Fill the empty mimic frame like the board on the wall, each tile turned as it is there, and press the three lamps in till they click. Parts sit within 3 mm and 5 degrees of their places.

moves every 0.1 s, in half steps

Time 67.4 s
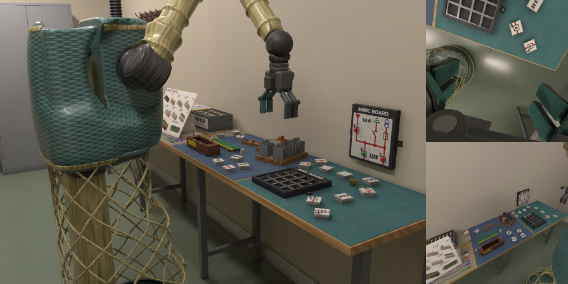C515 R550563569499600501551501414112e500424642

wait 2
R502502501
R504506502e504498493
R506508501500502500500e508496486
R506512501e510494481
R510516503502504501500e515494476
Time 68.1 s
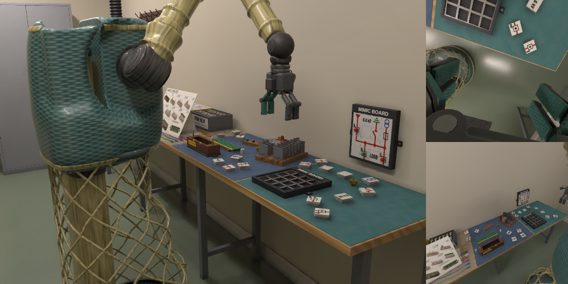C515 R551565569499600501550501414112e501424640

R514518503503504499500e518494471
R516520504503504499500e518492467
R517524507503504499500e521490461
R518528509501504498500e522490455
R521530511504506497500e525490450
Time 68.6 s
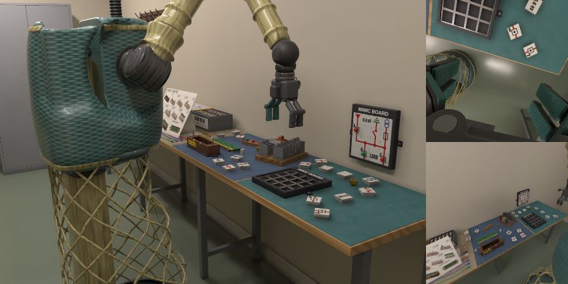C515 R555572570499600502547502412112e507422630

R525530516504508497500e528492444
R529532518504508497500e527492442
R530532521505506496500e528492435
R530532525507508495500e528494431
R534532530507510495500e529494425
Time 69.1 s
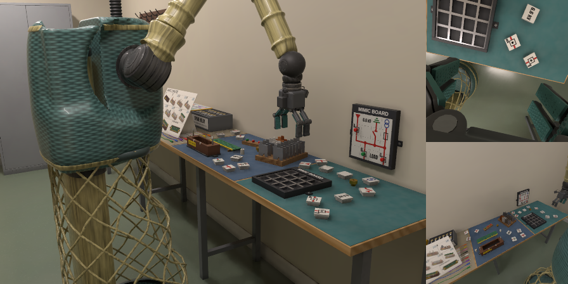C515 R563581576503600507540505409112e515420615

R537532533508510493500e528498422
R538528539509510491500e526498418
R539524541511510492500e526500414
R542520545512510491500e527504412
R545518547512510491500e526508409
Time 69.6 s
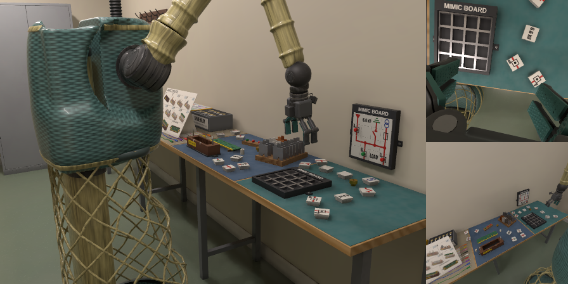C515 R573588585509599514533510406112e523421595

R544516549512508491500e525512407
R546512550511506488500e523516406
R544506549512506486500e523518406
R545502547512504486500e522522408
R547500543510502485500e521526407
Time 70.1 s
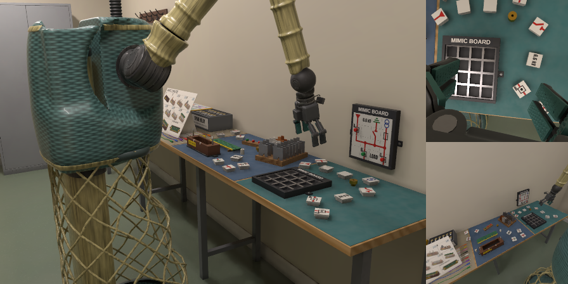C515 R587591600521595524528517405112e529426573

R544498540510500485500e520530408
R544494537509498484500
R541490533506498485500
R541488529506498485500e514536419
R540486526506498485500e514538423
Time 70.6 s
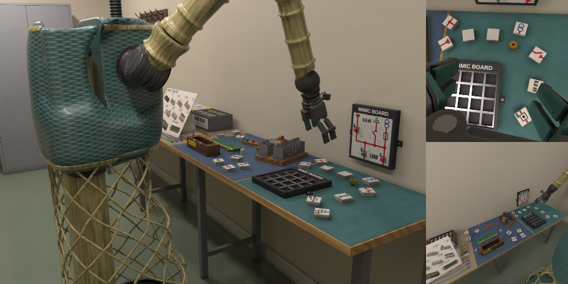C515 R599590610533589530531520407112e534434552

R540484524505500487500e511540424
R538482518505500487500e509540428
R535482514505500487500e506540433
R534480514504502488500e506538438
R531480510501502489500e505536444
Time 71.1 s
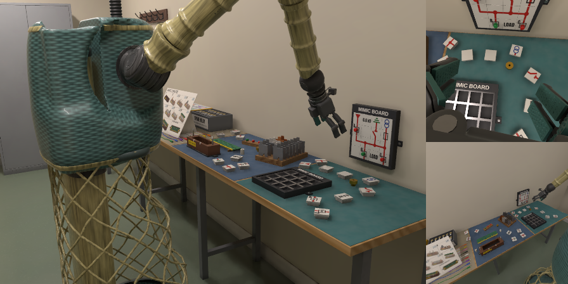C515 R609585614544584533533520408112e537443536

R528480506501502489500e503534447
R525482504503502490500e502532454
R521482502502502492500e501528460
R517484502501502494500e500526466
R515488501502504496500e500522470
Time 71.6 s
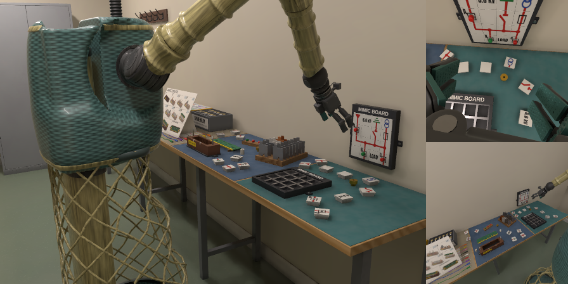C515 R616581615550580533532518407112e537450526

R513490500502502496500
R509490500500500496500
R504494500
R502496501501502498500
hold
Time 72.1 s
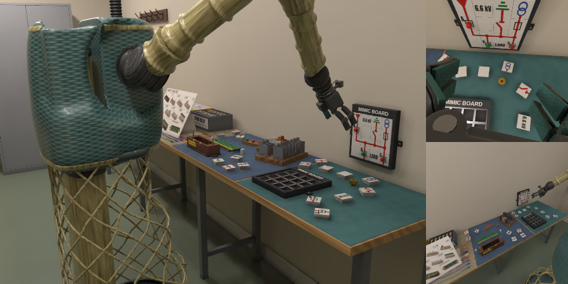C515 R619579615553578533532518407112e537453522

hold
hold
hold
hold
R498498504
hold
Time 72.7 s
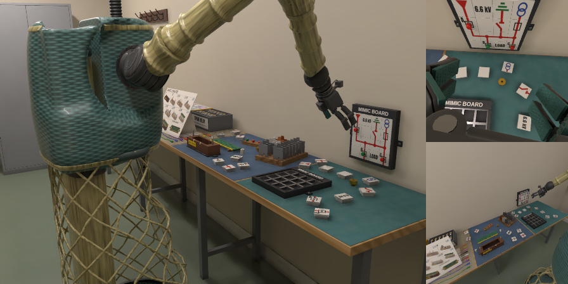C515 R619578615553578533531518407112e537453522

hold
R495498509499502502460
R493500521497504505460
R490506540493510510460
R485516558491518513463
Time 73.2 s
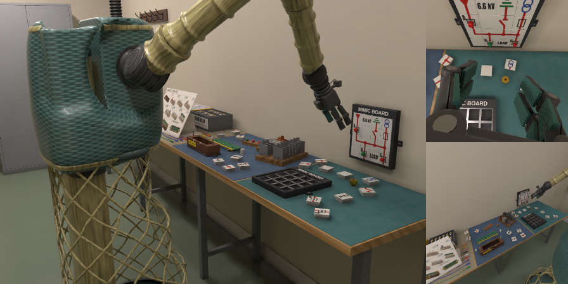C515 R617579621551582527525517405063e539449531

R480528575491522518500
R477540581490526522500
R475550584489528524500
R474558586491526525500e538524625
R475566584493526526500e544548601
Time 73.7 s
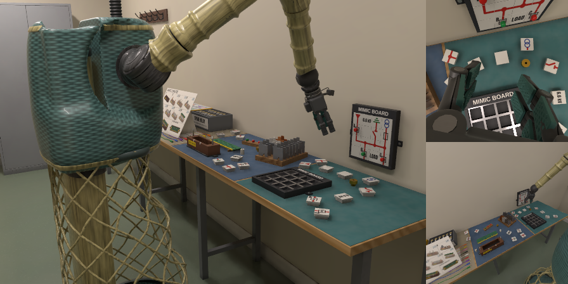C515 R611592643536593508498510401062e548447567

R476574583495528527500e548564589
R477580585497528526500e548576580
R476584587497526526500e545586572
R475584584500526525500e541592567
R476584583503526524500e538596561
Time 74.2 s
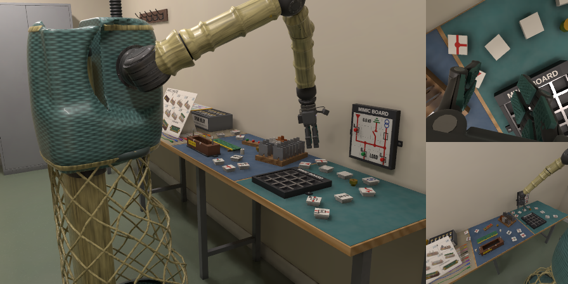C515 R604615666513599499470503405062e560469590

R478580575504522522500e531592553
R482574563504518518500e523582546
R487562545502514513500e516568534
R492548528502508505500e510548524
R496526512
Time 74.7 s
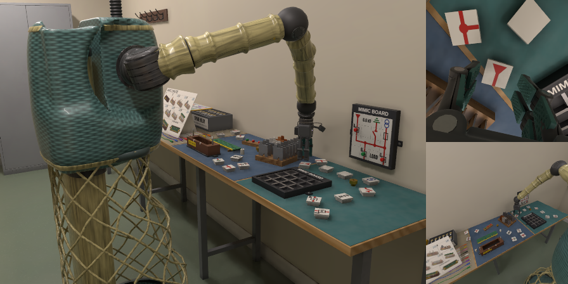C515 R600632679500600499458499409062e566489602

hold
hold
R500498500
hold
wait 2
R501500498
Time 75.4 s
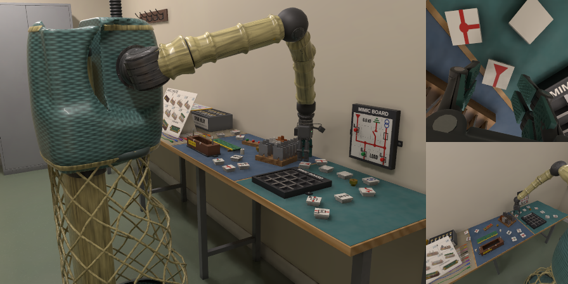C515 R601632679500600500458500409062e566490602

hold
hold
hold
R501516498
R502534496
R501534498
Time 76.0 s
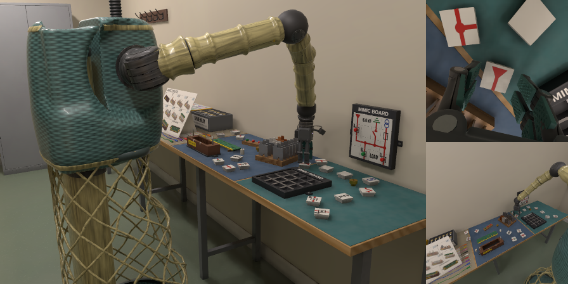C515 R601636679500600500458500409062e566492603

R500522500502502501500
R500510500
R498502499500500500500
hold
R500498500500500500471
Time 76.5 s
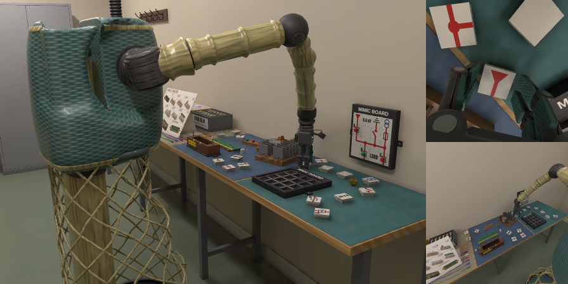C515 R601639679500600500457500410062e567494604

hold
hold
R499500502
R499500502
hold
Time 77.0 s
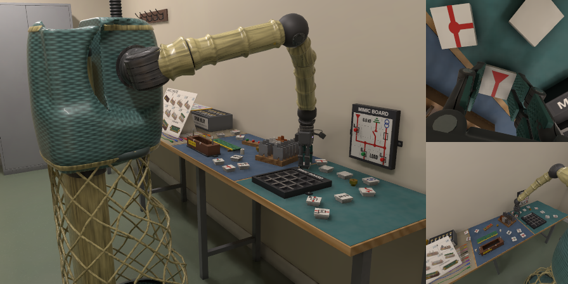C515 R601639679500600500457500410047e567494604

hold
R498482499500496500500
R494466494500490500500e499478481
R484454483500478500500e499468463
R474454468500462500500e499464452
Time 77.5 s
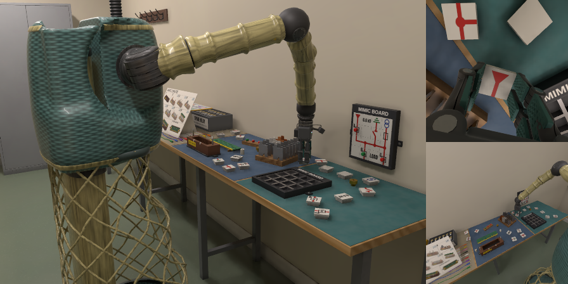C515 R599632676500600500469500405047e567490600

R461464450499446502500e497464437
R447476433499434502500e499472427
R440490425499430502500e499478422
R440500422499430502500e499484427
R446512432499440502500e500494441
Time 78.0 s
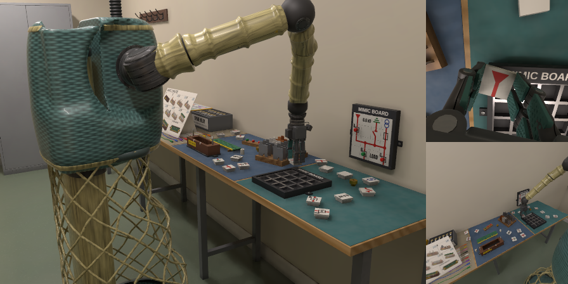C515 R585628657500600501530501405047e566482581

R456516447499452502500e500500457
R470518463497470501500e502506476
R483516482498486499500e501506489
R492508494500496500500e501504498
R496502498
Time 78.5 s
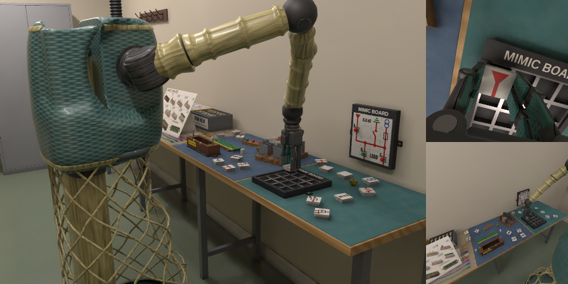C515 R579632651500600500548500412047e566482574

hold
R500500500
hold
R502504501
R503508499
R503510499
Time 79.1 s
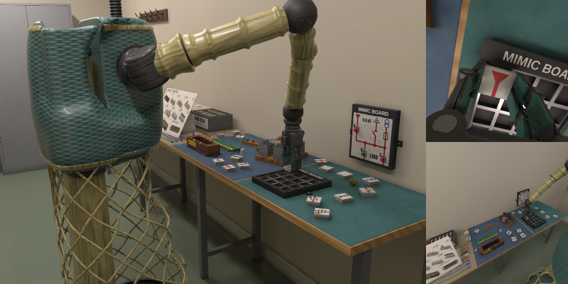C515 R580633650500600500548500412047e566483575

R500510500
R500510500
R500510500
R498512499
R498512499
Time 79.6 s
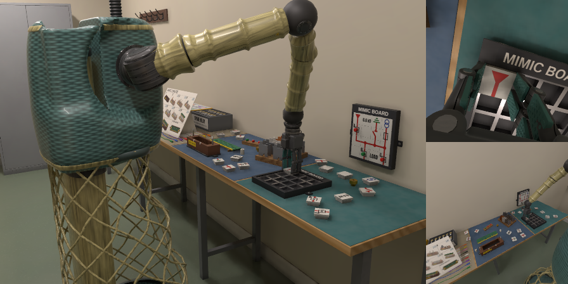C515 R580636650500600500547500412047e567485576

hold
R500500500
hold
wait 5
R500500500498500499515
hold
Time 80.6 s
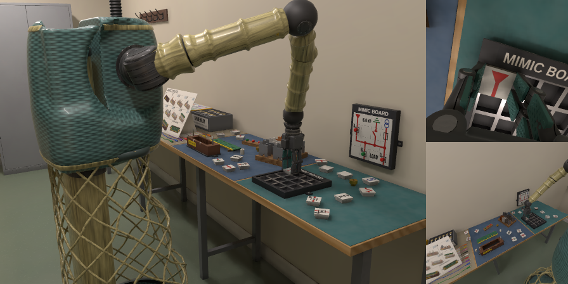C515 R580636650500600500547500412049e567485576

hold
hold
hold
hold
R503490490500508500500
R511480474500516500500
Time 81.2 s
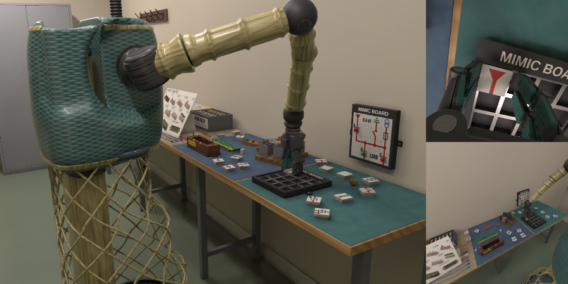C515 R580635649500600500544500410062e567484576

R524476451500532500500
R534478428500548500500e489484435
R542488409500564500500e489488424
R548492398500574500500e486488424
R552496394500578500500e485490431
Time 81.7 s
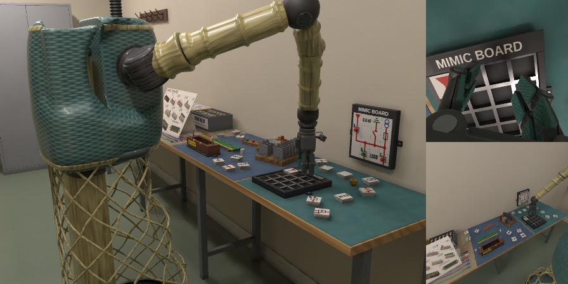C515 R591631626499600500491500400062e564480559

R552498394498578499500e484492432
R551498393498578499500e484494437
R550498395498578499500e483494443
R550498395498576499500e483496448
R551500396498576499500e484500450
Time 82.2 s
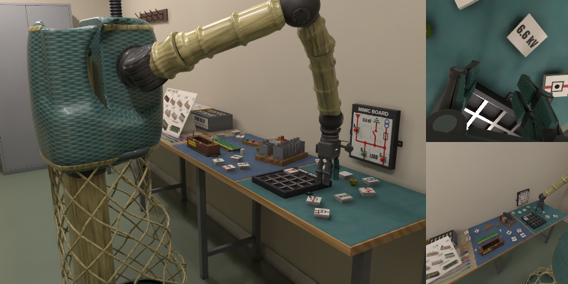C515 R605631597499600500426500433062e559479541

R546500406498568499500e486502458
R538502421498556499500e490506468
R526502443498538499500
R515502467498520499500
R508500486498508499500
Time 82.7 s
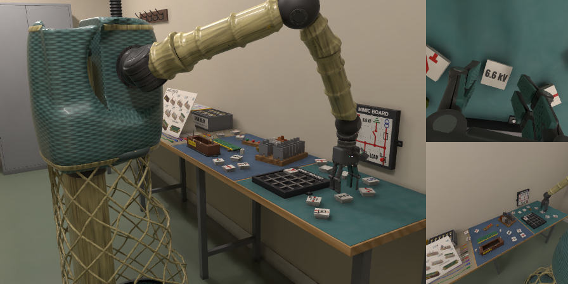C515 R613632581499600500406499466062e557480533

hold
hold
hold
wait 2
R496498503
hold
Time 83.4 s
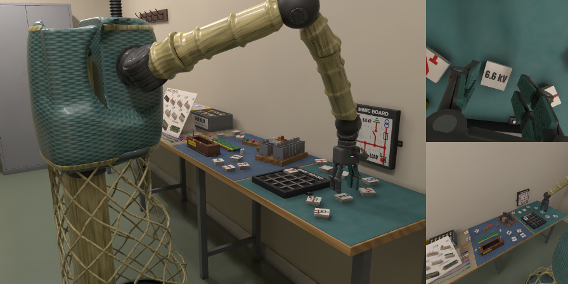C515 R613632581499600499406499466062e557480533

hold
hold
R499520502501502498500
R499538502
R501536503e513526509
R501522503
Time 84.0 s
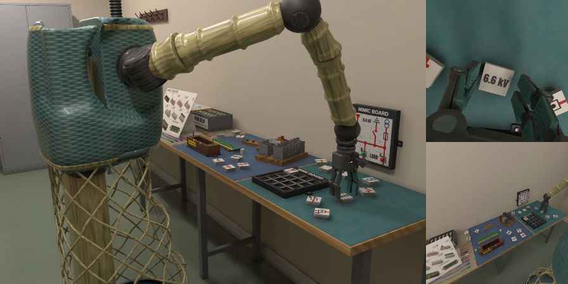C515 R613638581500600500406500467062e559483535

R499508502
hold
hold
R497500501500500500471
R498500499
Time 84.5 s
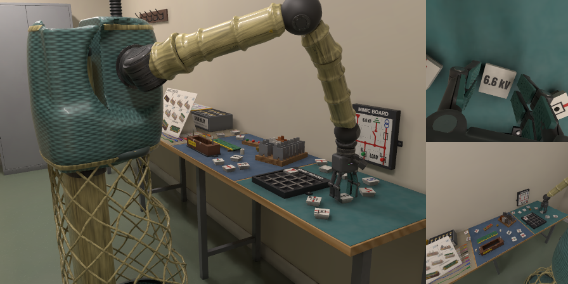C515 R613639581500600500406500467062e559484535

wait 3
R499498502
hold
hold
R498482504500498500500
R495464509500490500500
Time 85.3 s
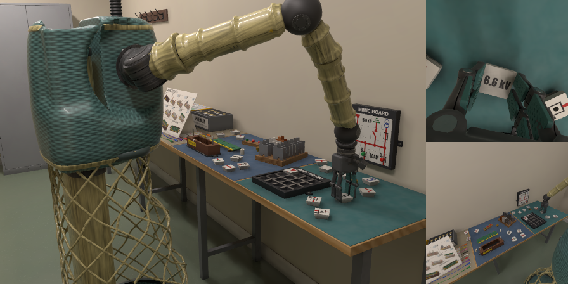C515 R613638581500600500406500467047e559483535

R488452523500474500500e486474488
R479452543499456502500e489478494
R467462566499436502500e497482510
R459476585500422500500e504490522
R454488598500418500500e511496535
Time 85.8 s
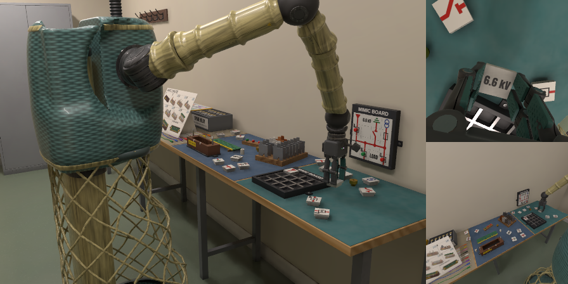C515 R607628595500600500432500427047e557477536

R450492602499416502500e517502545
R449496604499416502500e518504551
R449500604502416501500e519508553
R449504604502416501500e519512558
R452508602502418501500e519514562
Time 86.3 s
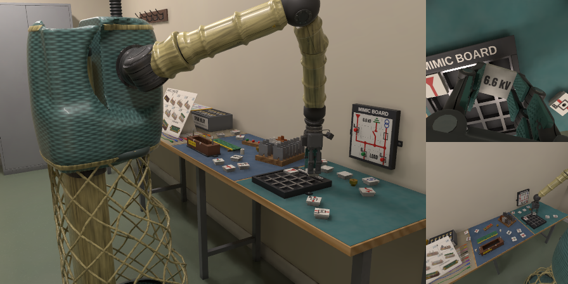C515 R594627620500600499497499400047e562478551

R457514588502430501500e517514561
R464518571502446501500e516518551
R477518547502468501500e511518538
R487516525502486501500e507514522
R494508511500494500500e504508509
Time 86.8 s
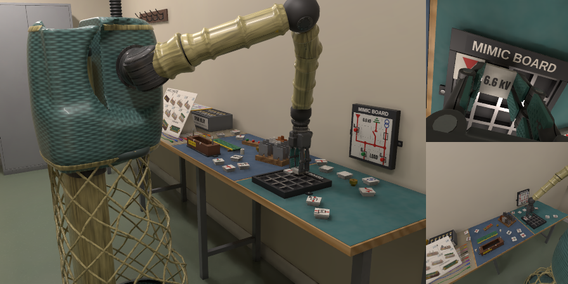C515 R585632640500600500546500411047e565482564

Re502502501
hold
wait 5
R500500500
hold
hold
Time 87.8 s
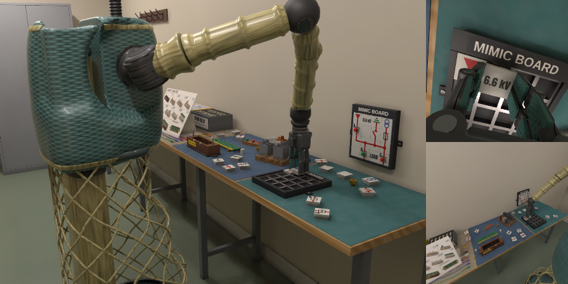C515 R585632640500600500547500412047e566483565

R500498500
R500500500
R500506500
R499510502
R499510502
R498510499
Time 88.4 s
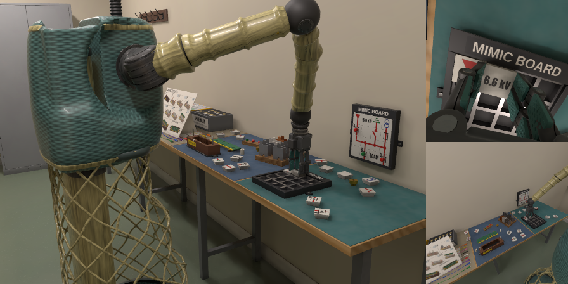C515 R585634640500600500547500412047e566484566

R498510499
R500510500
R500506500
hold
R500500500500500500500
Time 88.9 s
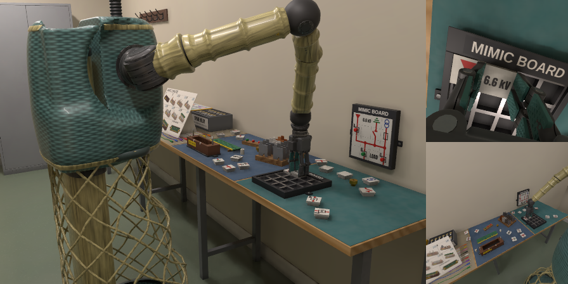C515 R585636640500600500547500412047e567485566

hold
R500500500500500500515
hold
hold
R499500502
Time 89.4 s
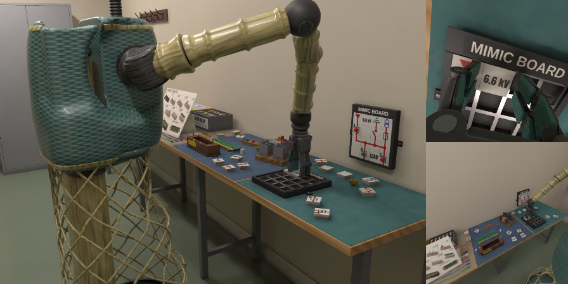C515 R585636640500600500547500412062e567485566

hold
hold
R489490508500502500500
R474480518
R454478534500504500500e495478531
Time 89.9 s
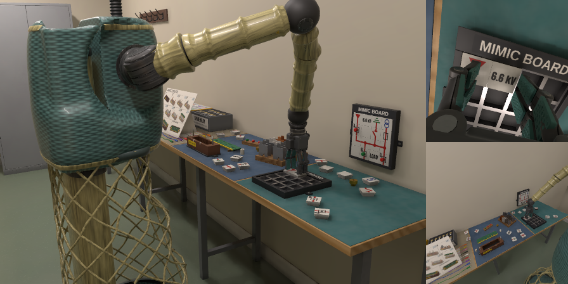C515 R582633642500600500546500411062e566483567

R434482551498506499500e495476547
R416488564498506499500e495476568
R406494570500508500500e494478583
R402498572500508500500e491480588
R402498572500508500500e488486594
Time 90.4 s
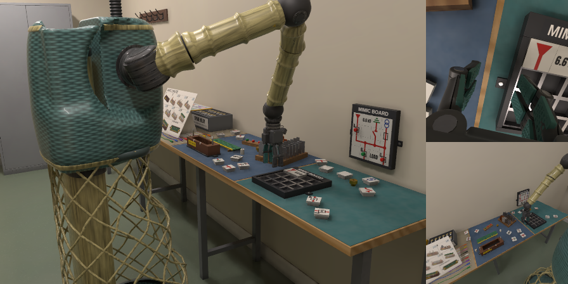C515 R558631660501600500540499408062e564477587

R402500572502508501500e486490594
R404500573502508501500e481490594
R405500571500508500500e478498595
R403500571499508502500e477500594
R402500572501508503500e473502592
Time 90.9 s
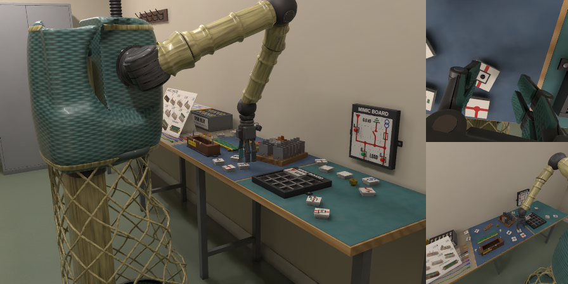C515 R531631679500600500532499405062e558475614

R402500572502508501500e469506592
R403500571500508500500e468510589
R405500571500508500500e463510589
R413504565502508501500e464512580
R425504555502506501500e466512568
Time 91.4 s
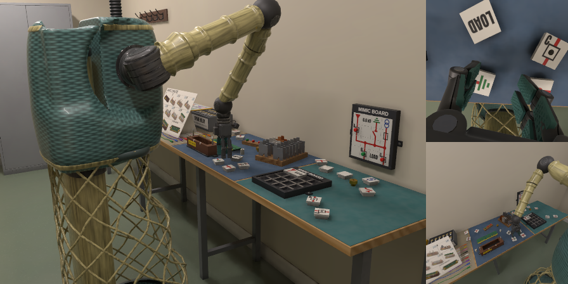C515 R508631696500600500526499403062e549477639

R448504538502504501500e478512545
R469502524
R486502509
R496500503
hold
R500498500500502500500
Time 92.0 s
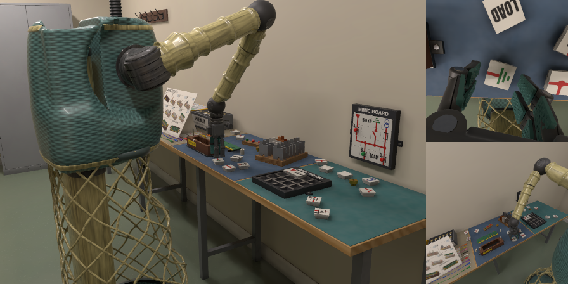C515 R500632702500600500524500403062e545479646

hold
R500500500
R500502500
R504508497500498500500
R505514496
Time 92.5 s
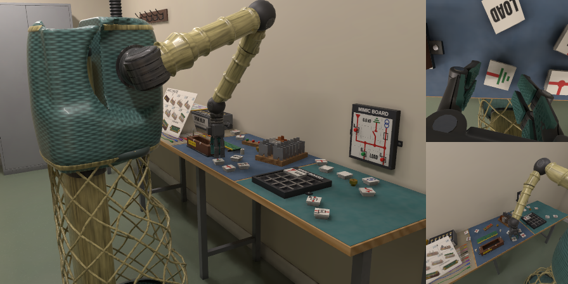C515 R500632702500600500523500403062e545479646

R505522496
R504526497
R503522499
R500516500
hold
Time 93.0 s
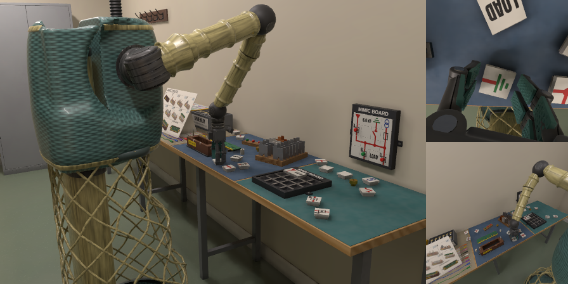C515 R501638702500600500524500403062e545483648

hold
hold
R500500500500500500471
hold
hold
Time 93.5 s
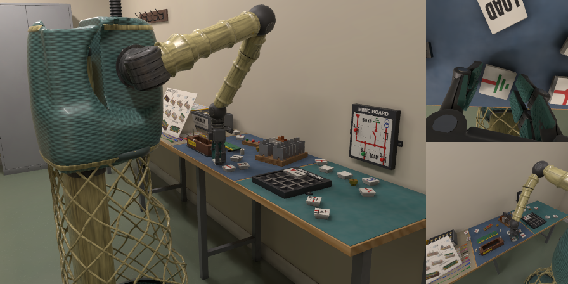C515 R501639702500600500524500403047e545483648

hold
hold
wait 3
R501482498500498500500e505492487
R507466495500492500500
R523456483500482500500
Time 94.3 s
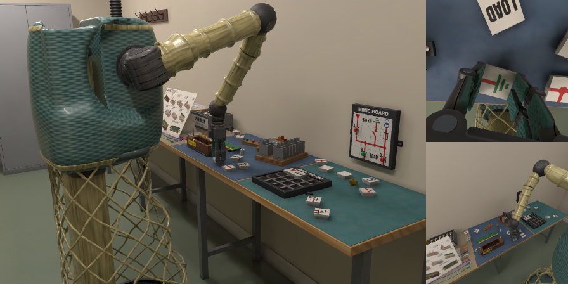C515 R502635701500600500526500404047e546481646

R540456467500470500500
R561466449499458502500e535474419
R582476433497448501500e544484401
R595486424500444500500e541486395
R599492421500442500500e536490395
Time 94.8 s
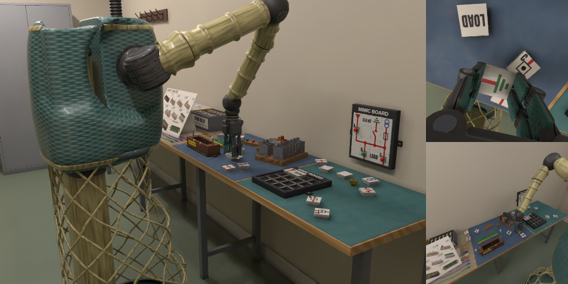C515 R520627686500600500563501422047e554473623

R597498421498442499500e533498395
R600498420498442499500e528498393
R600500420498444499500e524502392
R600500420498444499500e520506395
R598500419500442500500e517510393
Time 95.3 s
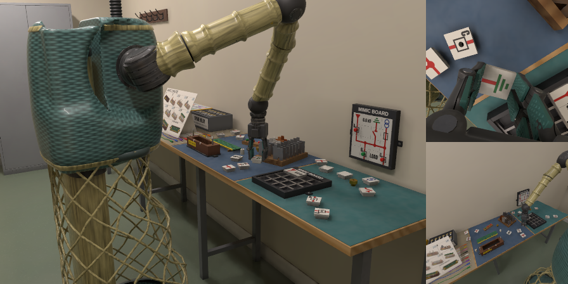C515 R547627665500600500594500465047e562474593

R597498421500442500500e512512389
R597498421498442499500e507516395
R599500421499442497500e504520400
R600504420498442499500e502524403
R596508422500444500500e499530413
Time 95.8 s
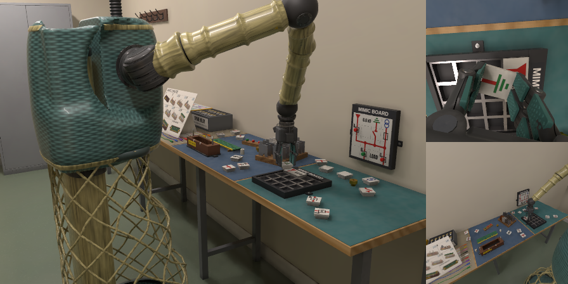C515 R575627643500600500598500519047e565480564

R584514432500452500500e499534427
R568516446499464497500e500530450
R544518465499478497500
R523516483498488499500
R507508495
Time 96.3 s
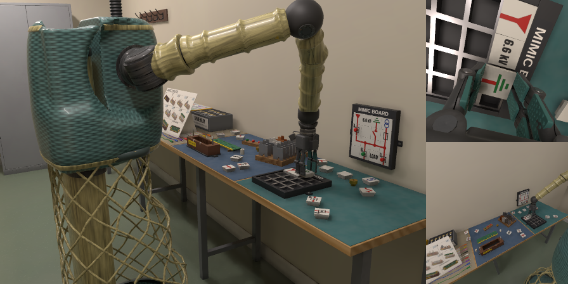C515 R591632629500600500588500547047e565487551

R502500501
hold
hold
hold
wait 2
R498498504
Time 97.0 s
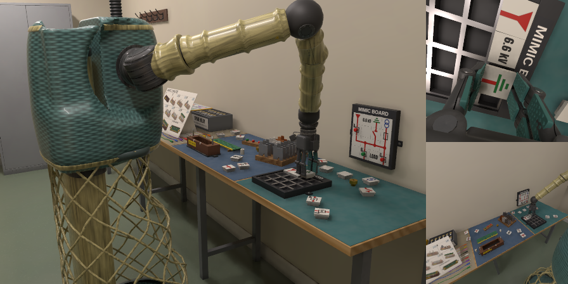C515 R591632629500600499588500547047e565487552

hold
hold
hold
R498502499503500499500
R498506499
R500510500
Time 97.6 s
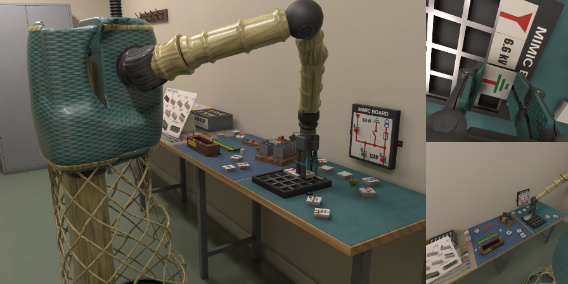C515 R591632629500600501588500547047e565487551

R499510502
R499510502
R500510500
R500508500
R500498500
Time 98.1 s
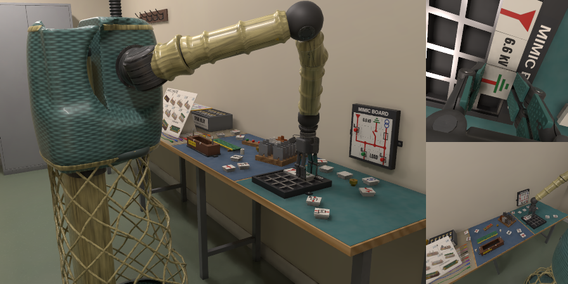C515 R591635629500600501588499547047e565489553

hold
hold
hold
hold
R499500502
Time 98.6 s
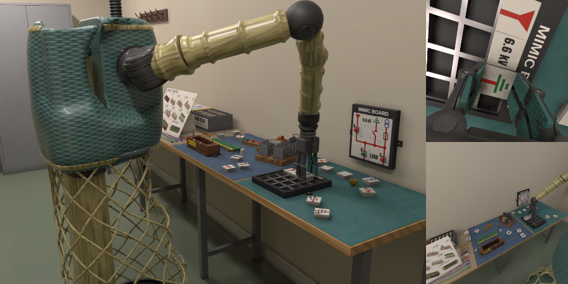C515 R591634629500600501588499547047e565488552

R499496502
R500492500
R498490499
hold
hold
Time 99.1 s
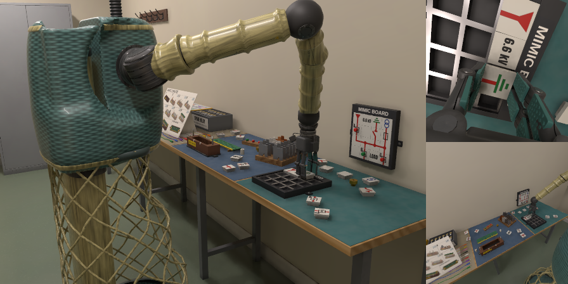C515 R591633629500600501588499547047e565487552

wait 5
R500500500
hold
hold
hold
R498500499
R498502499
R500506500
R500510500
R499510502
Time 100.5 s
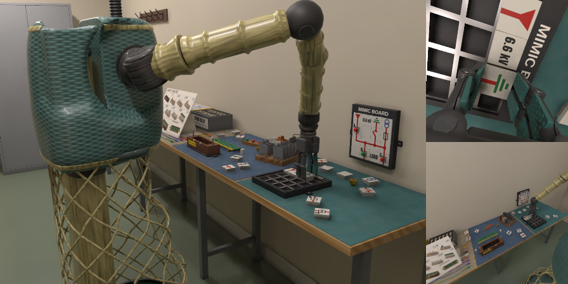C515 R591634629500600501588499547047e565488552

R498510499
hold
hold
R500500500500500500515
hold
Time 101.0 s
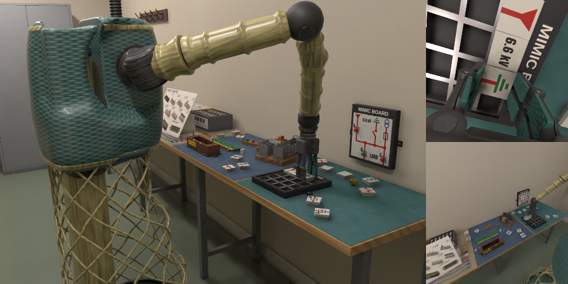C515 R591636629500600501588499547052e565489552

hold
hold
hold
hold
R512490499500508500500
R527480496500520500500
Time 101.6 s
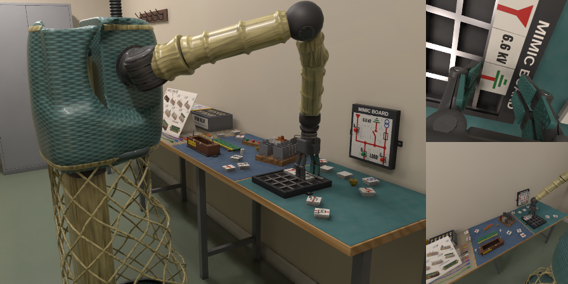C515 R593635629500600501590499543062e565489552

R553478494500540500500e498498492
R574482492500560500500e502506501
R596488490500578500500e505510512
R610494489498592499500e509514525
R613496488498596499500e512522532
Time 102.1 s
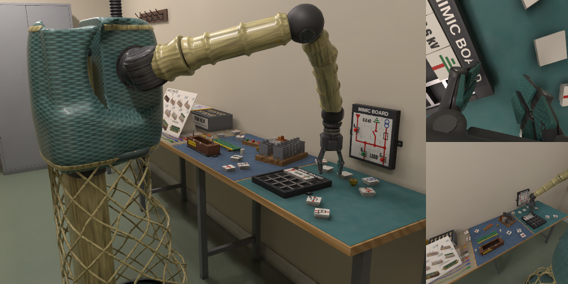C515 R617631626500600500597500477062e566490554

R613498488500596500500
R614500486501598498500
R611500487499596497500e515532549
R600502490499584497500
R586504492499570497500
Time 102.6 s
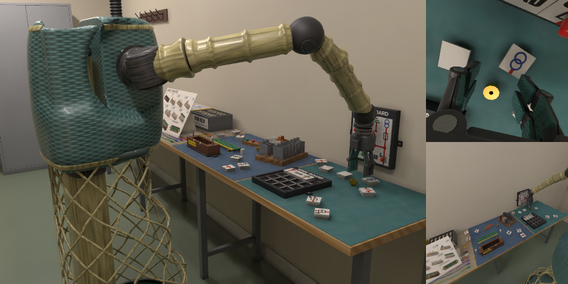C515 R644631623499600500551501414062e570499565

R561502492499548497500
R536502497499526497500
R517500498501512498500
hold
hold
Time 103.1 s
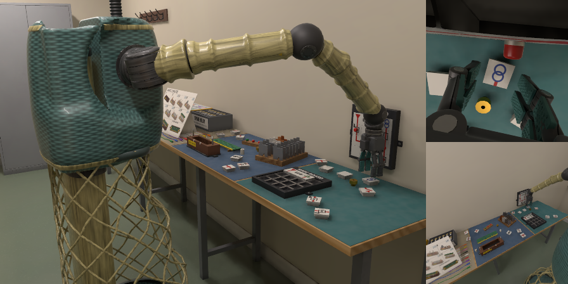C515 R654632622500600501528501404062e571504570

hold
R498518499
R499536497498500499500
R499536497
R500522500
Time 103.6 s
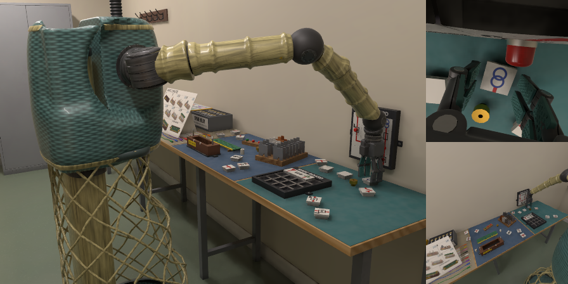C515 R654639621500600500528500404062e572507572

R500508500
hold
R497498501
R497500501500500500471
hold
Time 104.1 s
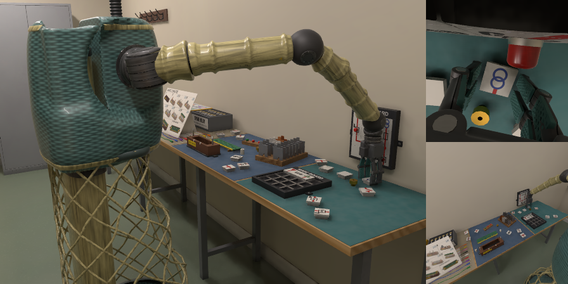C515 R654639621500600500528500404051e572508573

R500498500
hold
hold
hold
R496480500e498488487
R489462499500498500500
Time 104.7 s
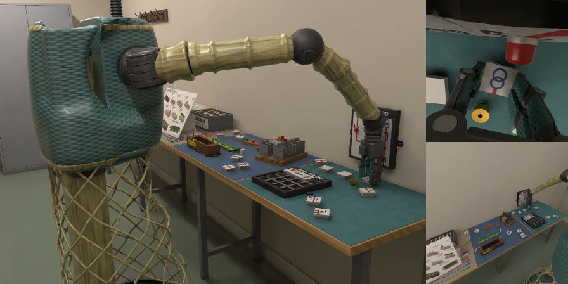C515 R654638621500600500528500404047e572507572

R471452498500496500500
R446454498500494500500
R420462498500490500500
R396474494499488502500e479432455
R381484493499488502500
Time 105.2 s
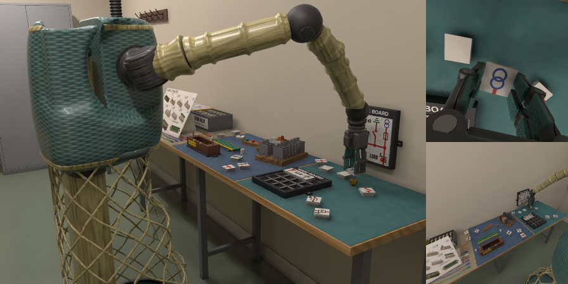C515 R634627620501600500536500407047e567490562

R375492492501488503500
R372500493501488503500e478444477
R376508495499488502500e482454488
R390514493499490502500
R412520496501492503500
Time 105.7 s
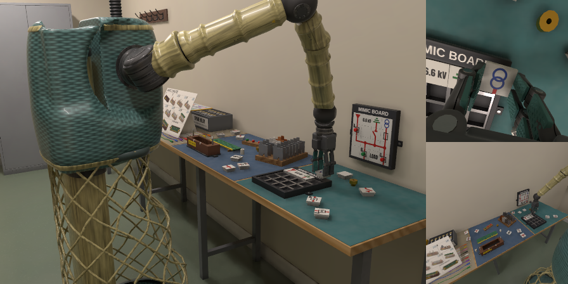C515 R602629618501600501546500411047e562475558

R442520498
R467518498499498502500
R485510499
hold
hold
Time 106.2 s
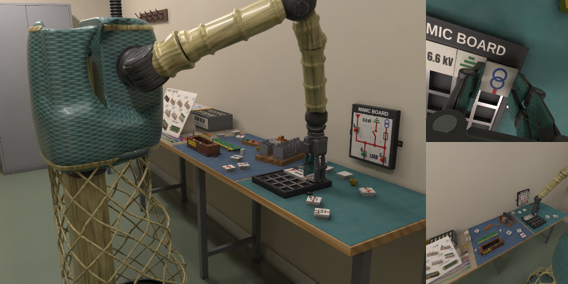C515 R595632618500600501547501412047e562474561

hold
R499502502
R498506504
R498510504
R499510502498498499500
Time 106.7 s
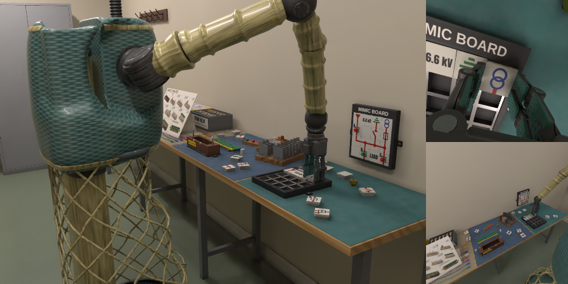C515 R595634618500600501547501412047e562474562

R500510500
R500508500
R499506502
R499504502
hold
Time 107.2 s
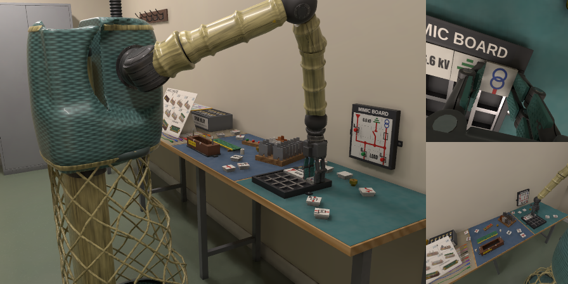C515 R595636618500600500548500412047e563476564

hold
R498500499500500500515
hold
hold
R499500502
hold
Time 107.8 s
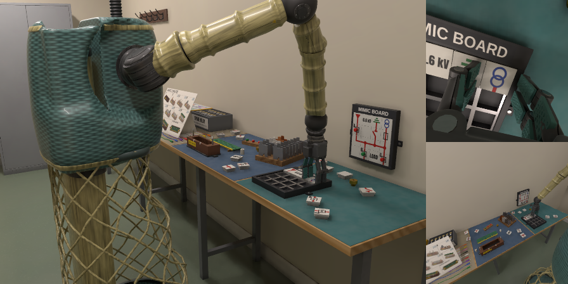C515 R595636618500600500548500412062e563476564

hold
hold
R498490490500494500500e496498478
R496480478500482500500
R491478457500464500500
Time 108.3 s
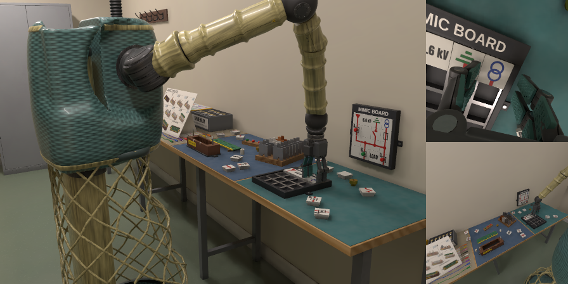C515 R595634616500600500553500415062e562475560

R489482440500444500500
R486488424499426502500e479510396
R486492415499416502500e473516386
R486496408500412500500e467518387
R485498410500410500500e464520394
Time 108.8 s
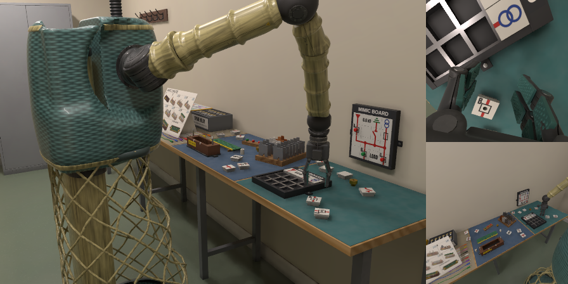C515 R592631592500600501597500477062e556477533

R485498410497408501500e459520399
R484500412497408501500e456522404
R486500413500412500500e453520409
R486500413500414500500e449518414
R485498415497414501500e448518420
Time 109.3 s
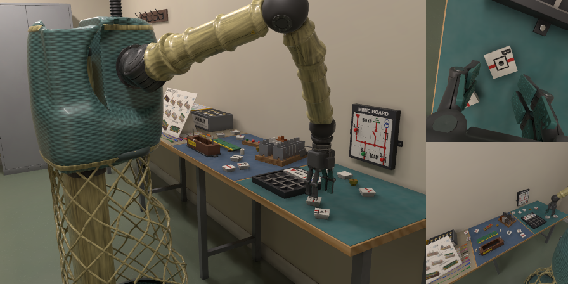C515 R588631568500600501582499557062e543483505

R485500415497414501500e449516430
R488500421497422501500e453508440
R489502428498432499500
R492502448498450499500
R495502468499470502500
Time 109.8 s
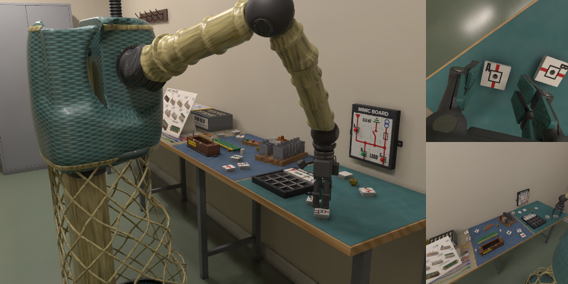C515 R585632551501600501537499593062e531485490

R497500485499488502500
hold
R499496502498500499500
Re499504497
hold
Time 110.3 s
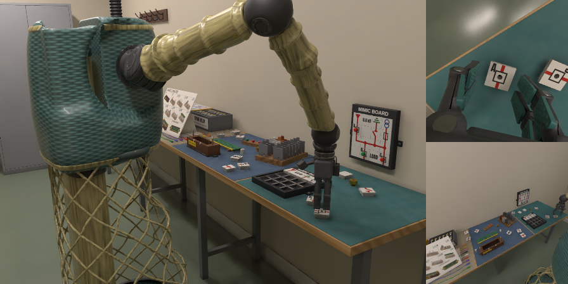C515 R585632549500600500531500595062e530485490

hold
R500508504
R502516508
R502524508
R501526507
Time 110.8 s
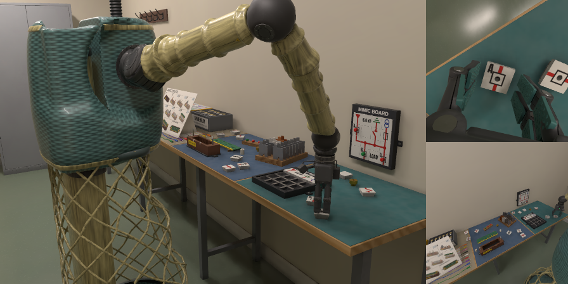C515 R585636550500600500531500595062e532488490

R498524504e507522499
R499516502e504520497
hold
hold
R499498502500500500471
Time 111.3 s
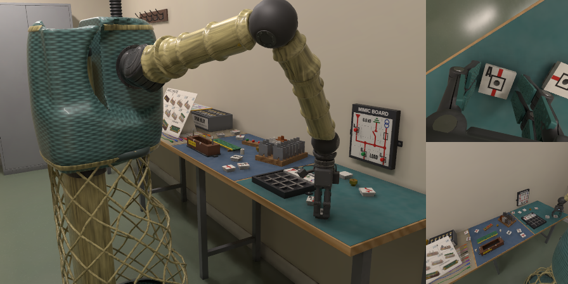C515 R585639550500600500531500595062e533492490

hold
hold
hold
hold
hold
hold
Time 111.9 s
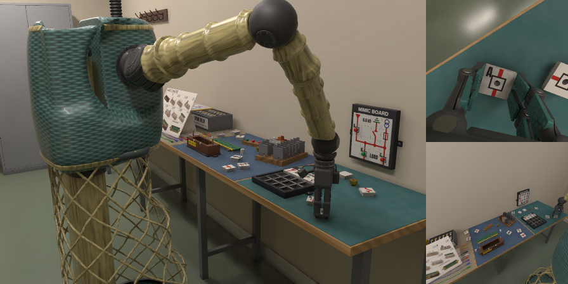C515 R585639550500600500531500595047e533492490

hold
hold
hold
R498480504500504500500
R498462508500510500500
R495452527500526500500e495466509
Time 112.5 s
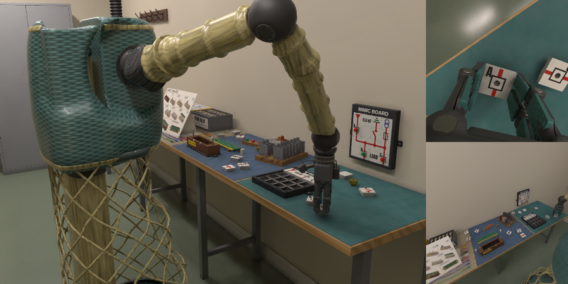C515 R585634552500600500537500593047e532488490

R489454551500542500500e506470519
R486464577498558499500e522474535
R484476593500570500500e537480549
R481486603500574500500e547484564
R480492605500574500500e550484572
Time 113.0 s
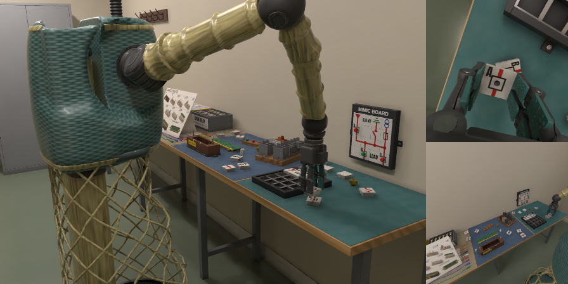C515 R582627571500600499579500561047e539481502

R482496606501574498500e550486579
R483498609503574499500e549486586
R483500609503574499500e549486594
R482500610503576499500e546486600
R481498612503576499500e541488601
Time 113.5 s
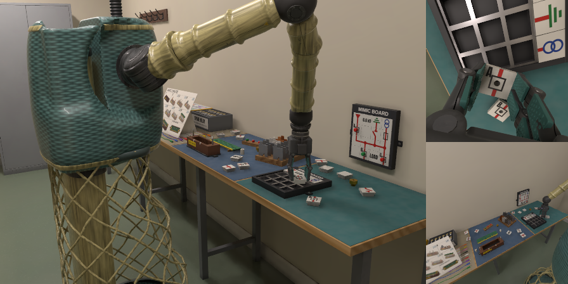C515 R576627604500600500599500488047e553476528

R480498614503578499500e536490606
R480500614501580498500e533492608
R480504617501580498500
R480508617503580499500
R483514604503570499500e518506605
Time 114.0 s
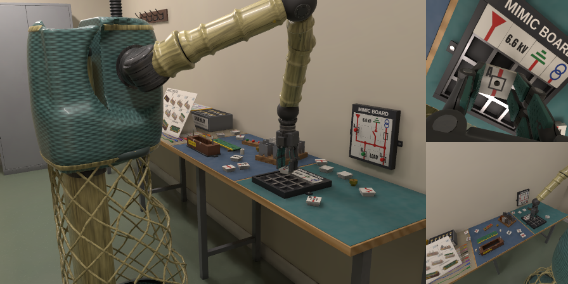C515 R570628635500600500565500424047e562474561

R485518583502554501500
R491518554502534501500
R496516529503516499500
R499510511501506498500
R499502502
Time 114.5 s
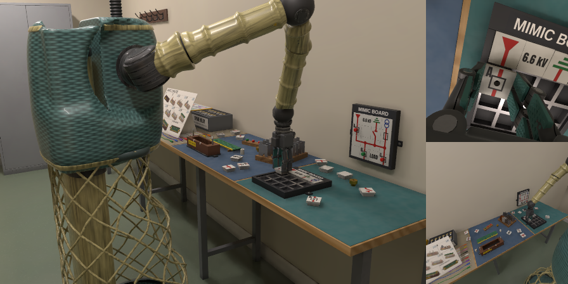C515 R568632645500600500547500412047e564477576

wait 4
R500498500
hold
hold
R500500500
hold
hold
R500502500
R500506500
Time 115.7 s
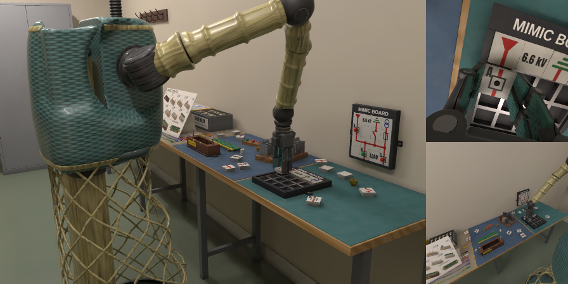C515 R569632645500600500547500412047e564477576

R500510500
R498510499
R498510499
R500508500
R500506500e504510497
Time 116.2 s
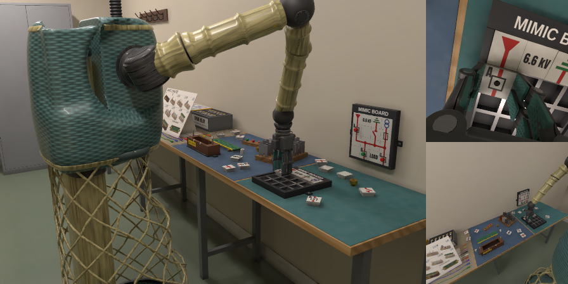C515 R569635645500600500547500412047e565478578

R500504500
hold
hold
hold
R499500502500500500515
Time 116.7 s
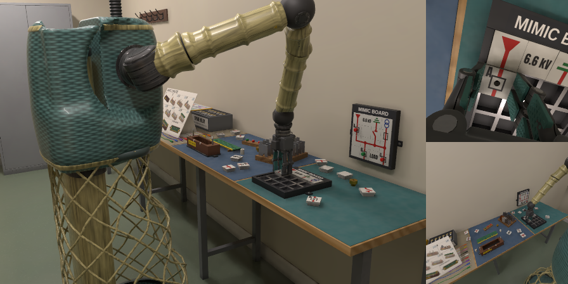C515 R569636645501600500547500412047e565479577

hold
hold
hold
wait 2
R513490500
R530482498
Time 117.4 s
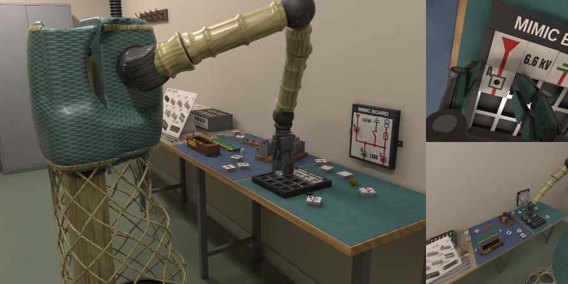C515 R570635645500600500547500412062e565479577

R556480498
R579484497e505518462
R604488497e508532459
R616494494500502500500
R621498495
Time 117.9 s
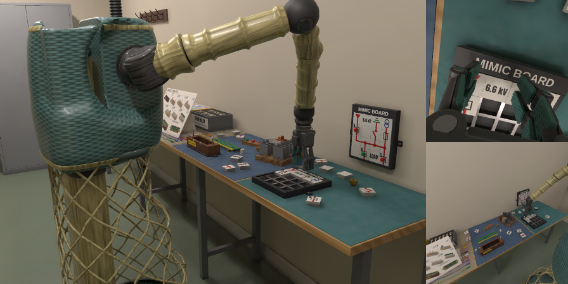C515 R593631644500600500547500412062e566484568

R617500497e512546491
R620500496e514552496
R618500495e512548507
R608502497e512546516
R591504499
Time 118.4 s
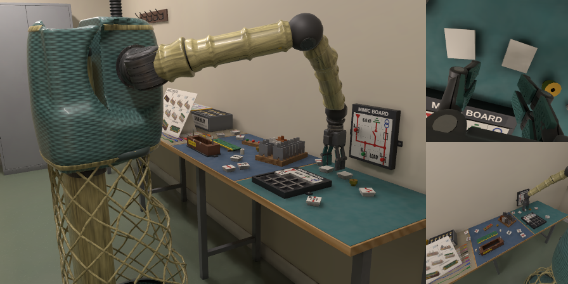C515 R625631642499600500546500411062e570498568

R564504498
R538502500
R517500502501502498500
R504500502
hold
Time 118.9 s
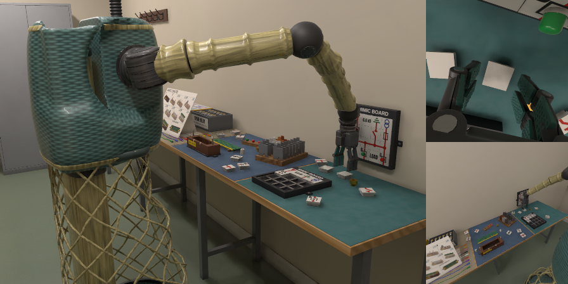C515 R635632642500600500546501411062e571502571

hold
hold
hold
R499498502
R498498504
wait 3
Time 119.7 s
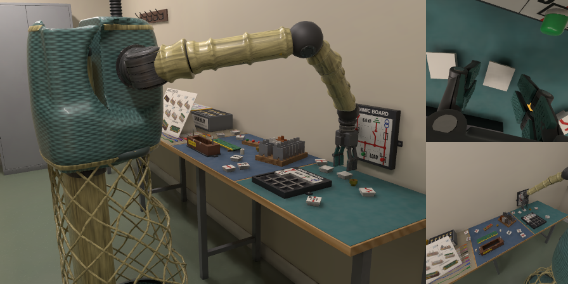C515 R635632642500600500546500411062e571502571

R501518498
R502536496
R501536498
R500520500
R498508499
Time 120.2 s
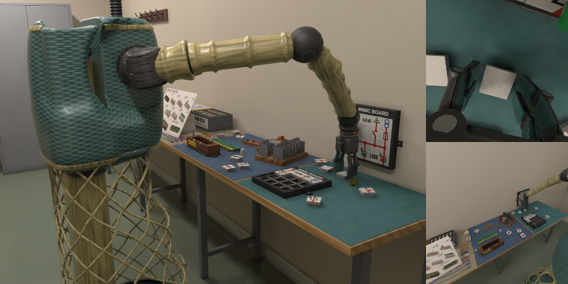C515 R635639642500600500546500411062e571506573

hold
hold
R500498500500502500471
hold
hold
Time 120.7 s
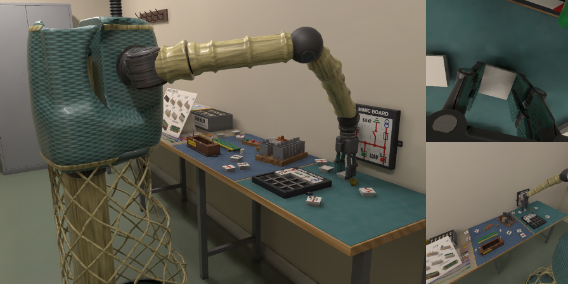C515 R635639642500600500545500411049e571506573

hold
hold
hold
R497482501e498490492
R491464500e497478485
R474454497e493462478
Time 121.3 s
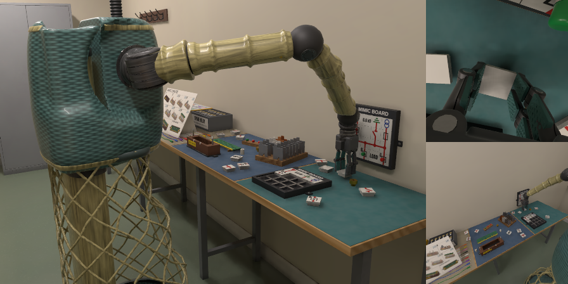C515 R635636642500600501545500411047e571504571

R454454496497498501500e489452474
R431464493e487448470
R413474489e485448465
R398484486
R394492486
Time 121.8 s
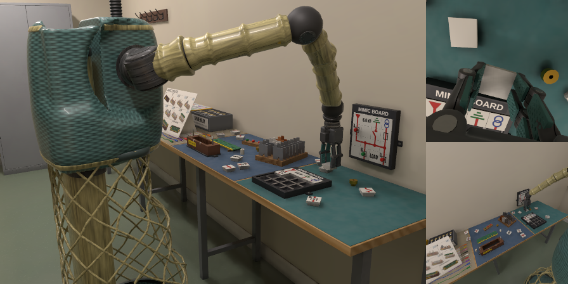C515 R615627639501600500546500411047e568490563

R391498487499498502500e486460479
R391500487
R392504485
R396508487e489470499
R408514489500498500500e494482503
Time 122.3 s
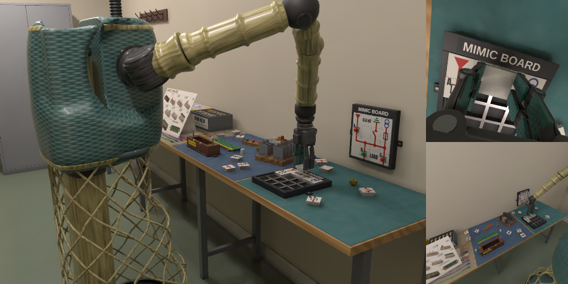C515 R589627636501600500547500412047e564479561

R425518492e498490512
R451518494
R472516497
R487510500
hold
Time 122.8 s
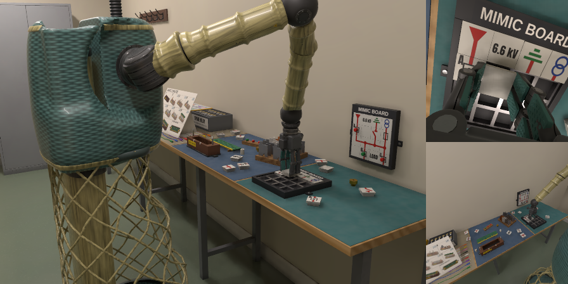C515 R574632634501600500547500412047e564478564

hold
hold
R500502500
R500506500
R500510500502500501500
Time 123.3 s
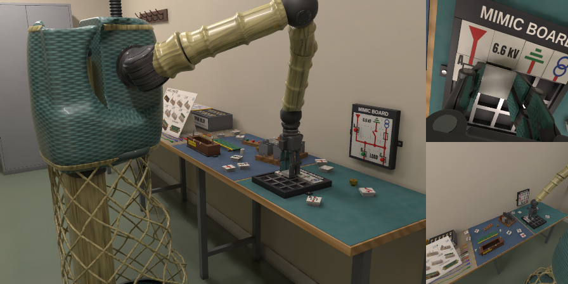C515 R574633634500600500547500412047e564478564

R500510500
R500510500
R499508502
R499508502
R499506502
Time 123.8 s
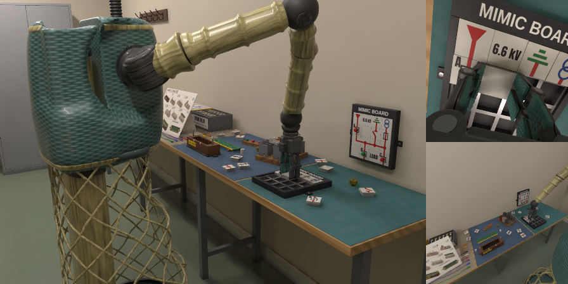C515 R574636634500600501547501412047e565480565

hold
hold
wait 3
R500500500500500500515
hold
hold
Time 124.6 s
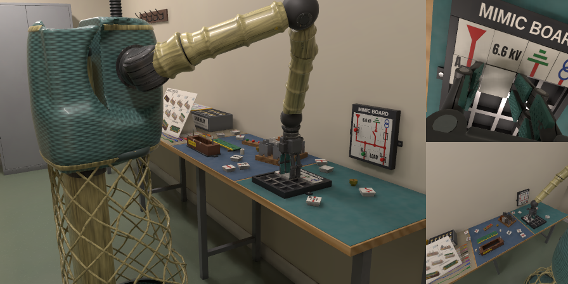C515 R574636634500600501547501412062e565480565

hold
hold
hold
R510490494500502500500
R524482485498506499500
R545480472500510500500e493500458
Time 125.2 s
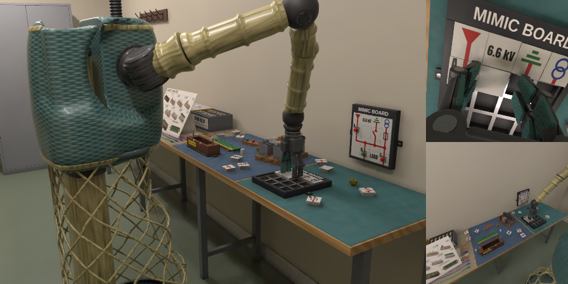C515 R576634633500600501546500411062e564479563

R566484458500516500500e495510443
R585488448500522500500e495514443
R595494442500524500500e496520448
R598498439498524499500e497526451
R598498439498524499500e498528458
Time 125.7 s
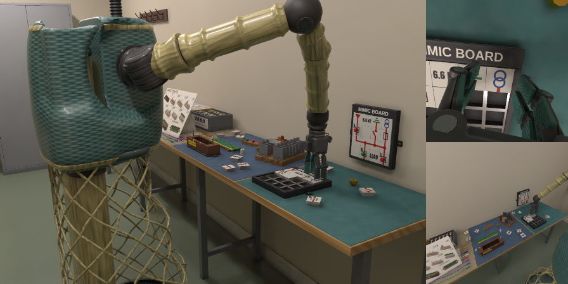C515 R597631620500600500530501405062e563484548

R600498440500526500500e499528468
R600498440500526500500e501530473
R598500439499524497500e503530481
R595502442499524497500e506532489
R587500447499522497500e506530494
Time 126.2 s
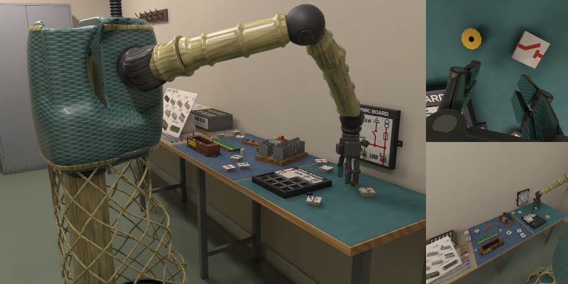C515 R627631602499600500504500400062e563493541

R576502455498518499500e505530498
R553502469499512497500
R532502483499508497500
R513500493
hold
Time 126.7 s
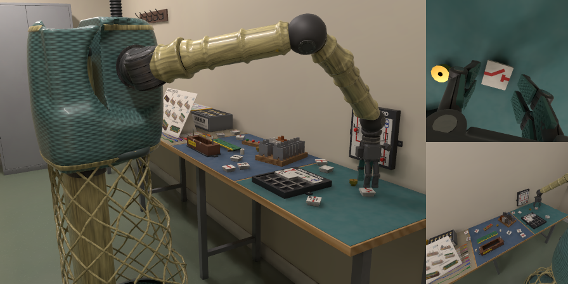C515 R640632594500600500493500400062e565498541

hold
hold
R500518500
R500536500
R500536500
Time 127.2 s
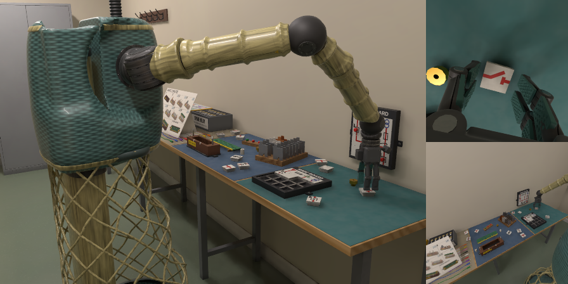C515 R640636594500600500493500400062e565500542

R499522502
R499508502
hold
hold
R500498500500500500471
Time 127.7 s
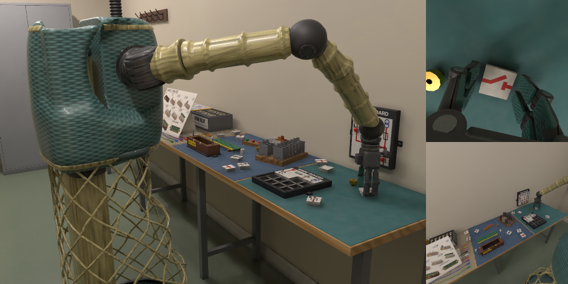C515 R640639594500600500493500400062e566502544

hold
hold
hold
hold
hold
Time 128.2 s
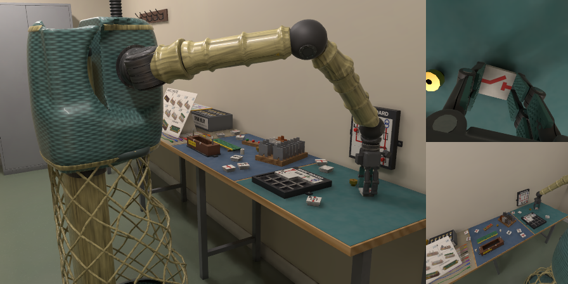C515 R641639594500600500493500400047e566502543

R496482503500496500500
R491464504500490500500e492482482
R478452511500474500500e488474475
R463452519500454500500e486470472
R444462529499434502500e484472471
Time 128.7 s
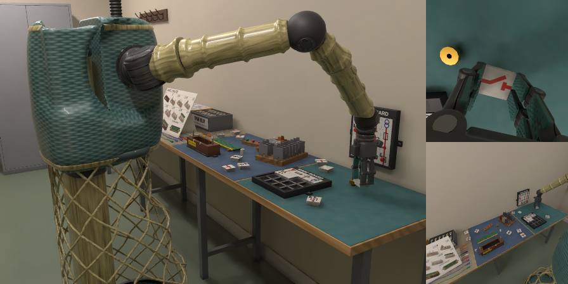C515 R635630597501600500520500402047e564496538

R426474535499420502500e484476471
R416486541499414502500e487482477
R412492546499412502500e490488481
R410498545501412503500
R410498545501412503500
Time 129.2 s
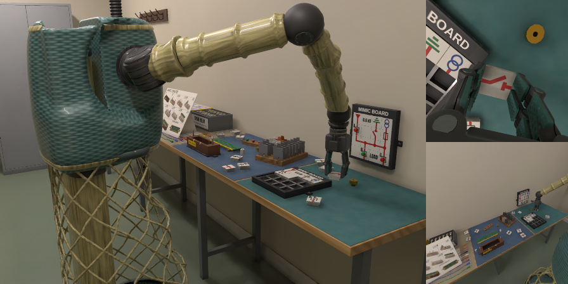C515 R612627608500600500586500448047e560492533

R410498545501414503500e496490498
R410500545500414500500e499496502
R411504543500412500500e502498505
R414508542501414503500e506498514
R423514538501428503500e508500523
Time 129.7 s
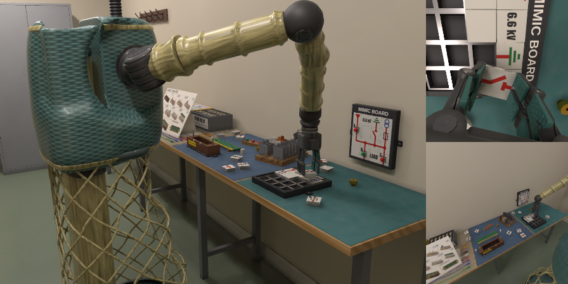C515 R588628620500600500596500527047e561490535

R438518530499446502500e510506524
R457518520500466500500e507504520
R477516513502484501500e506506514
R490508506502494501500
hold
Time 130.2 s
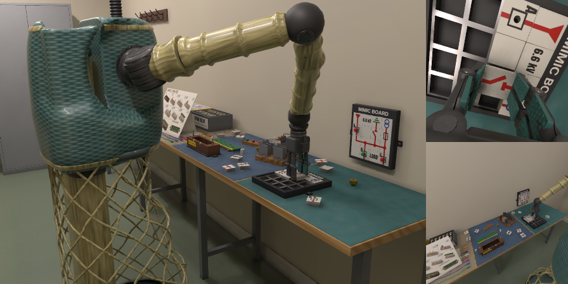C515 R580632624500600501588500548047e562491539

hold
hold
R500502500
R500506500
R500510500
R500510500
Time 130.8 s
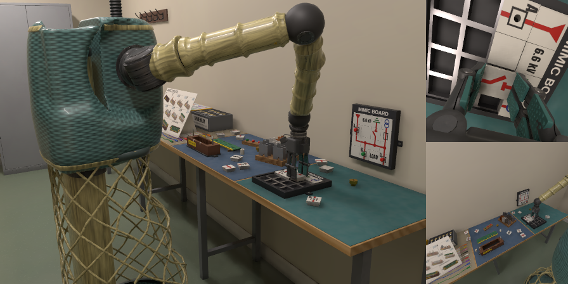C515 R580633624500600501588500547047e563491540

R498510499
R497510501
R499508502
hold
hold
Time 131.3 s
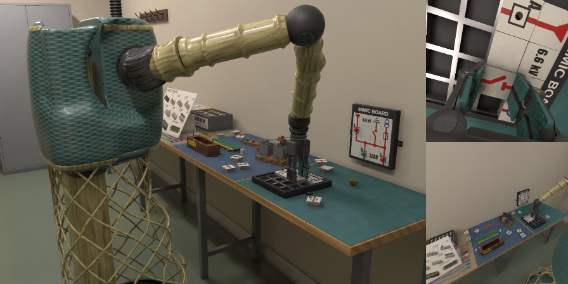C515 R580636624500600501588500547047e563492541

R499500502500500500515
hold
hold
hold
hold
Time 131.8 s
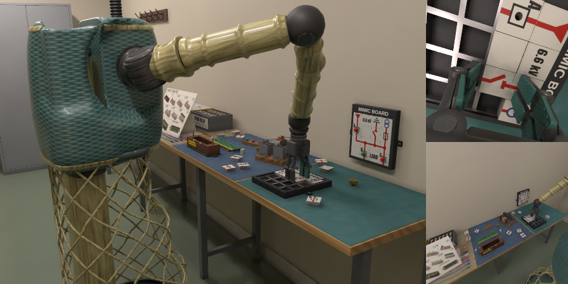C515 R580636624500600501588500547062e563492541

hold
R487490507500500500493
R473480520e499490502
R451478537e503486520
R429482553500502500500e508484545
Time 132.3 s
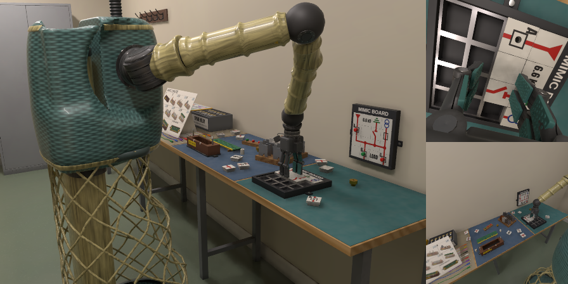C515 R572632629500600501588499547055e564490543

R411488568e512484566
R399494578500502500500e516490584
R396498580500502500500e516496593
R397500578499502502500e514500596
R397500578499502502500e511504601
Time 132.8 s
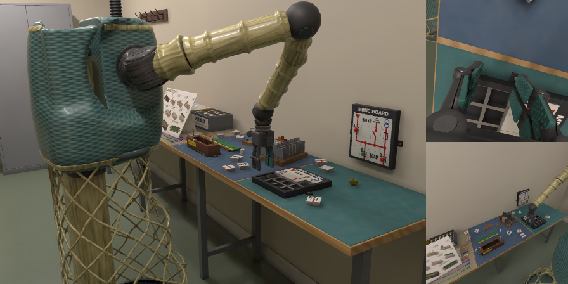C515 R545631650500600500589500545055e567488566

R394500579e508508608
R396500580500502500500e504512607
R397502578e499518611
R408504571502502501500e496518600
R420504559e493518585
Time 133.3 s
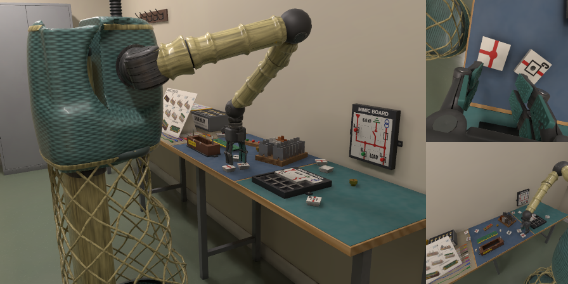C515 R518631670501600500590500544055e568491596

R443504542502502501500e493516560
R466504525e494512536
R485502510
R496500503
hold
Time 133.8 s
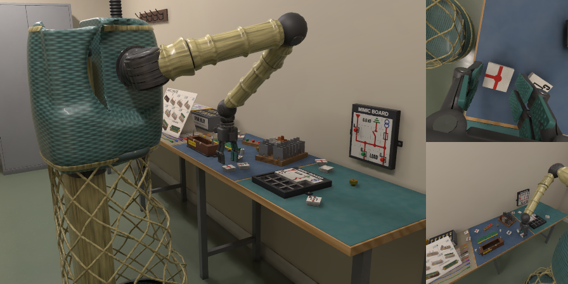C515 R512632675500600500590500543055e566493606

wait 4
R501502498
hold
R500500500
hold
hold
R500518504
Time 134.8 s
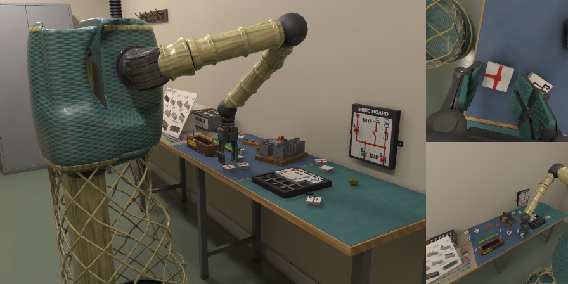C515 R512632675500600500590500543055e566494605

R499534506500498500500
R500534504
R501520503
R499508502500500500500
hold
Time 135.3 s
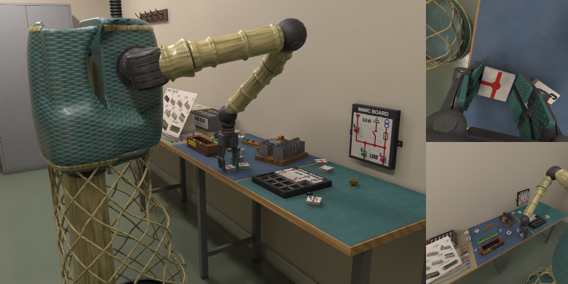C515 R512639676500600500590500544055e567498609

hold
R500500500500500500478
hold
hold
hold
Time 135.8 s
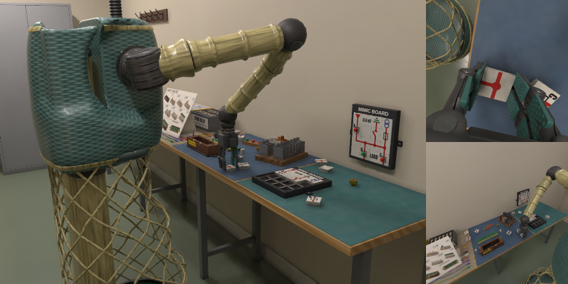C515 R512639676500600500590500544047e567498609

hold
hold
R501482498e501492489
R506466494e501476478
R518456483e500464462
R536456467e501460439
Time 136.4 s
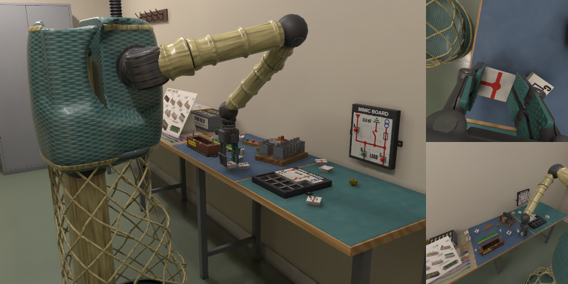C515 R513634675500600500590500544047e567494604

R558464447500498500500e503462413
R573476432e505470398
R585486423e502478390
R588494420500498500500e498484390
R589498418e493488390
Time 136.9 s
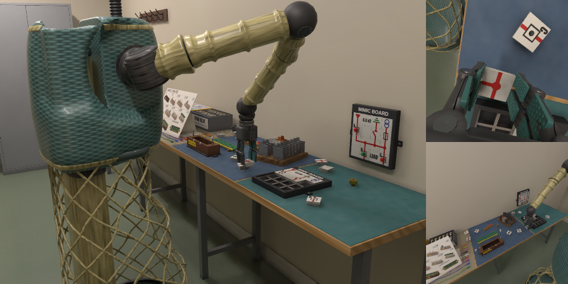C515 R534627656500600501589500545047e567486576

R587498418498498499500e490492392
R589502418e487498398
R586508421498498499500e486504408
R575514432e487508427
R562518445e491510450
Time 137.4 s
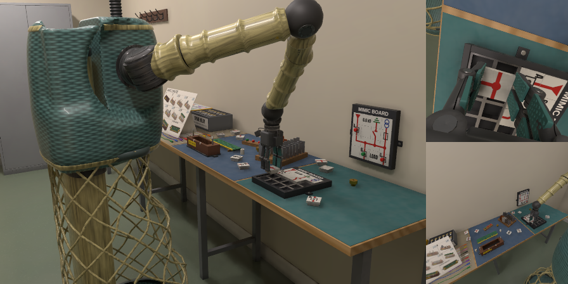C515 R557629635499600501588500547047e564487549

R540518464e495510470
R521514482
R508508493
hold
hold
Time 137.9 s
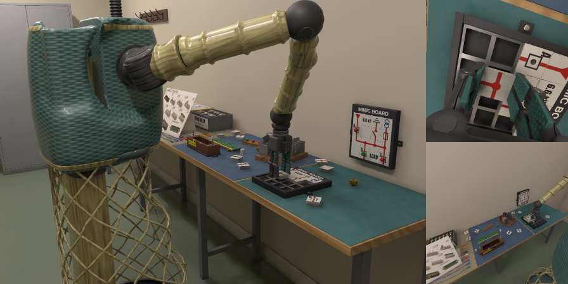C515 R563632629500600500588500547047e564489545

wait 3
R499498502
hold
hold
R499500502
hold
hold
R499504502
R499508502
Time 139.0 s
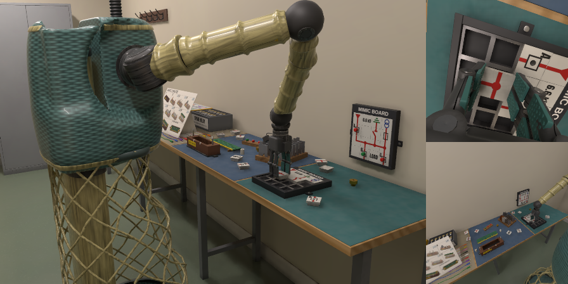C515 R563633630500600501588500547047e564489546

R497510501
R498510499
R498510499
R499508502
R499508502
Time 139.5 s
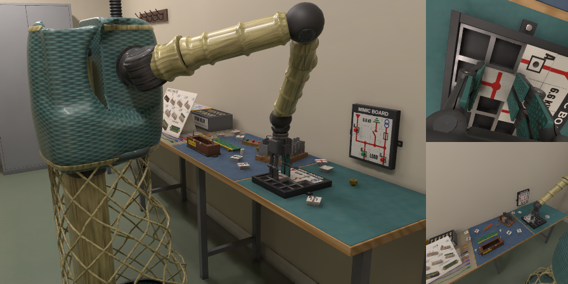C515 R563635629500600500588500547047e565490547

hold
hold
hold
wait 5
R499500502500500500515
hold
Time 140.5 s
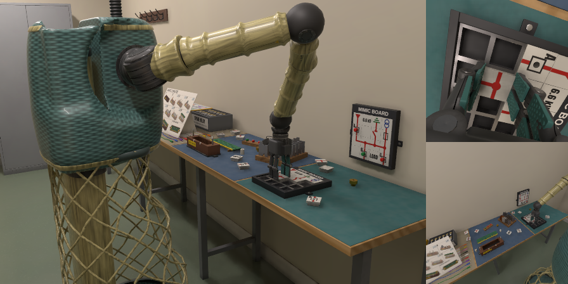C515 R563636630500600501588500547054e565490547

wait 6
R498498499
hold
hold
R500500500
hold
R501498503
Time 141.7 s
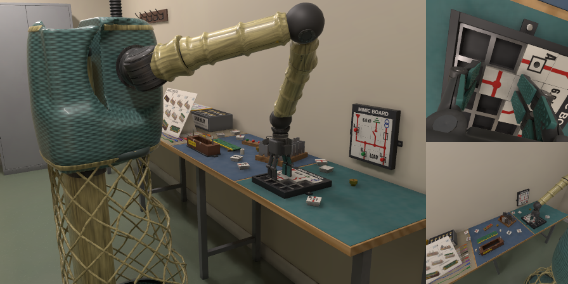C515 R563636629500600501588500547062e565490547

R508490511
R520484522500504500500
R541482542500510500500
R562484563500514500500e510502544
R576488579500520500500e514512558
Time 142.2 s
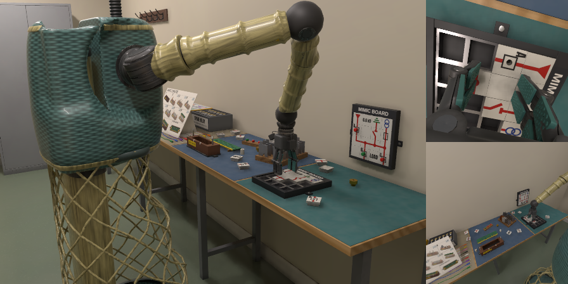C515 R570632636500600501591500542062e566489554

R586494589500524500500e517518570
R589496593501524498500e516522579
R589498593501522498500e514524580
R590498594501524498500e512530584
R590500591501524498500e510538583
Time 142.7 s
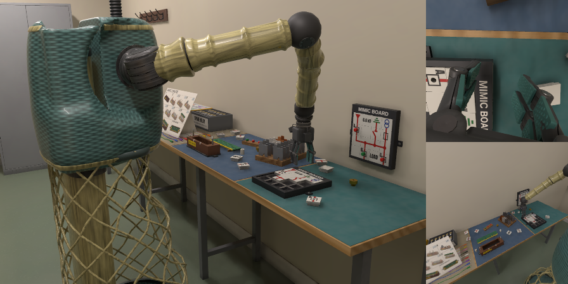C515 R596631663499600500598501520062e570496575

R591500592501524498500e507542583
R588502590501524498500e503542588
R580502584501520498500e499544581
R569502571499516497500e497544573
R549502549499512497500
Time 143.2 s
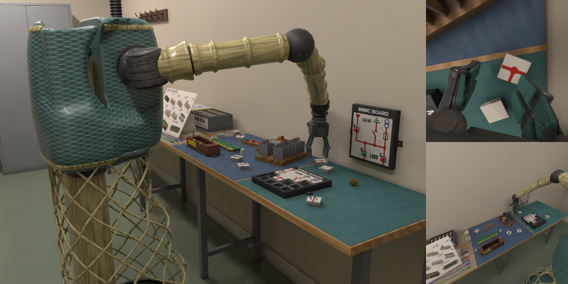C515 R618631686499600500600501500062e570508597

R530504529502508496500
R514502512
hold
hold
R500500500
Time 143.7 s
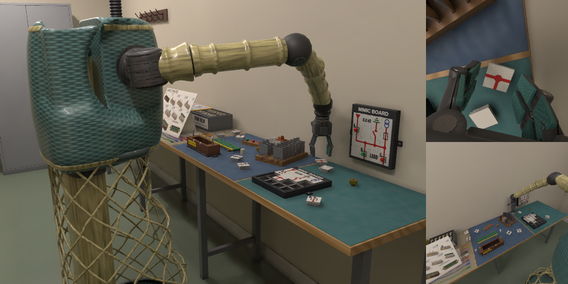C515 R622632690500600501600500496062e570511602

R500502500
R501518498
R504534497
R504534497
R501524498
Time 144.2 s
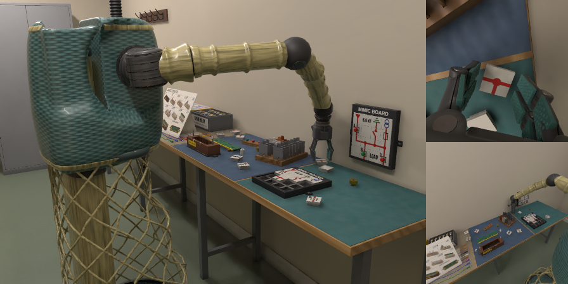C515 R623637689500600501600500496062e570515603

hold
hold
R500498500498500499471
hold
hold
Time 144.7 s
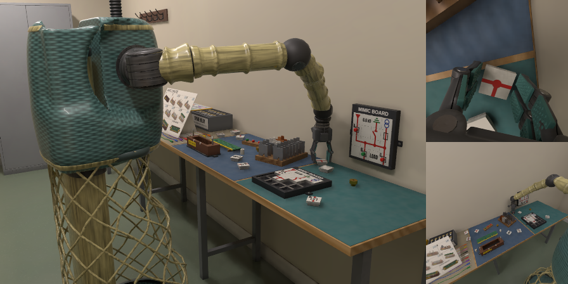C515 R623639689500600500600500497058e570515604

hold
hold
hold
R496482498500498500500
R494464494500492500500
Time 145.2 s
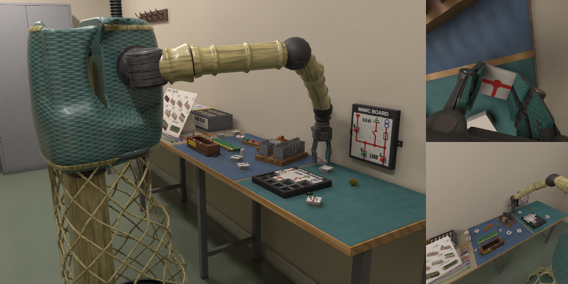C515 R623636689501600500600499498047e570514604

R485454481500476500500e505470462
R470456463499460502500
R456464442499444502500
R443476424499432502500
R435486413499426502500e500468398
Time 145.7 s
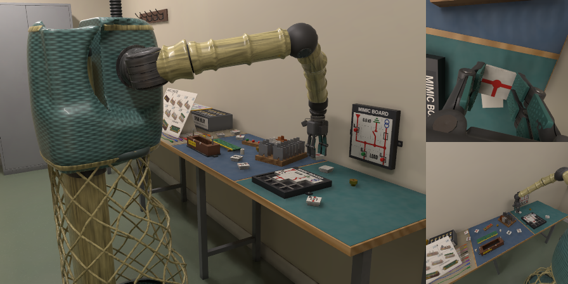C515 R614628677501600500592499538047e571503587

R432492411499424502500e498480394
R431498409499424502500e494484397
R431500409499426502500e489484401
R430500410499426502500e486488404
R429502408499424502500e482492402
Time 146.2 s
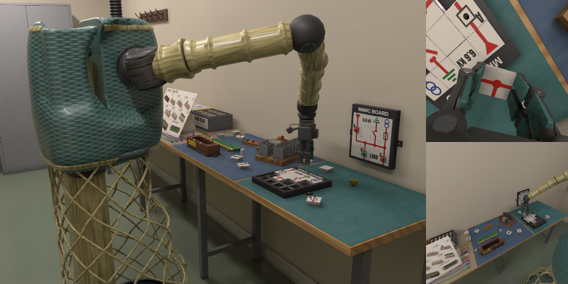C515 R594627650501600501539499592047e569498559

R431500409499424502500e479494407
R431502409497424501500e476496405
R431504409497424501500e472498408
R432508411499428502500e470504409
R441514423499438502500e473508424
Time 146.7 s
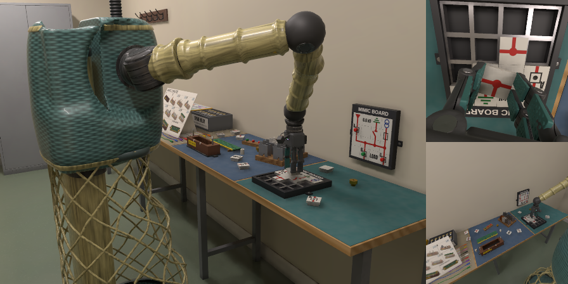C515 R577628628501600501476499597047e562497533

R453518439499452502500e478510443
R467520460499470502500
R480518478499486502500
R491508491
hold
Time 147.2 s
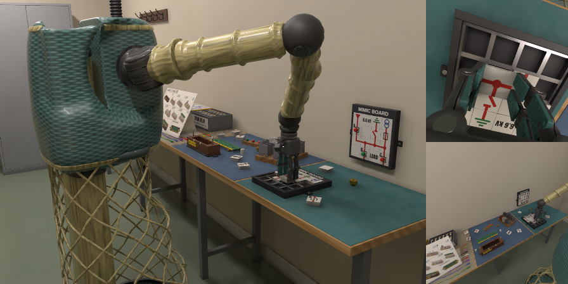C515 R569632618500600501453499588047e558499524

hold
hold
R500502500
R500506500
R500508500
R500510500
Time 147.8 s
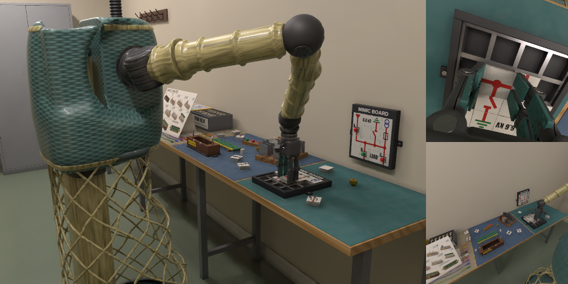C515 R569633617500600501453499588047e559499525

R500510500
R500510500
R499508502
R499506502
hold
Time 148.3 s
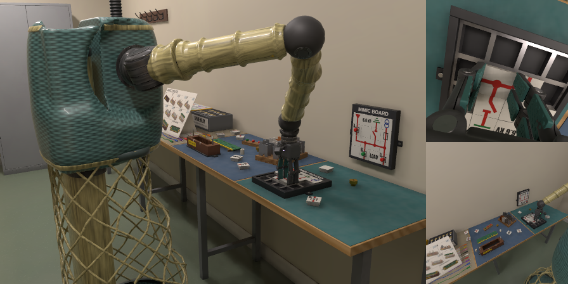C515 R569636618500600501453499588047e559500526

hold
R500500500498498499515
hold
R499500502500500500500
hold
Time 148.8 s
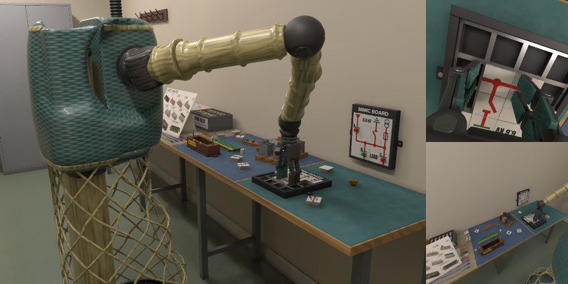C515 R570636618500600501452499588062e560500526

hold
hold
R503490490500506500500
R508482477500512500500e483502464
R515480456500526500500e472506442
R522484434498538499500e464508428
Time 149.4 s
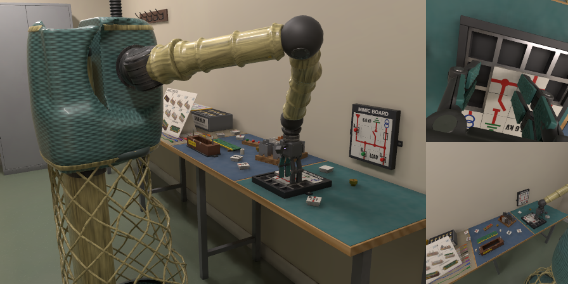C515 R571633614500600501458499591062e556501519

R528488418498550499500e455514419
R532494411500558500500e447522413
R535498405500562500500e443528412
R535500405498562499500e444532422
R529500416498554499500e450530437
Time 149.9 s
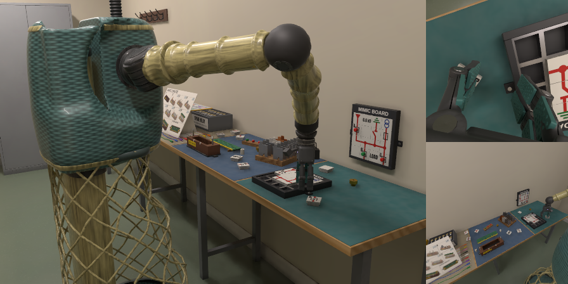C515 R580631588500600501514499599062e542507496

R524504429498546499500e456530447
R518502450497530501500e471522466
R512502470497516501500
R505502487498508499500
R501500498
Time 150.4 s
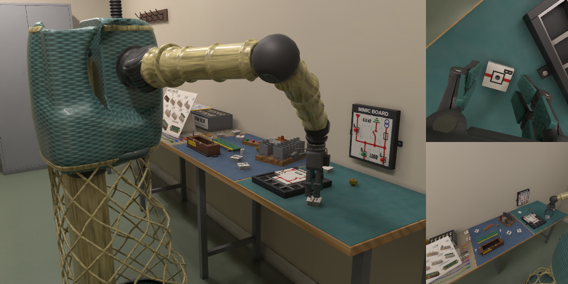C515 R585632576500600500539500592062e534512486

hold
hold
R501518503
R503534504
R503532504
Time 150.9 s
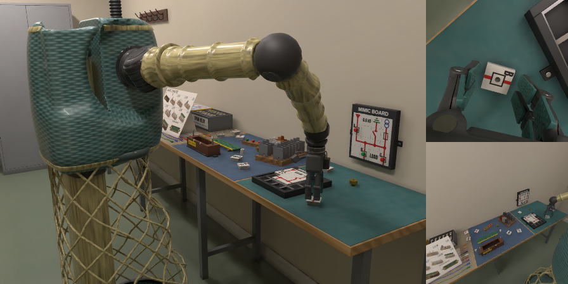C515 R585636576500600500539500592062e537511489

R501518503500498500500
R497508501
hold
hold
R502498501500500500471
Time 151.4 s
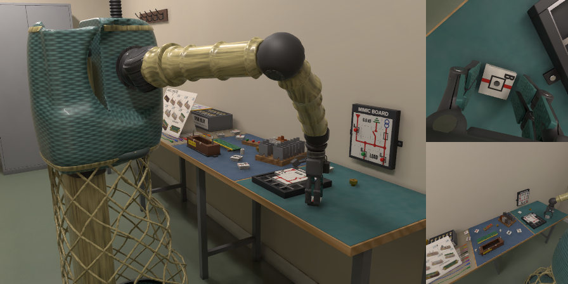C515 R585639576500600500539500592062e538511491

R500498500
hold
hold
hold
hold
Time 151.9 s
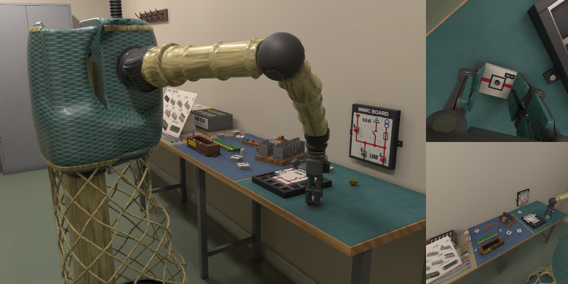C515 R585639576500600500539500592047e538511491

R498482504500502500500
R495464509500506500500
R483456523500514500500
R470456543498522499500e503494504
R455464567498530499500e521486525
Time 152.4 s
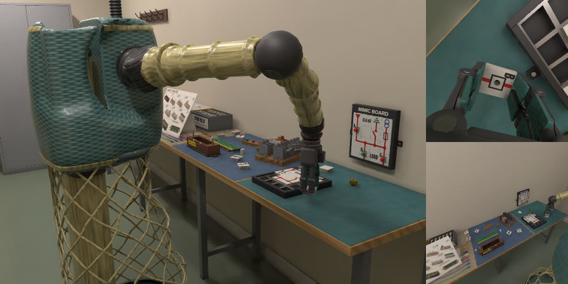C515 R581629583501600500550500586047e536510489

R441476584500536500500
R435486597502540501500
R431494599502540501500e555472575
R430502601502542501500e558478586
R431508599502540501500e558486595
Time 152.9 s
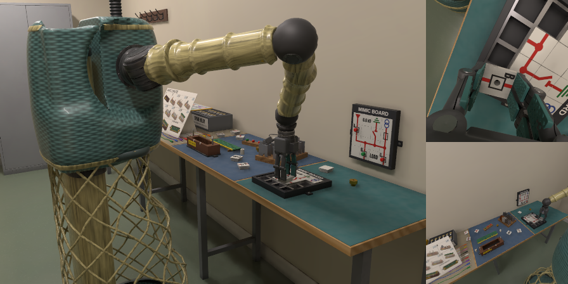C515 R563627608501600500579500562047e550502508

R439514588502534501500e550496584
R451518571502526501500
R466518546502516501500
R481516526502508501500
R492510511
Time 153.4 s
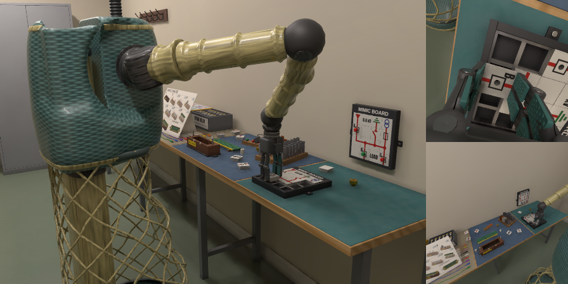C515 R553632622500600500588500547047e560502526

hold
hold
hold
R500500500
R500506500
R500510500
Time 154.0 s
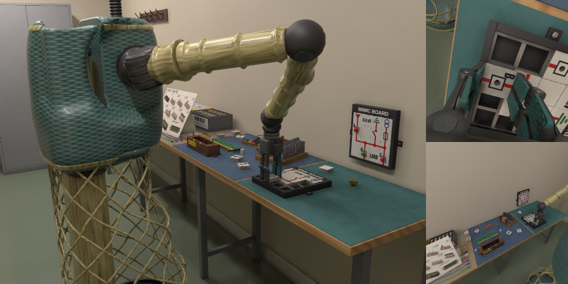C515 R553633622500600501588500547047e560503527

R500510500
R500510500501500498500
R500510500
R499508502
hold
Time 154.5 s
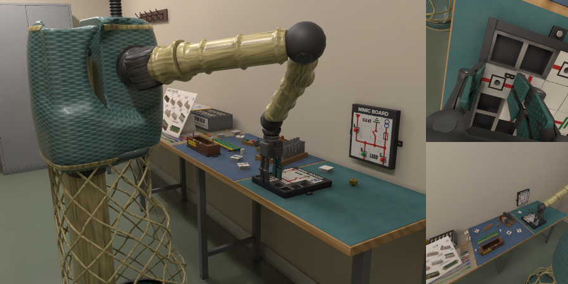C515 R553635622501600501588499547047e561504528

hold
R500500500
hold
R500500500500500500515
R499500502
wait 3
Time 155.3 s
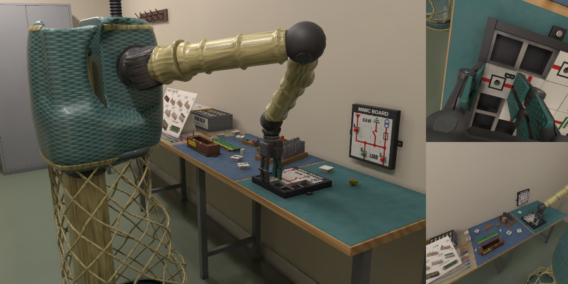C515 R553635622501600501588499547047e561504528

hold
hold
hold
hold
hold
R495492513500504500500
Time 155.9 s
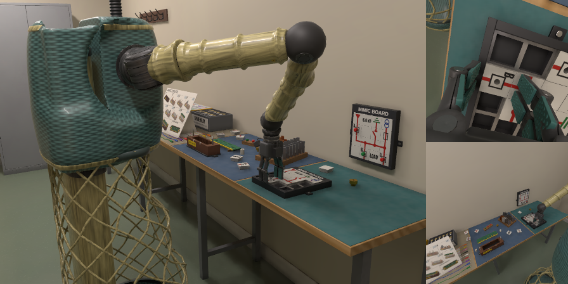C515 R553636622501600501588499547063e561504528

R490482531500510500500e508496523
R482480559500518500500e518498551
R473484581500526500500e527498580
R466490602499534502500e534500607
R463494616500538500500e532510622
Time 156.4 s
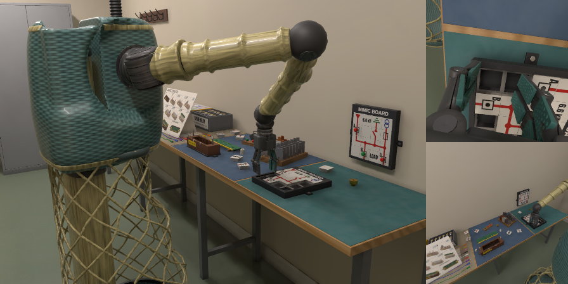C515 R548632640500600501596499529063e567503545

R460498621500540500500e529510624
R461498620500542500500e520512627
R461498620500542500500e514518621
R460500621500542500500e508522620
R461500620502542501500e501520616
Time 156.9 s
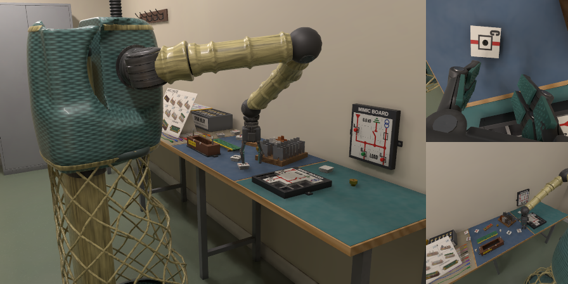C515 R537631672500600499599500490063e572507580

R461500620503542499500e495520615
R461500620501542498500e489520617
R460502617500540500500e485522608
R466502606502536501500e481520599
R470506590503530499500e481520583
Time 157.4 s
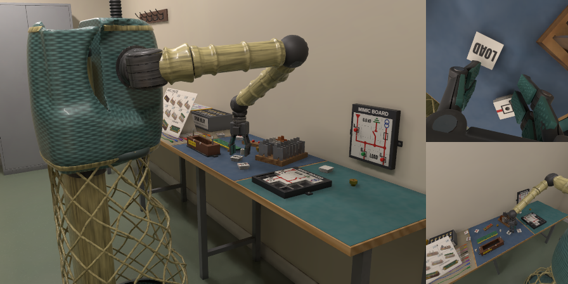C515 R527632704500600499588500453063e568513611

R479502564503520499500e485510558
R487504536502512501500e491512529
R498500517e497504510
Re500502500
hold
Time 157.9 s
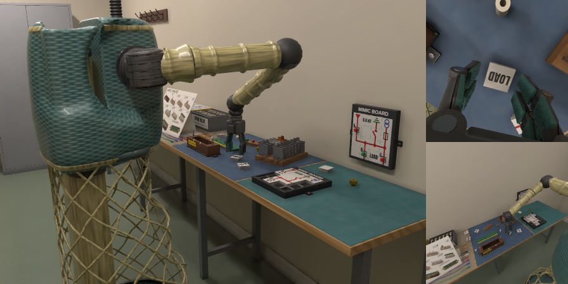C515 R524632714500600500583500444063e566515619

hold
R502516496
R506534494e500520504
R505534496e500522504
R503520499501502498500e499516502
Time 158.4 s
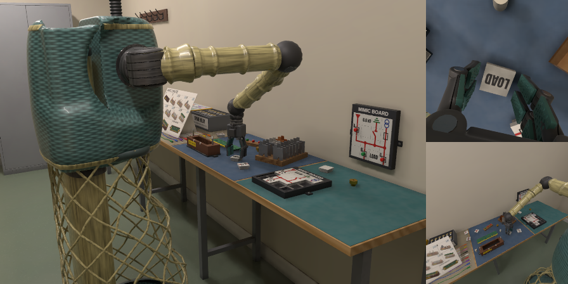C515 R525638713499600500583500444063e566518620

R498510499
hold
R502496501
R500500500500498500471
hold
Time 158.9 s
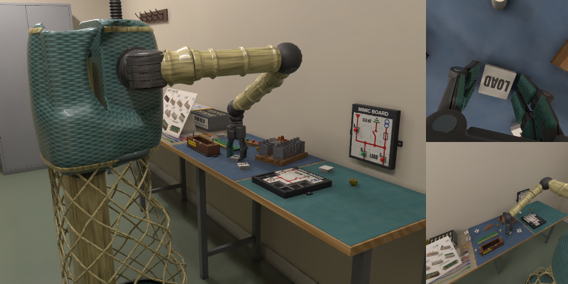C515 R524639713500600500583500444061e566519620

R500500500
hold
hold
hold
R499484497500498500500
R502466492500492500500
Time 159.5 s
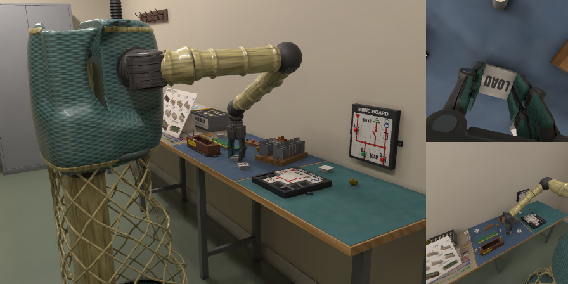C515 R525638713500600500583500444047e566518619

R509456475500474500500e507468470
R516456454497456501500e512466448
R524464429499438502500e515468429
R531476408499424502500e518470407
R536486395500418500500e516474395
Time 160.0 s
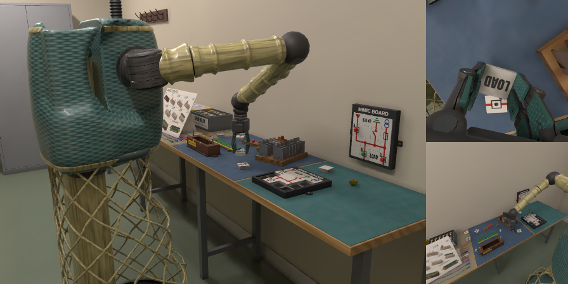C515 R530628698500600500599500488047e569509603

R537494388498416499500e511480390
R538496387498416499500e506478392
R537498388497416501500e501478392
R537498388497416501500e496480389
R538500387497416501500e491484386
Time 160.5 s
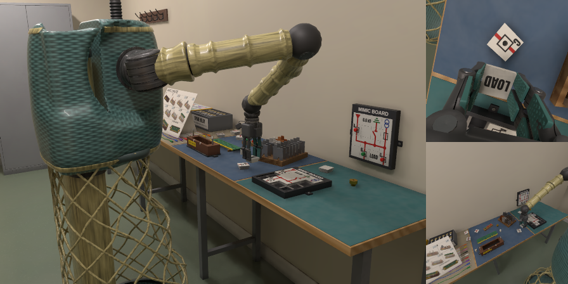C515 R539627670500600500583500556047e571503572

R540500388498416499500e486482383
R537500388498418499500e479484387
R536498390498418499500e473486386
R535498392497420501500e468488390
R536502395497422501500e465492392
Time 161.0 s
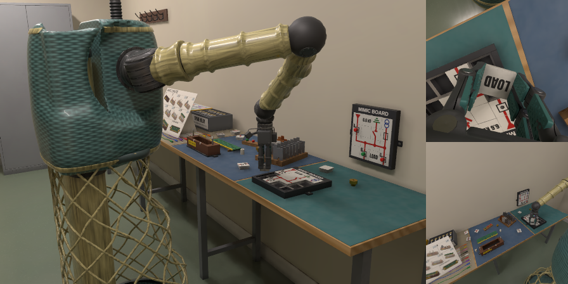C515 R549627640501600501519499598047e564500540

R536506399500424500500e460498397
R531512408500430500500e461506411
R527516419498442499500e467508430
R520518442498462499500e477510454
R511516467498480499500e488508475
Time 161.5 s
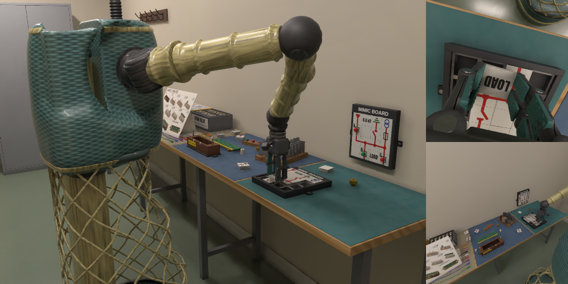C515 R558630615500600501458499591047e555501517

R506510485498492499500
hold
hold
hold
R500502500
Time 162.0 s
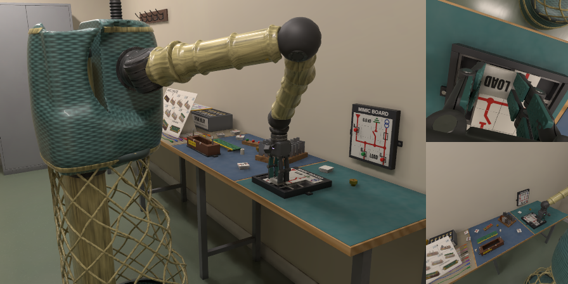C515 R559632612501600501453500588047e554502516

R499508502499498502500
R499510502
R499510502
R498510499
R498508499
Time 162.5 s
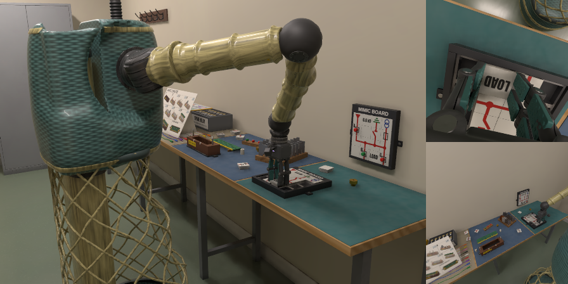C515 R559634612500600500453500588047e555502518

R499508502
hold
hold
hold
R497500501500500500515
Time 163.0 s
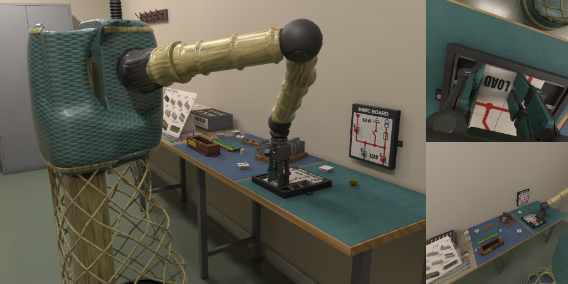C515 R559635612500600500453500588047e556503518

hold
R500500500
hold
hold
hold
R499484502e500486500
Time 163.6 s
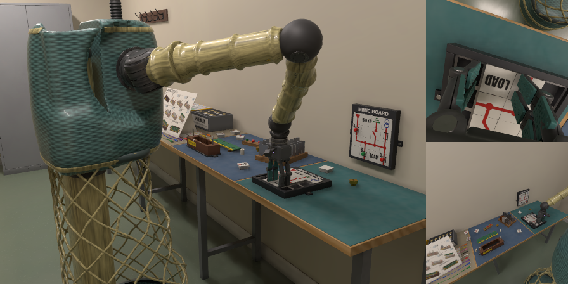C515 R559636612500600500453499588062e556503518

R499466502e494476490
R499442502e484474480
R497426501e475476466
R500414500e472474464
R500418500e474474468
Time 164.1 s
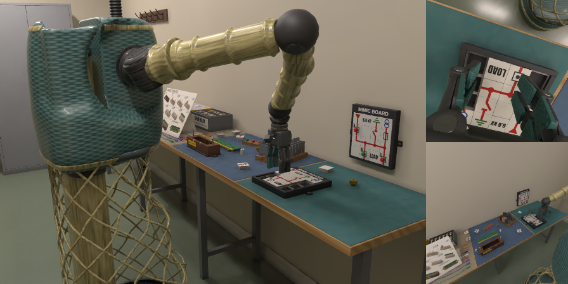C515 R559619612500600501452499588062e551496511

R499436502e480482478
R499456502
R499480502
R502494501
hold
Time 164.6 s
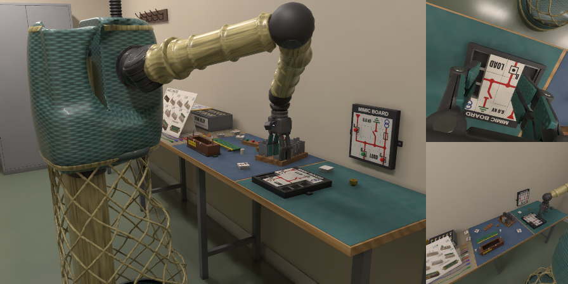C515 R559609612500600501452499588062e548493508

hold
hold
B500500505
B500500513
B500500522
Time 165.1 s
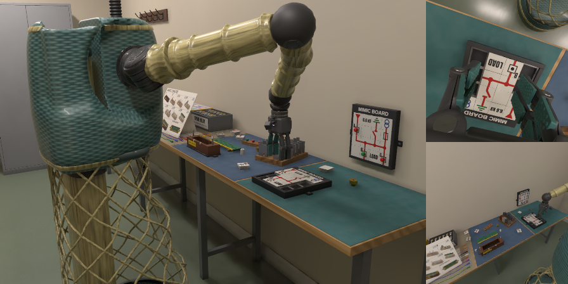C515 R559609613500600501452499587062e549493510

B500500531
R498498504 B500500540
R498498504 B500500548
B500500555
R498500504 B500500562
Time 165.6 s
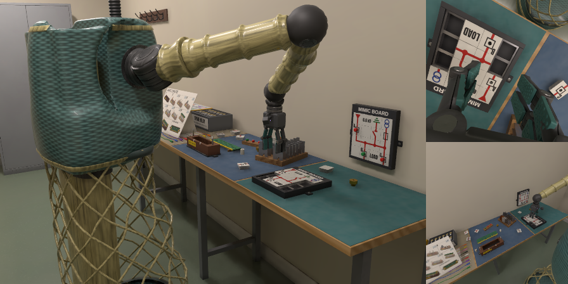C515 R558609637500600500439499580062e565493536

B500500568
B500500573
R499500502 B500500576
B500500579
R499498502 B500500580
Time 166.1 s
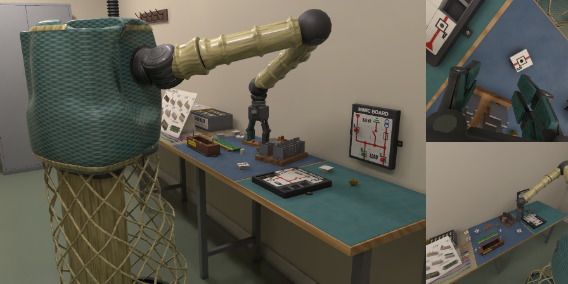C515 R545609683500600500419499558062e581493585

B500500582
R497498501 B500500582
B500500580
B500500576
B500500572
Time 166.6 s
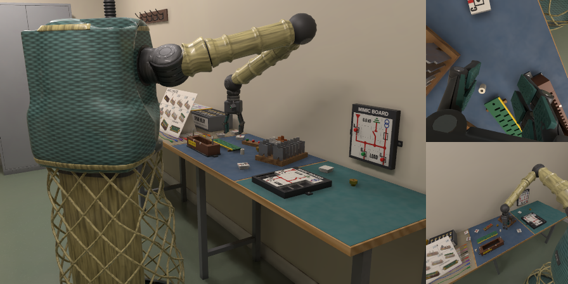C515 R521609721500600500406500534062e582492641

B500500568
B500500563
B500500556
R501500498 B500500548
B500500541
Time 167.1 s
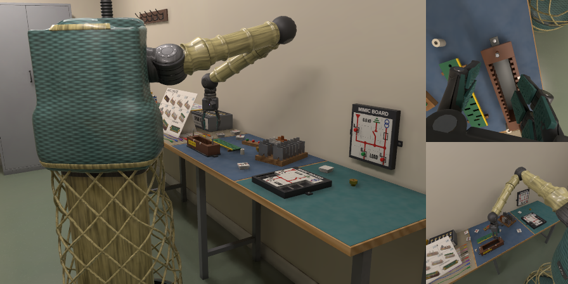C515 R491609748500600500400500509062e571493682

B500500533
B500500524
R501498498 B500500514
R502498496 B501500505
B510500500
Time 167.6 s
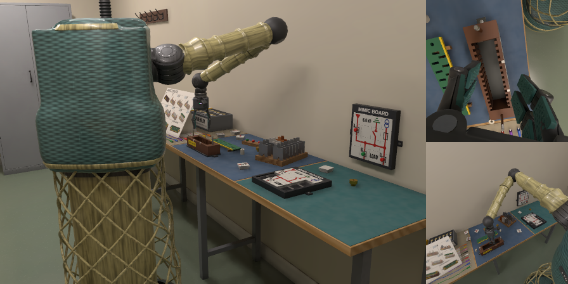C515 R480609755500600500400500501062e566493695

B524500499
B538500499
B548500499
B554500499
B555500499
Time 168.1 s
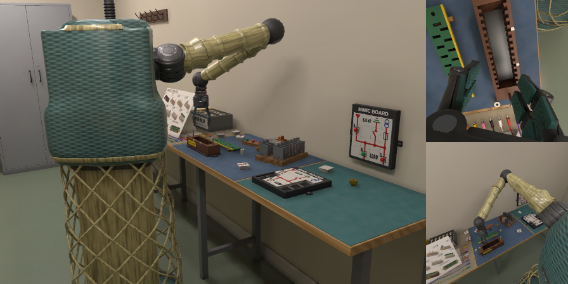C515 R480609776500600500400500501062e565493715

B551500500
B541500500
B527500500
B512500499
B503500494
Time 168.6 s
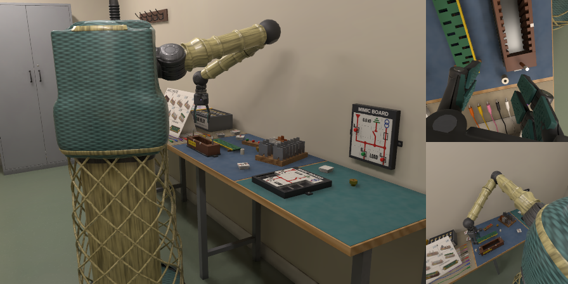C515 R480610795499600499400499501062e565493734

B500500483
B500500471
R503502499500502500500 B500500459
R504500497 B499500448
B499500439
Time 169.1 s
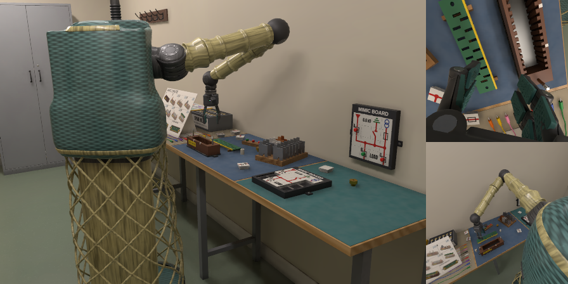C515 R496610783500600500401500514062e573493712

B500500432
R498498499 B500500427
B500500424
B500500423
B500500424
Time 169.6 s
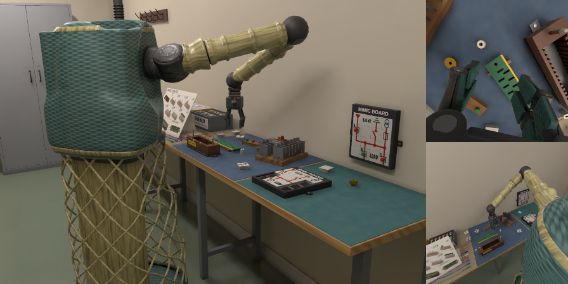C515 R527609751499600500409499541062e582493661

B500500428
B500500434
B500500441
B500500450
B500500460
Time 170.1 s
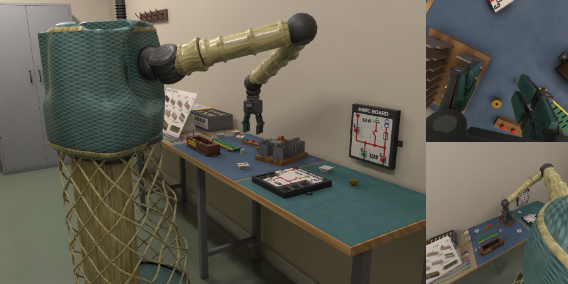C515 R546609717499600500421499561062e578493617

R498500504 B500500471
B500500484
R497500505
hold
hold
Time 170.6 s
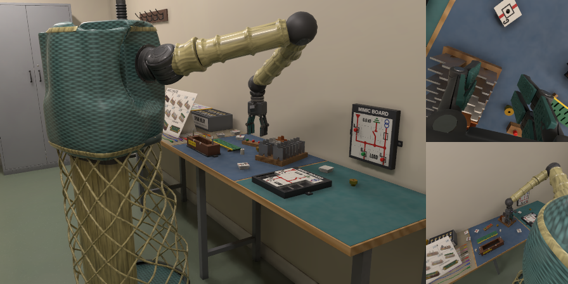C515 R549609709500600500425500566062e575493608

hold
hold
R496500512500504500493
R490500527500510500500
R482498551500522500500
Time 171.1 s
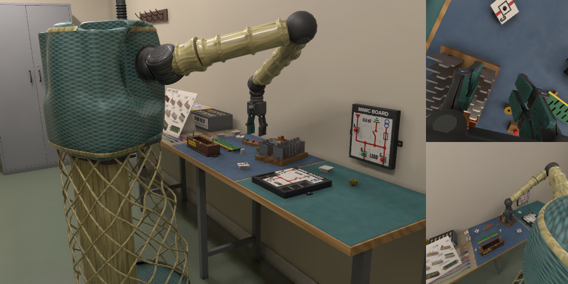C515 R548610712500600500427500568055e576491612

R474498574500534500500
R469500592500542500500e506478616
R467500603501550498500e502488624
R466498606501554498500e495488627
R463498607502552501500e488488623
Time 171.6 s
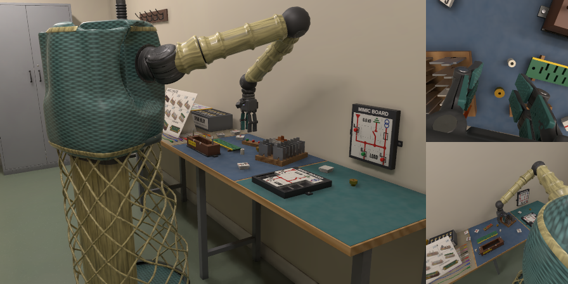C515 R540609736500600500461500592055e577486644

R463500607502552501500e484490614
R465498608501554498500e480496614
R465498608501552498500e475498609
R465500608503552499500e470500607
R465500608503554499500e467504603
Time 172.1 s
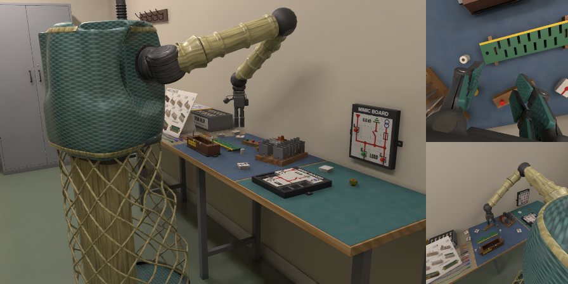C515 R530609766500600500510500600055e570485675

R466498606502554501500
R466498606502552501500
R466500606501552498500e454506594
R466500606501552498500e454514589
R466500606503554499500
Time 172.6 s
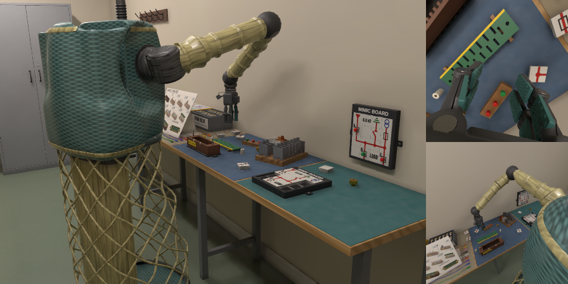C515 R521609795500600499557501583055e558487702

R466502606503554499500
R466506606503552499500e442520587
R466526606501552498500e440538586
R467548605501552498500e438556587
R469566595503546499500e438566582
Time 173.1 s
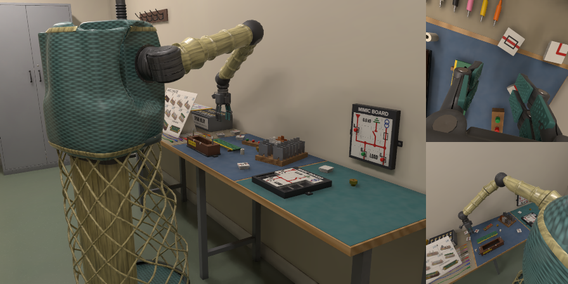C515 R511615824500600499589501545055e542496727

R474576582503538499500
R483574557503526499500
R491564534503514499500
R500536513503506499500
R504512502
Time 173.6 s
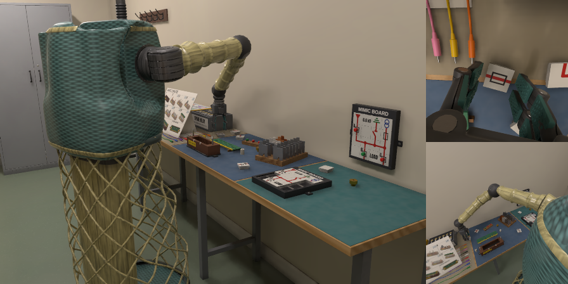C515 R506632838499600499597501524055e530510740

hold
R501500498
hold
hold
R501500498
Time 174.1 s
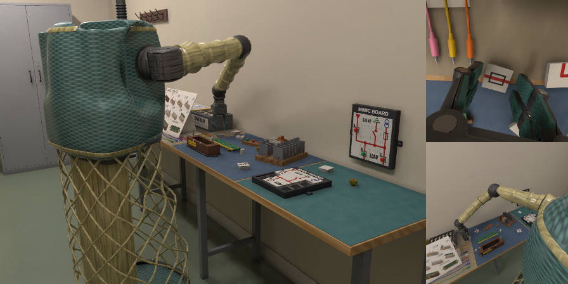C515 R507632838500600500597500525055e530510739

R504500497
R504500497
hold
hold
R501518498500500500507
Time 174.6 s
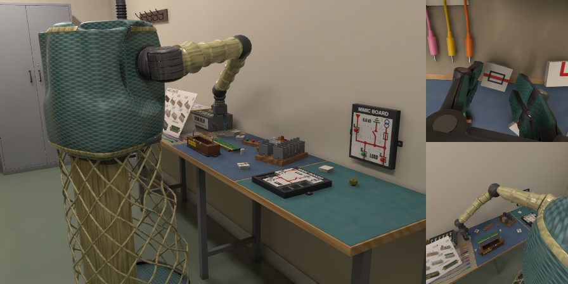C515 R507632837500600500597500525055e531510739

R502536496e501528503
R500536496e501528503
R500522500
hold
R498500499
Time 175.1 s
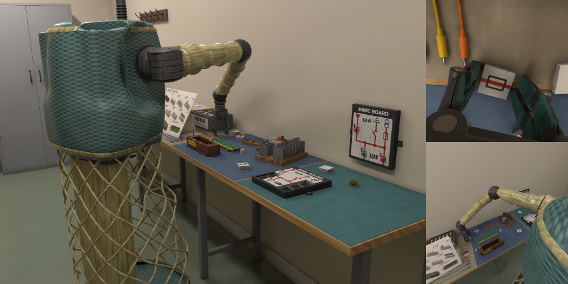C515 R507639837500600500597500524062e530515740

R498500499500500500471
hold
hold
hold
hold
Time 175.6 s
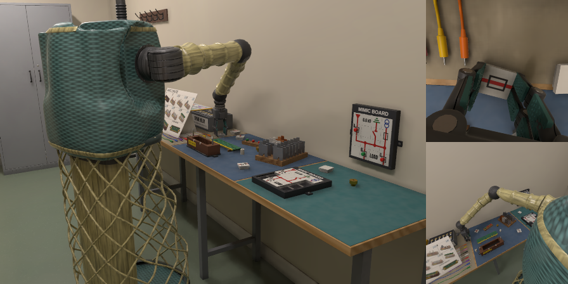C515 R507639837500600500597500524047e530515740

hold
hold
hold
R498498499
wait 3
R501482498
R500466491
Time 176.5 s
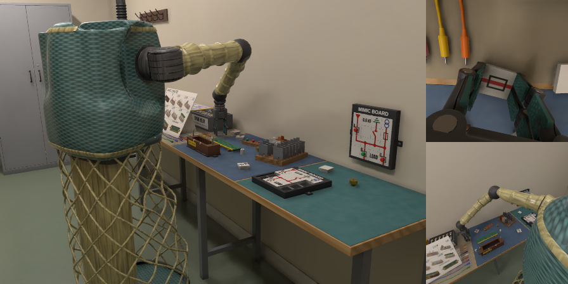C515 R507638837500600500597500525047e531514739

R503454472
R506456446500498500500e535448464
R510464419500496500500e548442449
R512476393e554440438
R515486379497496501500e552440433
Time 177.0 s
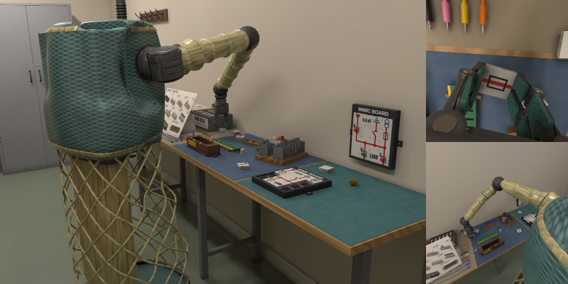C515 R509628820500600501596499526047e541498728

R517492371e551448430
R517496371497496501500e548452428
R517500371e546460427
R520500370497496501500e542462425
R522500371e538460425
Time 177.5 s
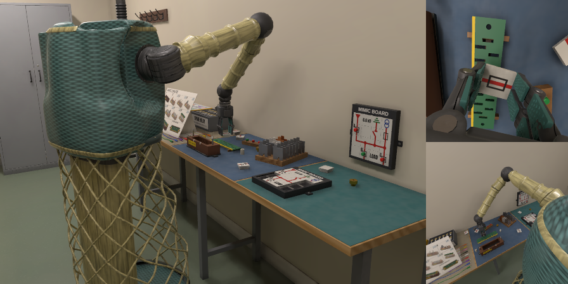C515 R514627785500600501595500530047e553485709

R523500372497496501500e537466422
R525500373e536472420
R527500374498496499500e536474417
R527500374498496499500e533478413
R530500377498496499500e534482407
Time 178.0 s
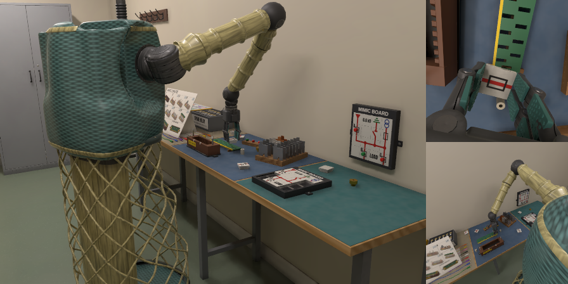C515 R521627751500600501594500533047e563477686

R532500377497496501500
R537500377497496501500
R538500378e526490389
R539498380498496499500e523494381
R542500380e516494377
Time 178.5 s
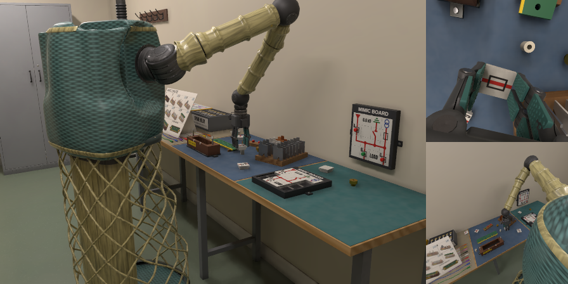C515 R531626718500600501593500537047e571474656

R546500380498496499500e509492373
R550500382e501492371
R551498384498496499500e491488373
R554498383e481484379
R556498383496496498500e475476391
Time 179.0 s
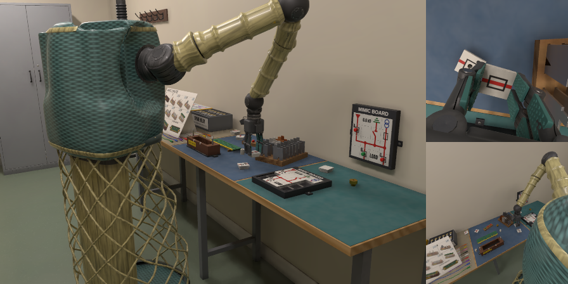C515 R542627689499600502592500540047e570471619

R560498385
R562498384496496498500
R564498385
R567498384498496499500e464448474
R569496385e467452485
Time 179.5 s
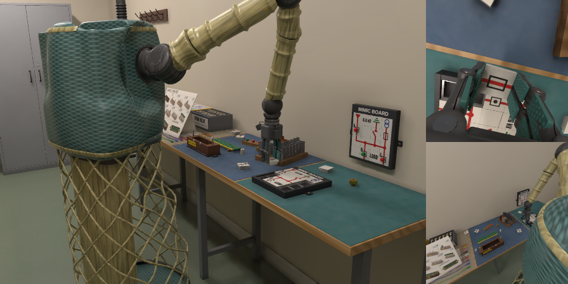C515 R560627655499600501590500543047e561460602

R569496385496496498500e475454512
R569498387496496498500e482462520
R571498388e485482490
R570502390499498497500e486500458
R560508405499496497500e492510460
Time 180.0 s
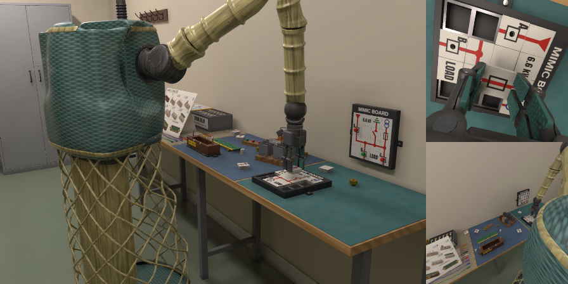C515 R576627628499600501589500545047e555454597

R550514424e501514478
R535512451e506512494
R516510475e507510499
R503502490498498499500e506506506
hold
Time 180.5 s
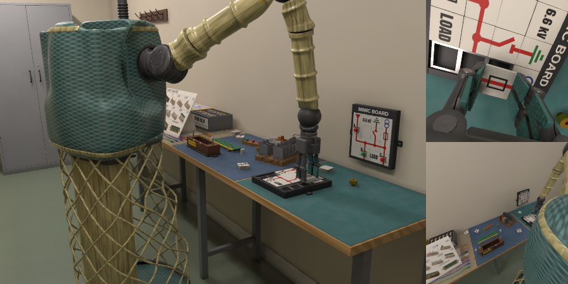C515 R587631612500600501588500547047e556456594

hold
R495496504
R495498504
hold
hold
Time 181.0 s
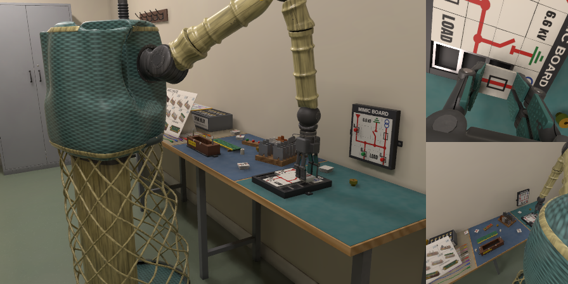C515 R586630612500600500588500547047e556455596

hold
hold
hold
hold
hold
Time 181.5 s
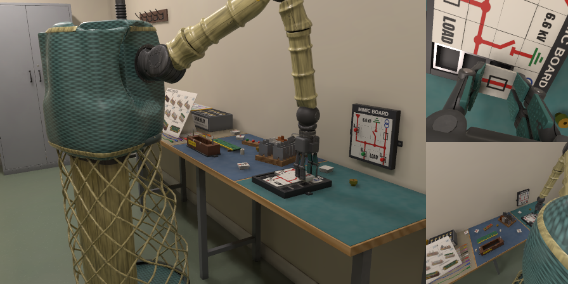C515 R586630613500600500588500548047e556457593

hold
hold
hold
hold
hold
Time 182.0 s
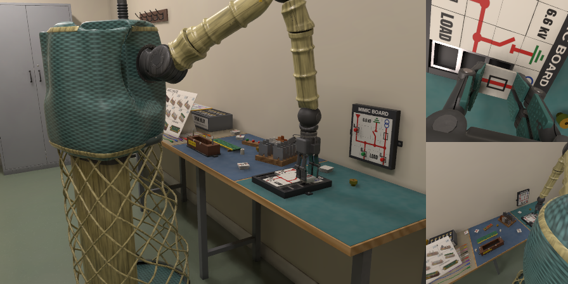C515 R586631612500600501588500547047e556457594

R496496503
hold
hold
hold
hold
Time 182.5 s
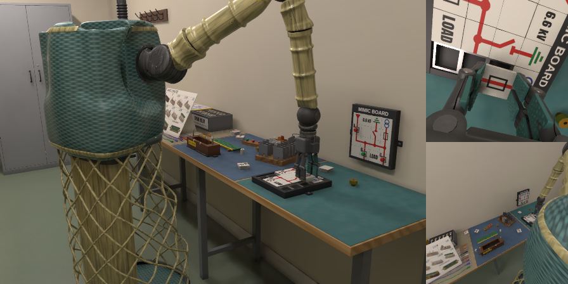C515 R586630613500600500588500548047e556456594

hold
hold
hold
hold
hold
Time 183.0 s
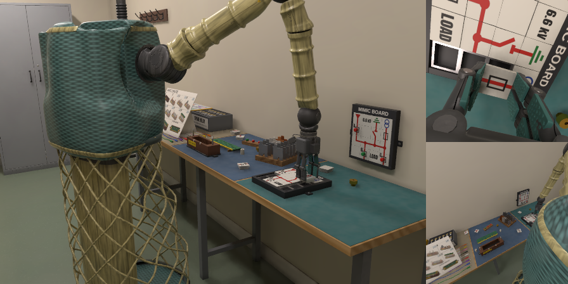C515 R586631612500600501588500547047e556457593

hold
hold
hold
hold
hold
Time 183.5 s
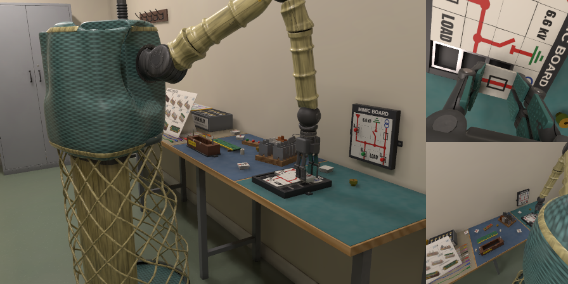C515 R586631612500600500588500547047e556457594

hold
hold
hold
hold
hold
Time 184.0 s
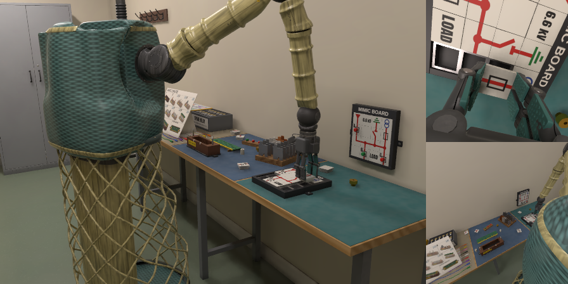C515 R586631612500600500588500547047e556457593

hold
hold
hold
hold
hold
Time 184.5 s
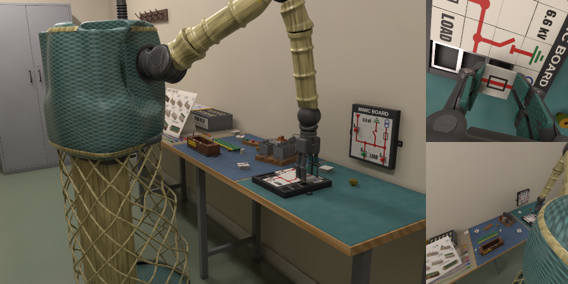C515 R586631612500600500588500547047e556457594

hold
hold
hold
R499504502
R499510502
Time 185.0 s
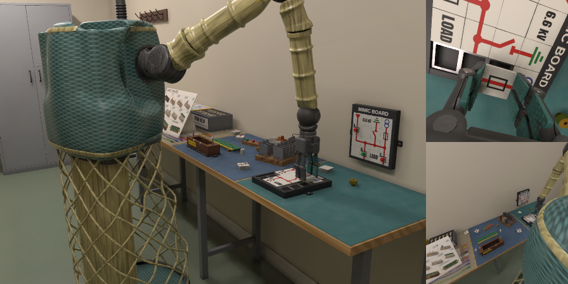C515 R586631613500600500588500547047e556458593

R498510504
R496508503
R495508502
R495508504503500499500
R495508504
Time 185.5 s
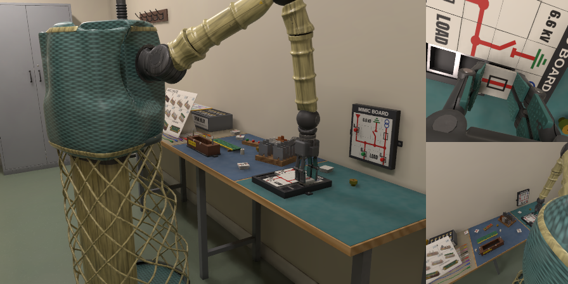C515 R586634613500600501588500547047e558460595

R497510501
R500510500
R499508502
R499506502
hold
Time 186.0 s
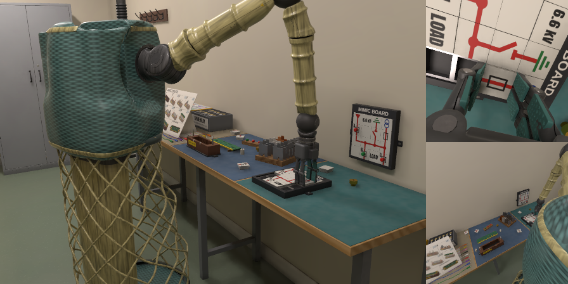C515 R585637613500600502588499547047e560462596

hold
hold
hold
hold
R497500501
hold
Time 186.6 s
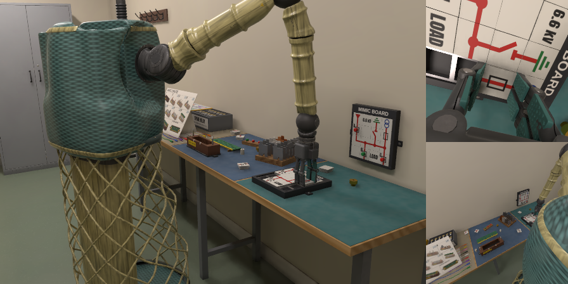C515 R585637613500600502588499547047e560462596

hold
R497500501499500502515
hold
hold
hold
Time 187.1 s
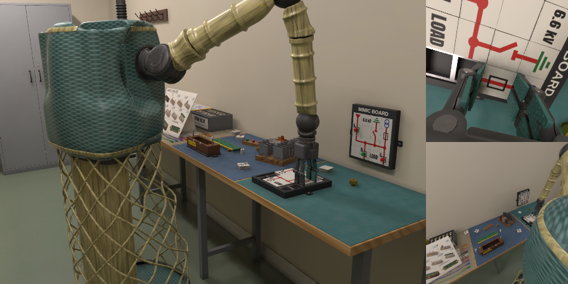C515 R585637613500600501588500548047e560462596

hold
hold
hold
hold
hold
hold
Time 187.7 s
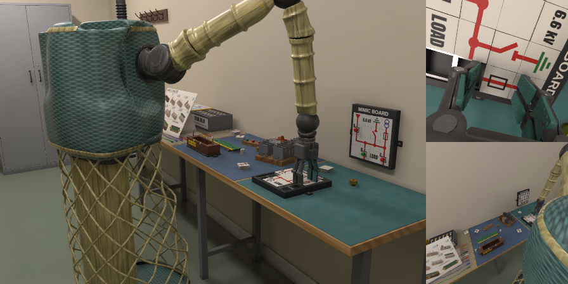C515 R585637613499600501588500547062e560462596

R497466514
R493432530
R486414556
R478416579
R474426604
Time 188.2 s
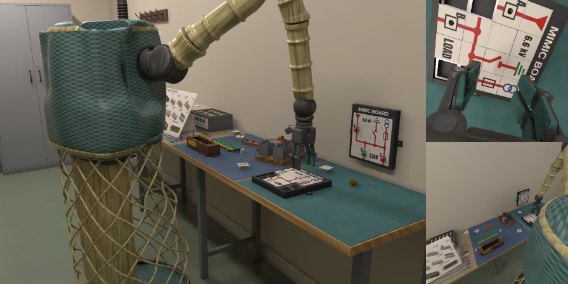C515 R584623622499600502588500547062e553447602

R471442618e487458566
R470464620500498500500e500478572
R471482621e508494577
R475496618500498500500e514504580
R478502617
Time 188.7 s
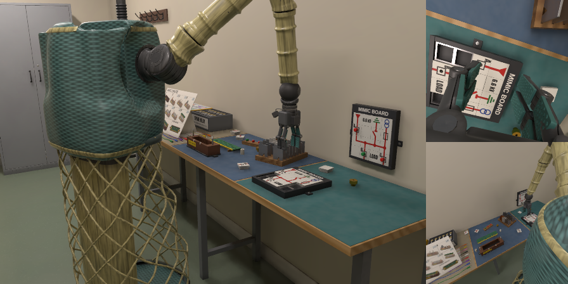C515 R575612656500600500587500549062e551439630

R482506613502498501500
R482506613
R476502617503498499500
R471498621503498499500
R471498621
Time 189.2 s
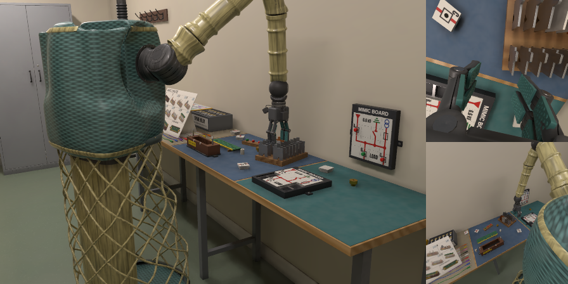C515 R570613684500600500587500550062e550439657

R473500617
R477502615502498501500
R479500616
R475498618
R473498617
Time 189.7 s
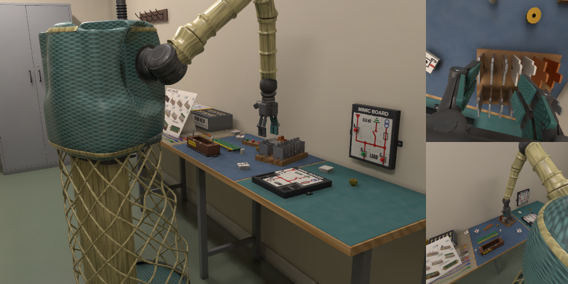C515 R562612719500600500586500551062e546443678

R473500617503498499500
R474502616
R474500616502498501500
R474498616
R474500616500498500500
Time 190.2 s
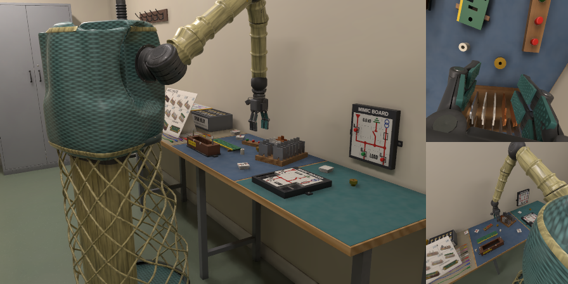C515 R555612751500600500585500552062e541448696

R473500617
R474500616503498499500e486534556
R474500616503498499500
R476500617
R474500616500498500500
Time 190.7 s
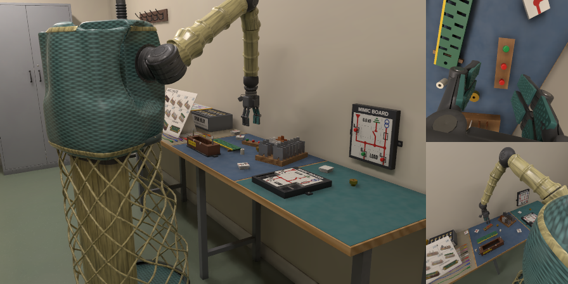C515 R548612779500600500585500553062e535458713

R473500617
R473500617503498499500
R474500616503498499500
R475500614
R473500615
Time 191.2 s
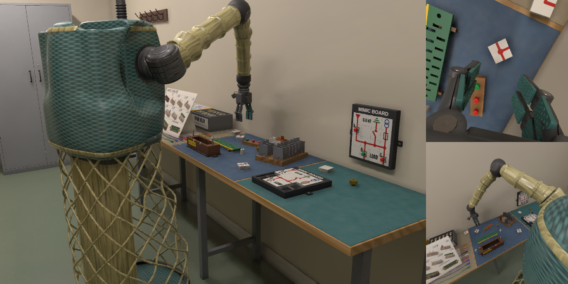C515 R541612814500600499584500555062e527471729

R473502615502498501500
R474514616
R475532614501498498500
R478554604
R480570589
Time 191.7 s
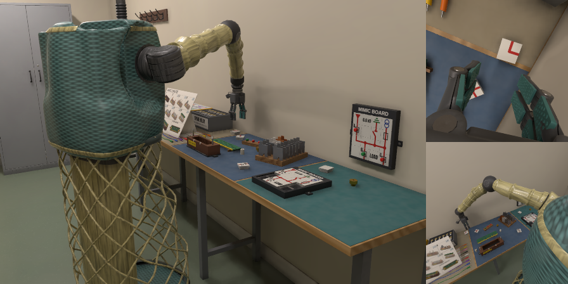C515 R534619845500600499583501556062e516496746

R485576562503498499500
R492566536
R500538516
R503512504
hold
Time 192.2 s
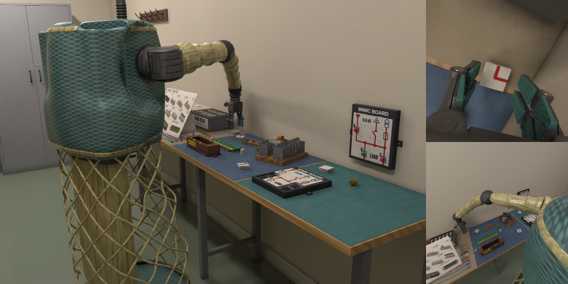C515 R532632854500600499583501556062e511515752

R501500498
hold
hold
R501500498
R504500497
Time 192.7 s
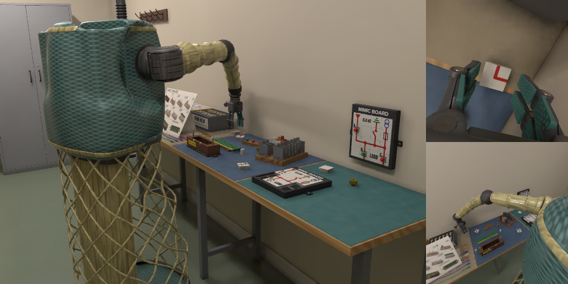C515 R532632854500600500583500556062e511515752

hold
hold
R500500500
hold
R501510498500502500500
R496528498
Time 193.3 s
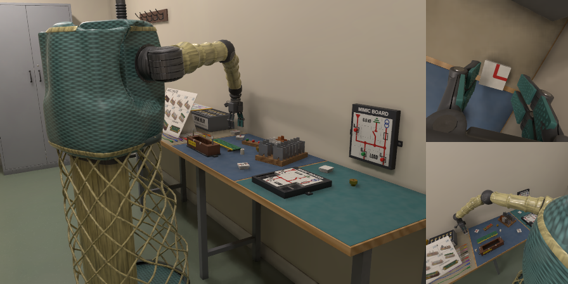C515 R533632854500600500583500556062e511516752

R496536498500502500500
R498528499
R499516497
hold
hold
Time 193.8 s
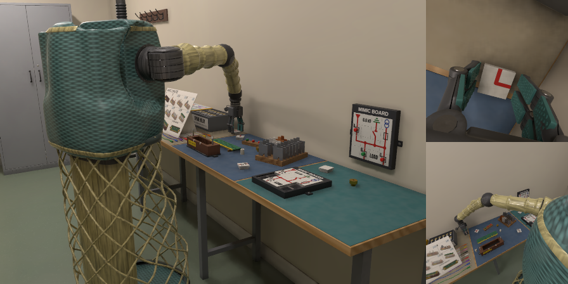C515 R532639853500600500583500555062e510520753

R500498500500500500471
hold
hold
hold
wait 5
R497498501
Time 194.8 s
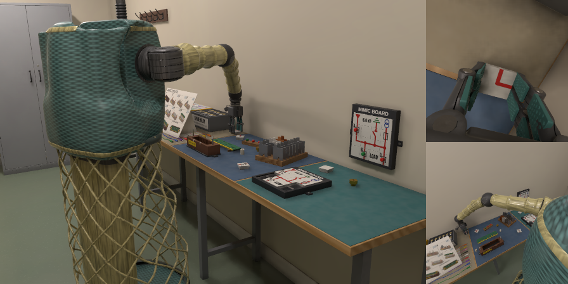C515 R532639853500600500583500555047e510520753

hold
hold
hold
R502476496
R500454491500504500500e512450491
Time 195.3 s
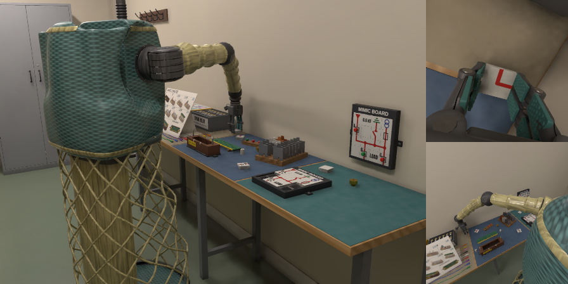C515 R532636853500600500584500555047e511518752

R497440471500510500500e521420482
R492442448500514500500e522398476
R492450421500520500500e525384466
R488466396499524502500
R486482381499526502500
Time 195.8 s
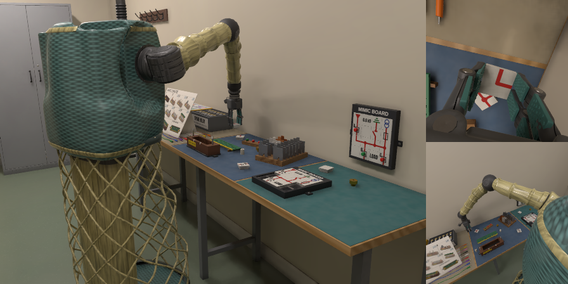C515 R530624837501600501591499542047e516490745

R487490377497528501500
R488496375497528501500
R491500373497526501500
R491500373497526501500
R493500374497528501500
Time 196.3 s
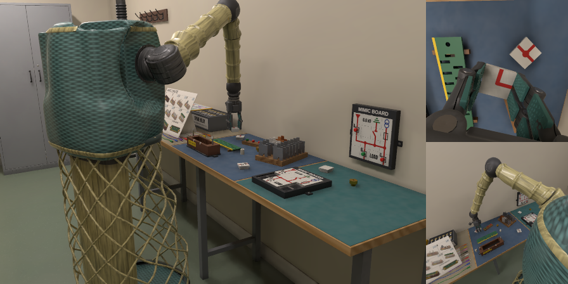C515 R526623800500600501599500515047e516467735

R495500375497528501500
R496500376499526502500
R497500378499526502500
R500500377497528501500
R504502378498528499500
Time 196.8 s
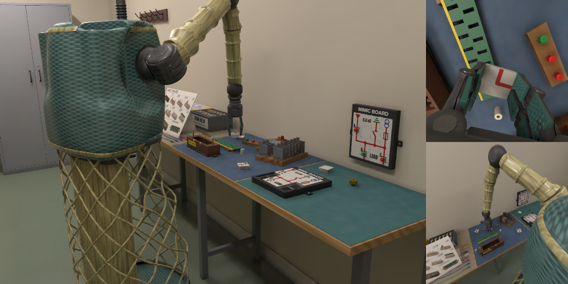C515 R525623770499600501600501492047e515453727

R506500378498526499500
R509500378499526502500
R513500378499526502500
R517500380498526499500
R519500381498526499500
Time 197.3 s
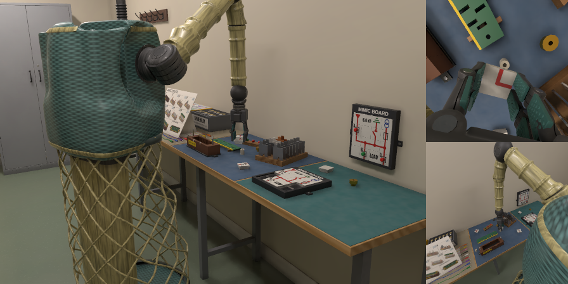C515 R529623733500600501594501465047e519447718

R520498382498526499500
R523500381500526500500
R528500381500526500500
R530500380497528501500
R532498381497528501500
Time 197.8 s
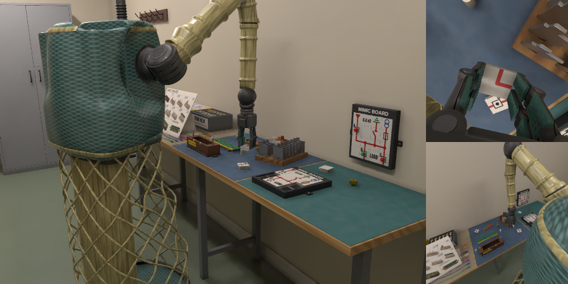C515 R535623704499600501583501445047e533445702

R533498384498526499500
R536500383498526499500
R538500382498526499500
R541500381498526499500
R541500381498526499500
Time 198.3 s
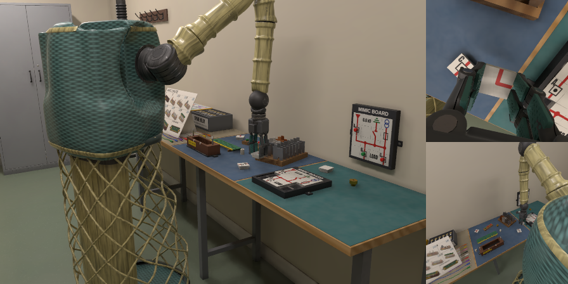C515 R546623668499600501565502424047e549445676

R543504382498526499500
R543512387498526499500
R540522401498522499500
R534530420498518499500
R523530444498510499500
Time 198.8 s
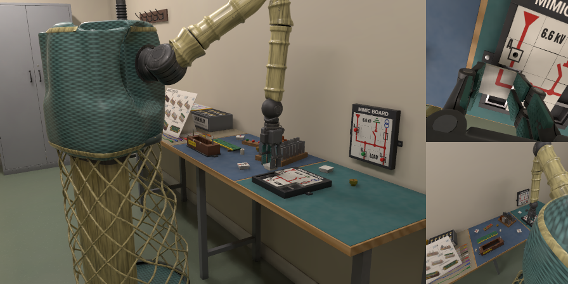C515 R556629642499600501548502412047e559450647

R514526469498504499500
R504514488
R501502498
hold
hold
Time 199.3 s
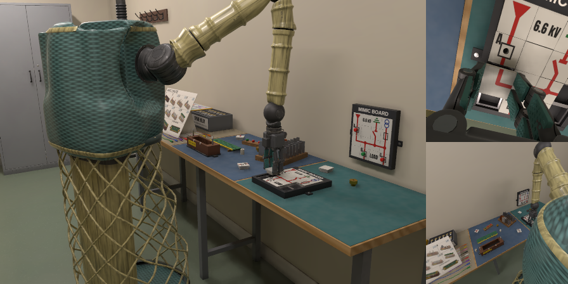C515 R557632640499600501548501412047e562453644

hold
R501500503
R499502502
R497506501
R498510499
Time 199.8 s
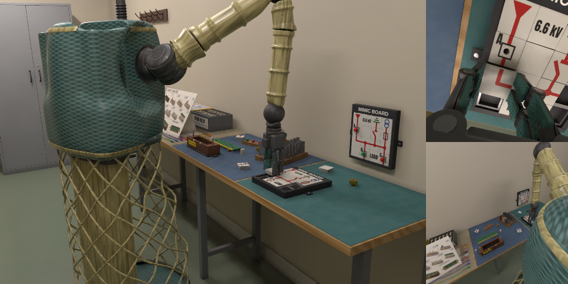C515 R557633640499600501548501412047e562454645

R500510500
R500510500
R497510501
R496510500
R498508499
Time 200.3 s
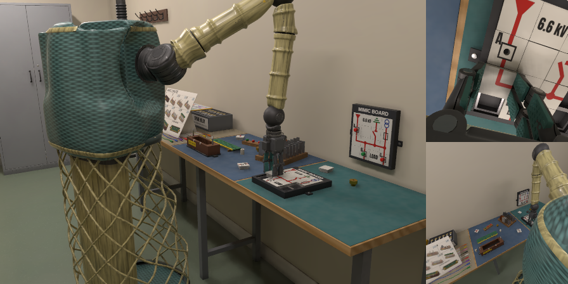C515 R557636639499600501548501412047e564457646

R499508502500502500500
hold
R499502502500500500500
R500498500
hold
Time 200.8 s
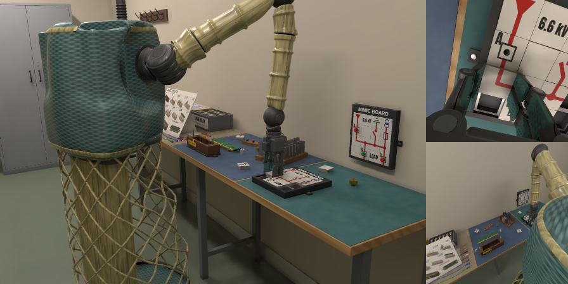C515 R557636639499600500547500412047e564458647

R498500499
hold
hold
hold
hold
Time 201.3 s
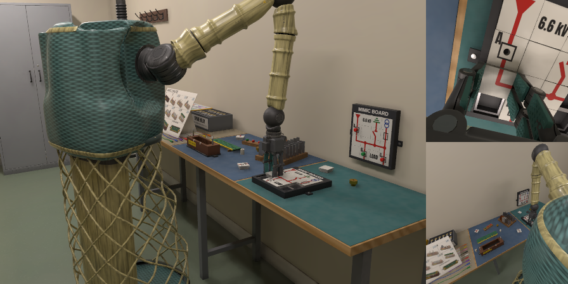C515 R557636639499600500547501412047e564458647

hold
R499500502500500500515
hold
hold
R498498499
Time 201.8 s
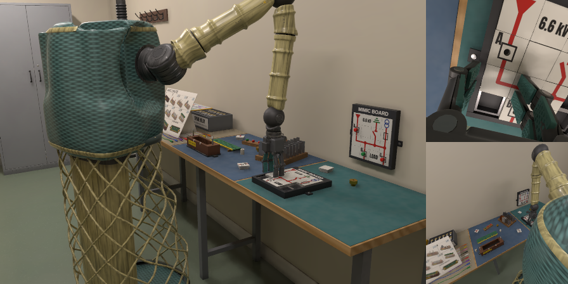C515 R557636639499600500547501412062e565458647

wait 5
R499500502
hold
hold
R497498501
hold
R498498504
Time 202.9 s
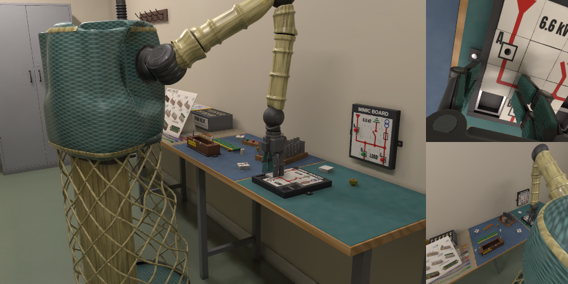C515 R557636640499600500547501412062e564458647

R493490512500502500500
R488480527
R476478553500506500500
R467480578500510500500
R459486598500512500500
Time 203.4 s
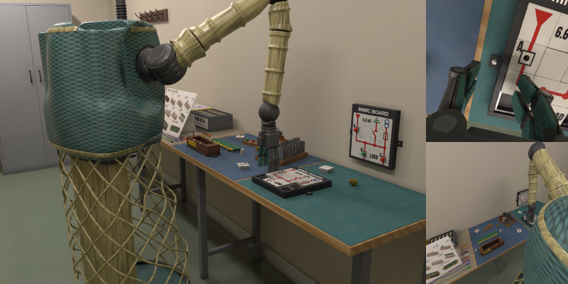C515 R552632650499600500543501410062e561454657

R455494610500512500500
R453498613500514500500
R455500614500514500500
R458500616502514501500
R460500617502514501500
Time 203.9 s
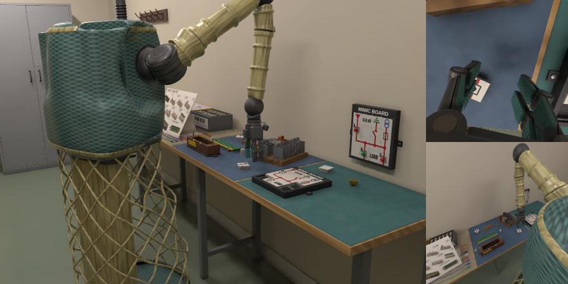C515 R540631681500600500531500405062e549454688

R464498614503514499500
R467500616503514499500
R472500616502514501500
R473498617502514501500
R478498617502514501500
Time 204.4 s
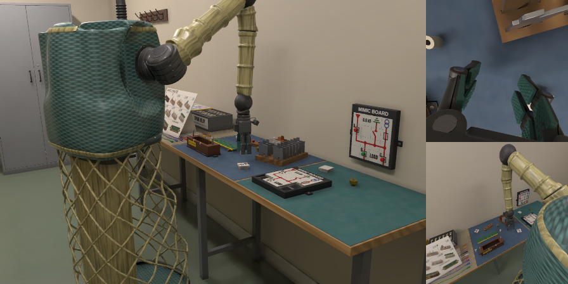C515 R531631712500600500518500402062e532453712

R482500618502514501500
R487500618502514501500
R490500620500514500500
R493500619501514498500
R496498618503514499500
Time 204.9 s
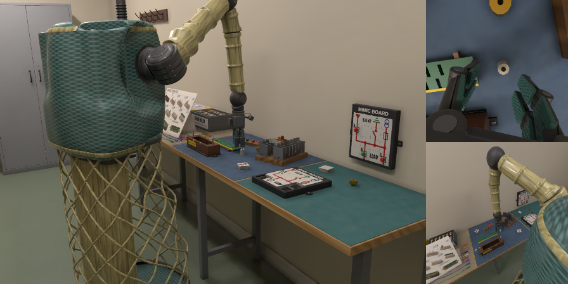C515 R528631744500600499504499400062e511455731

R502498619502514501500
R506500619502514501500
R508500620503514499500
R510500621501514498500
R513498620501514498500e458542541
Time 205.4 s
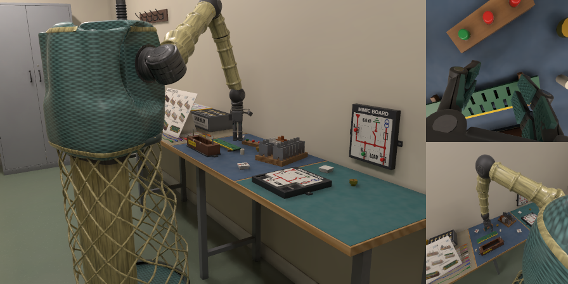C515 R529631777500600500491500400062e493464745

R514500619502514501500e491542525
R520500620502514501500e520544513
R521504618501514498500e531548510
R519504608501512498500e531550510
R514504592503510499500e521548511
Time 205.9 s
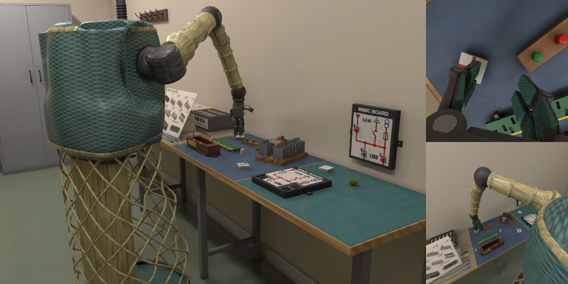C515 R534632809500600499478499402062e496477750

R511502565503506499500e510536510
R509502539503504499500
R505502516
hold
hold
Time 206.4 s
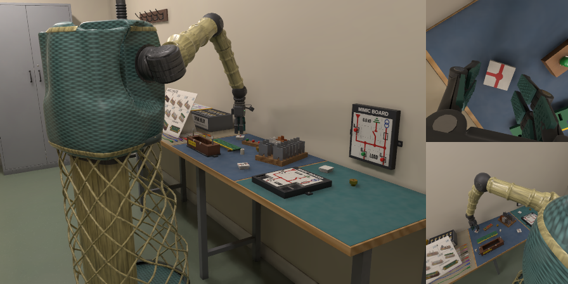C515 R536632819500600500474500403062e497483752

hold
hold
R499518497
R498536495
R498538495
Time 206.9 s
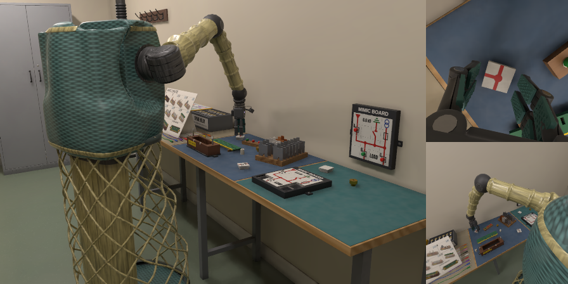C515 R536636818500600500474500403062e498485752

R499524497
R500508500
hold
hold
R500500500500502500471
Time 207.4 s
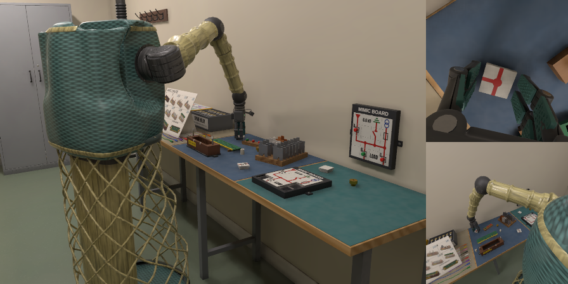C515 R536639818500600500474500403062e498488753

hold
R498500499500500500500
hold
hold
hold
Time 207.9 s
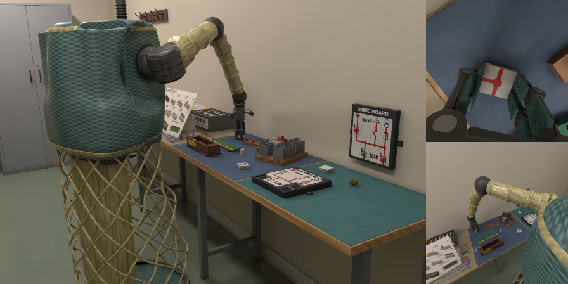C515 R536639818500600500474500404047e498488753

R502466496
R503432490500498500500
R505410473500496500500
R509410450499494502500
R517418423499492502500
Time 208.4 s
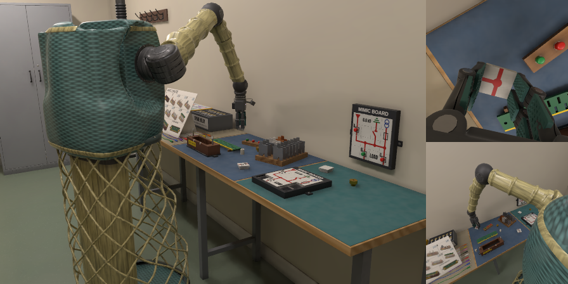C515 R537620810500600501477501403047e497472747

R520428399497490501500
R521442384497488501500
R521454380498488499500
R522474378500490500500
R522488378497490501500
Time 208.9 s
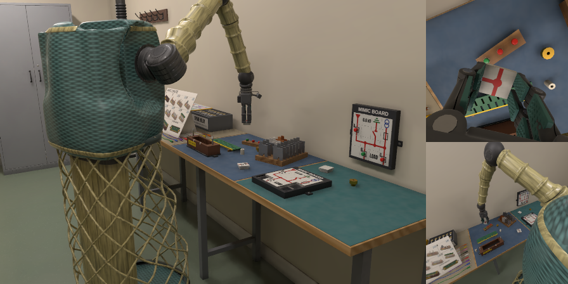C515 R542609782501600501487501401047e505449730

R522496378497488501500
R524498379497488501500
R522498378499488502500
R522498375500488500500
R523500376498490499500
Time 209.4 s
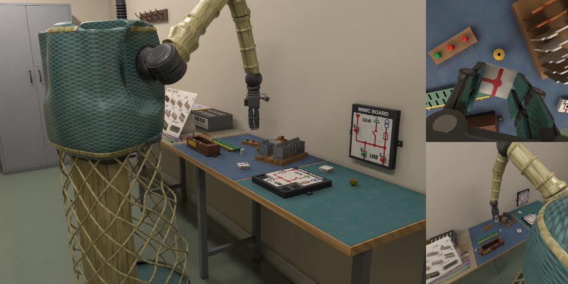C515 R549608746500600501499501400047e518440712

R521500380498490499500e544480431
R520500382498488499500
R522498378497488501500
R522498378497488501500
R521498380498490499500
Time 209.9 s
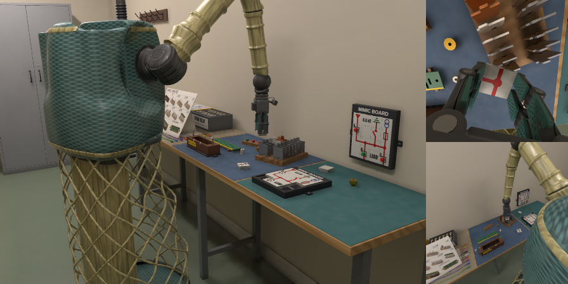C515 R555608713500600501510501400047e530435692

R521500380498490499500
R523498381498488499500
R522498378498488499500
R521498380498490499500
R521500380498490499500
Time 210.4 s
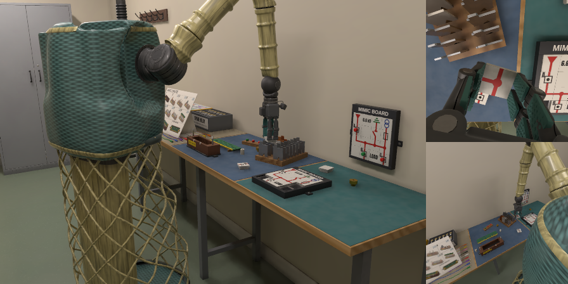C515 R561608680500600501520501402047e540432668

R522498378498488499500
R524498379498488499500
R522498378497488501500
R522498378497490501500
R522498378498490499500
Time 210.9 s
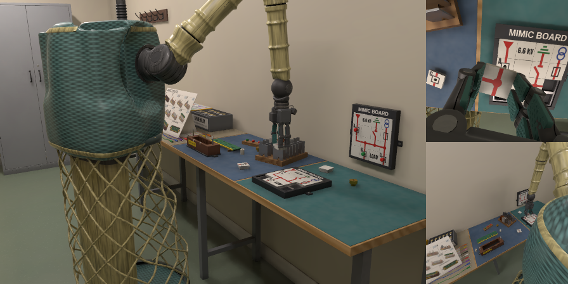C515 R566608651499600501530502405047e545432639

R522498378498488499500
R521498380498488499500
R521502389496490498500
R520508404496490498500e496514418
R518526421498490499500e510528435
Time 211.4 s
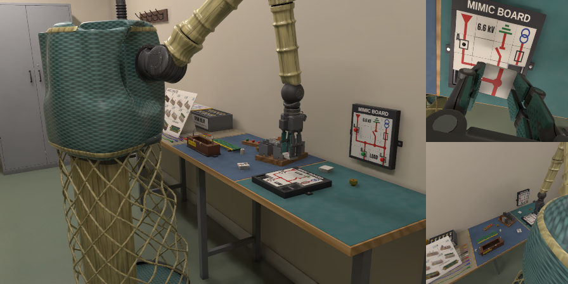C515 R572610619499600501541502409047e544435609

R514548435498490499500e528544461
R511568449498490499500e543558484
R510576464498492499500e552566501
R505572478498496499500e551564511
R502560488498498499500e543554516
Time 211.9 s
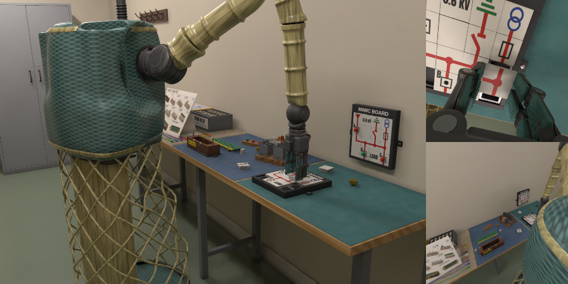C515 R574627608499600501547501412047e555450604

R498534495e526532511
hold
hold
hold
hold
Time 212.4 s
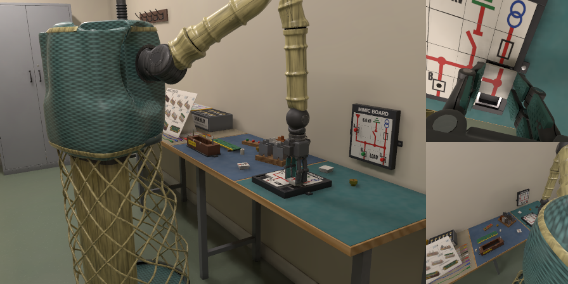C515 R574632607499600500547501412047e558454605

hold
hold
R502500501
hold
hold
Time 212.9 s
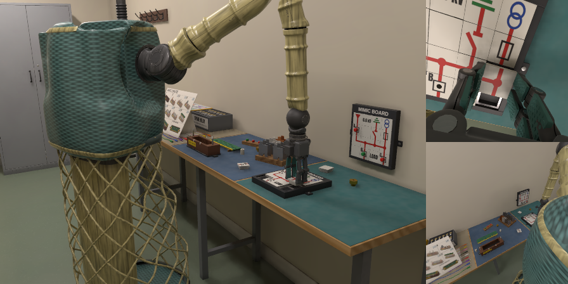C515 R575632608499600500547501412047e558454605

hold
hold
R497500501
R497506501
R500510500
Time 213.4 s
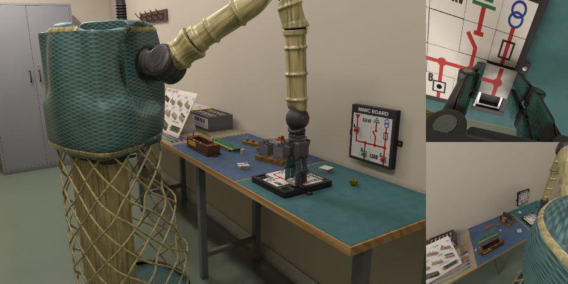C515 R574632608499600500547501412047e559455606

R499512502
R499510502
R499508502
R499508502
R499508502
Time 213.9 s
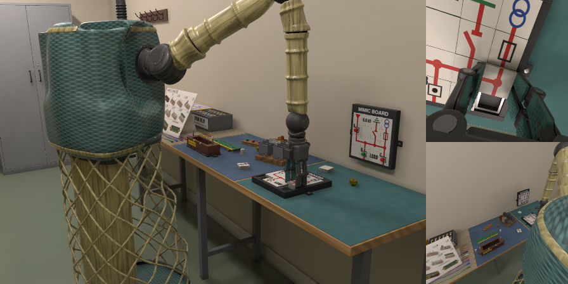C515 R574636608500600500547501412047e561457607

R499508502
hold
R499500502500500500500
hold
hold
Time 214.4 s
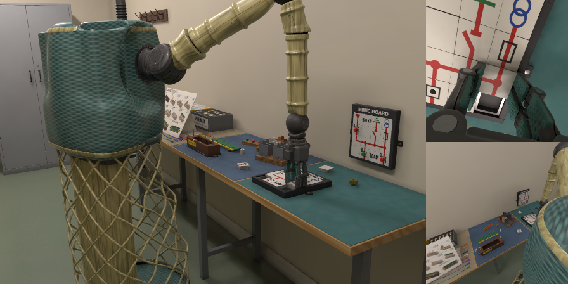C515 R574636608500600500547500412047e561458607

hold
hold
R499500502500500500515
hold
hold
R498498499
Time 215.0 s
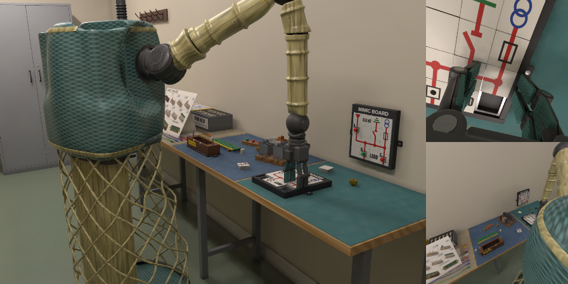C515 R574637608499600500547501412062e562459607

hold
hold
hold
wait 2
R499498497
hold
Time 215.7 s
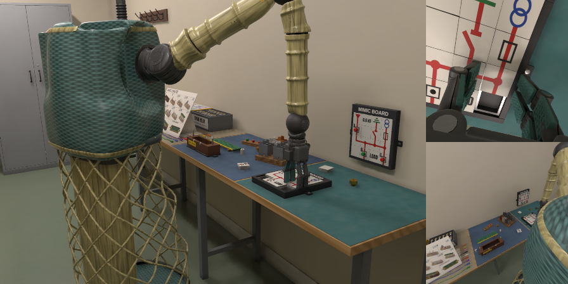C515 R574636608499600500547501412062e561458607

hold
R499500502
hold
R501498503
R507488508
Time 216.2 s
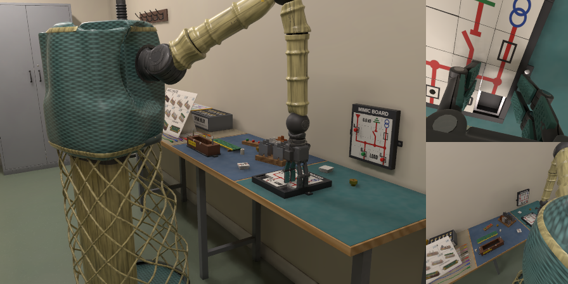C515 R575637608499600500547501412062e561459607

R515478519500498500500
R530476541500494500500
R547480561500492500500
R560486575500492500500
R569492583500492500500
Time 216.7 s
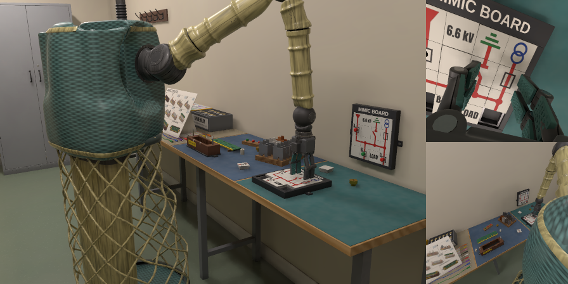C515 R585632620499600500552500415062e561456611

R570496585500490500500
R572498586501490498500
R571498588501490498500e519524524
R569500587501490498500e519528519
R570500585501490498500
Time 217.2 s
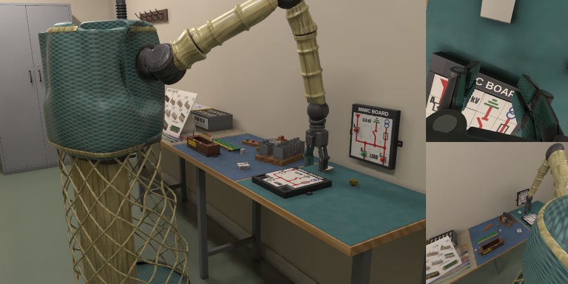C515 R604631643499600500559500420062e566462620

R569500583501488498500
R563500577501490498500
R553502567501492498500
R536502547
R522502527
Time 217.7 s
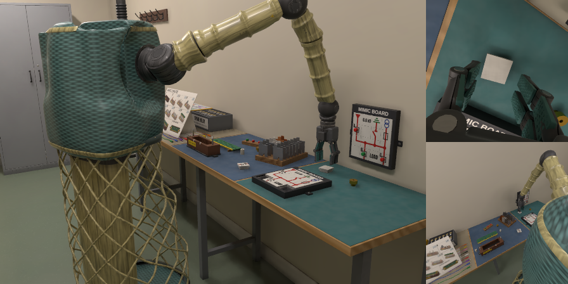C515 R620632662500600499566500425062e571470627

R509500512
R501498503500498500500
R497498501
hold
R497502501
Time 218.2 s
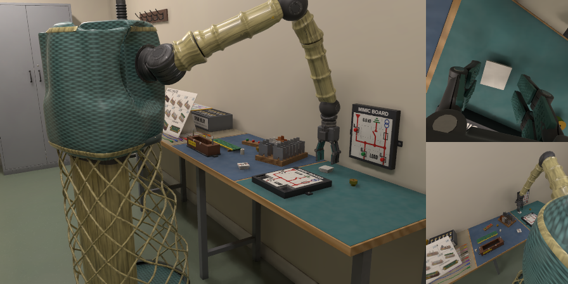C515 R621632664500600500566500425062e571471628

R497520501501502498500
R496538503
R496536503
R497522501
R497508501
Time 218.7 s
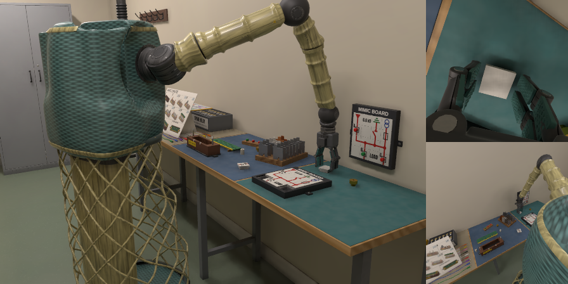C515 R621639664500600500566500425062e573476631

hold
hold
R499498502500500500471
R500500500
hold
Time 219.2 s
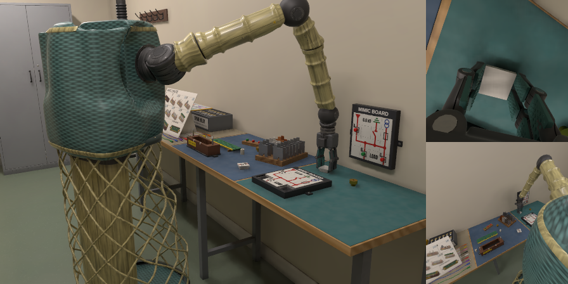C515 R621640664500600500566500425048e573476631

hold
hold
hold
R496482500e495490484
R490462497500502500500e488472480
R474450489500504500500e480454487
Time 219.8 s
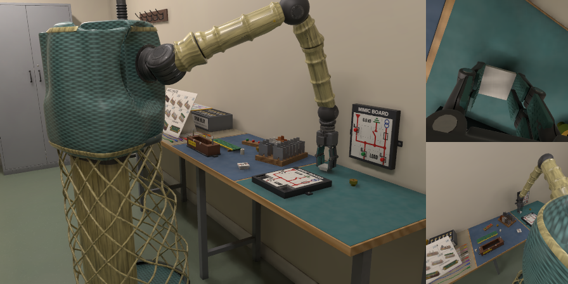C515 R620638664500600500566500424047e572473628

R453450482500506500500e474444493
R429460476500506500500e470440500
R409472467499508502500
R396484460499508502500
R392492456499508502500
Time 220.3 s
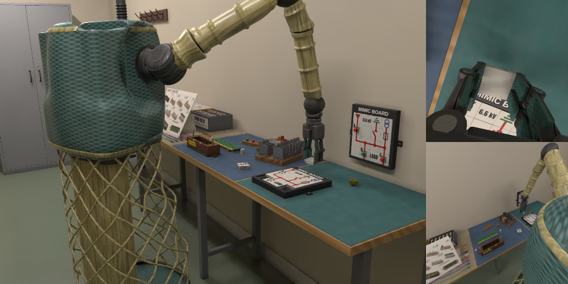C515 R603627657501600501561500421047e564457630

R390498455499510502500
R392500456499510502500
R391498457499508502500
R388498458499508502500
R389504457499510502500
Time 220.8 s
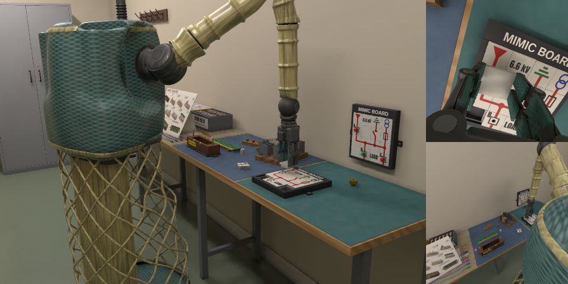C515 R574627645500600501554500416047e559449642

R393510458499510502500
R408516464499506502500
R425522471500504500500
R450522480500504500500e519536537
R472518489e514528525
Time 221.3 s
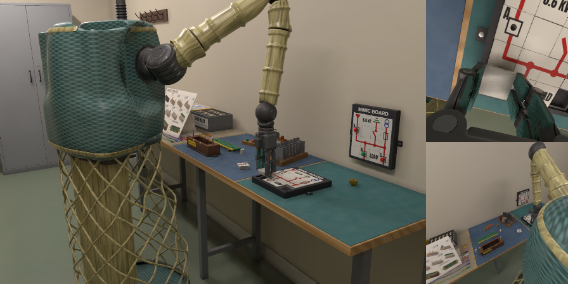C515 R549631635500600500548500412047e562455655

R488510496e507514508
Re502504501
hold
hold
R498502499
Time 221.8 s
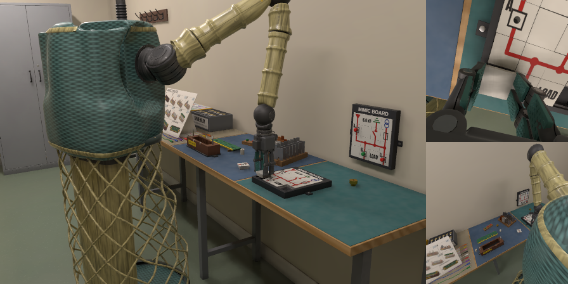C515 R547633634500600500547500412047e563457656

R498506499
R498510499
R498510499
R497510501
R497508501
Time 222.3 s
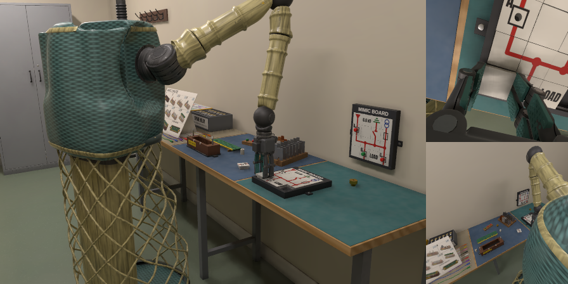C515 R547635634500600500547500412047e564460657

R500508500
hold
R499502502
hold
R500498500
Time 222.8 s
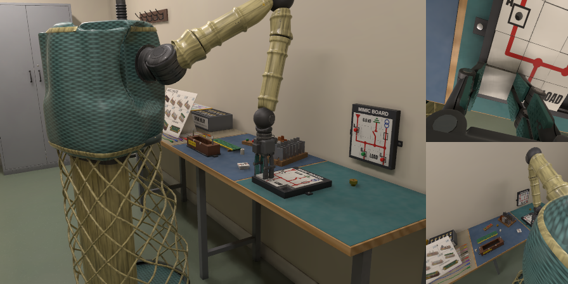C515 R547636634500600500547500412047e565462658

hold
hold
R497500501
hold
hold
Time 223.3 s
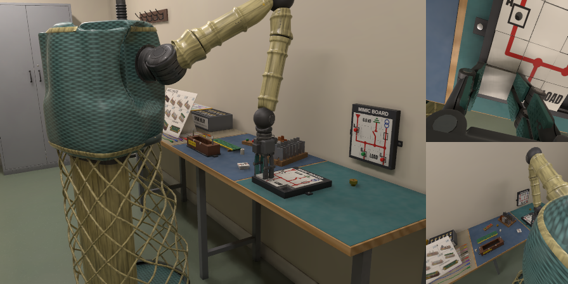C515 R547636634500600500547500412047e565462658

hold
R500500500500500500515
hold
hold
hold
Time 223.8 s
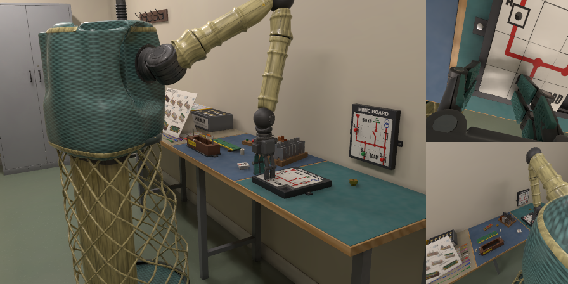C515 R547636634500600500547500412062e565462658

hold
hold
R497488514500502500500
R497480530500506500500
R494478558500510500500
R490480583500514500500
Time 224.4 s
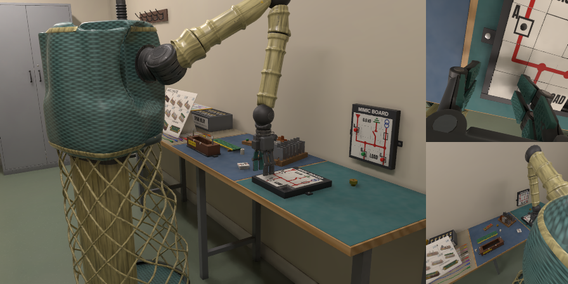C515 R546633640500600500544500410062e562458662

R484486605500518500500
R476494612500522500500
R463498612500524500500
R453500609500524500500
R448502597502520501500
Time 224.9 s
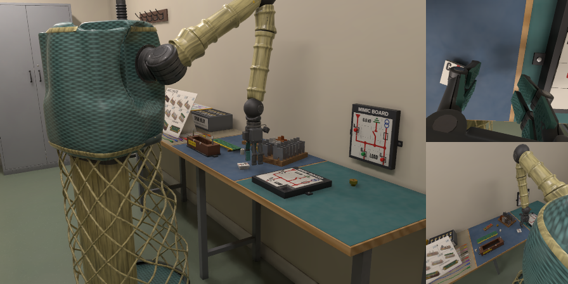C515 R538631669500600499524499403062e551455687

R448504579502516501500
R462504554502512501500
R476504532
R488502514502502501500
hold
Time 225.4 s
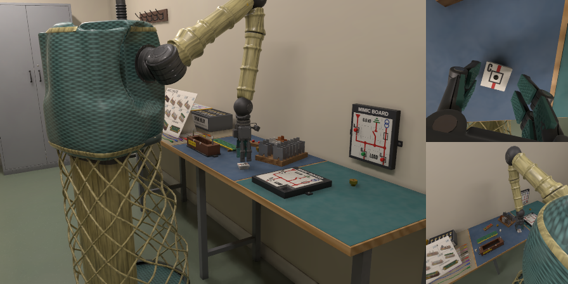C515 R530632682500600499515499401062e544456700

hold
hold
R497518501
R497536501
R498536499
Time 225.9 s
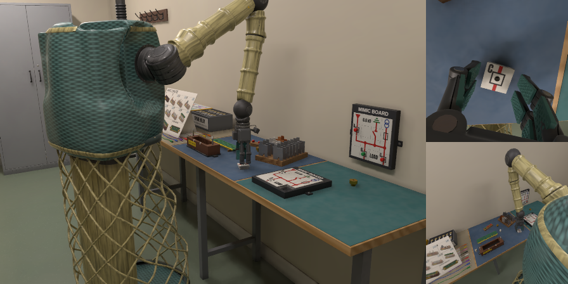C515 R529636683499600500515500401062e546461701

R500522500
R498508499501500498500
hold
hold
R502500501500500500471
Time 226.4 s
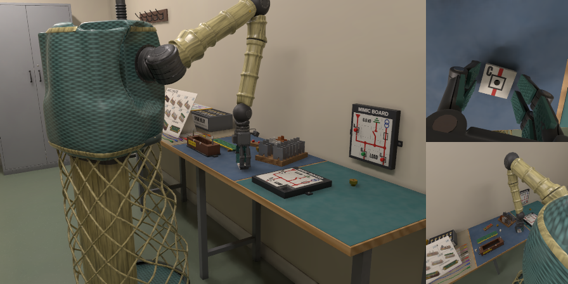C515 R529639682500600500515500401062e547464703

hold
hold
hold
hold
hold
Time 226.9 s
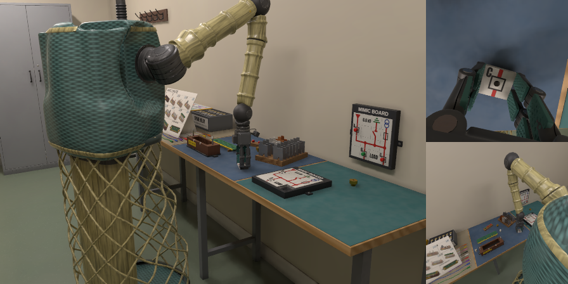C515 R529639683500600500515500401047e547464702

R501482498
R503464495500498500500
R511454479500496500500
R524454460500494500500
R539464435500492500500
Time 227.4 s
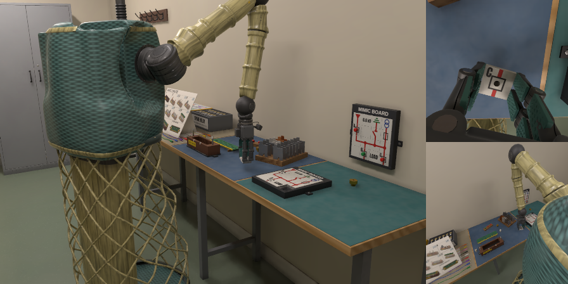C515 R533629676500600500519500402047e546454694

R553476417500490500500
R557486406500490500500
R556492401498490499500
R553496397498490499500
R551498396498490499500
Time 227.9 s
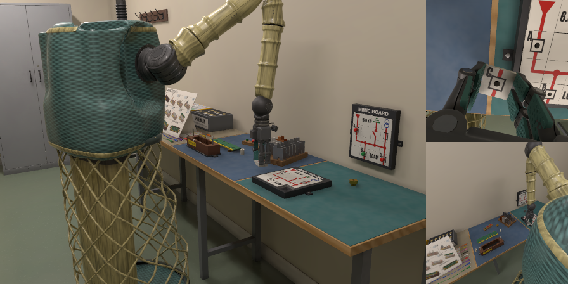C515 R548627650499600501528501404047e556449663

R548500394498490499500
R543500391498490499500
R539498389498490499500
R534496391496490498500
R529498400496490498500
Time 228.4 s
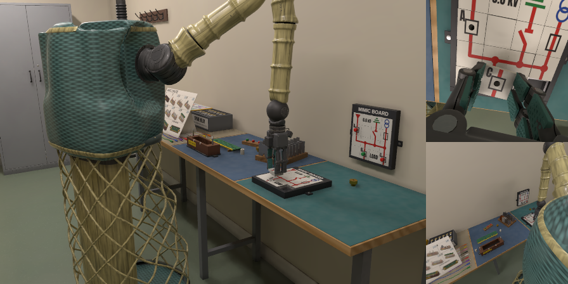C515 R559627621500600501538501407047e559448629

R525498411498490499500
R520502425497490501500
R515508438498490499500
R510514456498490499500
R508518468498492499500
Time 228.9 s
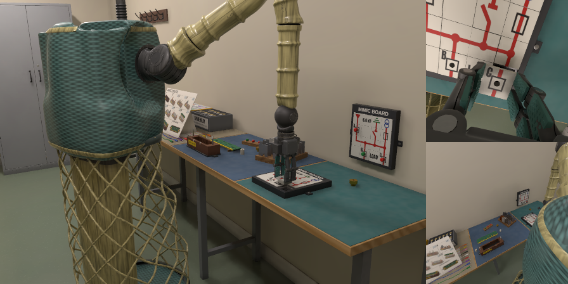C515 R563629605500600501546501411047e557451608

R504520480
R502518488
hold
R500502500
hold
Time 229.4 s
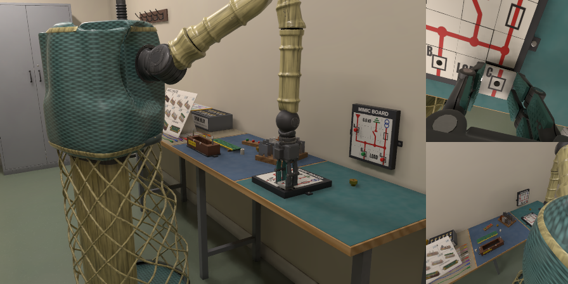C515 R564633602500600500547500412047e559454607

hold
hold
R499502502
R499508502502498501500
R499510502
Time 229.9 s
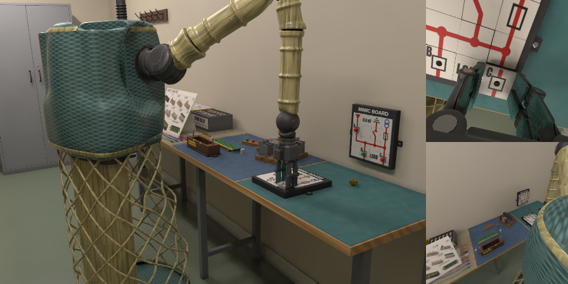C515 R564634602499600501548501412047e559455606

R498510499
R497510501
R499508502
R499508502
hold
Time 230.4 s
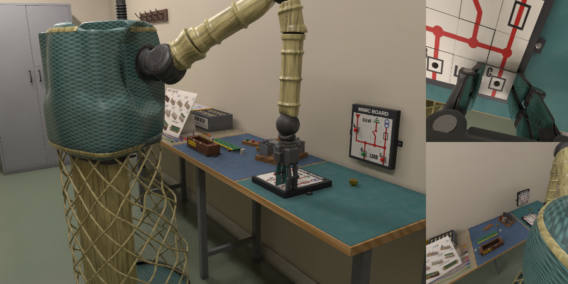C515 R564636602499600501548501412047e561458607

hold
hold
R500500500500500500500
R498500499500500500515
hold
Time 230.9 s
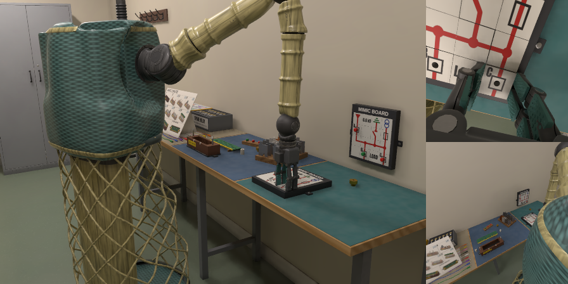C515 R564637602499600501548501412055e561458606

R499500502
hold
hold
hold
R499466511500500500468
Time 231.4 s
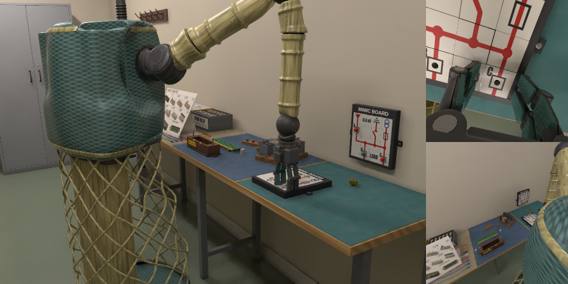C515 R564636602499600501548501412062e561458606

R498432529
R497414555
R494414579
R495424602
R495438615
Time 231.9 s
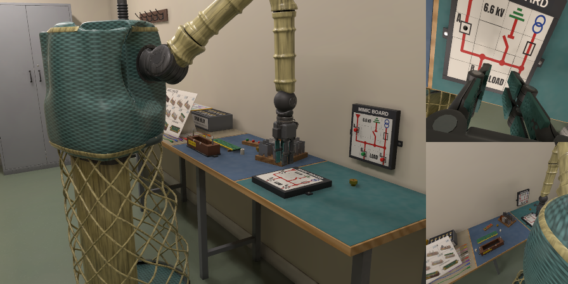C515 R564617618499600501548501412030e549438617

R496458618e483470561
R499476615
R503492613
R507504610
R503506613
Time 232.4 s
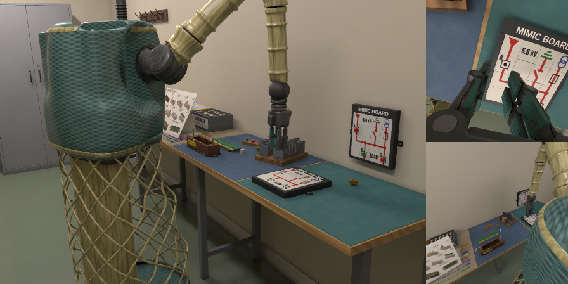C515 R564611652499600500548500412030e547434641

R498500617503500499500
R497496616
R498498617
R501502616
R504502616
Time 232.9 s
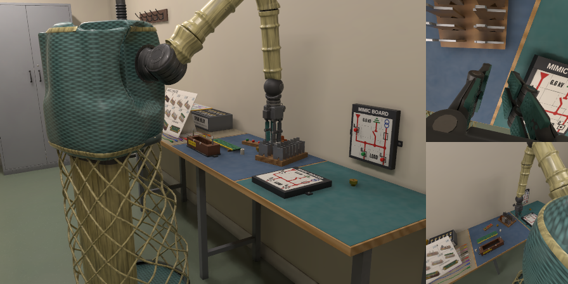C515 R563611680500600500548500412030e544435664

R502500615
R499498615
R498498614e490514556
R500500614e489516553
R502502615e489518555
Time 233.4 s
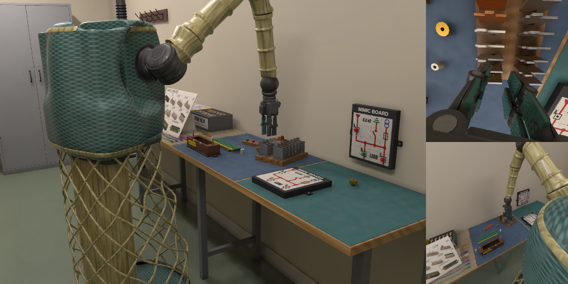C515 R563611714500600500548500412030e540438682

R500500614e487520554
R499498615e487520554
R498498614e487524554
R499500615e487526554
R500504614e489530555
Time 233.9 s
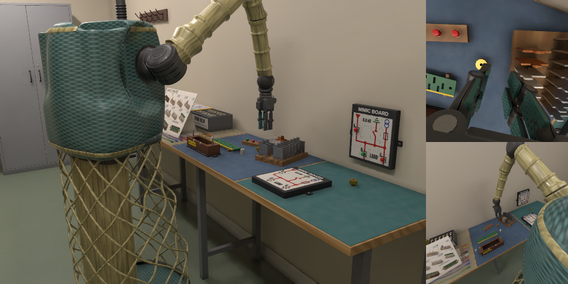C515 R563611746500600500548500412030e536445698

R499514613e491540559
R497530612e493554564
R498552601e498568567
R500568589501500498500e503578565
R501570562e506572553
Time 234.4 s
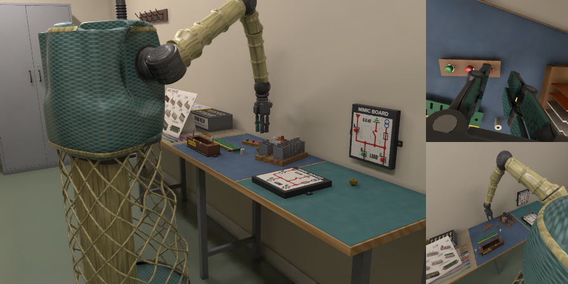C515 R563623773500600499548500412030e534460716

R502560535
R500534513
R499510502
hold
hold
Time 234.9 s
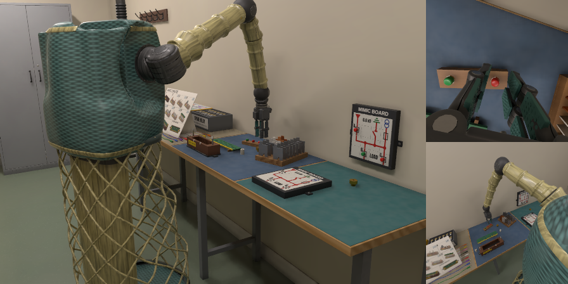C515 R563629776500600500548500412030e535468721

hold
hold
R499520497
R497540496
R496540498
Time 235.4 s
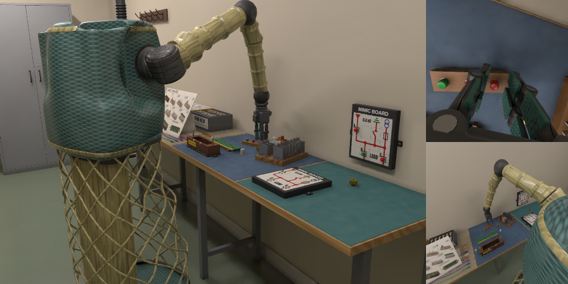C515 R562635775500600500548500412030e535472722

R498524499500498500500
R498508499
hold
R500500500500500500470
hold
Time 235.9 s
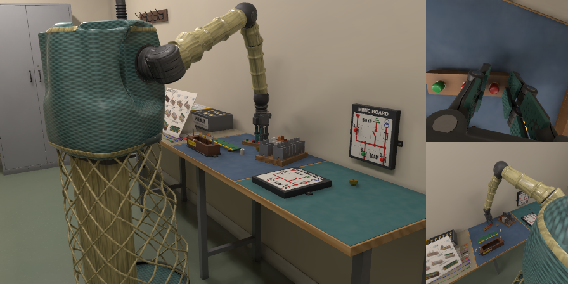C515 R562637775500600500548500413026e536474723

hold
hold
hold
hold
R500466500
R498430499
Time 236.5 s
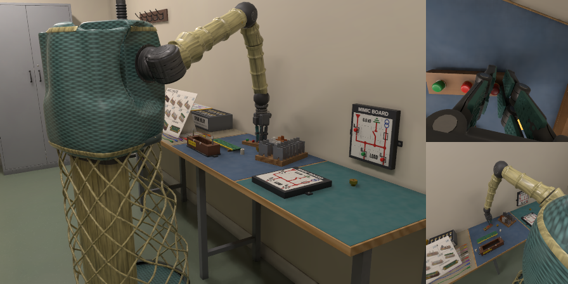C515 R562636775500600500548500412014e535472722

R499410493
R499412481
R504420459
R506432433
R508444409
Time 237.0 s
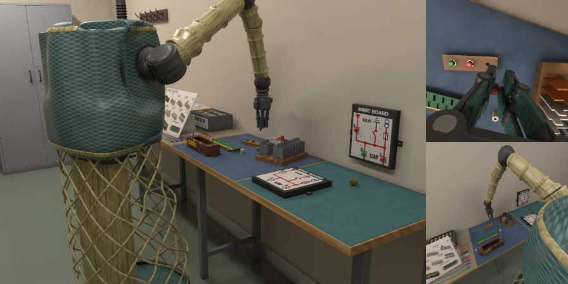C515 R563612767500600501548500413014e533452711

R507456395e511444424
R505474389e514456428
R507490390e515466438
R509498391e515474442
R507500390e515478442
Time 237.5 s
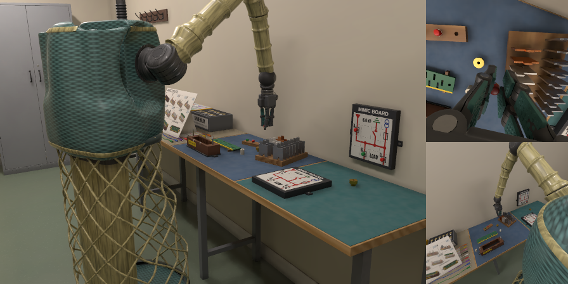C515 R565606740500600501549501413014e536441692

R505498389e513480441
R507498390e513480441
R507500390e513482441
R507500390e513484441
R507500390e513486439
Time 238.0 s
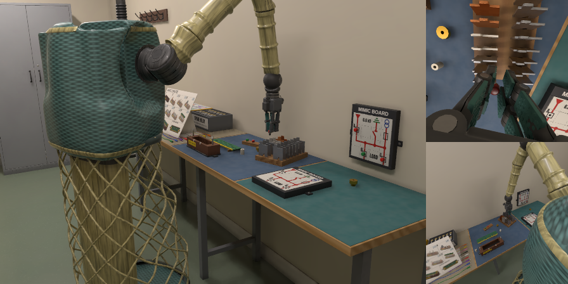C515 R567606707500600501549501413014e541435674

R507498390e512488436
R507498390e510490435
R507498390e508490434
R507502390e511494433
R507510390e514502435
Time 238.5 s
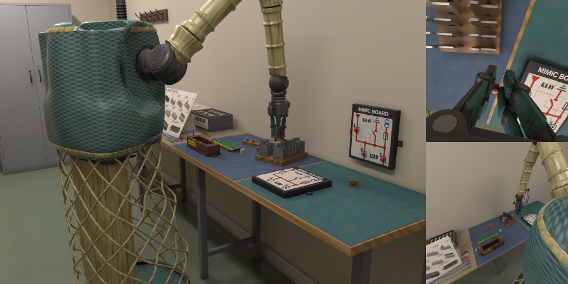C515 R569606677500600501549501413014e544433654

R507528390e525518445
R506548392e536534458
R506566408e545550479
R506576426e552564496
R504574450e547564514
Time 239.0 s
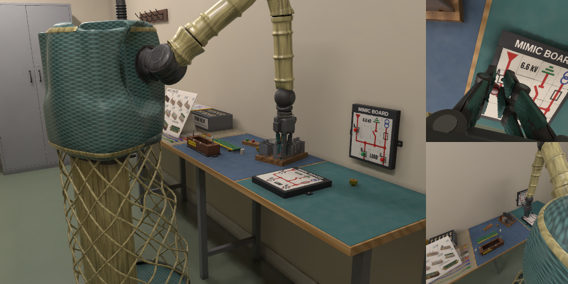C515 R570618653499600501549501413014e555443643

R501562473e538556523
R498534490e522534519
Re507510508
R497498501
hold
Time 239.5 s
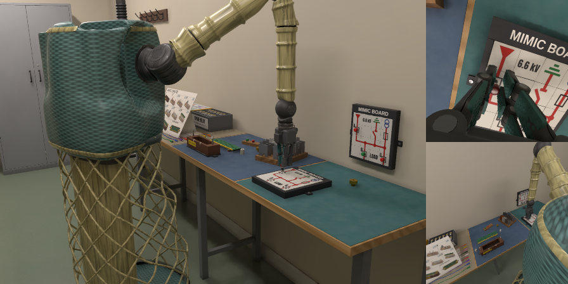C515 R571629647500600500549500413014e560451646

R500500500
R500504500
R498508499
R498510499
R500510500
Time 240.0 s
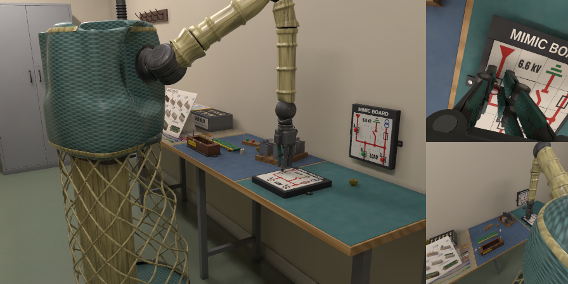C515 R571631647500600501549501413014e561453646

R500510500
R499510502
R497510501
R497510501
R499510502
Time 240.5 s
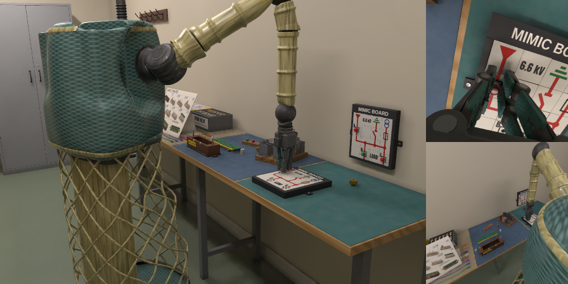C515 R571634647500600500549500413014e563456647

R499512502
R500512500
R500516500
R500520500
R499522502
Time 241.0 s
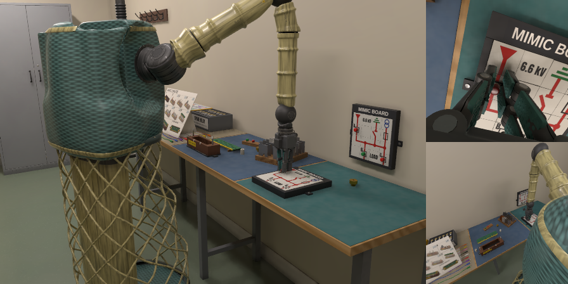C515 R571635647500600500549500413014e564457648

R499524502
R502502501500500500500
R500502500
hold
hold
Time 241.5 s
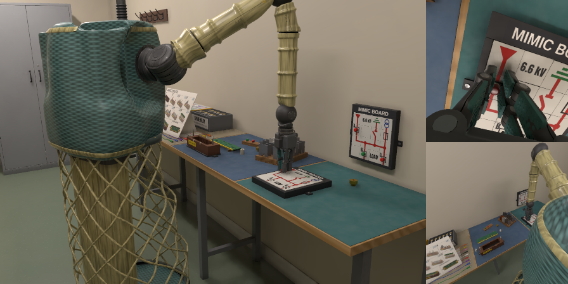C515 R571635647499600500549500413014e563457648

hold
hold
R499502502501502498500
R499502502501502498516
hold
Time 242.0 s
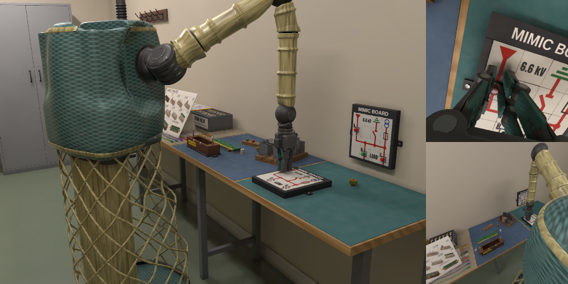C515 R571635647500600500548500412016e564457648

hold
hold
R498498499
hold
hold
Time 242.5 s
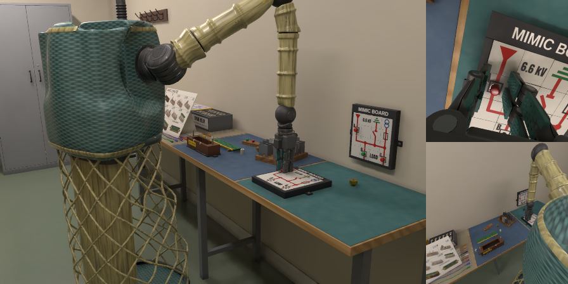C515 R571635647500600500548500412030e564457648

hold
R499466502
R498432508
R494414524
R488416543
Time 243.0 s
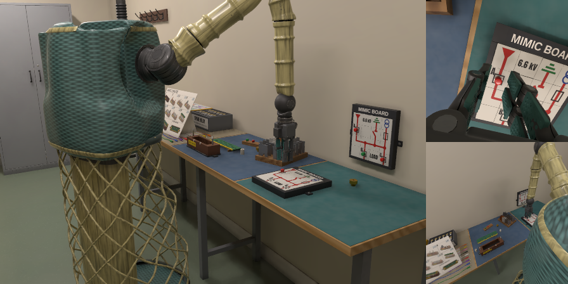C515 R570621650500600500548500412030e557446647

R488426573
R485442596
R483462611
R480478617
R480492618
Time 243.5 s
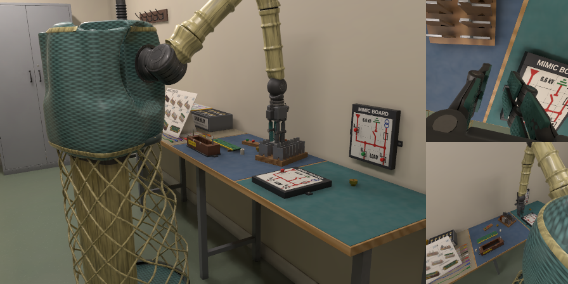C515 R566610674500600499548499412030e543434665

R481498619
R482500618
R481500619
R481500619
R480500618
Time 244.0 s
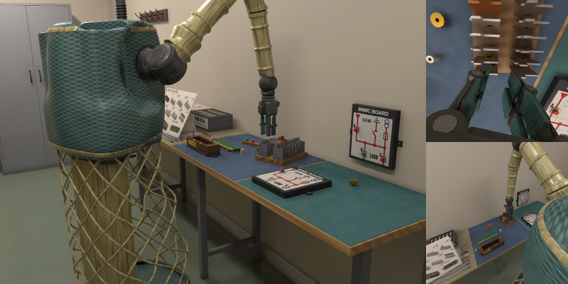C515 R561609710500600499548499412030e533436689

R480500618503500499500
R482500618
R482500618
R482500618
R482500618
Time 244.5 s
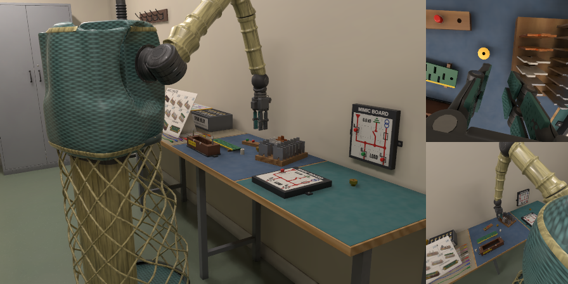C515 R556609742500600499548499412030e522440709

R480500617
R480500617
R480502617
R480514617
R480532617
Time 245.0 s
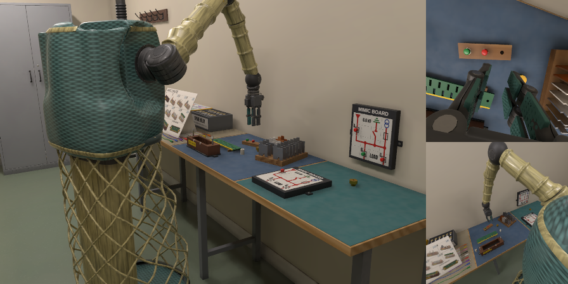C515 R550611774500600499548499412030e511449726

R483554607503498499500
R488572591
R491574563
R494564536
R497538514
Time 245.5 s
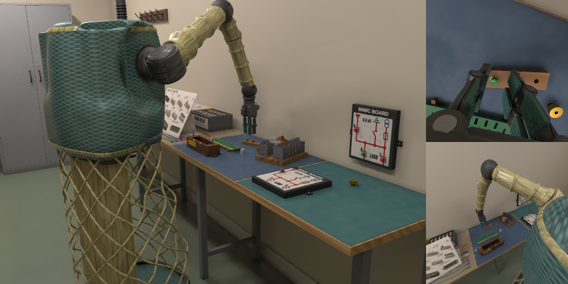C515 R547629792501600500549499413030e509468740

hold
R501500498
hold
hold
hold
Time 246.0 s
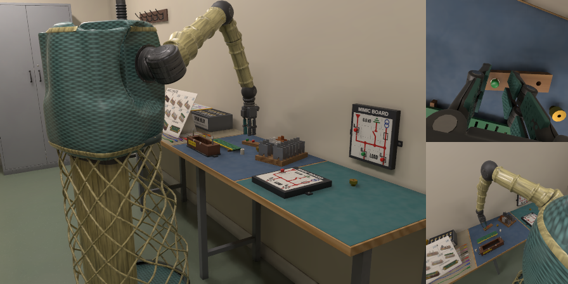C515 R548629792501600500549500413030e509470741

hold
R501498498
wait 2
R500500500
hold
R498512499
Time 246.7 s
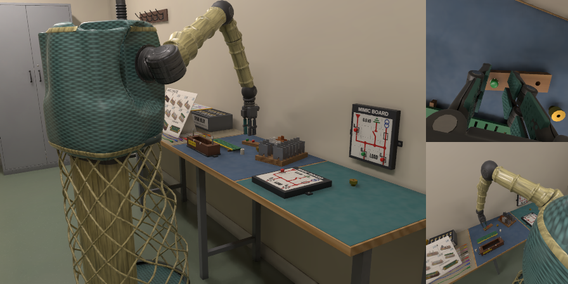C515 R548629792501600500549500413030e509470740

R496532498
R496540498499500502500
R498532499
R500516500
hold
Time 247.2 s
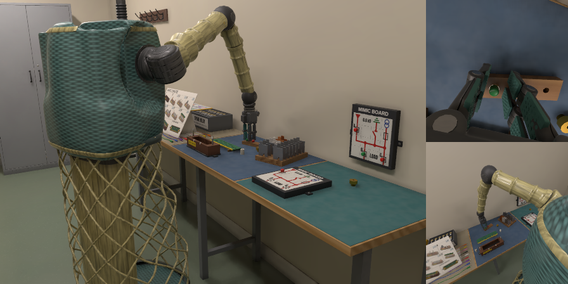C515 R547637792500600500549500413030e511476742

R499500497
R500500500500500500470
R500500500
hold
R498500499
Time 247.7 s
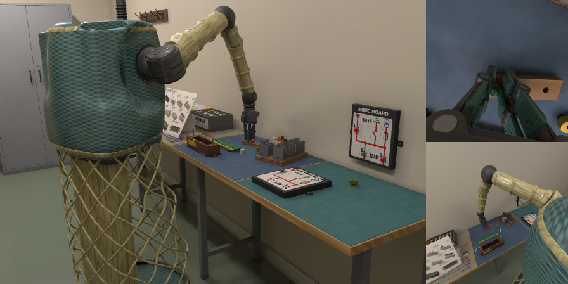C515 R547637792500600500549500413014e511476742

hold
hold
hold
R500466500
R501432498
R499412493
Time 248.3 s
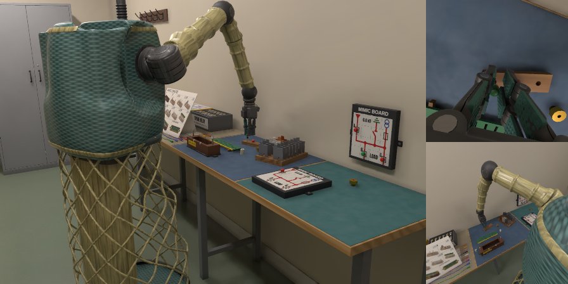C515 R547628791500600500549500413014e510470740

R499412481500500500500
R502418458
R505430432
R506444408
R506458392
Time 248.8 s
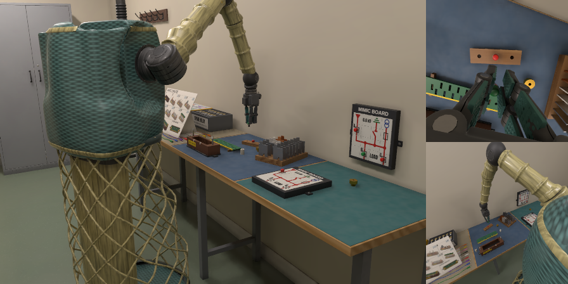C515 R548609774500600501549501413014e509449728

R503476388
R506490387
R508498388
R506500387
R506500387
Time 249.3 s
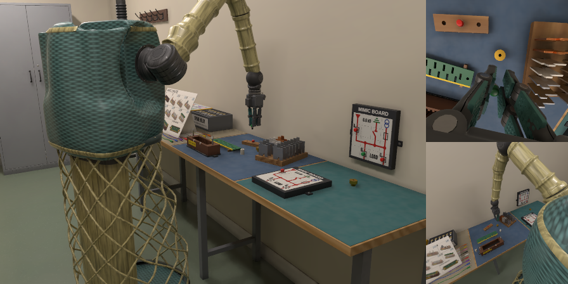C515 R550606744500600501549501413014e516438712

R505498389
R506500387
R504500386
R503500388
R505500389
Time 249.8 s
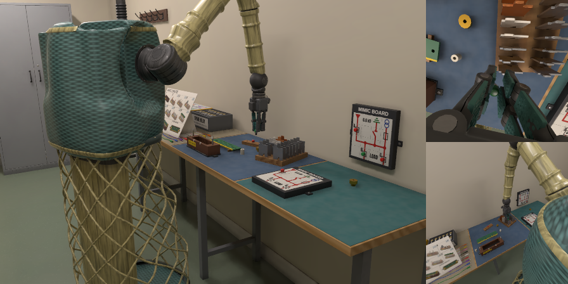C515 R551607716500600501549501413014e526433695

R507498390
R505500389
R506500387
R506500387
R505498389
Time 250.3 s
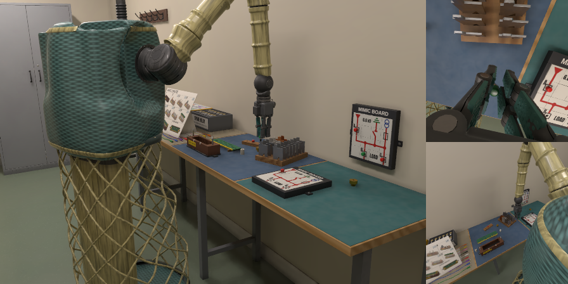C515 R553607683500600501549501413014e535430674

R503498388
R505498389
R505500389
R506504387
R506510387
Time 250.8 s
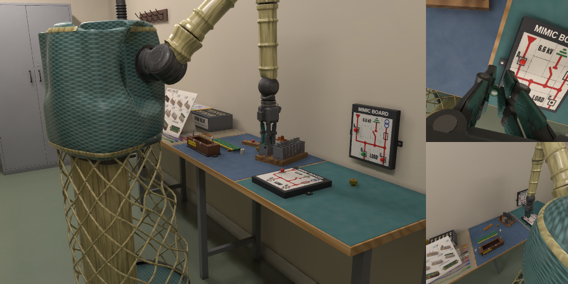C515 R554607652500600502549502413014e542429650

R506528387
R507548390
R508568404
R508578422
R505574448
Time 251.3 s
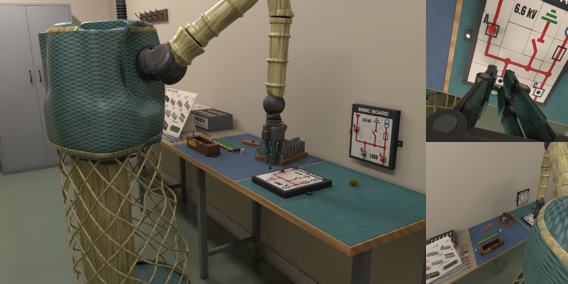C515 R556624627499600501549501413014e555443631

R502562471
R499534488
hold
R499498502
hold
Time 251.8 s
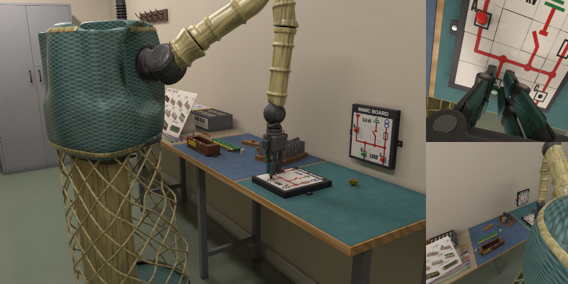C515 R556630625500600501549501413014e561452630

hold
hold
hold
R496498503
hold
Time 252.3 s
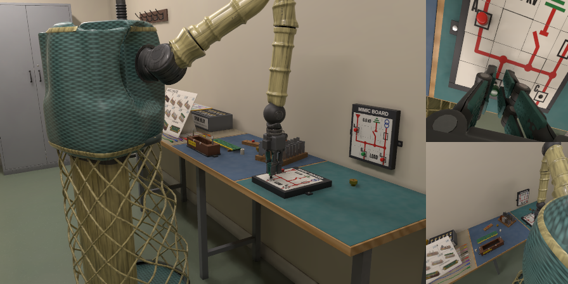C515 R556630625500600501549501413014e561452630

hold
R500500500
hold
R499502502
R499506502498498499500
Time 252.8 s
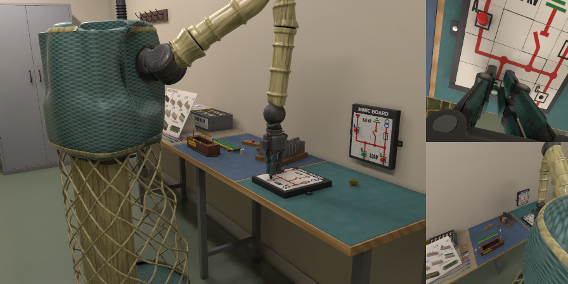C515 R556631625500600501549501413014e561452630

R500510500
R500510500
R500510500
R498510499
R497510501
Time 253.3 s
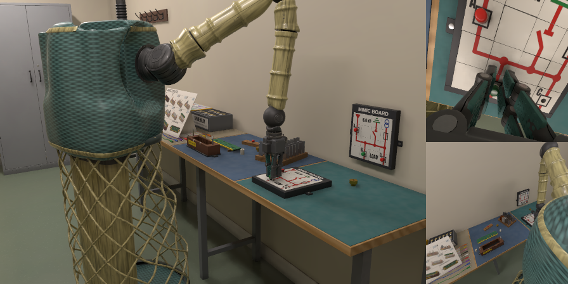C515 R556634625500600500549500413014e563455632

R499510502
R501510503
R499512502
R499514502
R499518502
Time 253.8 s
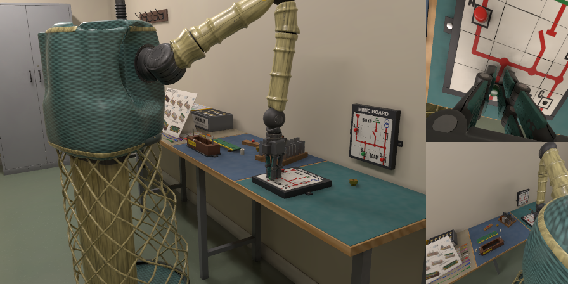C515 R556635625500600499550499413014e564457633

R499524502
R499528502
R500502500
hold
R500500500
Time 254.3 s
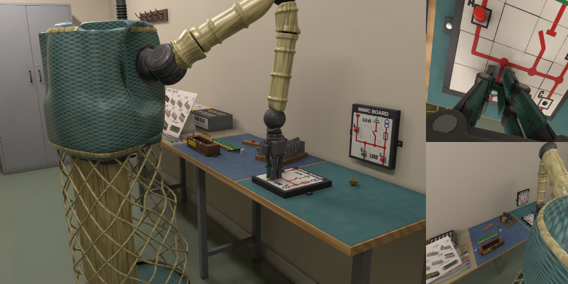C515 R556635625500600500550500413014e564457633

R499500502500500500500
hold
hold
R499500502
R499500502503500499516
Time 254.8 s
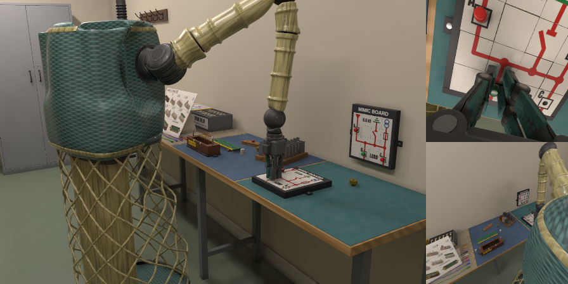C515 R556635625500600500550500413014e564457633

hold
hold
hold
hold
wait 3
R496500498
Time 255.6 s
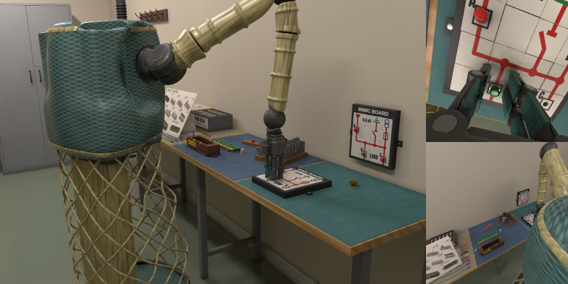C515 R556635625500600501550500413030e564457632

hold
hold
R499498502
hold
R499494502
R499466502
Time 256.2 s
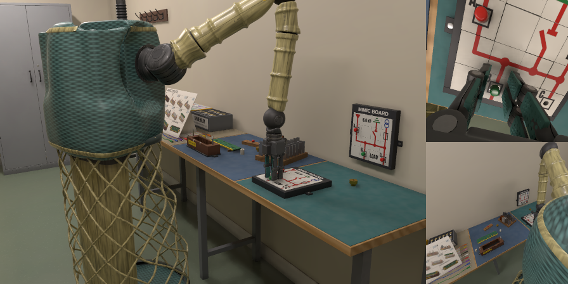C515 R555635625500600501550500413030e564457631

R499434506
R497416523
R496416546
R499428574
R500442598
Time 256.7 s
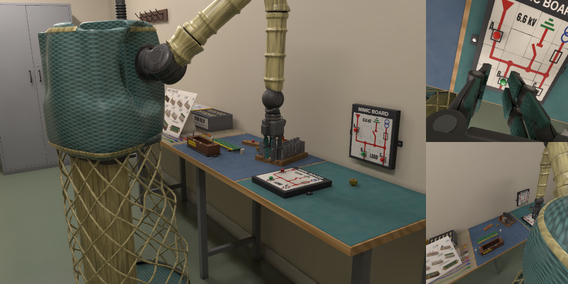C515 R555615635500600501550500413030e550437636

R501462612
R501478616500502500500
R499490620
R499498620
R499502620
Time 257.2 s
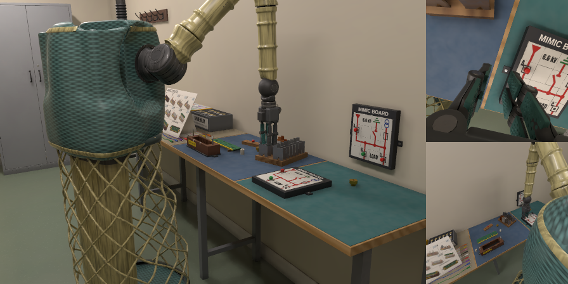C515 R555609665500600499549499413030e541432663

R501502621
R499500620
R499500620
R501500621
R501500621
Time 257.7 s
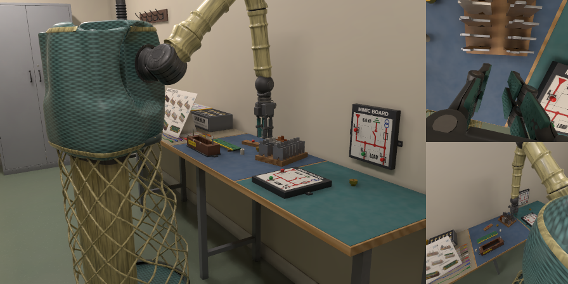C515 R555609694500600499549499413030e533434686

R502500619
R500500618
R499500620
R500502618
R500500618
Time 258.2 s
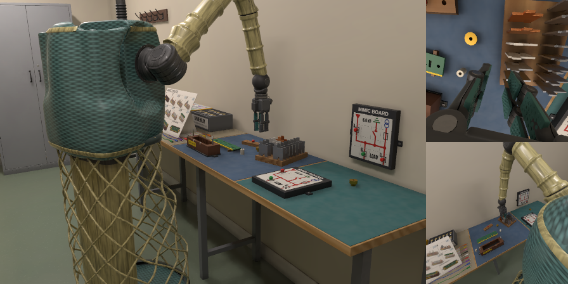C515 R555609730500600499549499413030e524438705

R500500618
R499500620
R500502618
R500514618503498499500
R499532615
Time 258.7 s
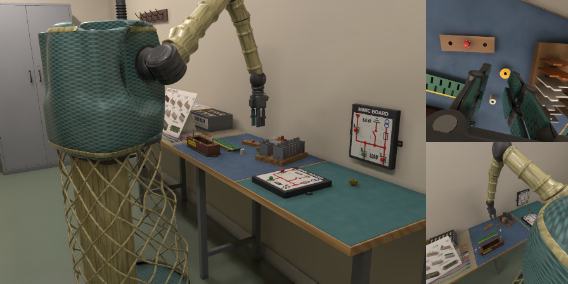C515 R556610759500600499549499413030e515447721

R501556605
R502572590
R500574564
R500564538
R500538513
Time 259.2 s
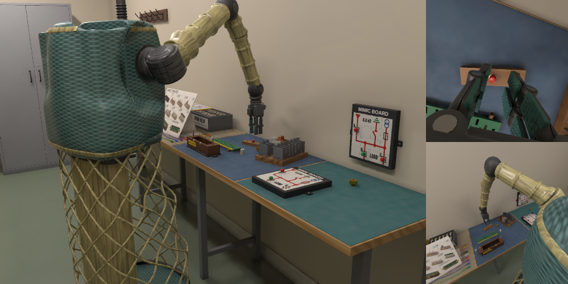C515 R555627784500600499549499413030e515467736

R501512503
hold
hold
hold
hold
R499500497
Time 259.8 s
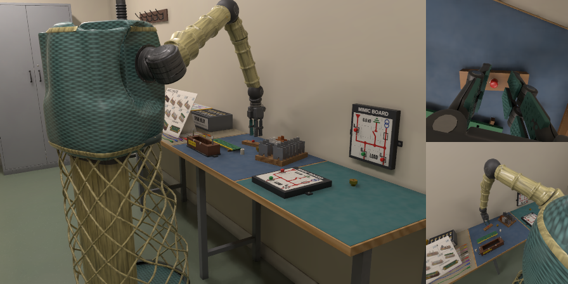C515 R556629784501600500549500413030e515468736

R501500498
hold
hold
hold
R496520498
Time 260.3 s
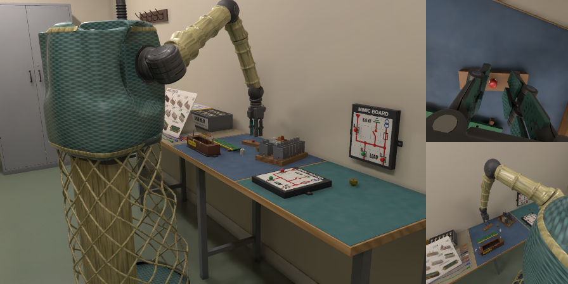C515 R556629784501600500549500413030e515468736

R493540496
R495540497499500502500
R498524499
R500510500
hold
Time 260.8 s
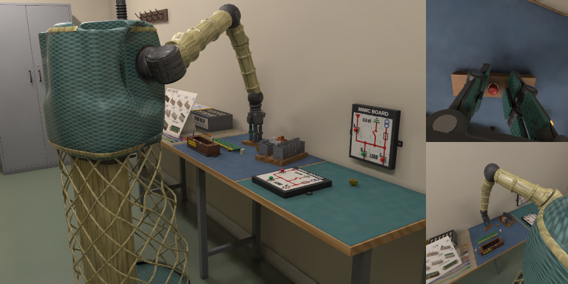C515 R555637783500600500549500413030e517474738

hold
R500500500500500500470
hold
hold
hold
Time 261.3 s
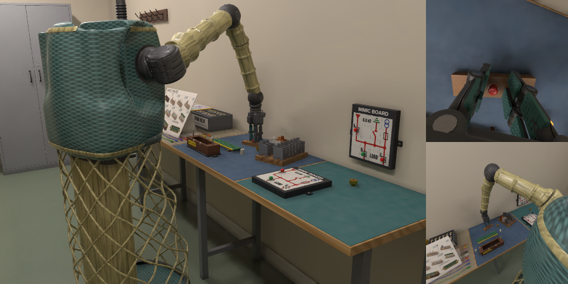C515 R555637783500600500549500413030e517474738

hold
hold
hold
hold
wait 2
R498466499
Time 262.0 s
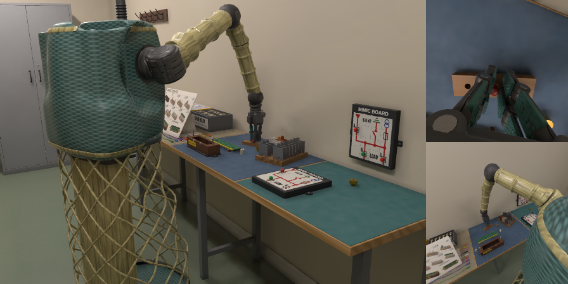C515 R555636783500600500549500413014e517474738

R499432497
R499410493
R500412479500500500500
R504420454
R507430424
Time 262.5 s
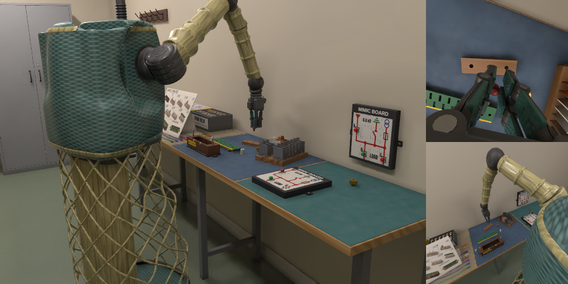C515 R555614776500600501550500413014e514456730

R507444397
R507458381
R509476378
R509490378
R507498377
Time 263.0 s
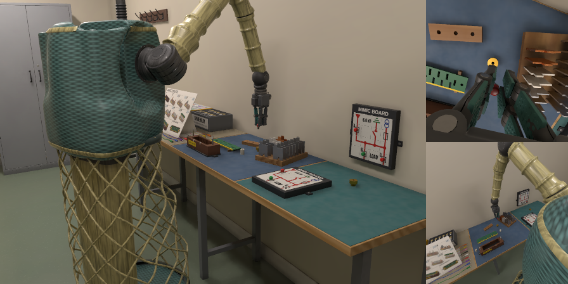C515 R558606744500600501550501413014e520440711

R507498377
R507498377
R507500377
R509500378
R509500378
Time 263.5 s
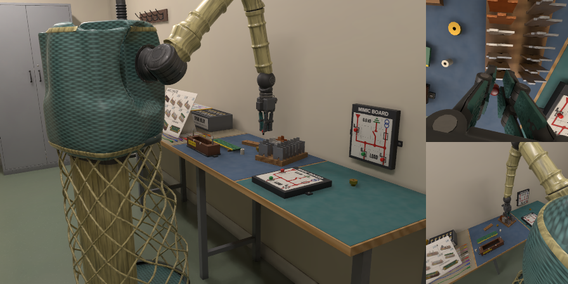C515 R559606714500600501550501413014e530434691

R507500377
R507500377
R509498378
R507500377
R509500378
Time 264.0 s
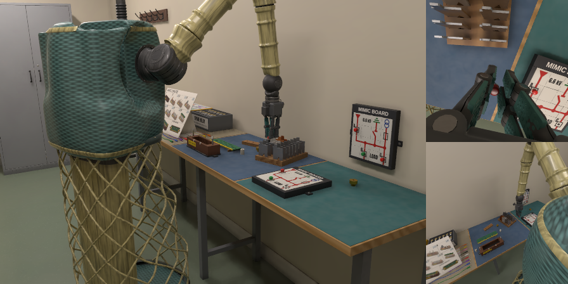C515 R562606677500600501550501413014e539431667

R509498378
R508498375
R508498375
R509498378
R509498378
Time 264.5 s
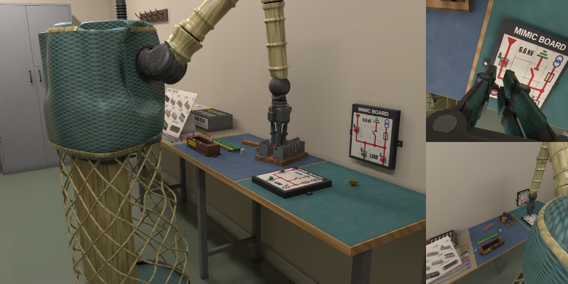C515 R564606644500600502550502413014e543430640

R508498375
R509500378
R509504387
R507510402
R508526418
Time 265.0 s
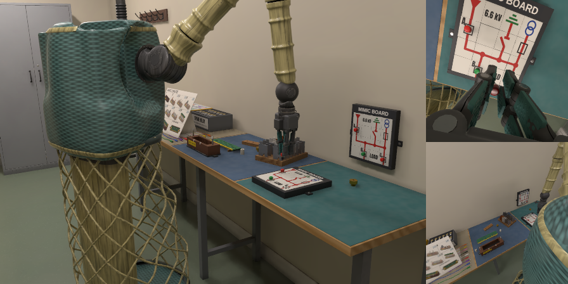C515 R566608615500600502550502413014e542432613

R506546433
R507566449
R506578463
R503574477
R499560488498500499500
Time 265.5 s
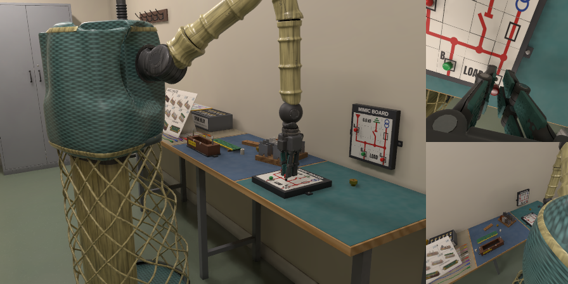C515 R567625604499600501550501413014e553447605

R498534495
hold
hold
hold
R496498503
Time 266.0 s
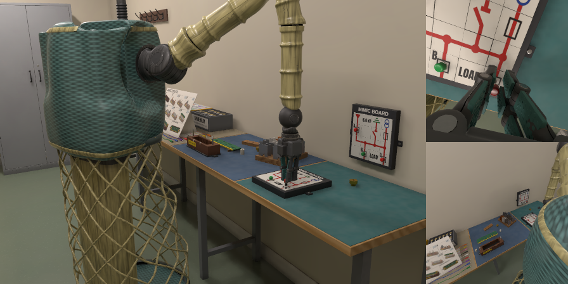C515 R567630603500600500550500413014e556451606

hold
R499500502
hold
hold
hold
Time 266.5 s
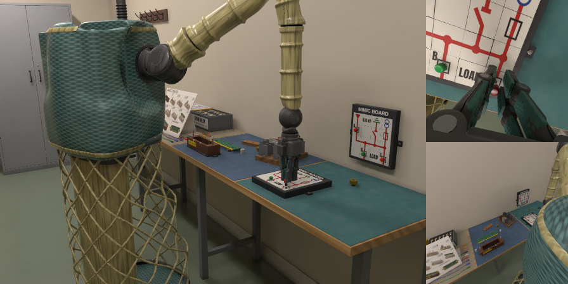C515 R567630603500600501550501413014e557452606

R496498503
hold
R499500502
R499506502
R499510502
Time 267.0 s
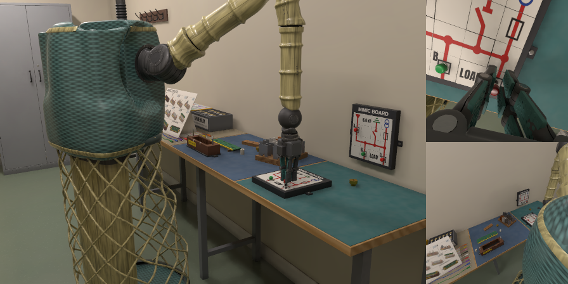C515 R567631604500600500550500413014e557452606

R500510500
R500510500
R499510502
R499514502
R499520502
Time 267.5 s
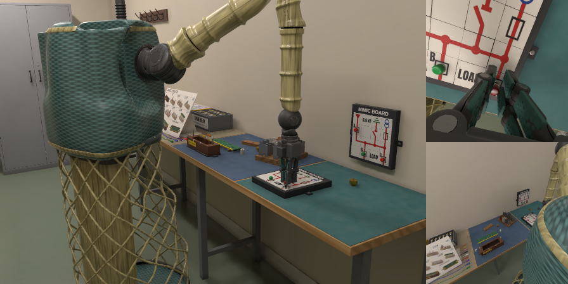C515 R567632604500600500550500413014e559454607

R499524502
R499530502
R500502500501500498500
hold
hold
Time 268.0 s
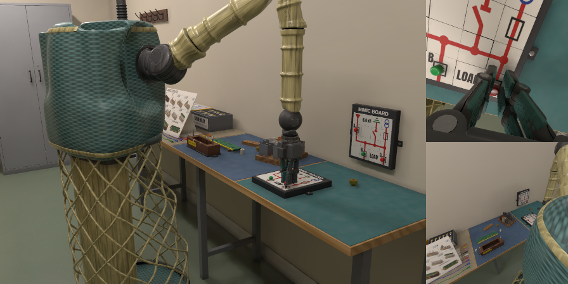C515 R567633604500600500550500413014e559454607

hold
hold
hold
R497486505
R497478505
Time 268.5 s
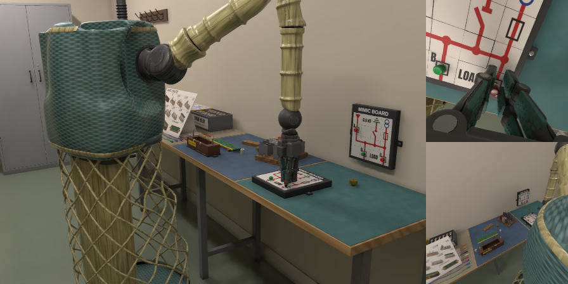C515 R567631604500600500550500413014e558453608

R496484503
hold
hold
hold
R500498500
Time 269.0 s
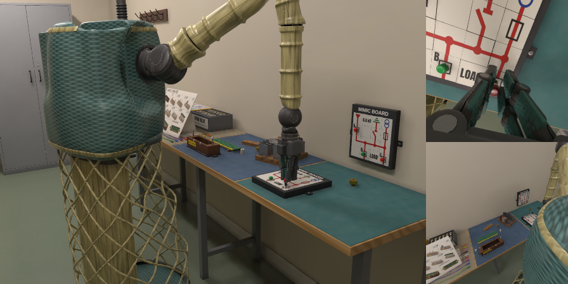C515 R567630604500600500550500413014e557451608

R499502502
R499506502
R500510500501502498500
R500512500
R500512500500500500500
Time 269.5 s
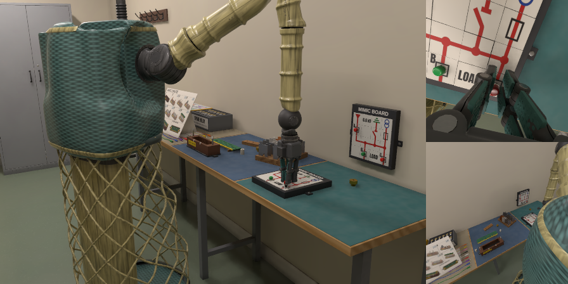C515 R567632604500600500549500413014e558453607

R499510502
R499514502
R500518500
R500524500
R498528499
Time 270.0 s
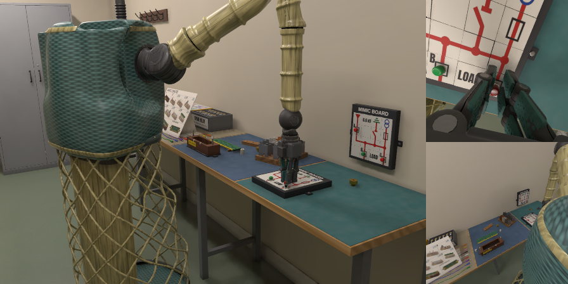C515 R567632604499600499550500413014e559454608

R500502500500500500500
R500502500501500498500
hold
hold
hold
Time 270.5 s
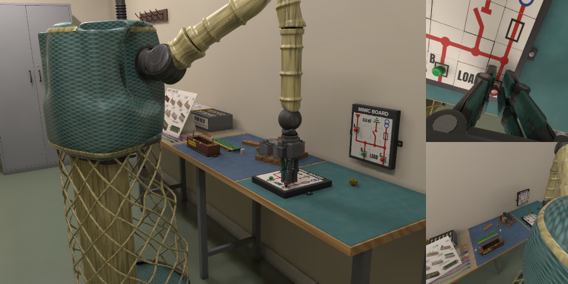C515 R567632604500600500550500413014e559454608

hold
R498496499502500501500
R497490496
R497488496
hold
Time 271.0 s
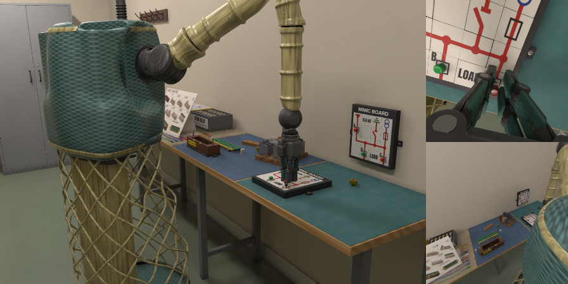C515 R567631604500600501550501413014e557452606

hold
R499500502
hold
R499504502
R499508502
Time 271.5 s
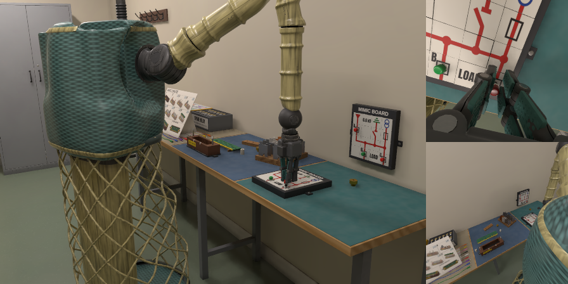C515 R567631604500600500550500413014e558453606

R499510502
R499510502
R499510502
R499516502
R499520502
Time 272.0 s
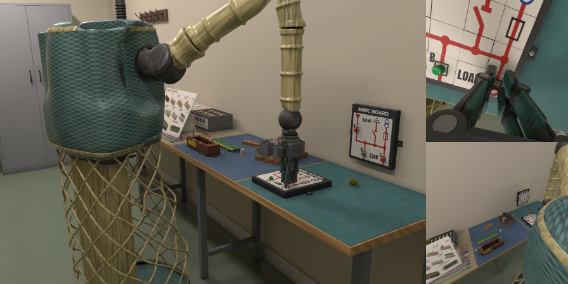C515 R567632604500600500550500413014e559454607

R499526502
R500530500
R500502500501500498500
hold
hold
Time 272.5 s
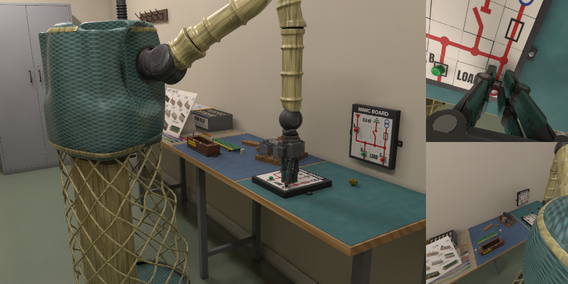C515 R567632604500600500550500413014e559454608

hold
R497502501500500500500
hold
R497498501
R497492501
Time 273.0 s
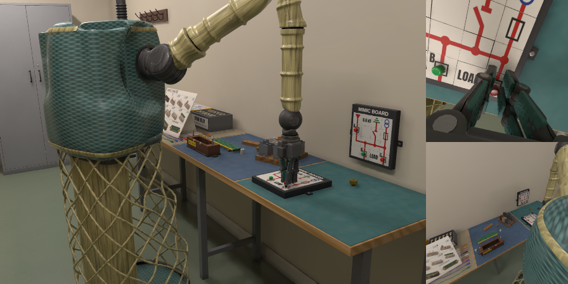C515 R567632604500600500550500413014e559454608

R497486501502502501500
hold
hold
R500500500
hold
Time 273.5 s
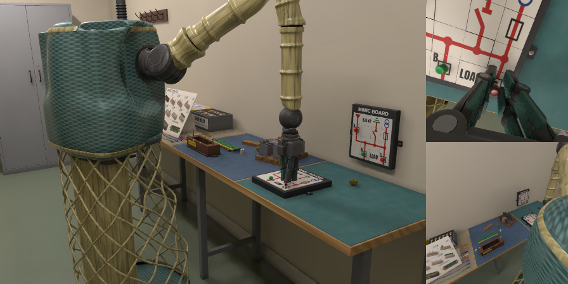C515 R567631604499600501549501413014e557452606

hold
hold
R498498499
hold
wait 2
R498502499
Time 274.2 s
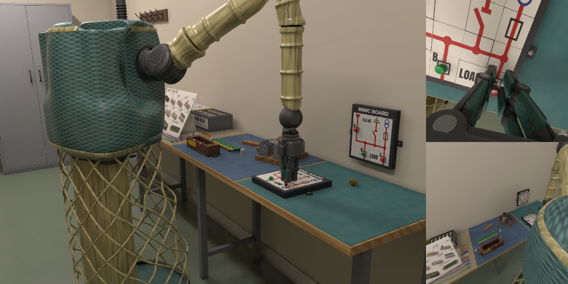C515 R567630604499600501549501413014e557452606

R498506499499498497500
R500510500
R499510502
R499510502
R499510502
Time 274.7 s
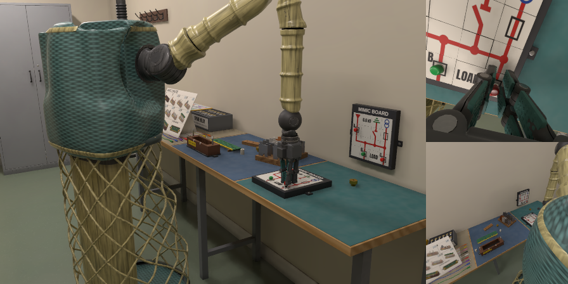C515 R567633604500600500550500413014e559454607

R499512502
R499512502
R499510502
R497512501
R497516501
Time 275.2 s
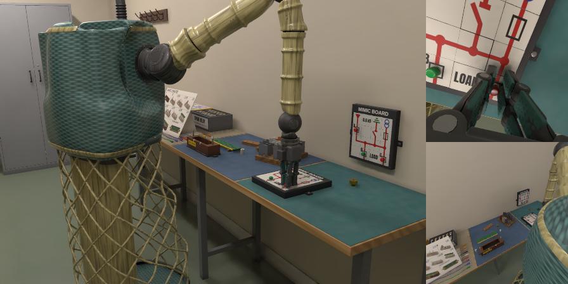C515 R567635604500600499550499413014e561457608

R497520501
R498524499
hold
R500502500500500500500
hold
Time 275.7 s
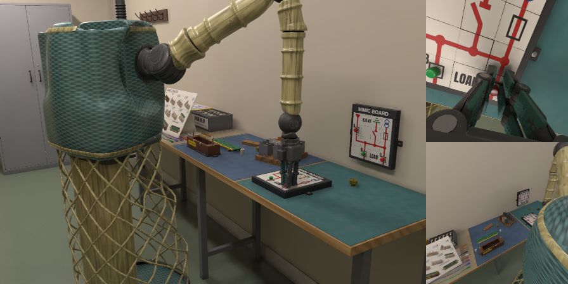C515 R567635604500600499550499413014e561457609

hold
hold
hold
hold
R497502501503502499500
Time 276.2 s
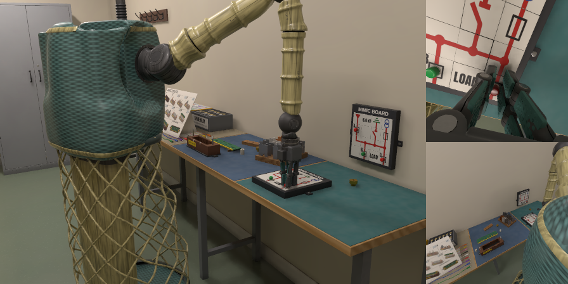C515 R567635604500600499550499413014e561457609

R497502501503502499516
hold
R498502499502500501500
hold
R499496502
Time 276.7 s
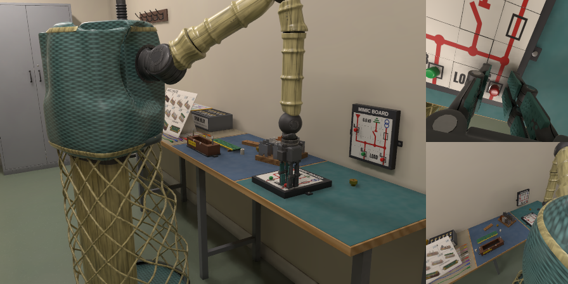C515 R567636604500600500550500413030e560457607

R499484502
R499470502500500500520
R498450499
R493432496500500500540
R472416485500500500529
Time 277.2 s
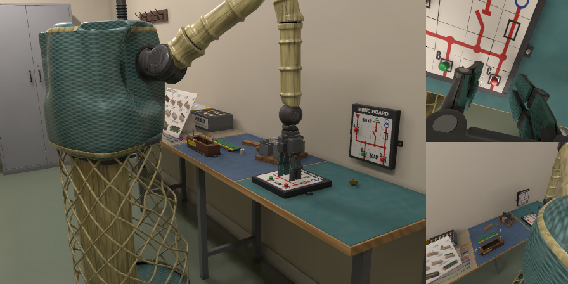C515 R567625603500600501550501413063e553447605

R451408474500500500540
R443414471500500500531
R450426475
R466448484
R481470490e471472507
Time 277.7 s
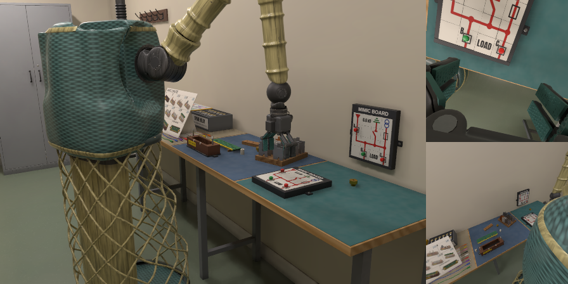C515 R555605597500600501550500413112e533428599

R491488495e492488514
Re501496507
hold
hold
hold
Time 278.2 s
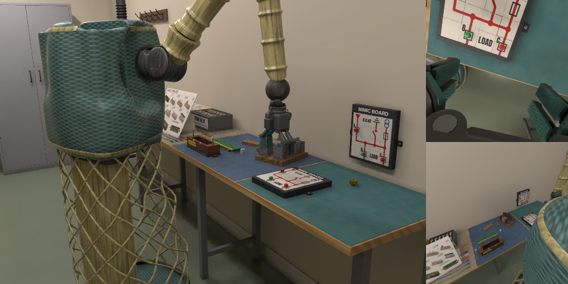C515 R554603596500600501550501413112e532426600

hold
hold
hold
hold
hold
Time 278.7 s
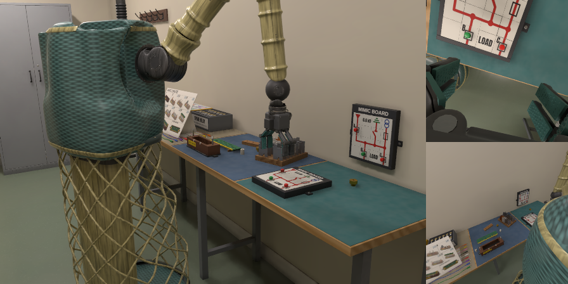C515 R554603596500600501550501413112e532426600

hold
hold
hold
hold
hold
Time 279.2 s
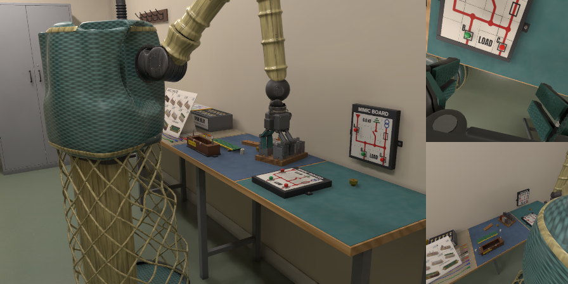C515 R554603596500600501550501413112e532426600

done
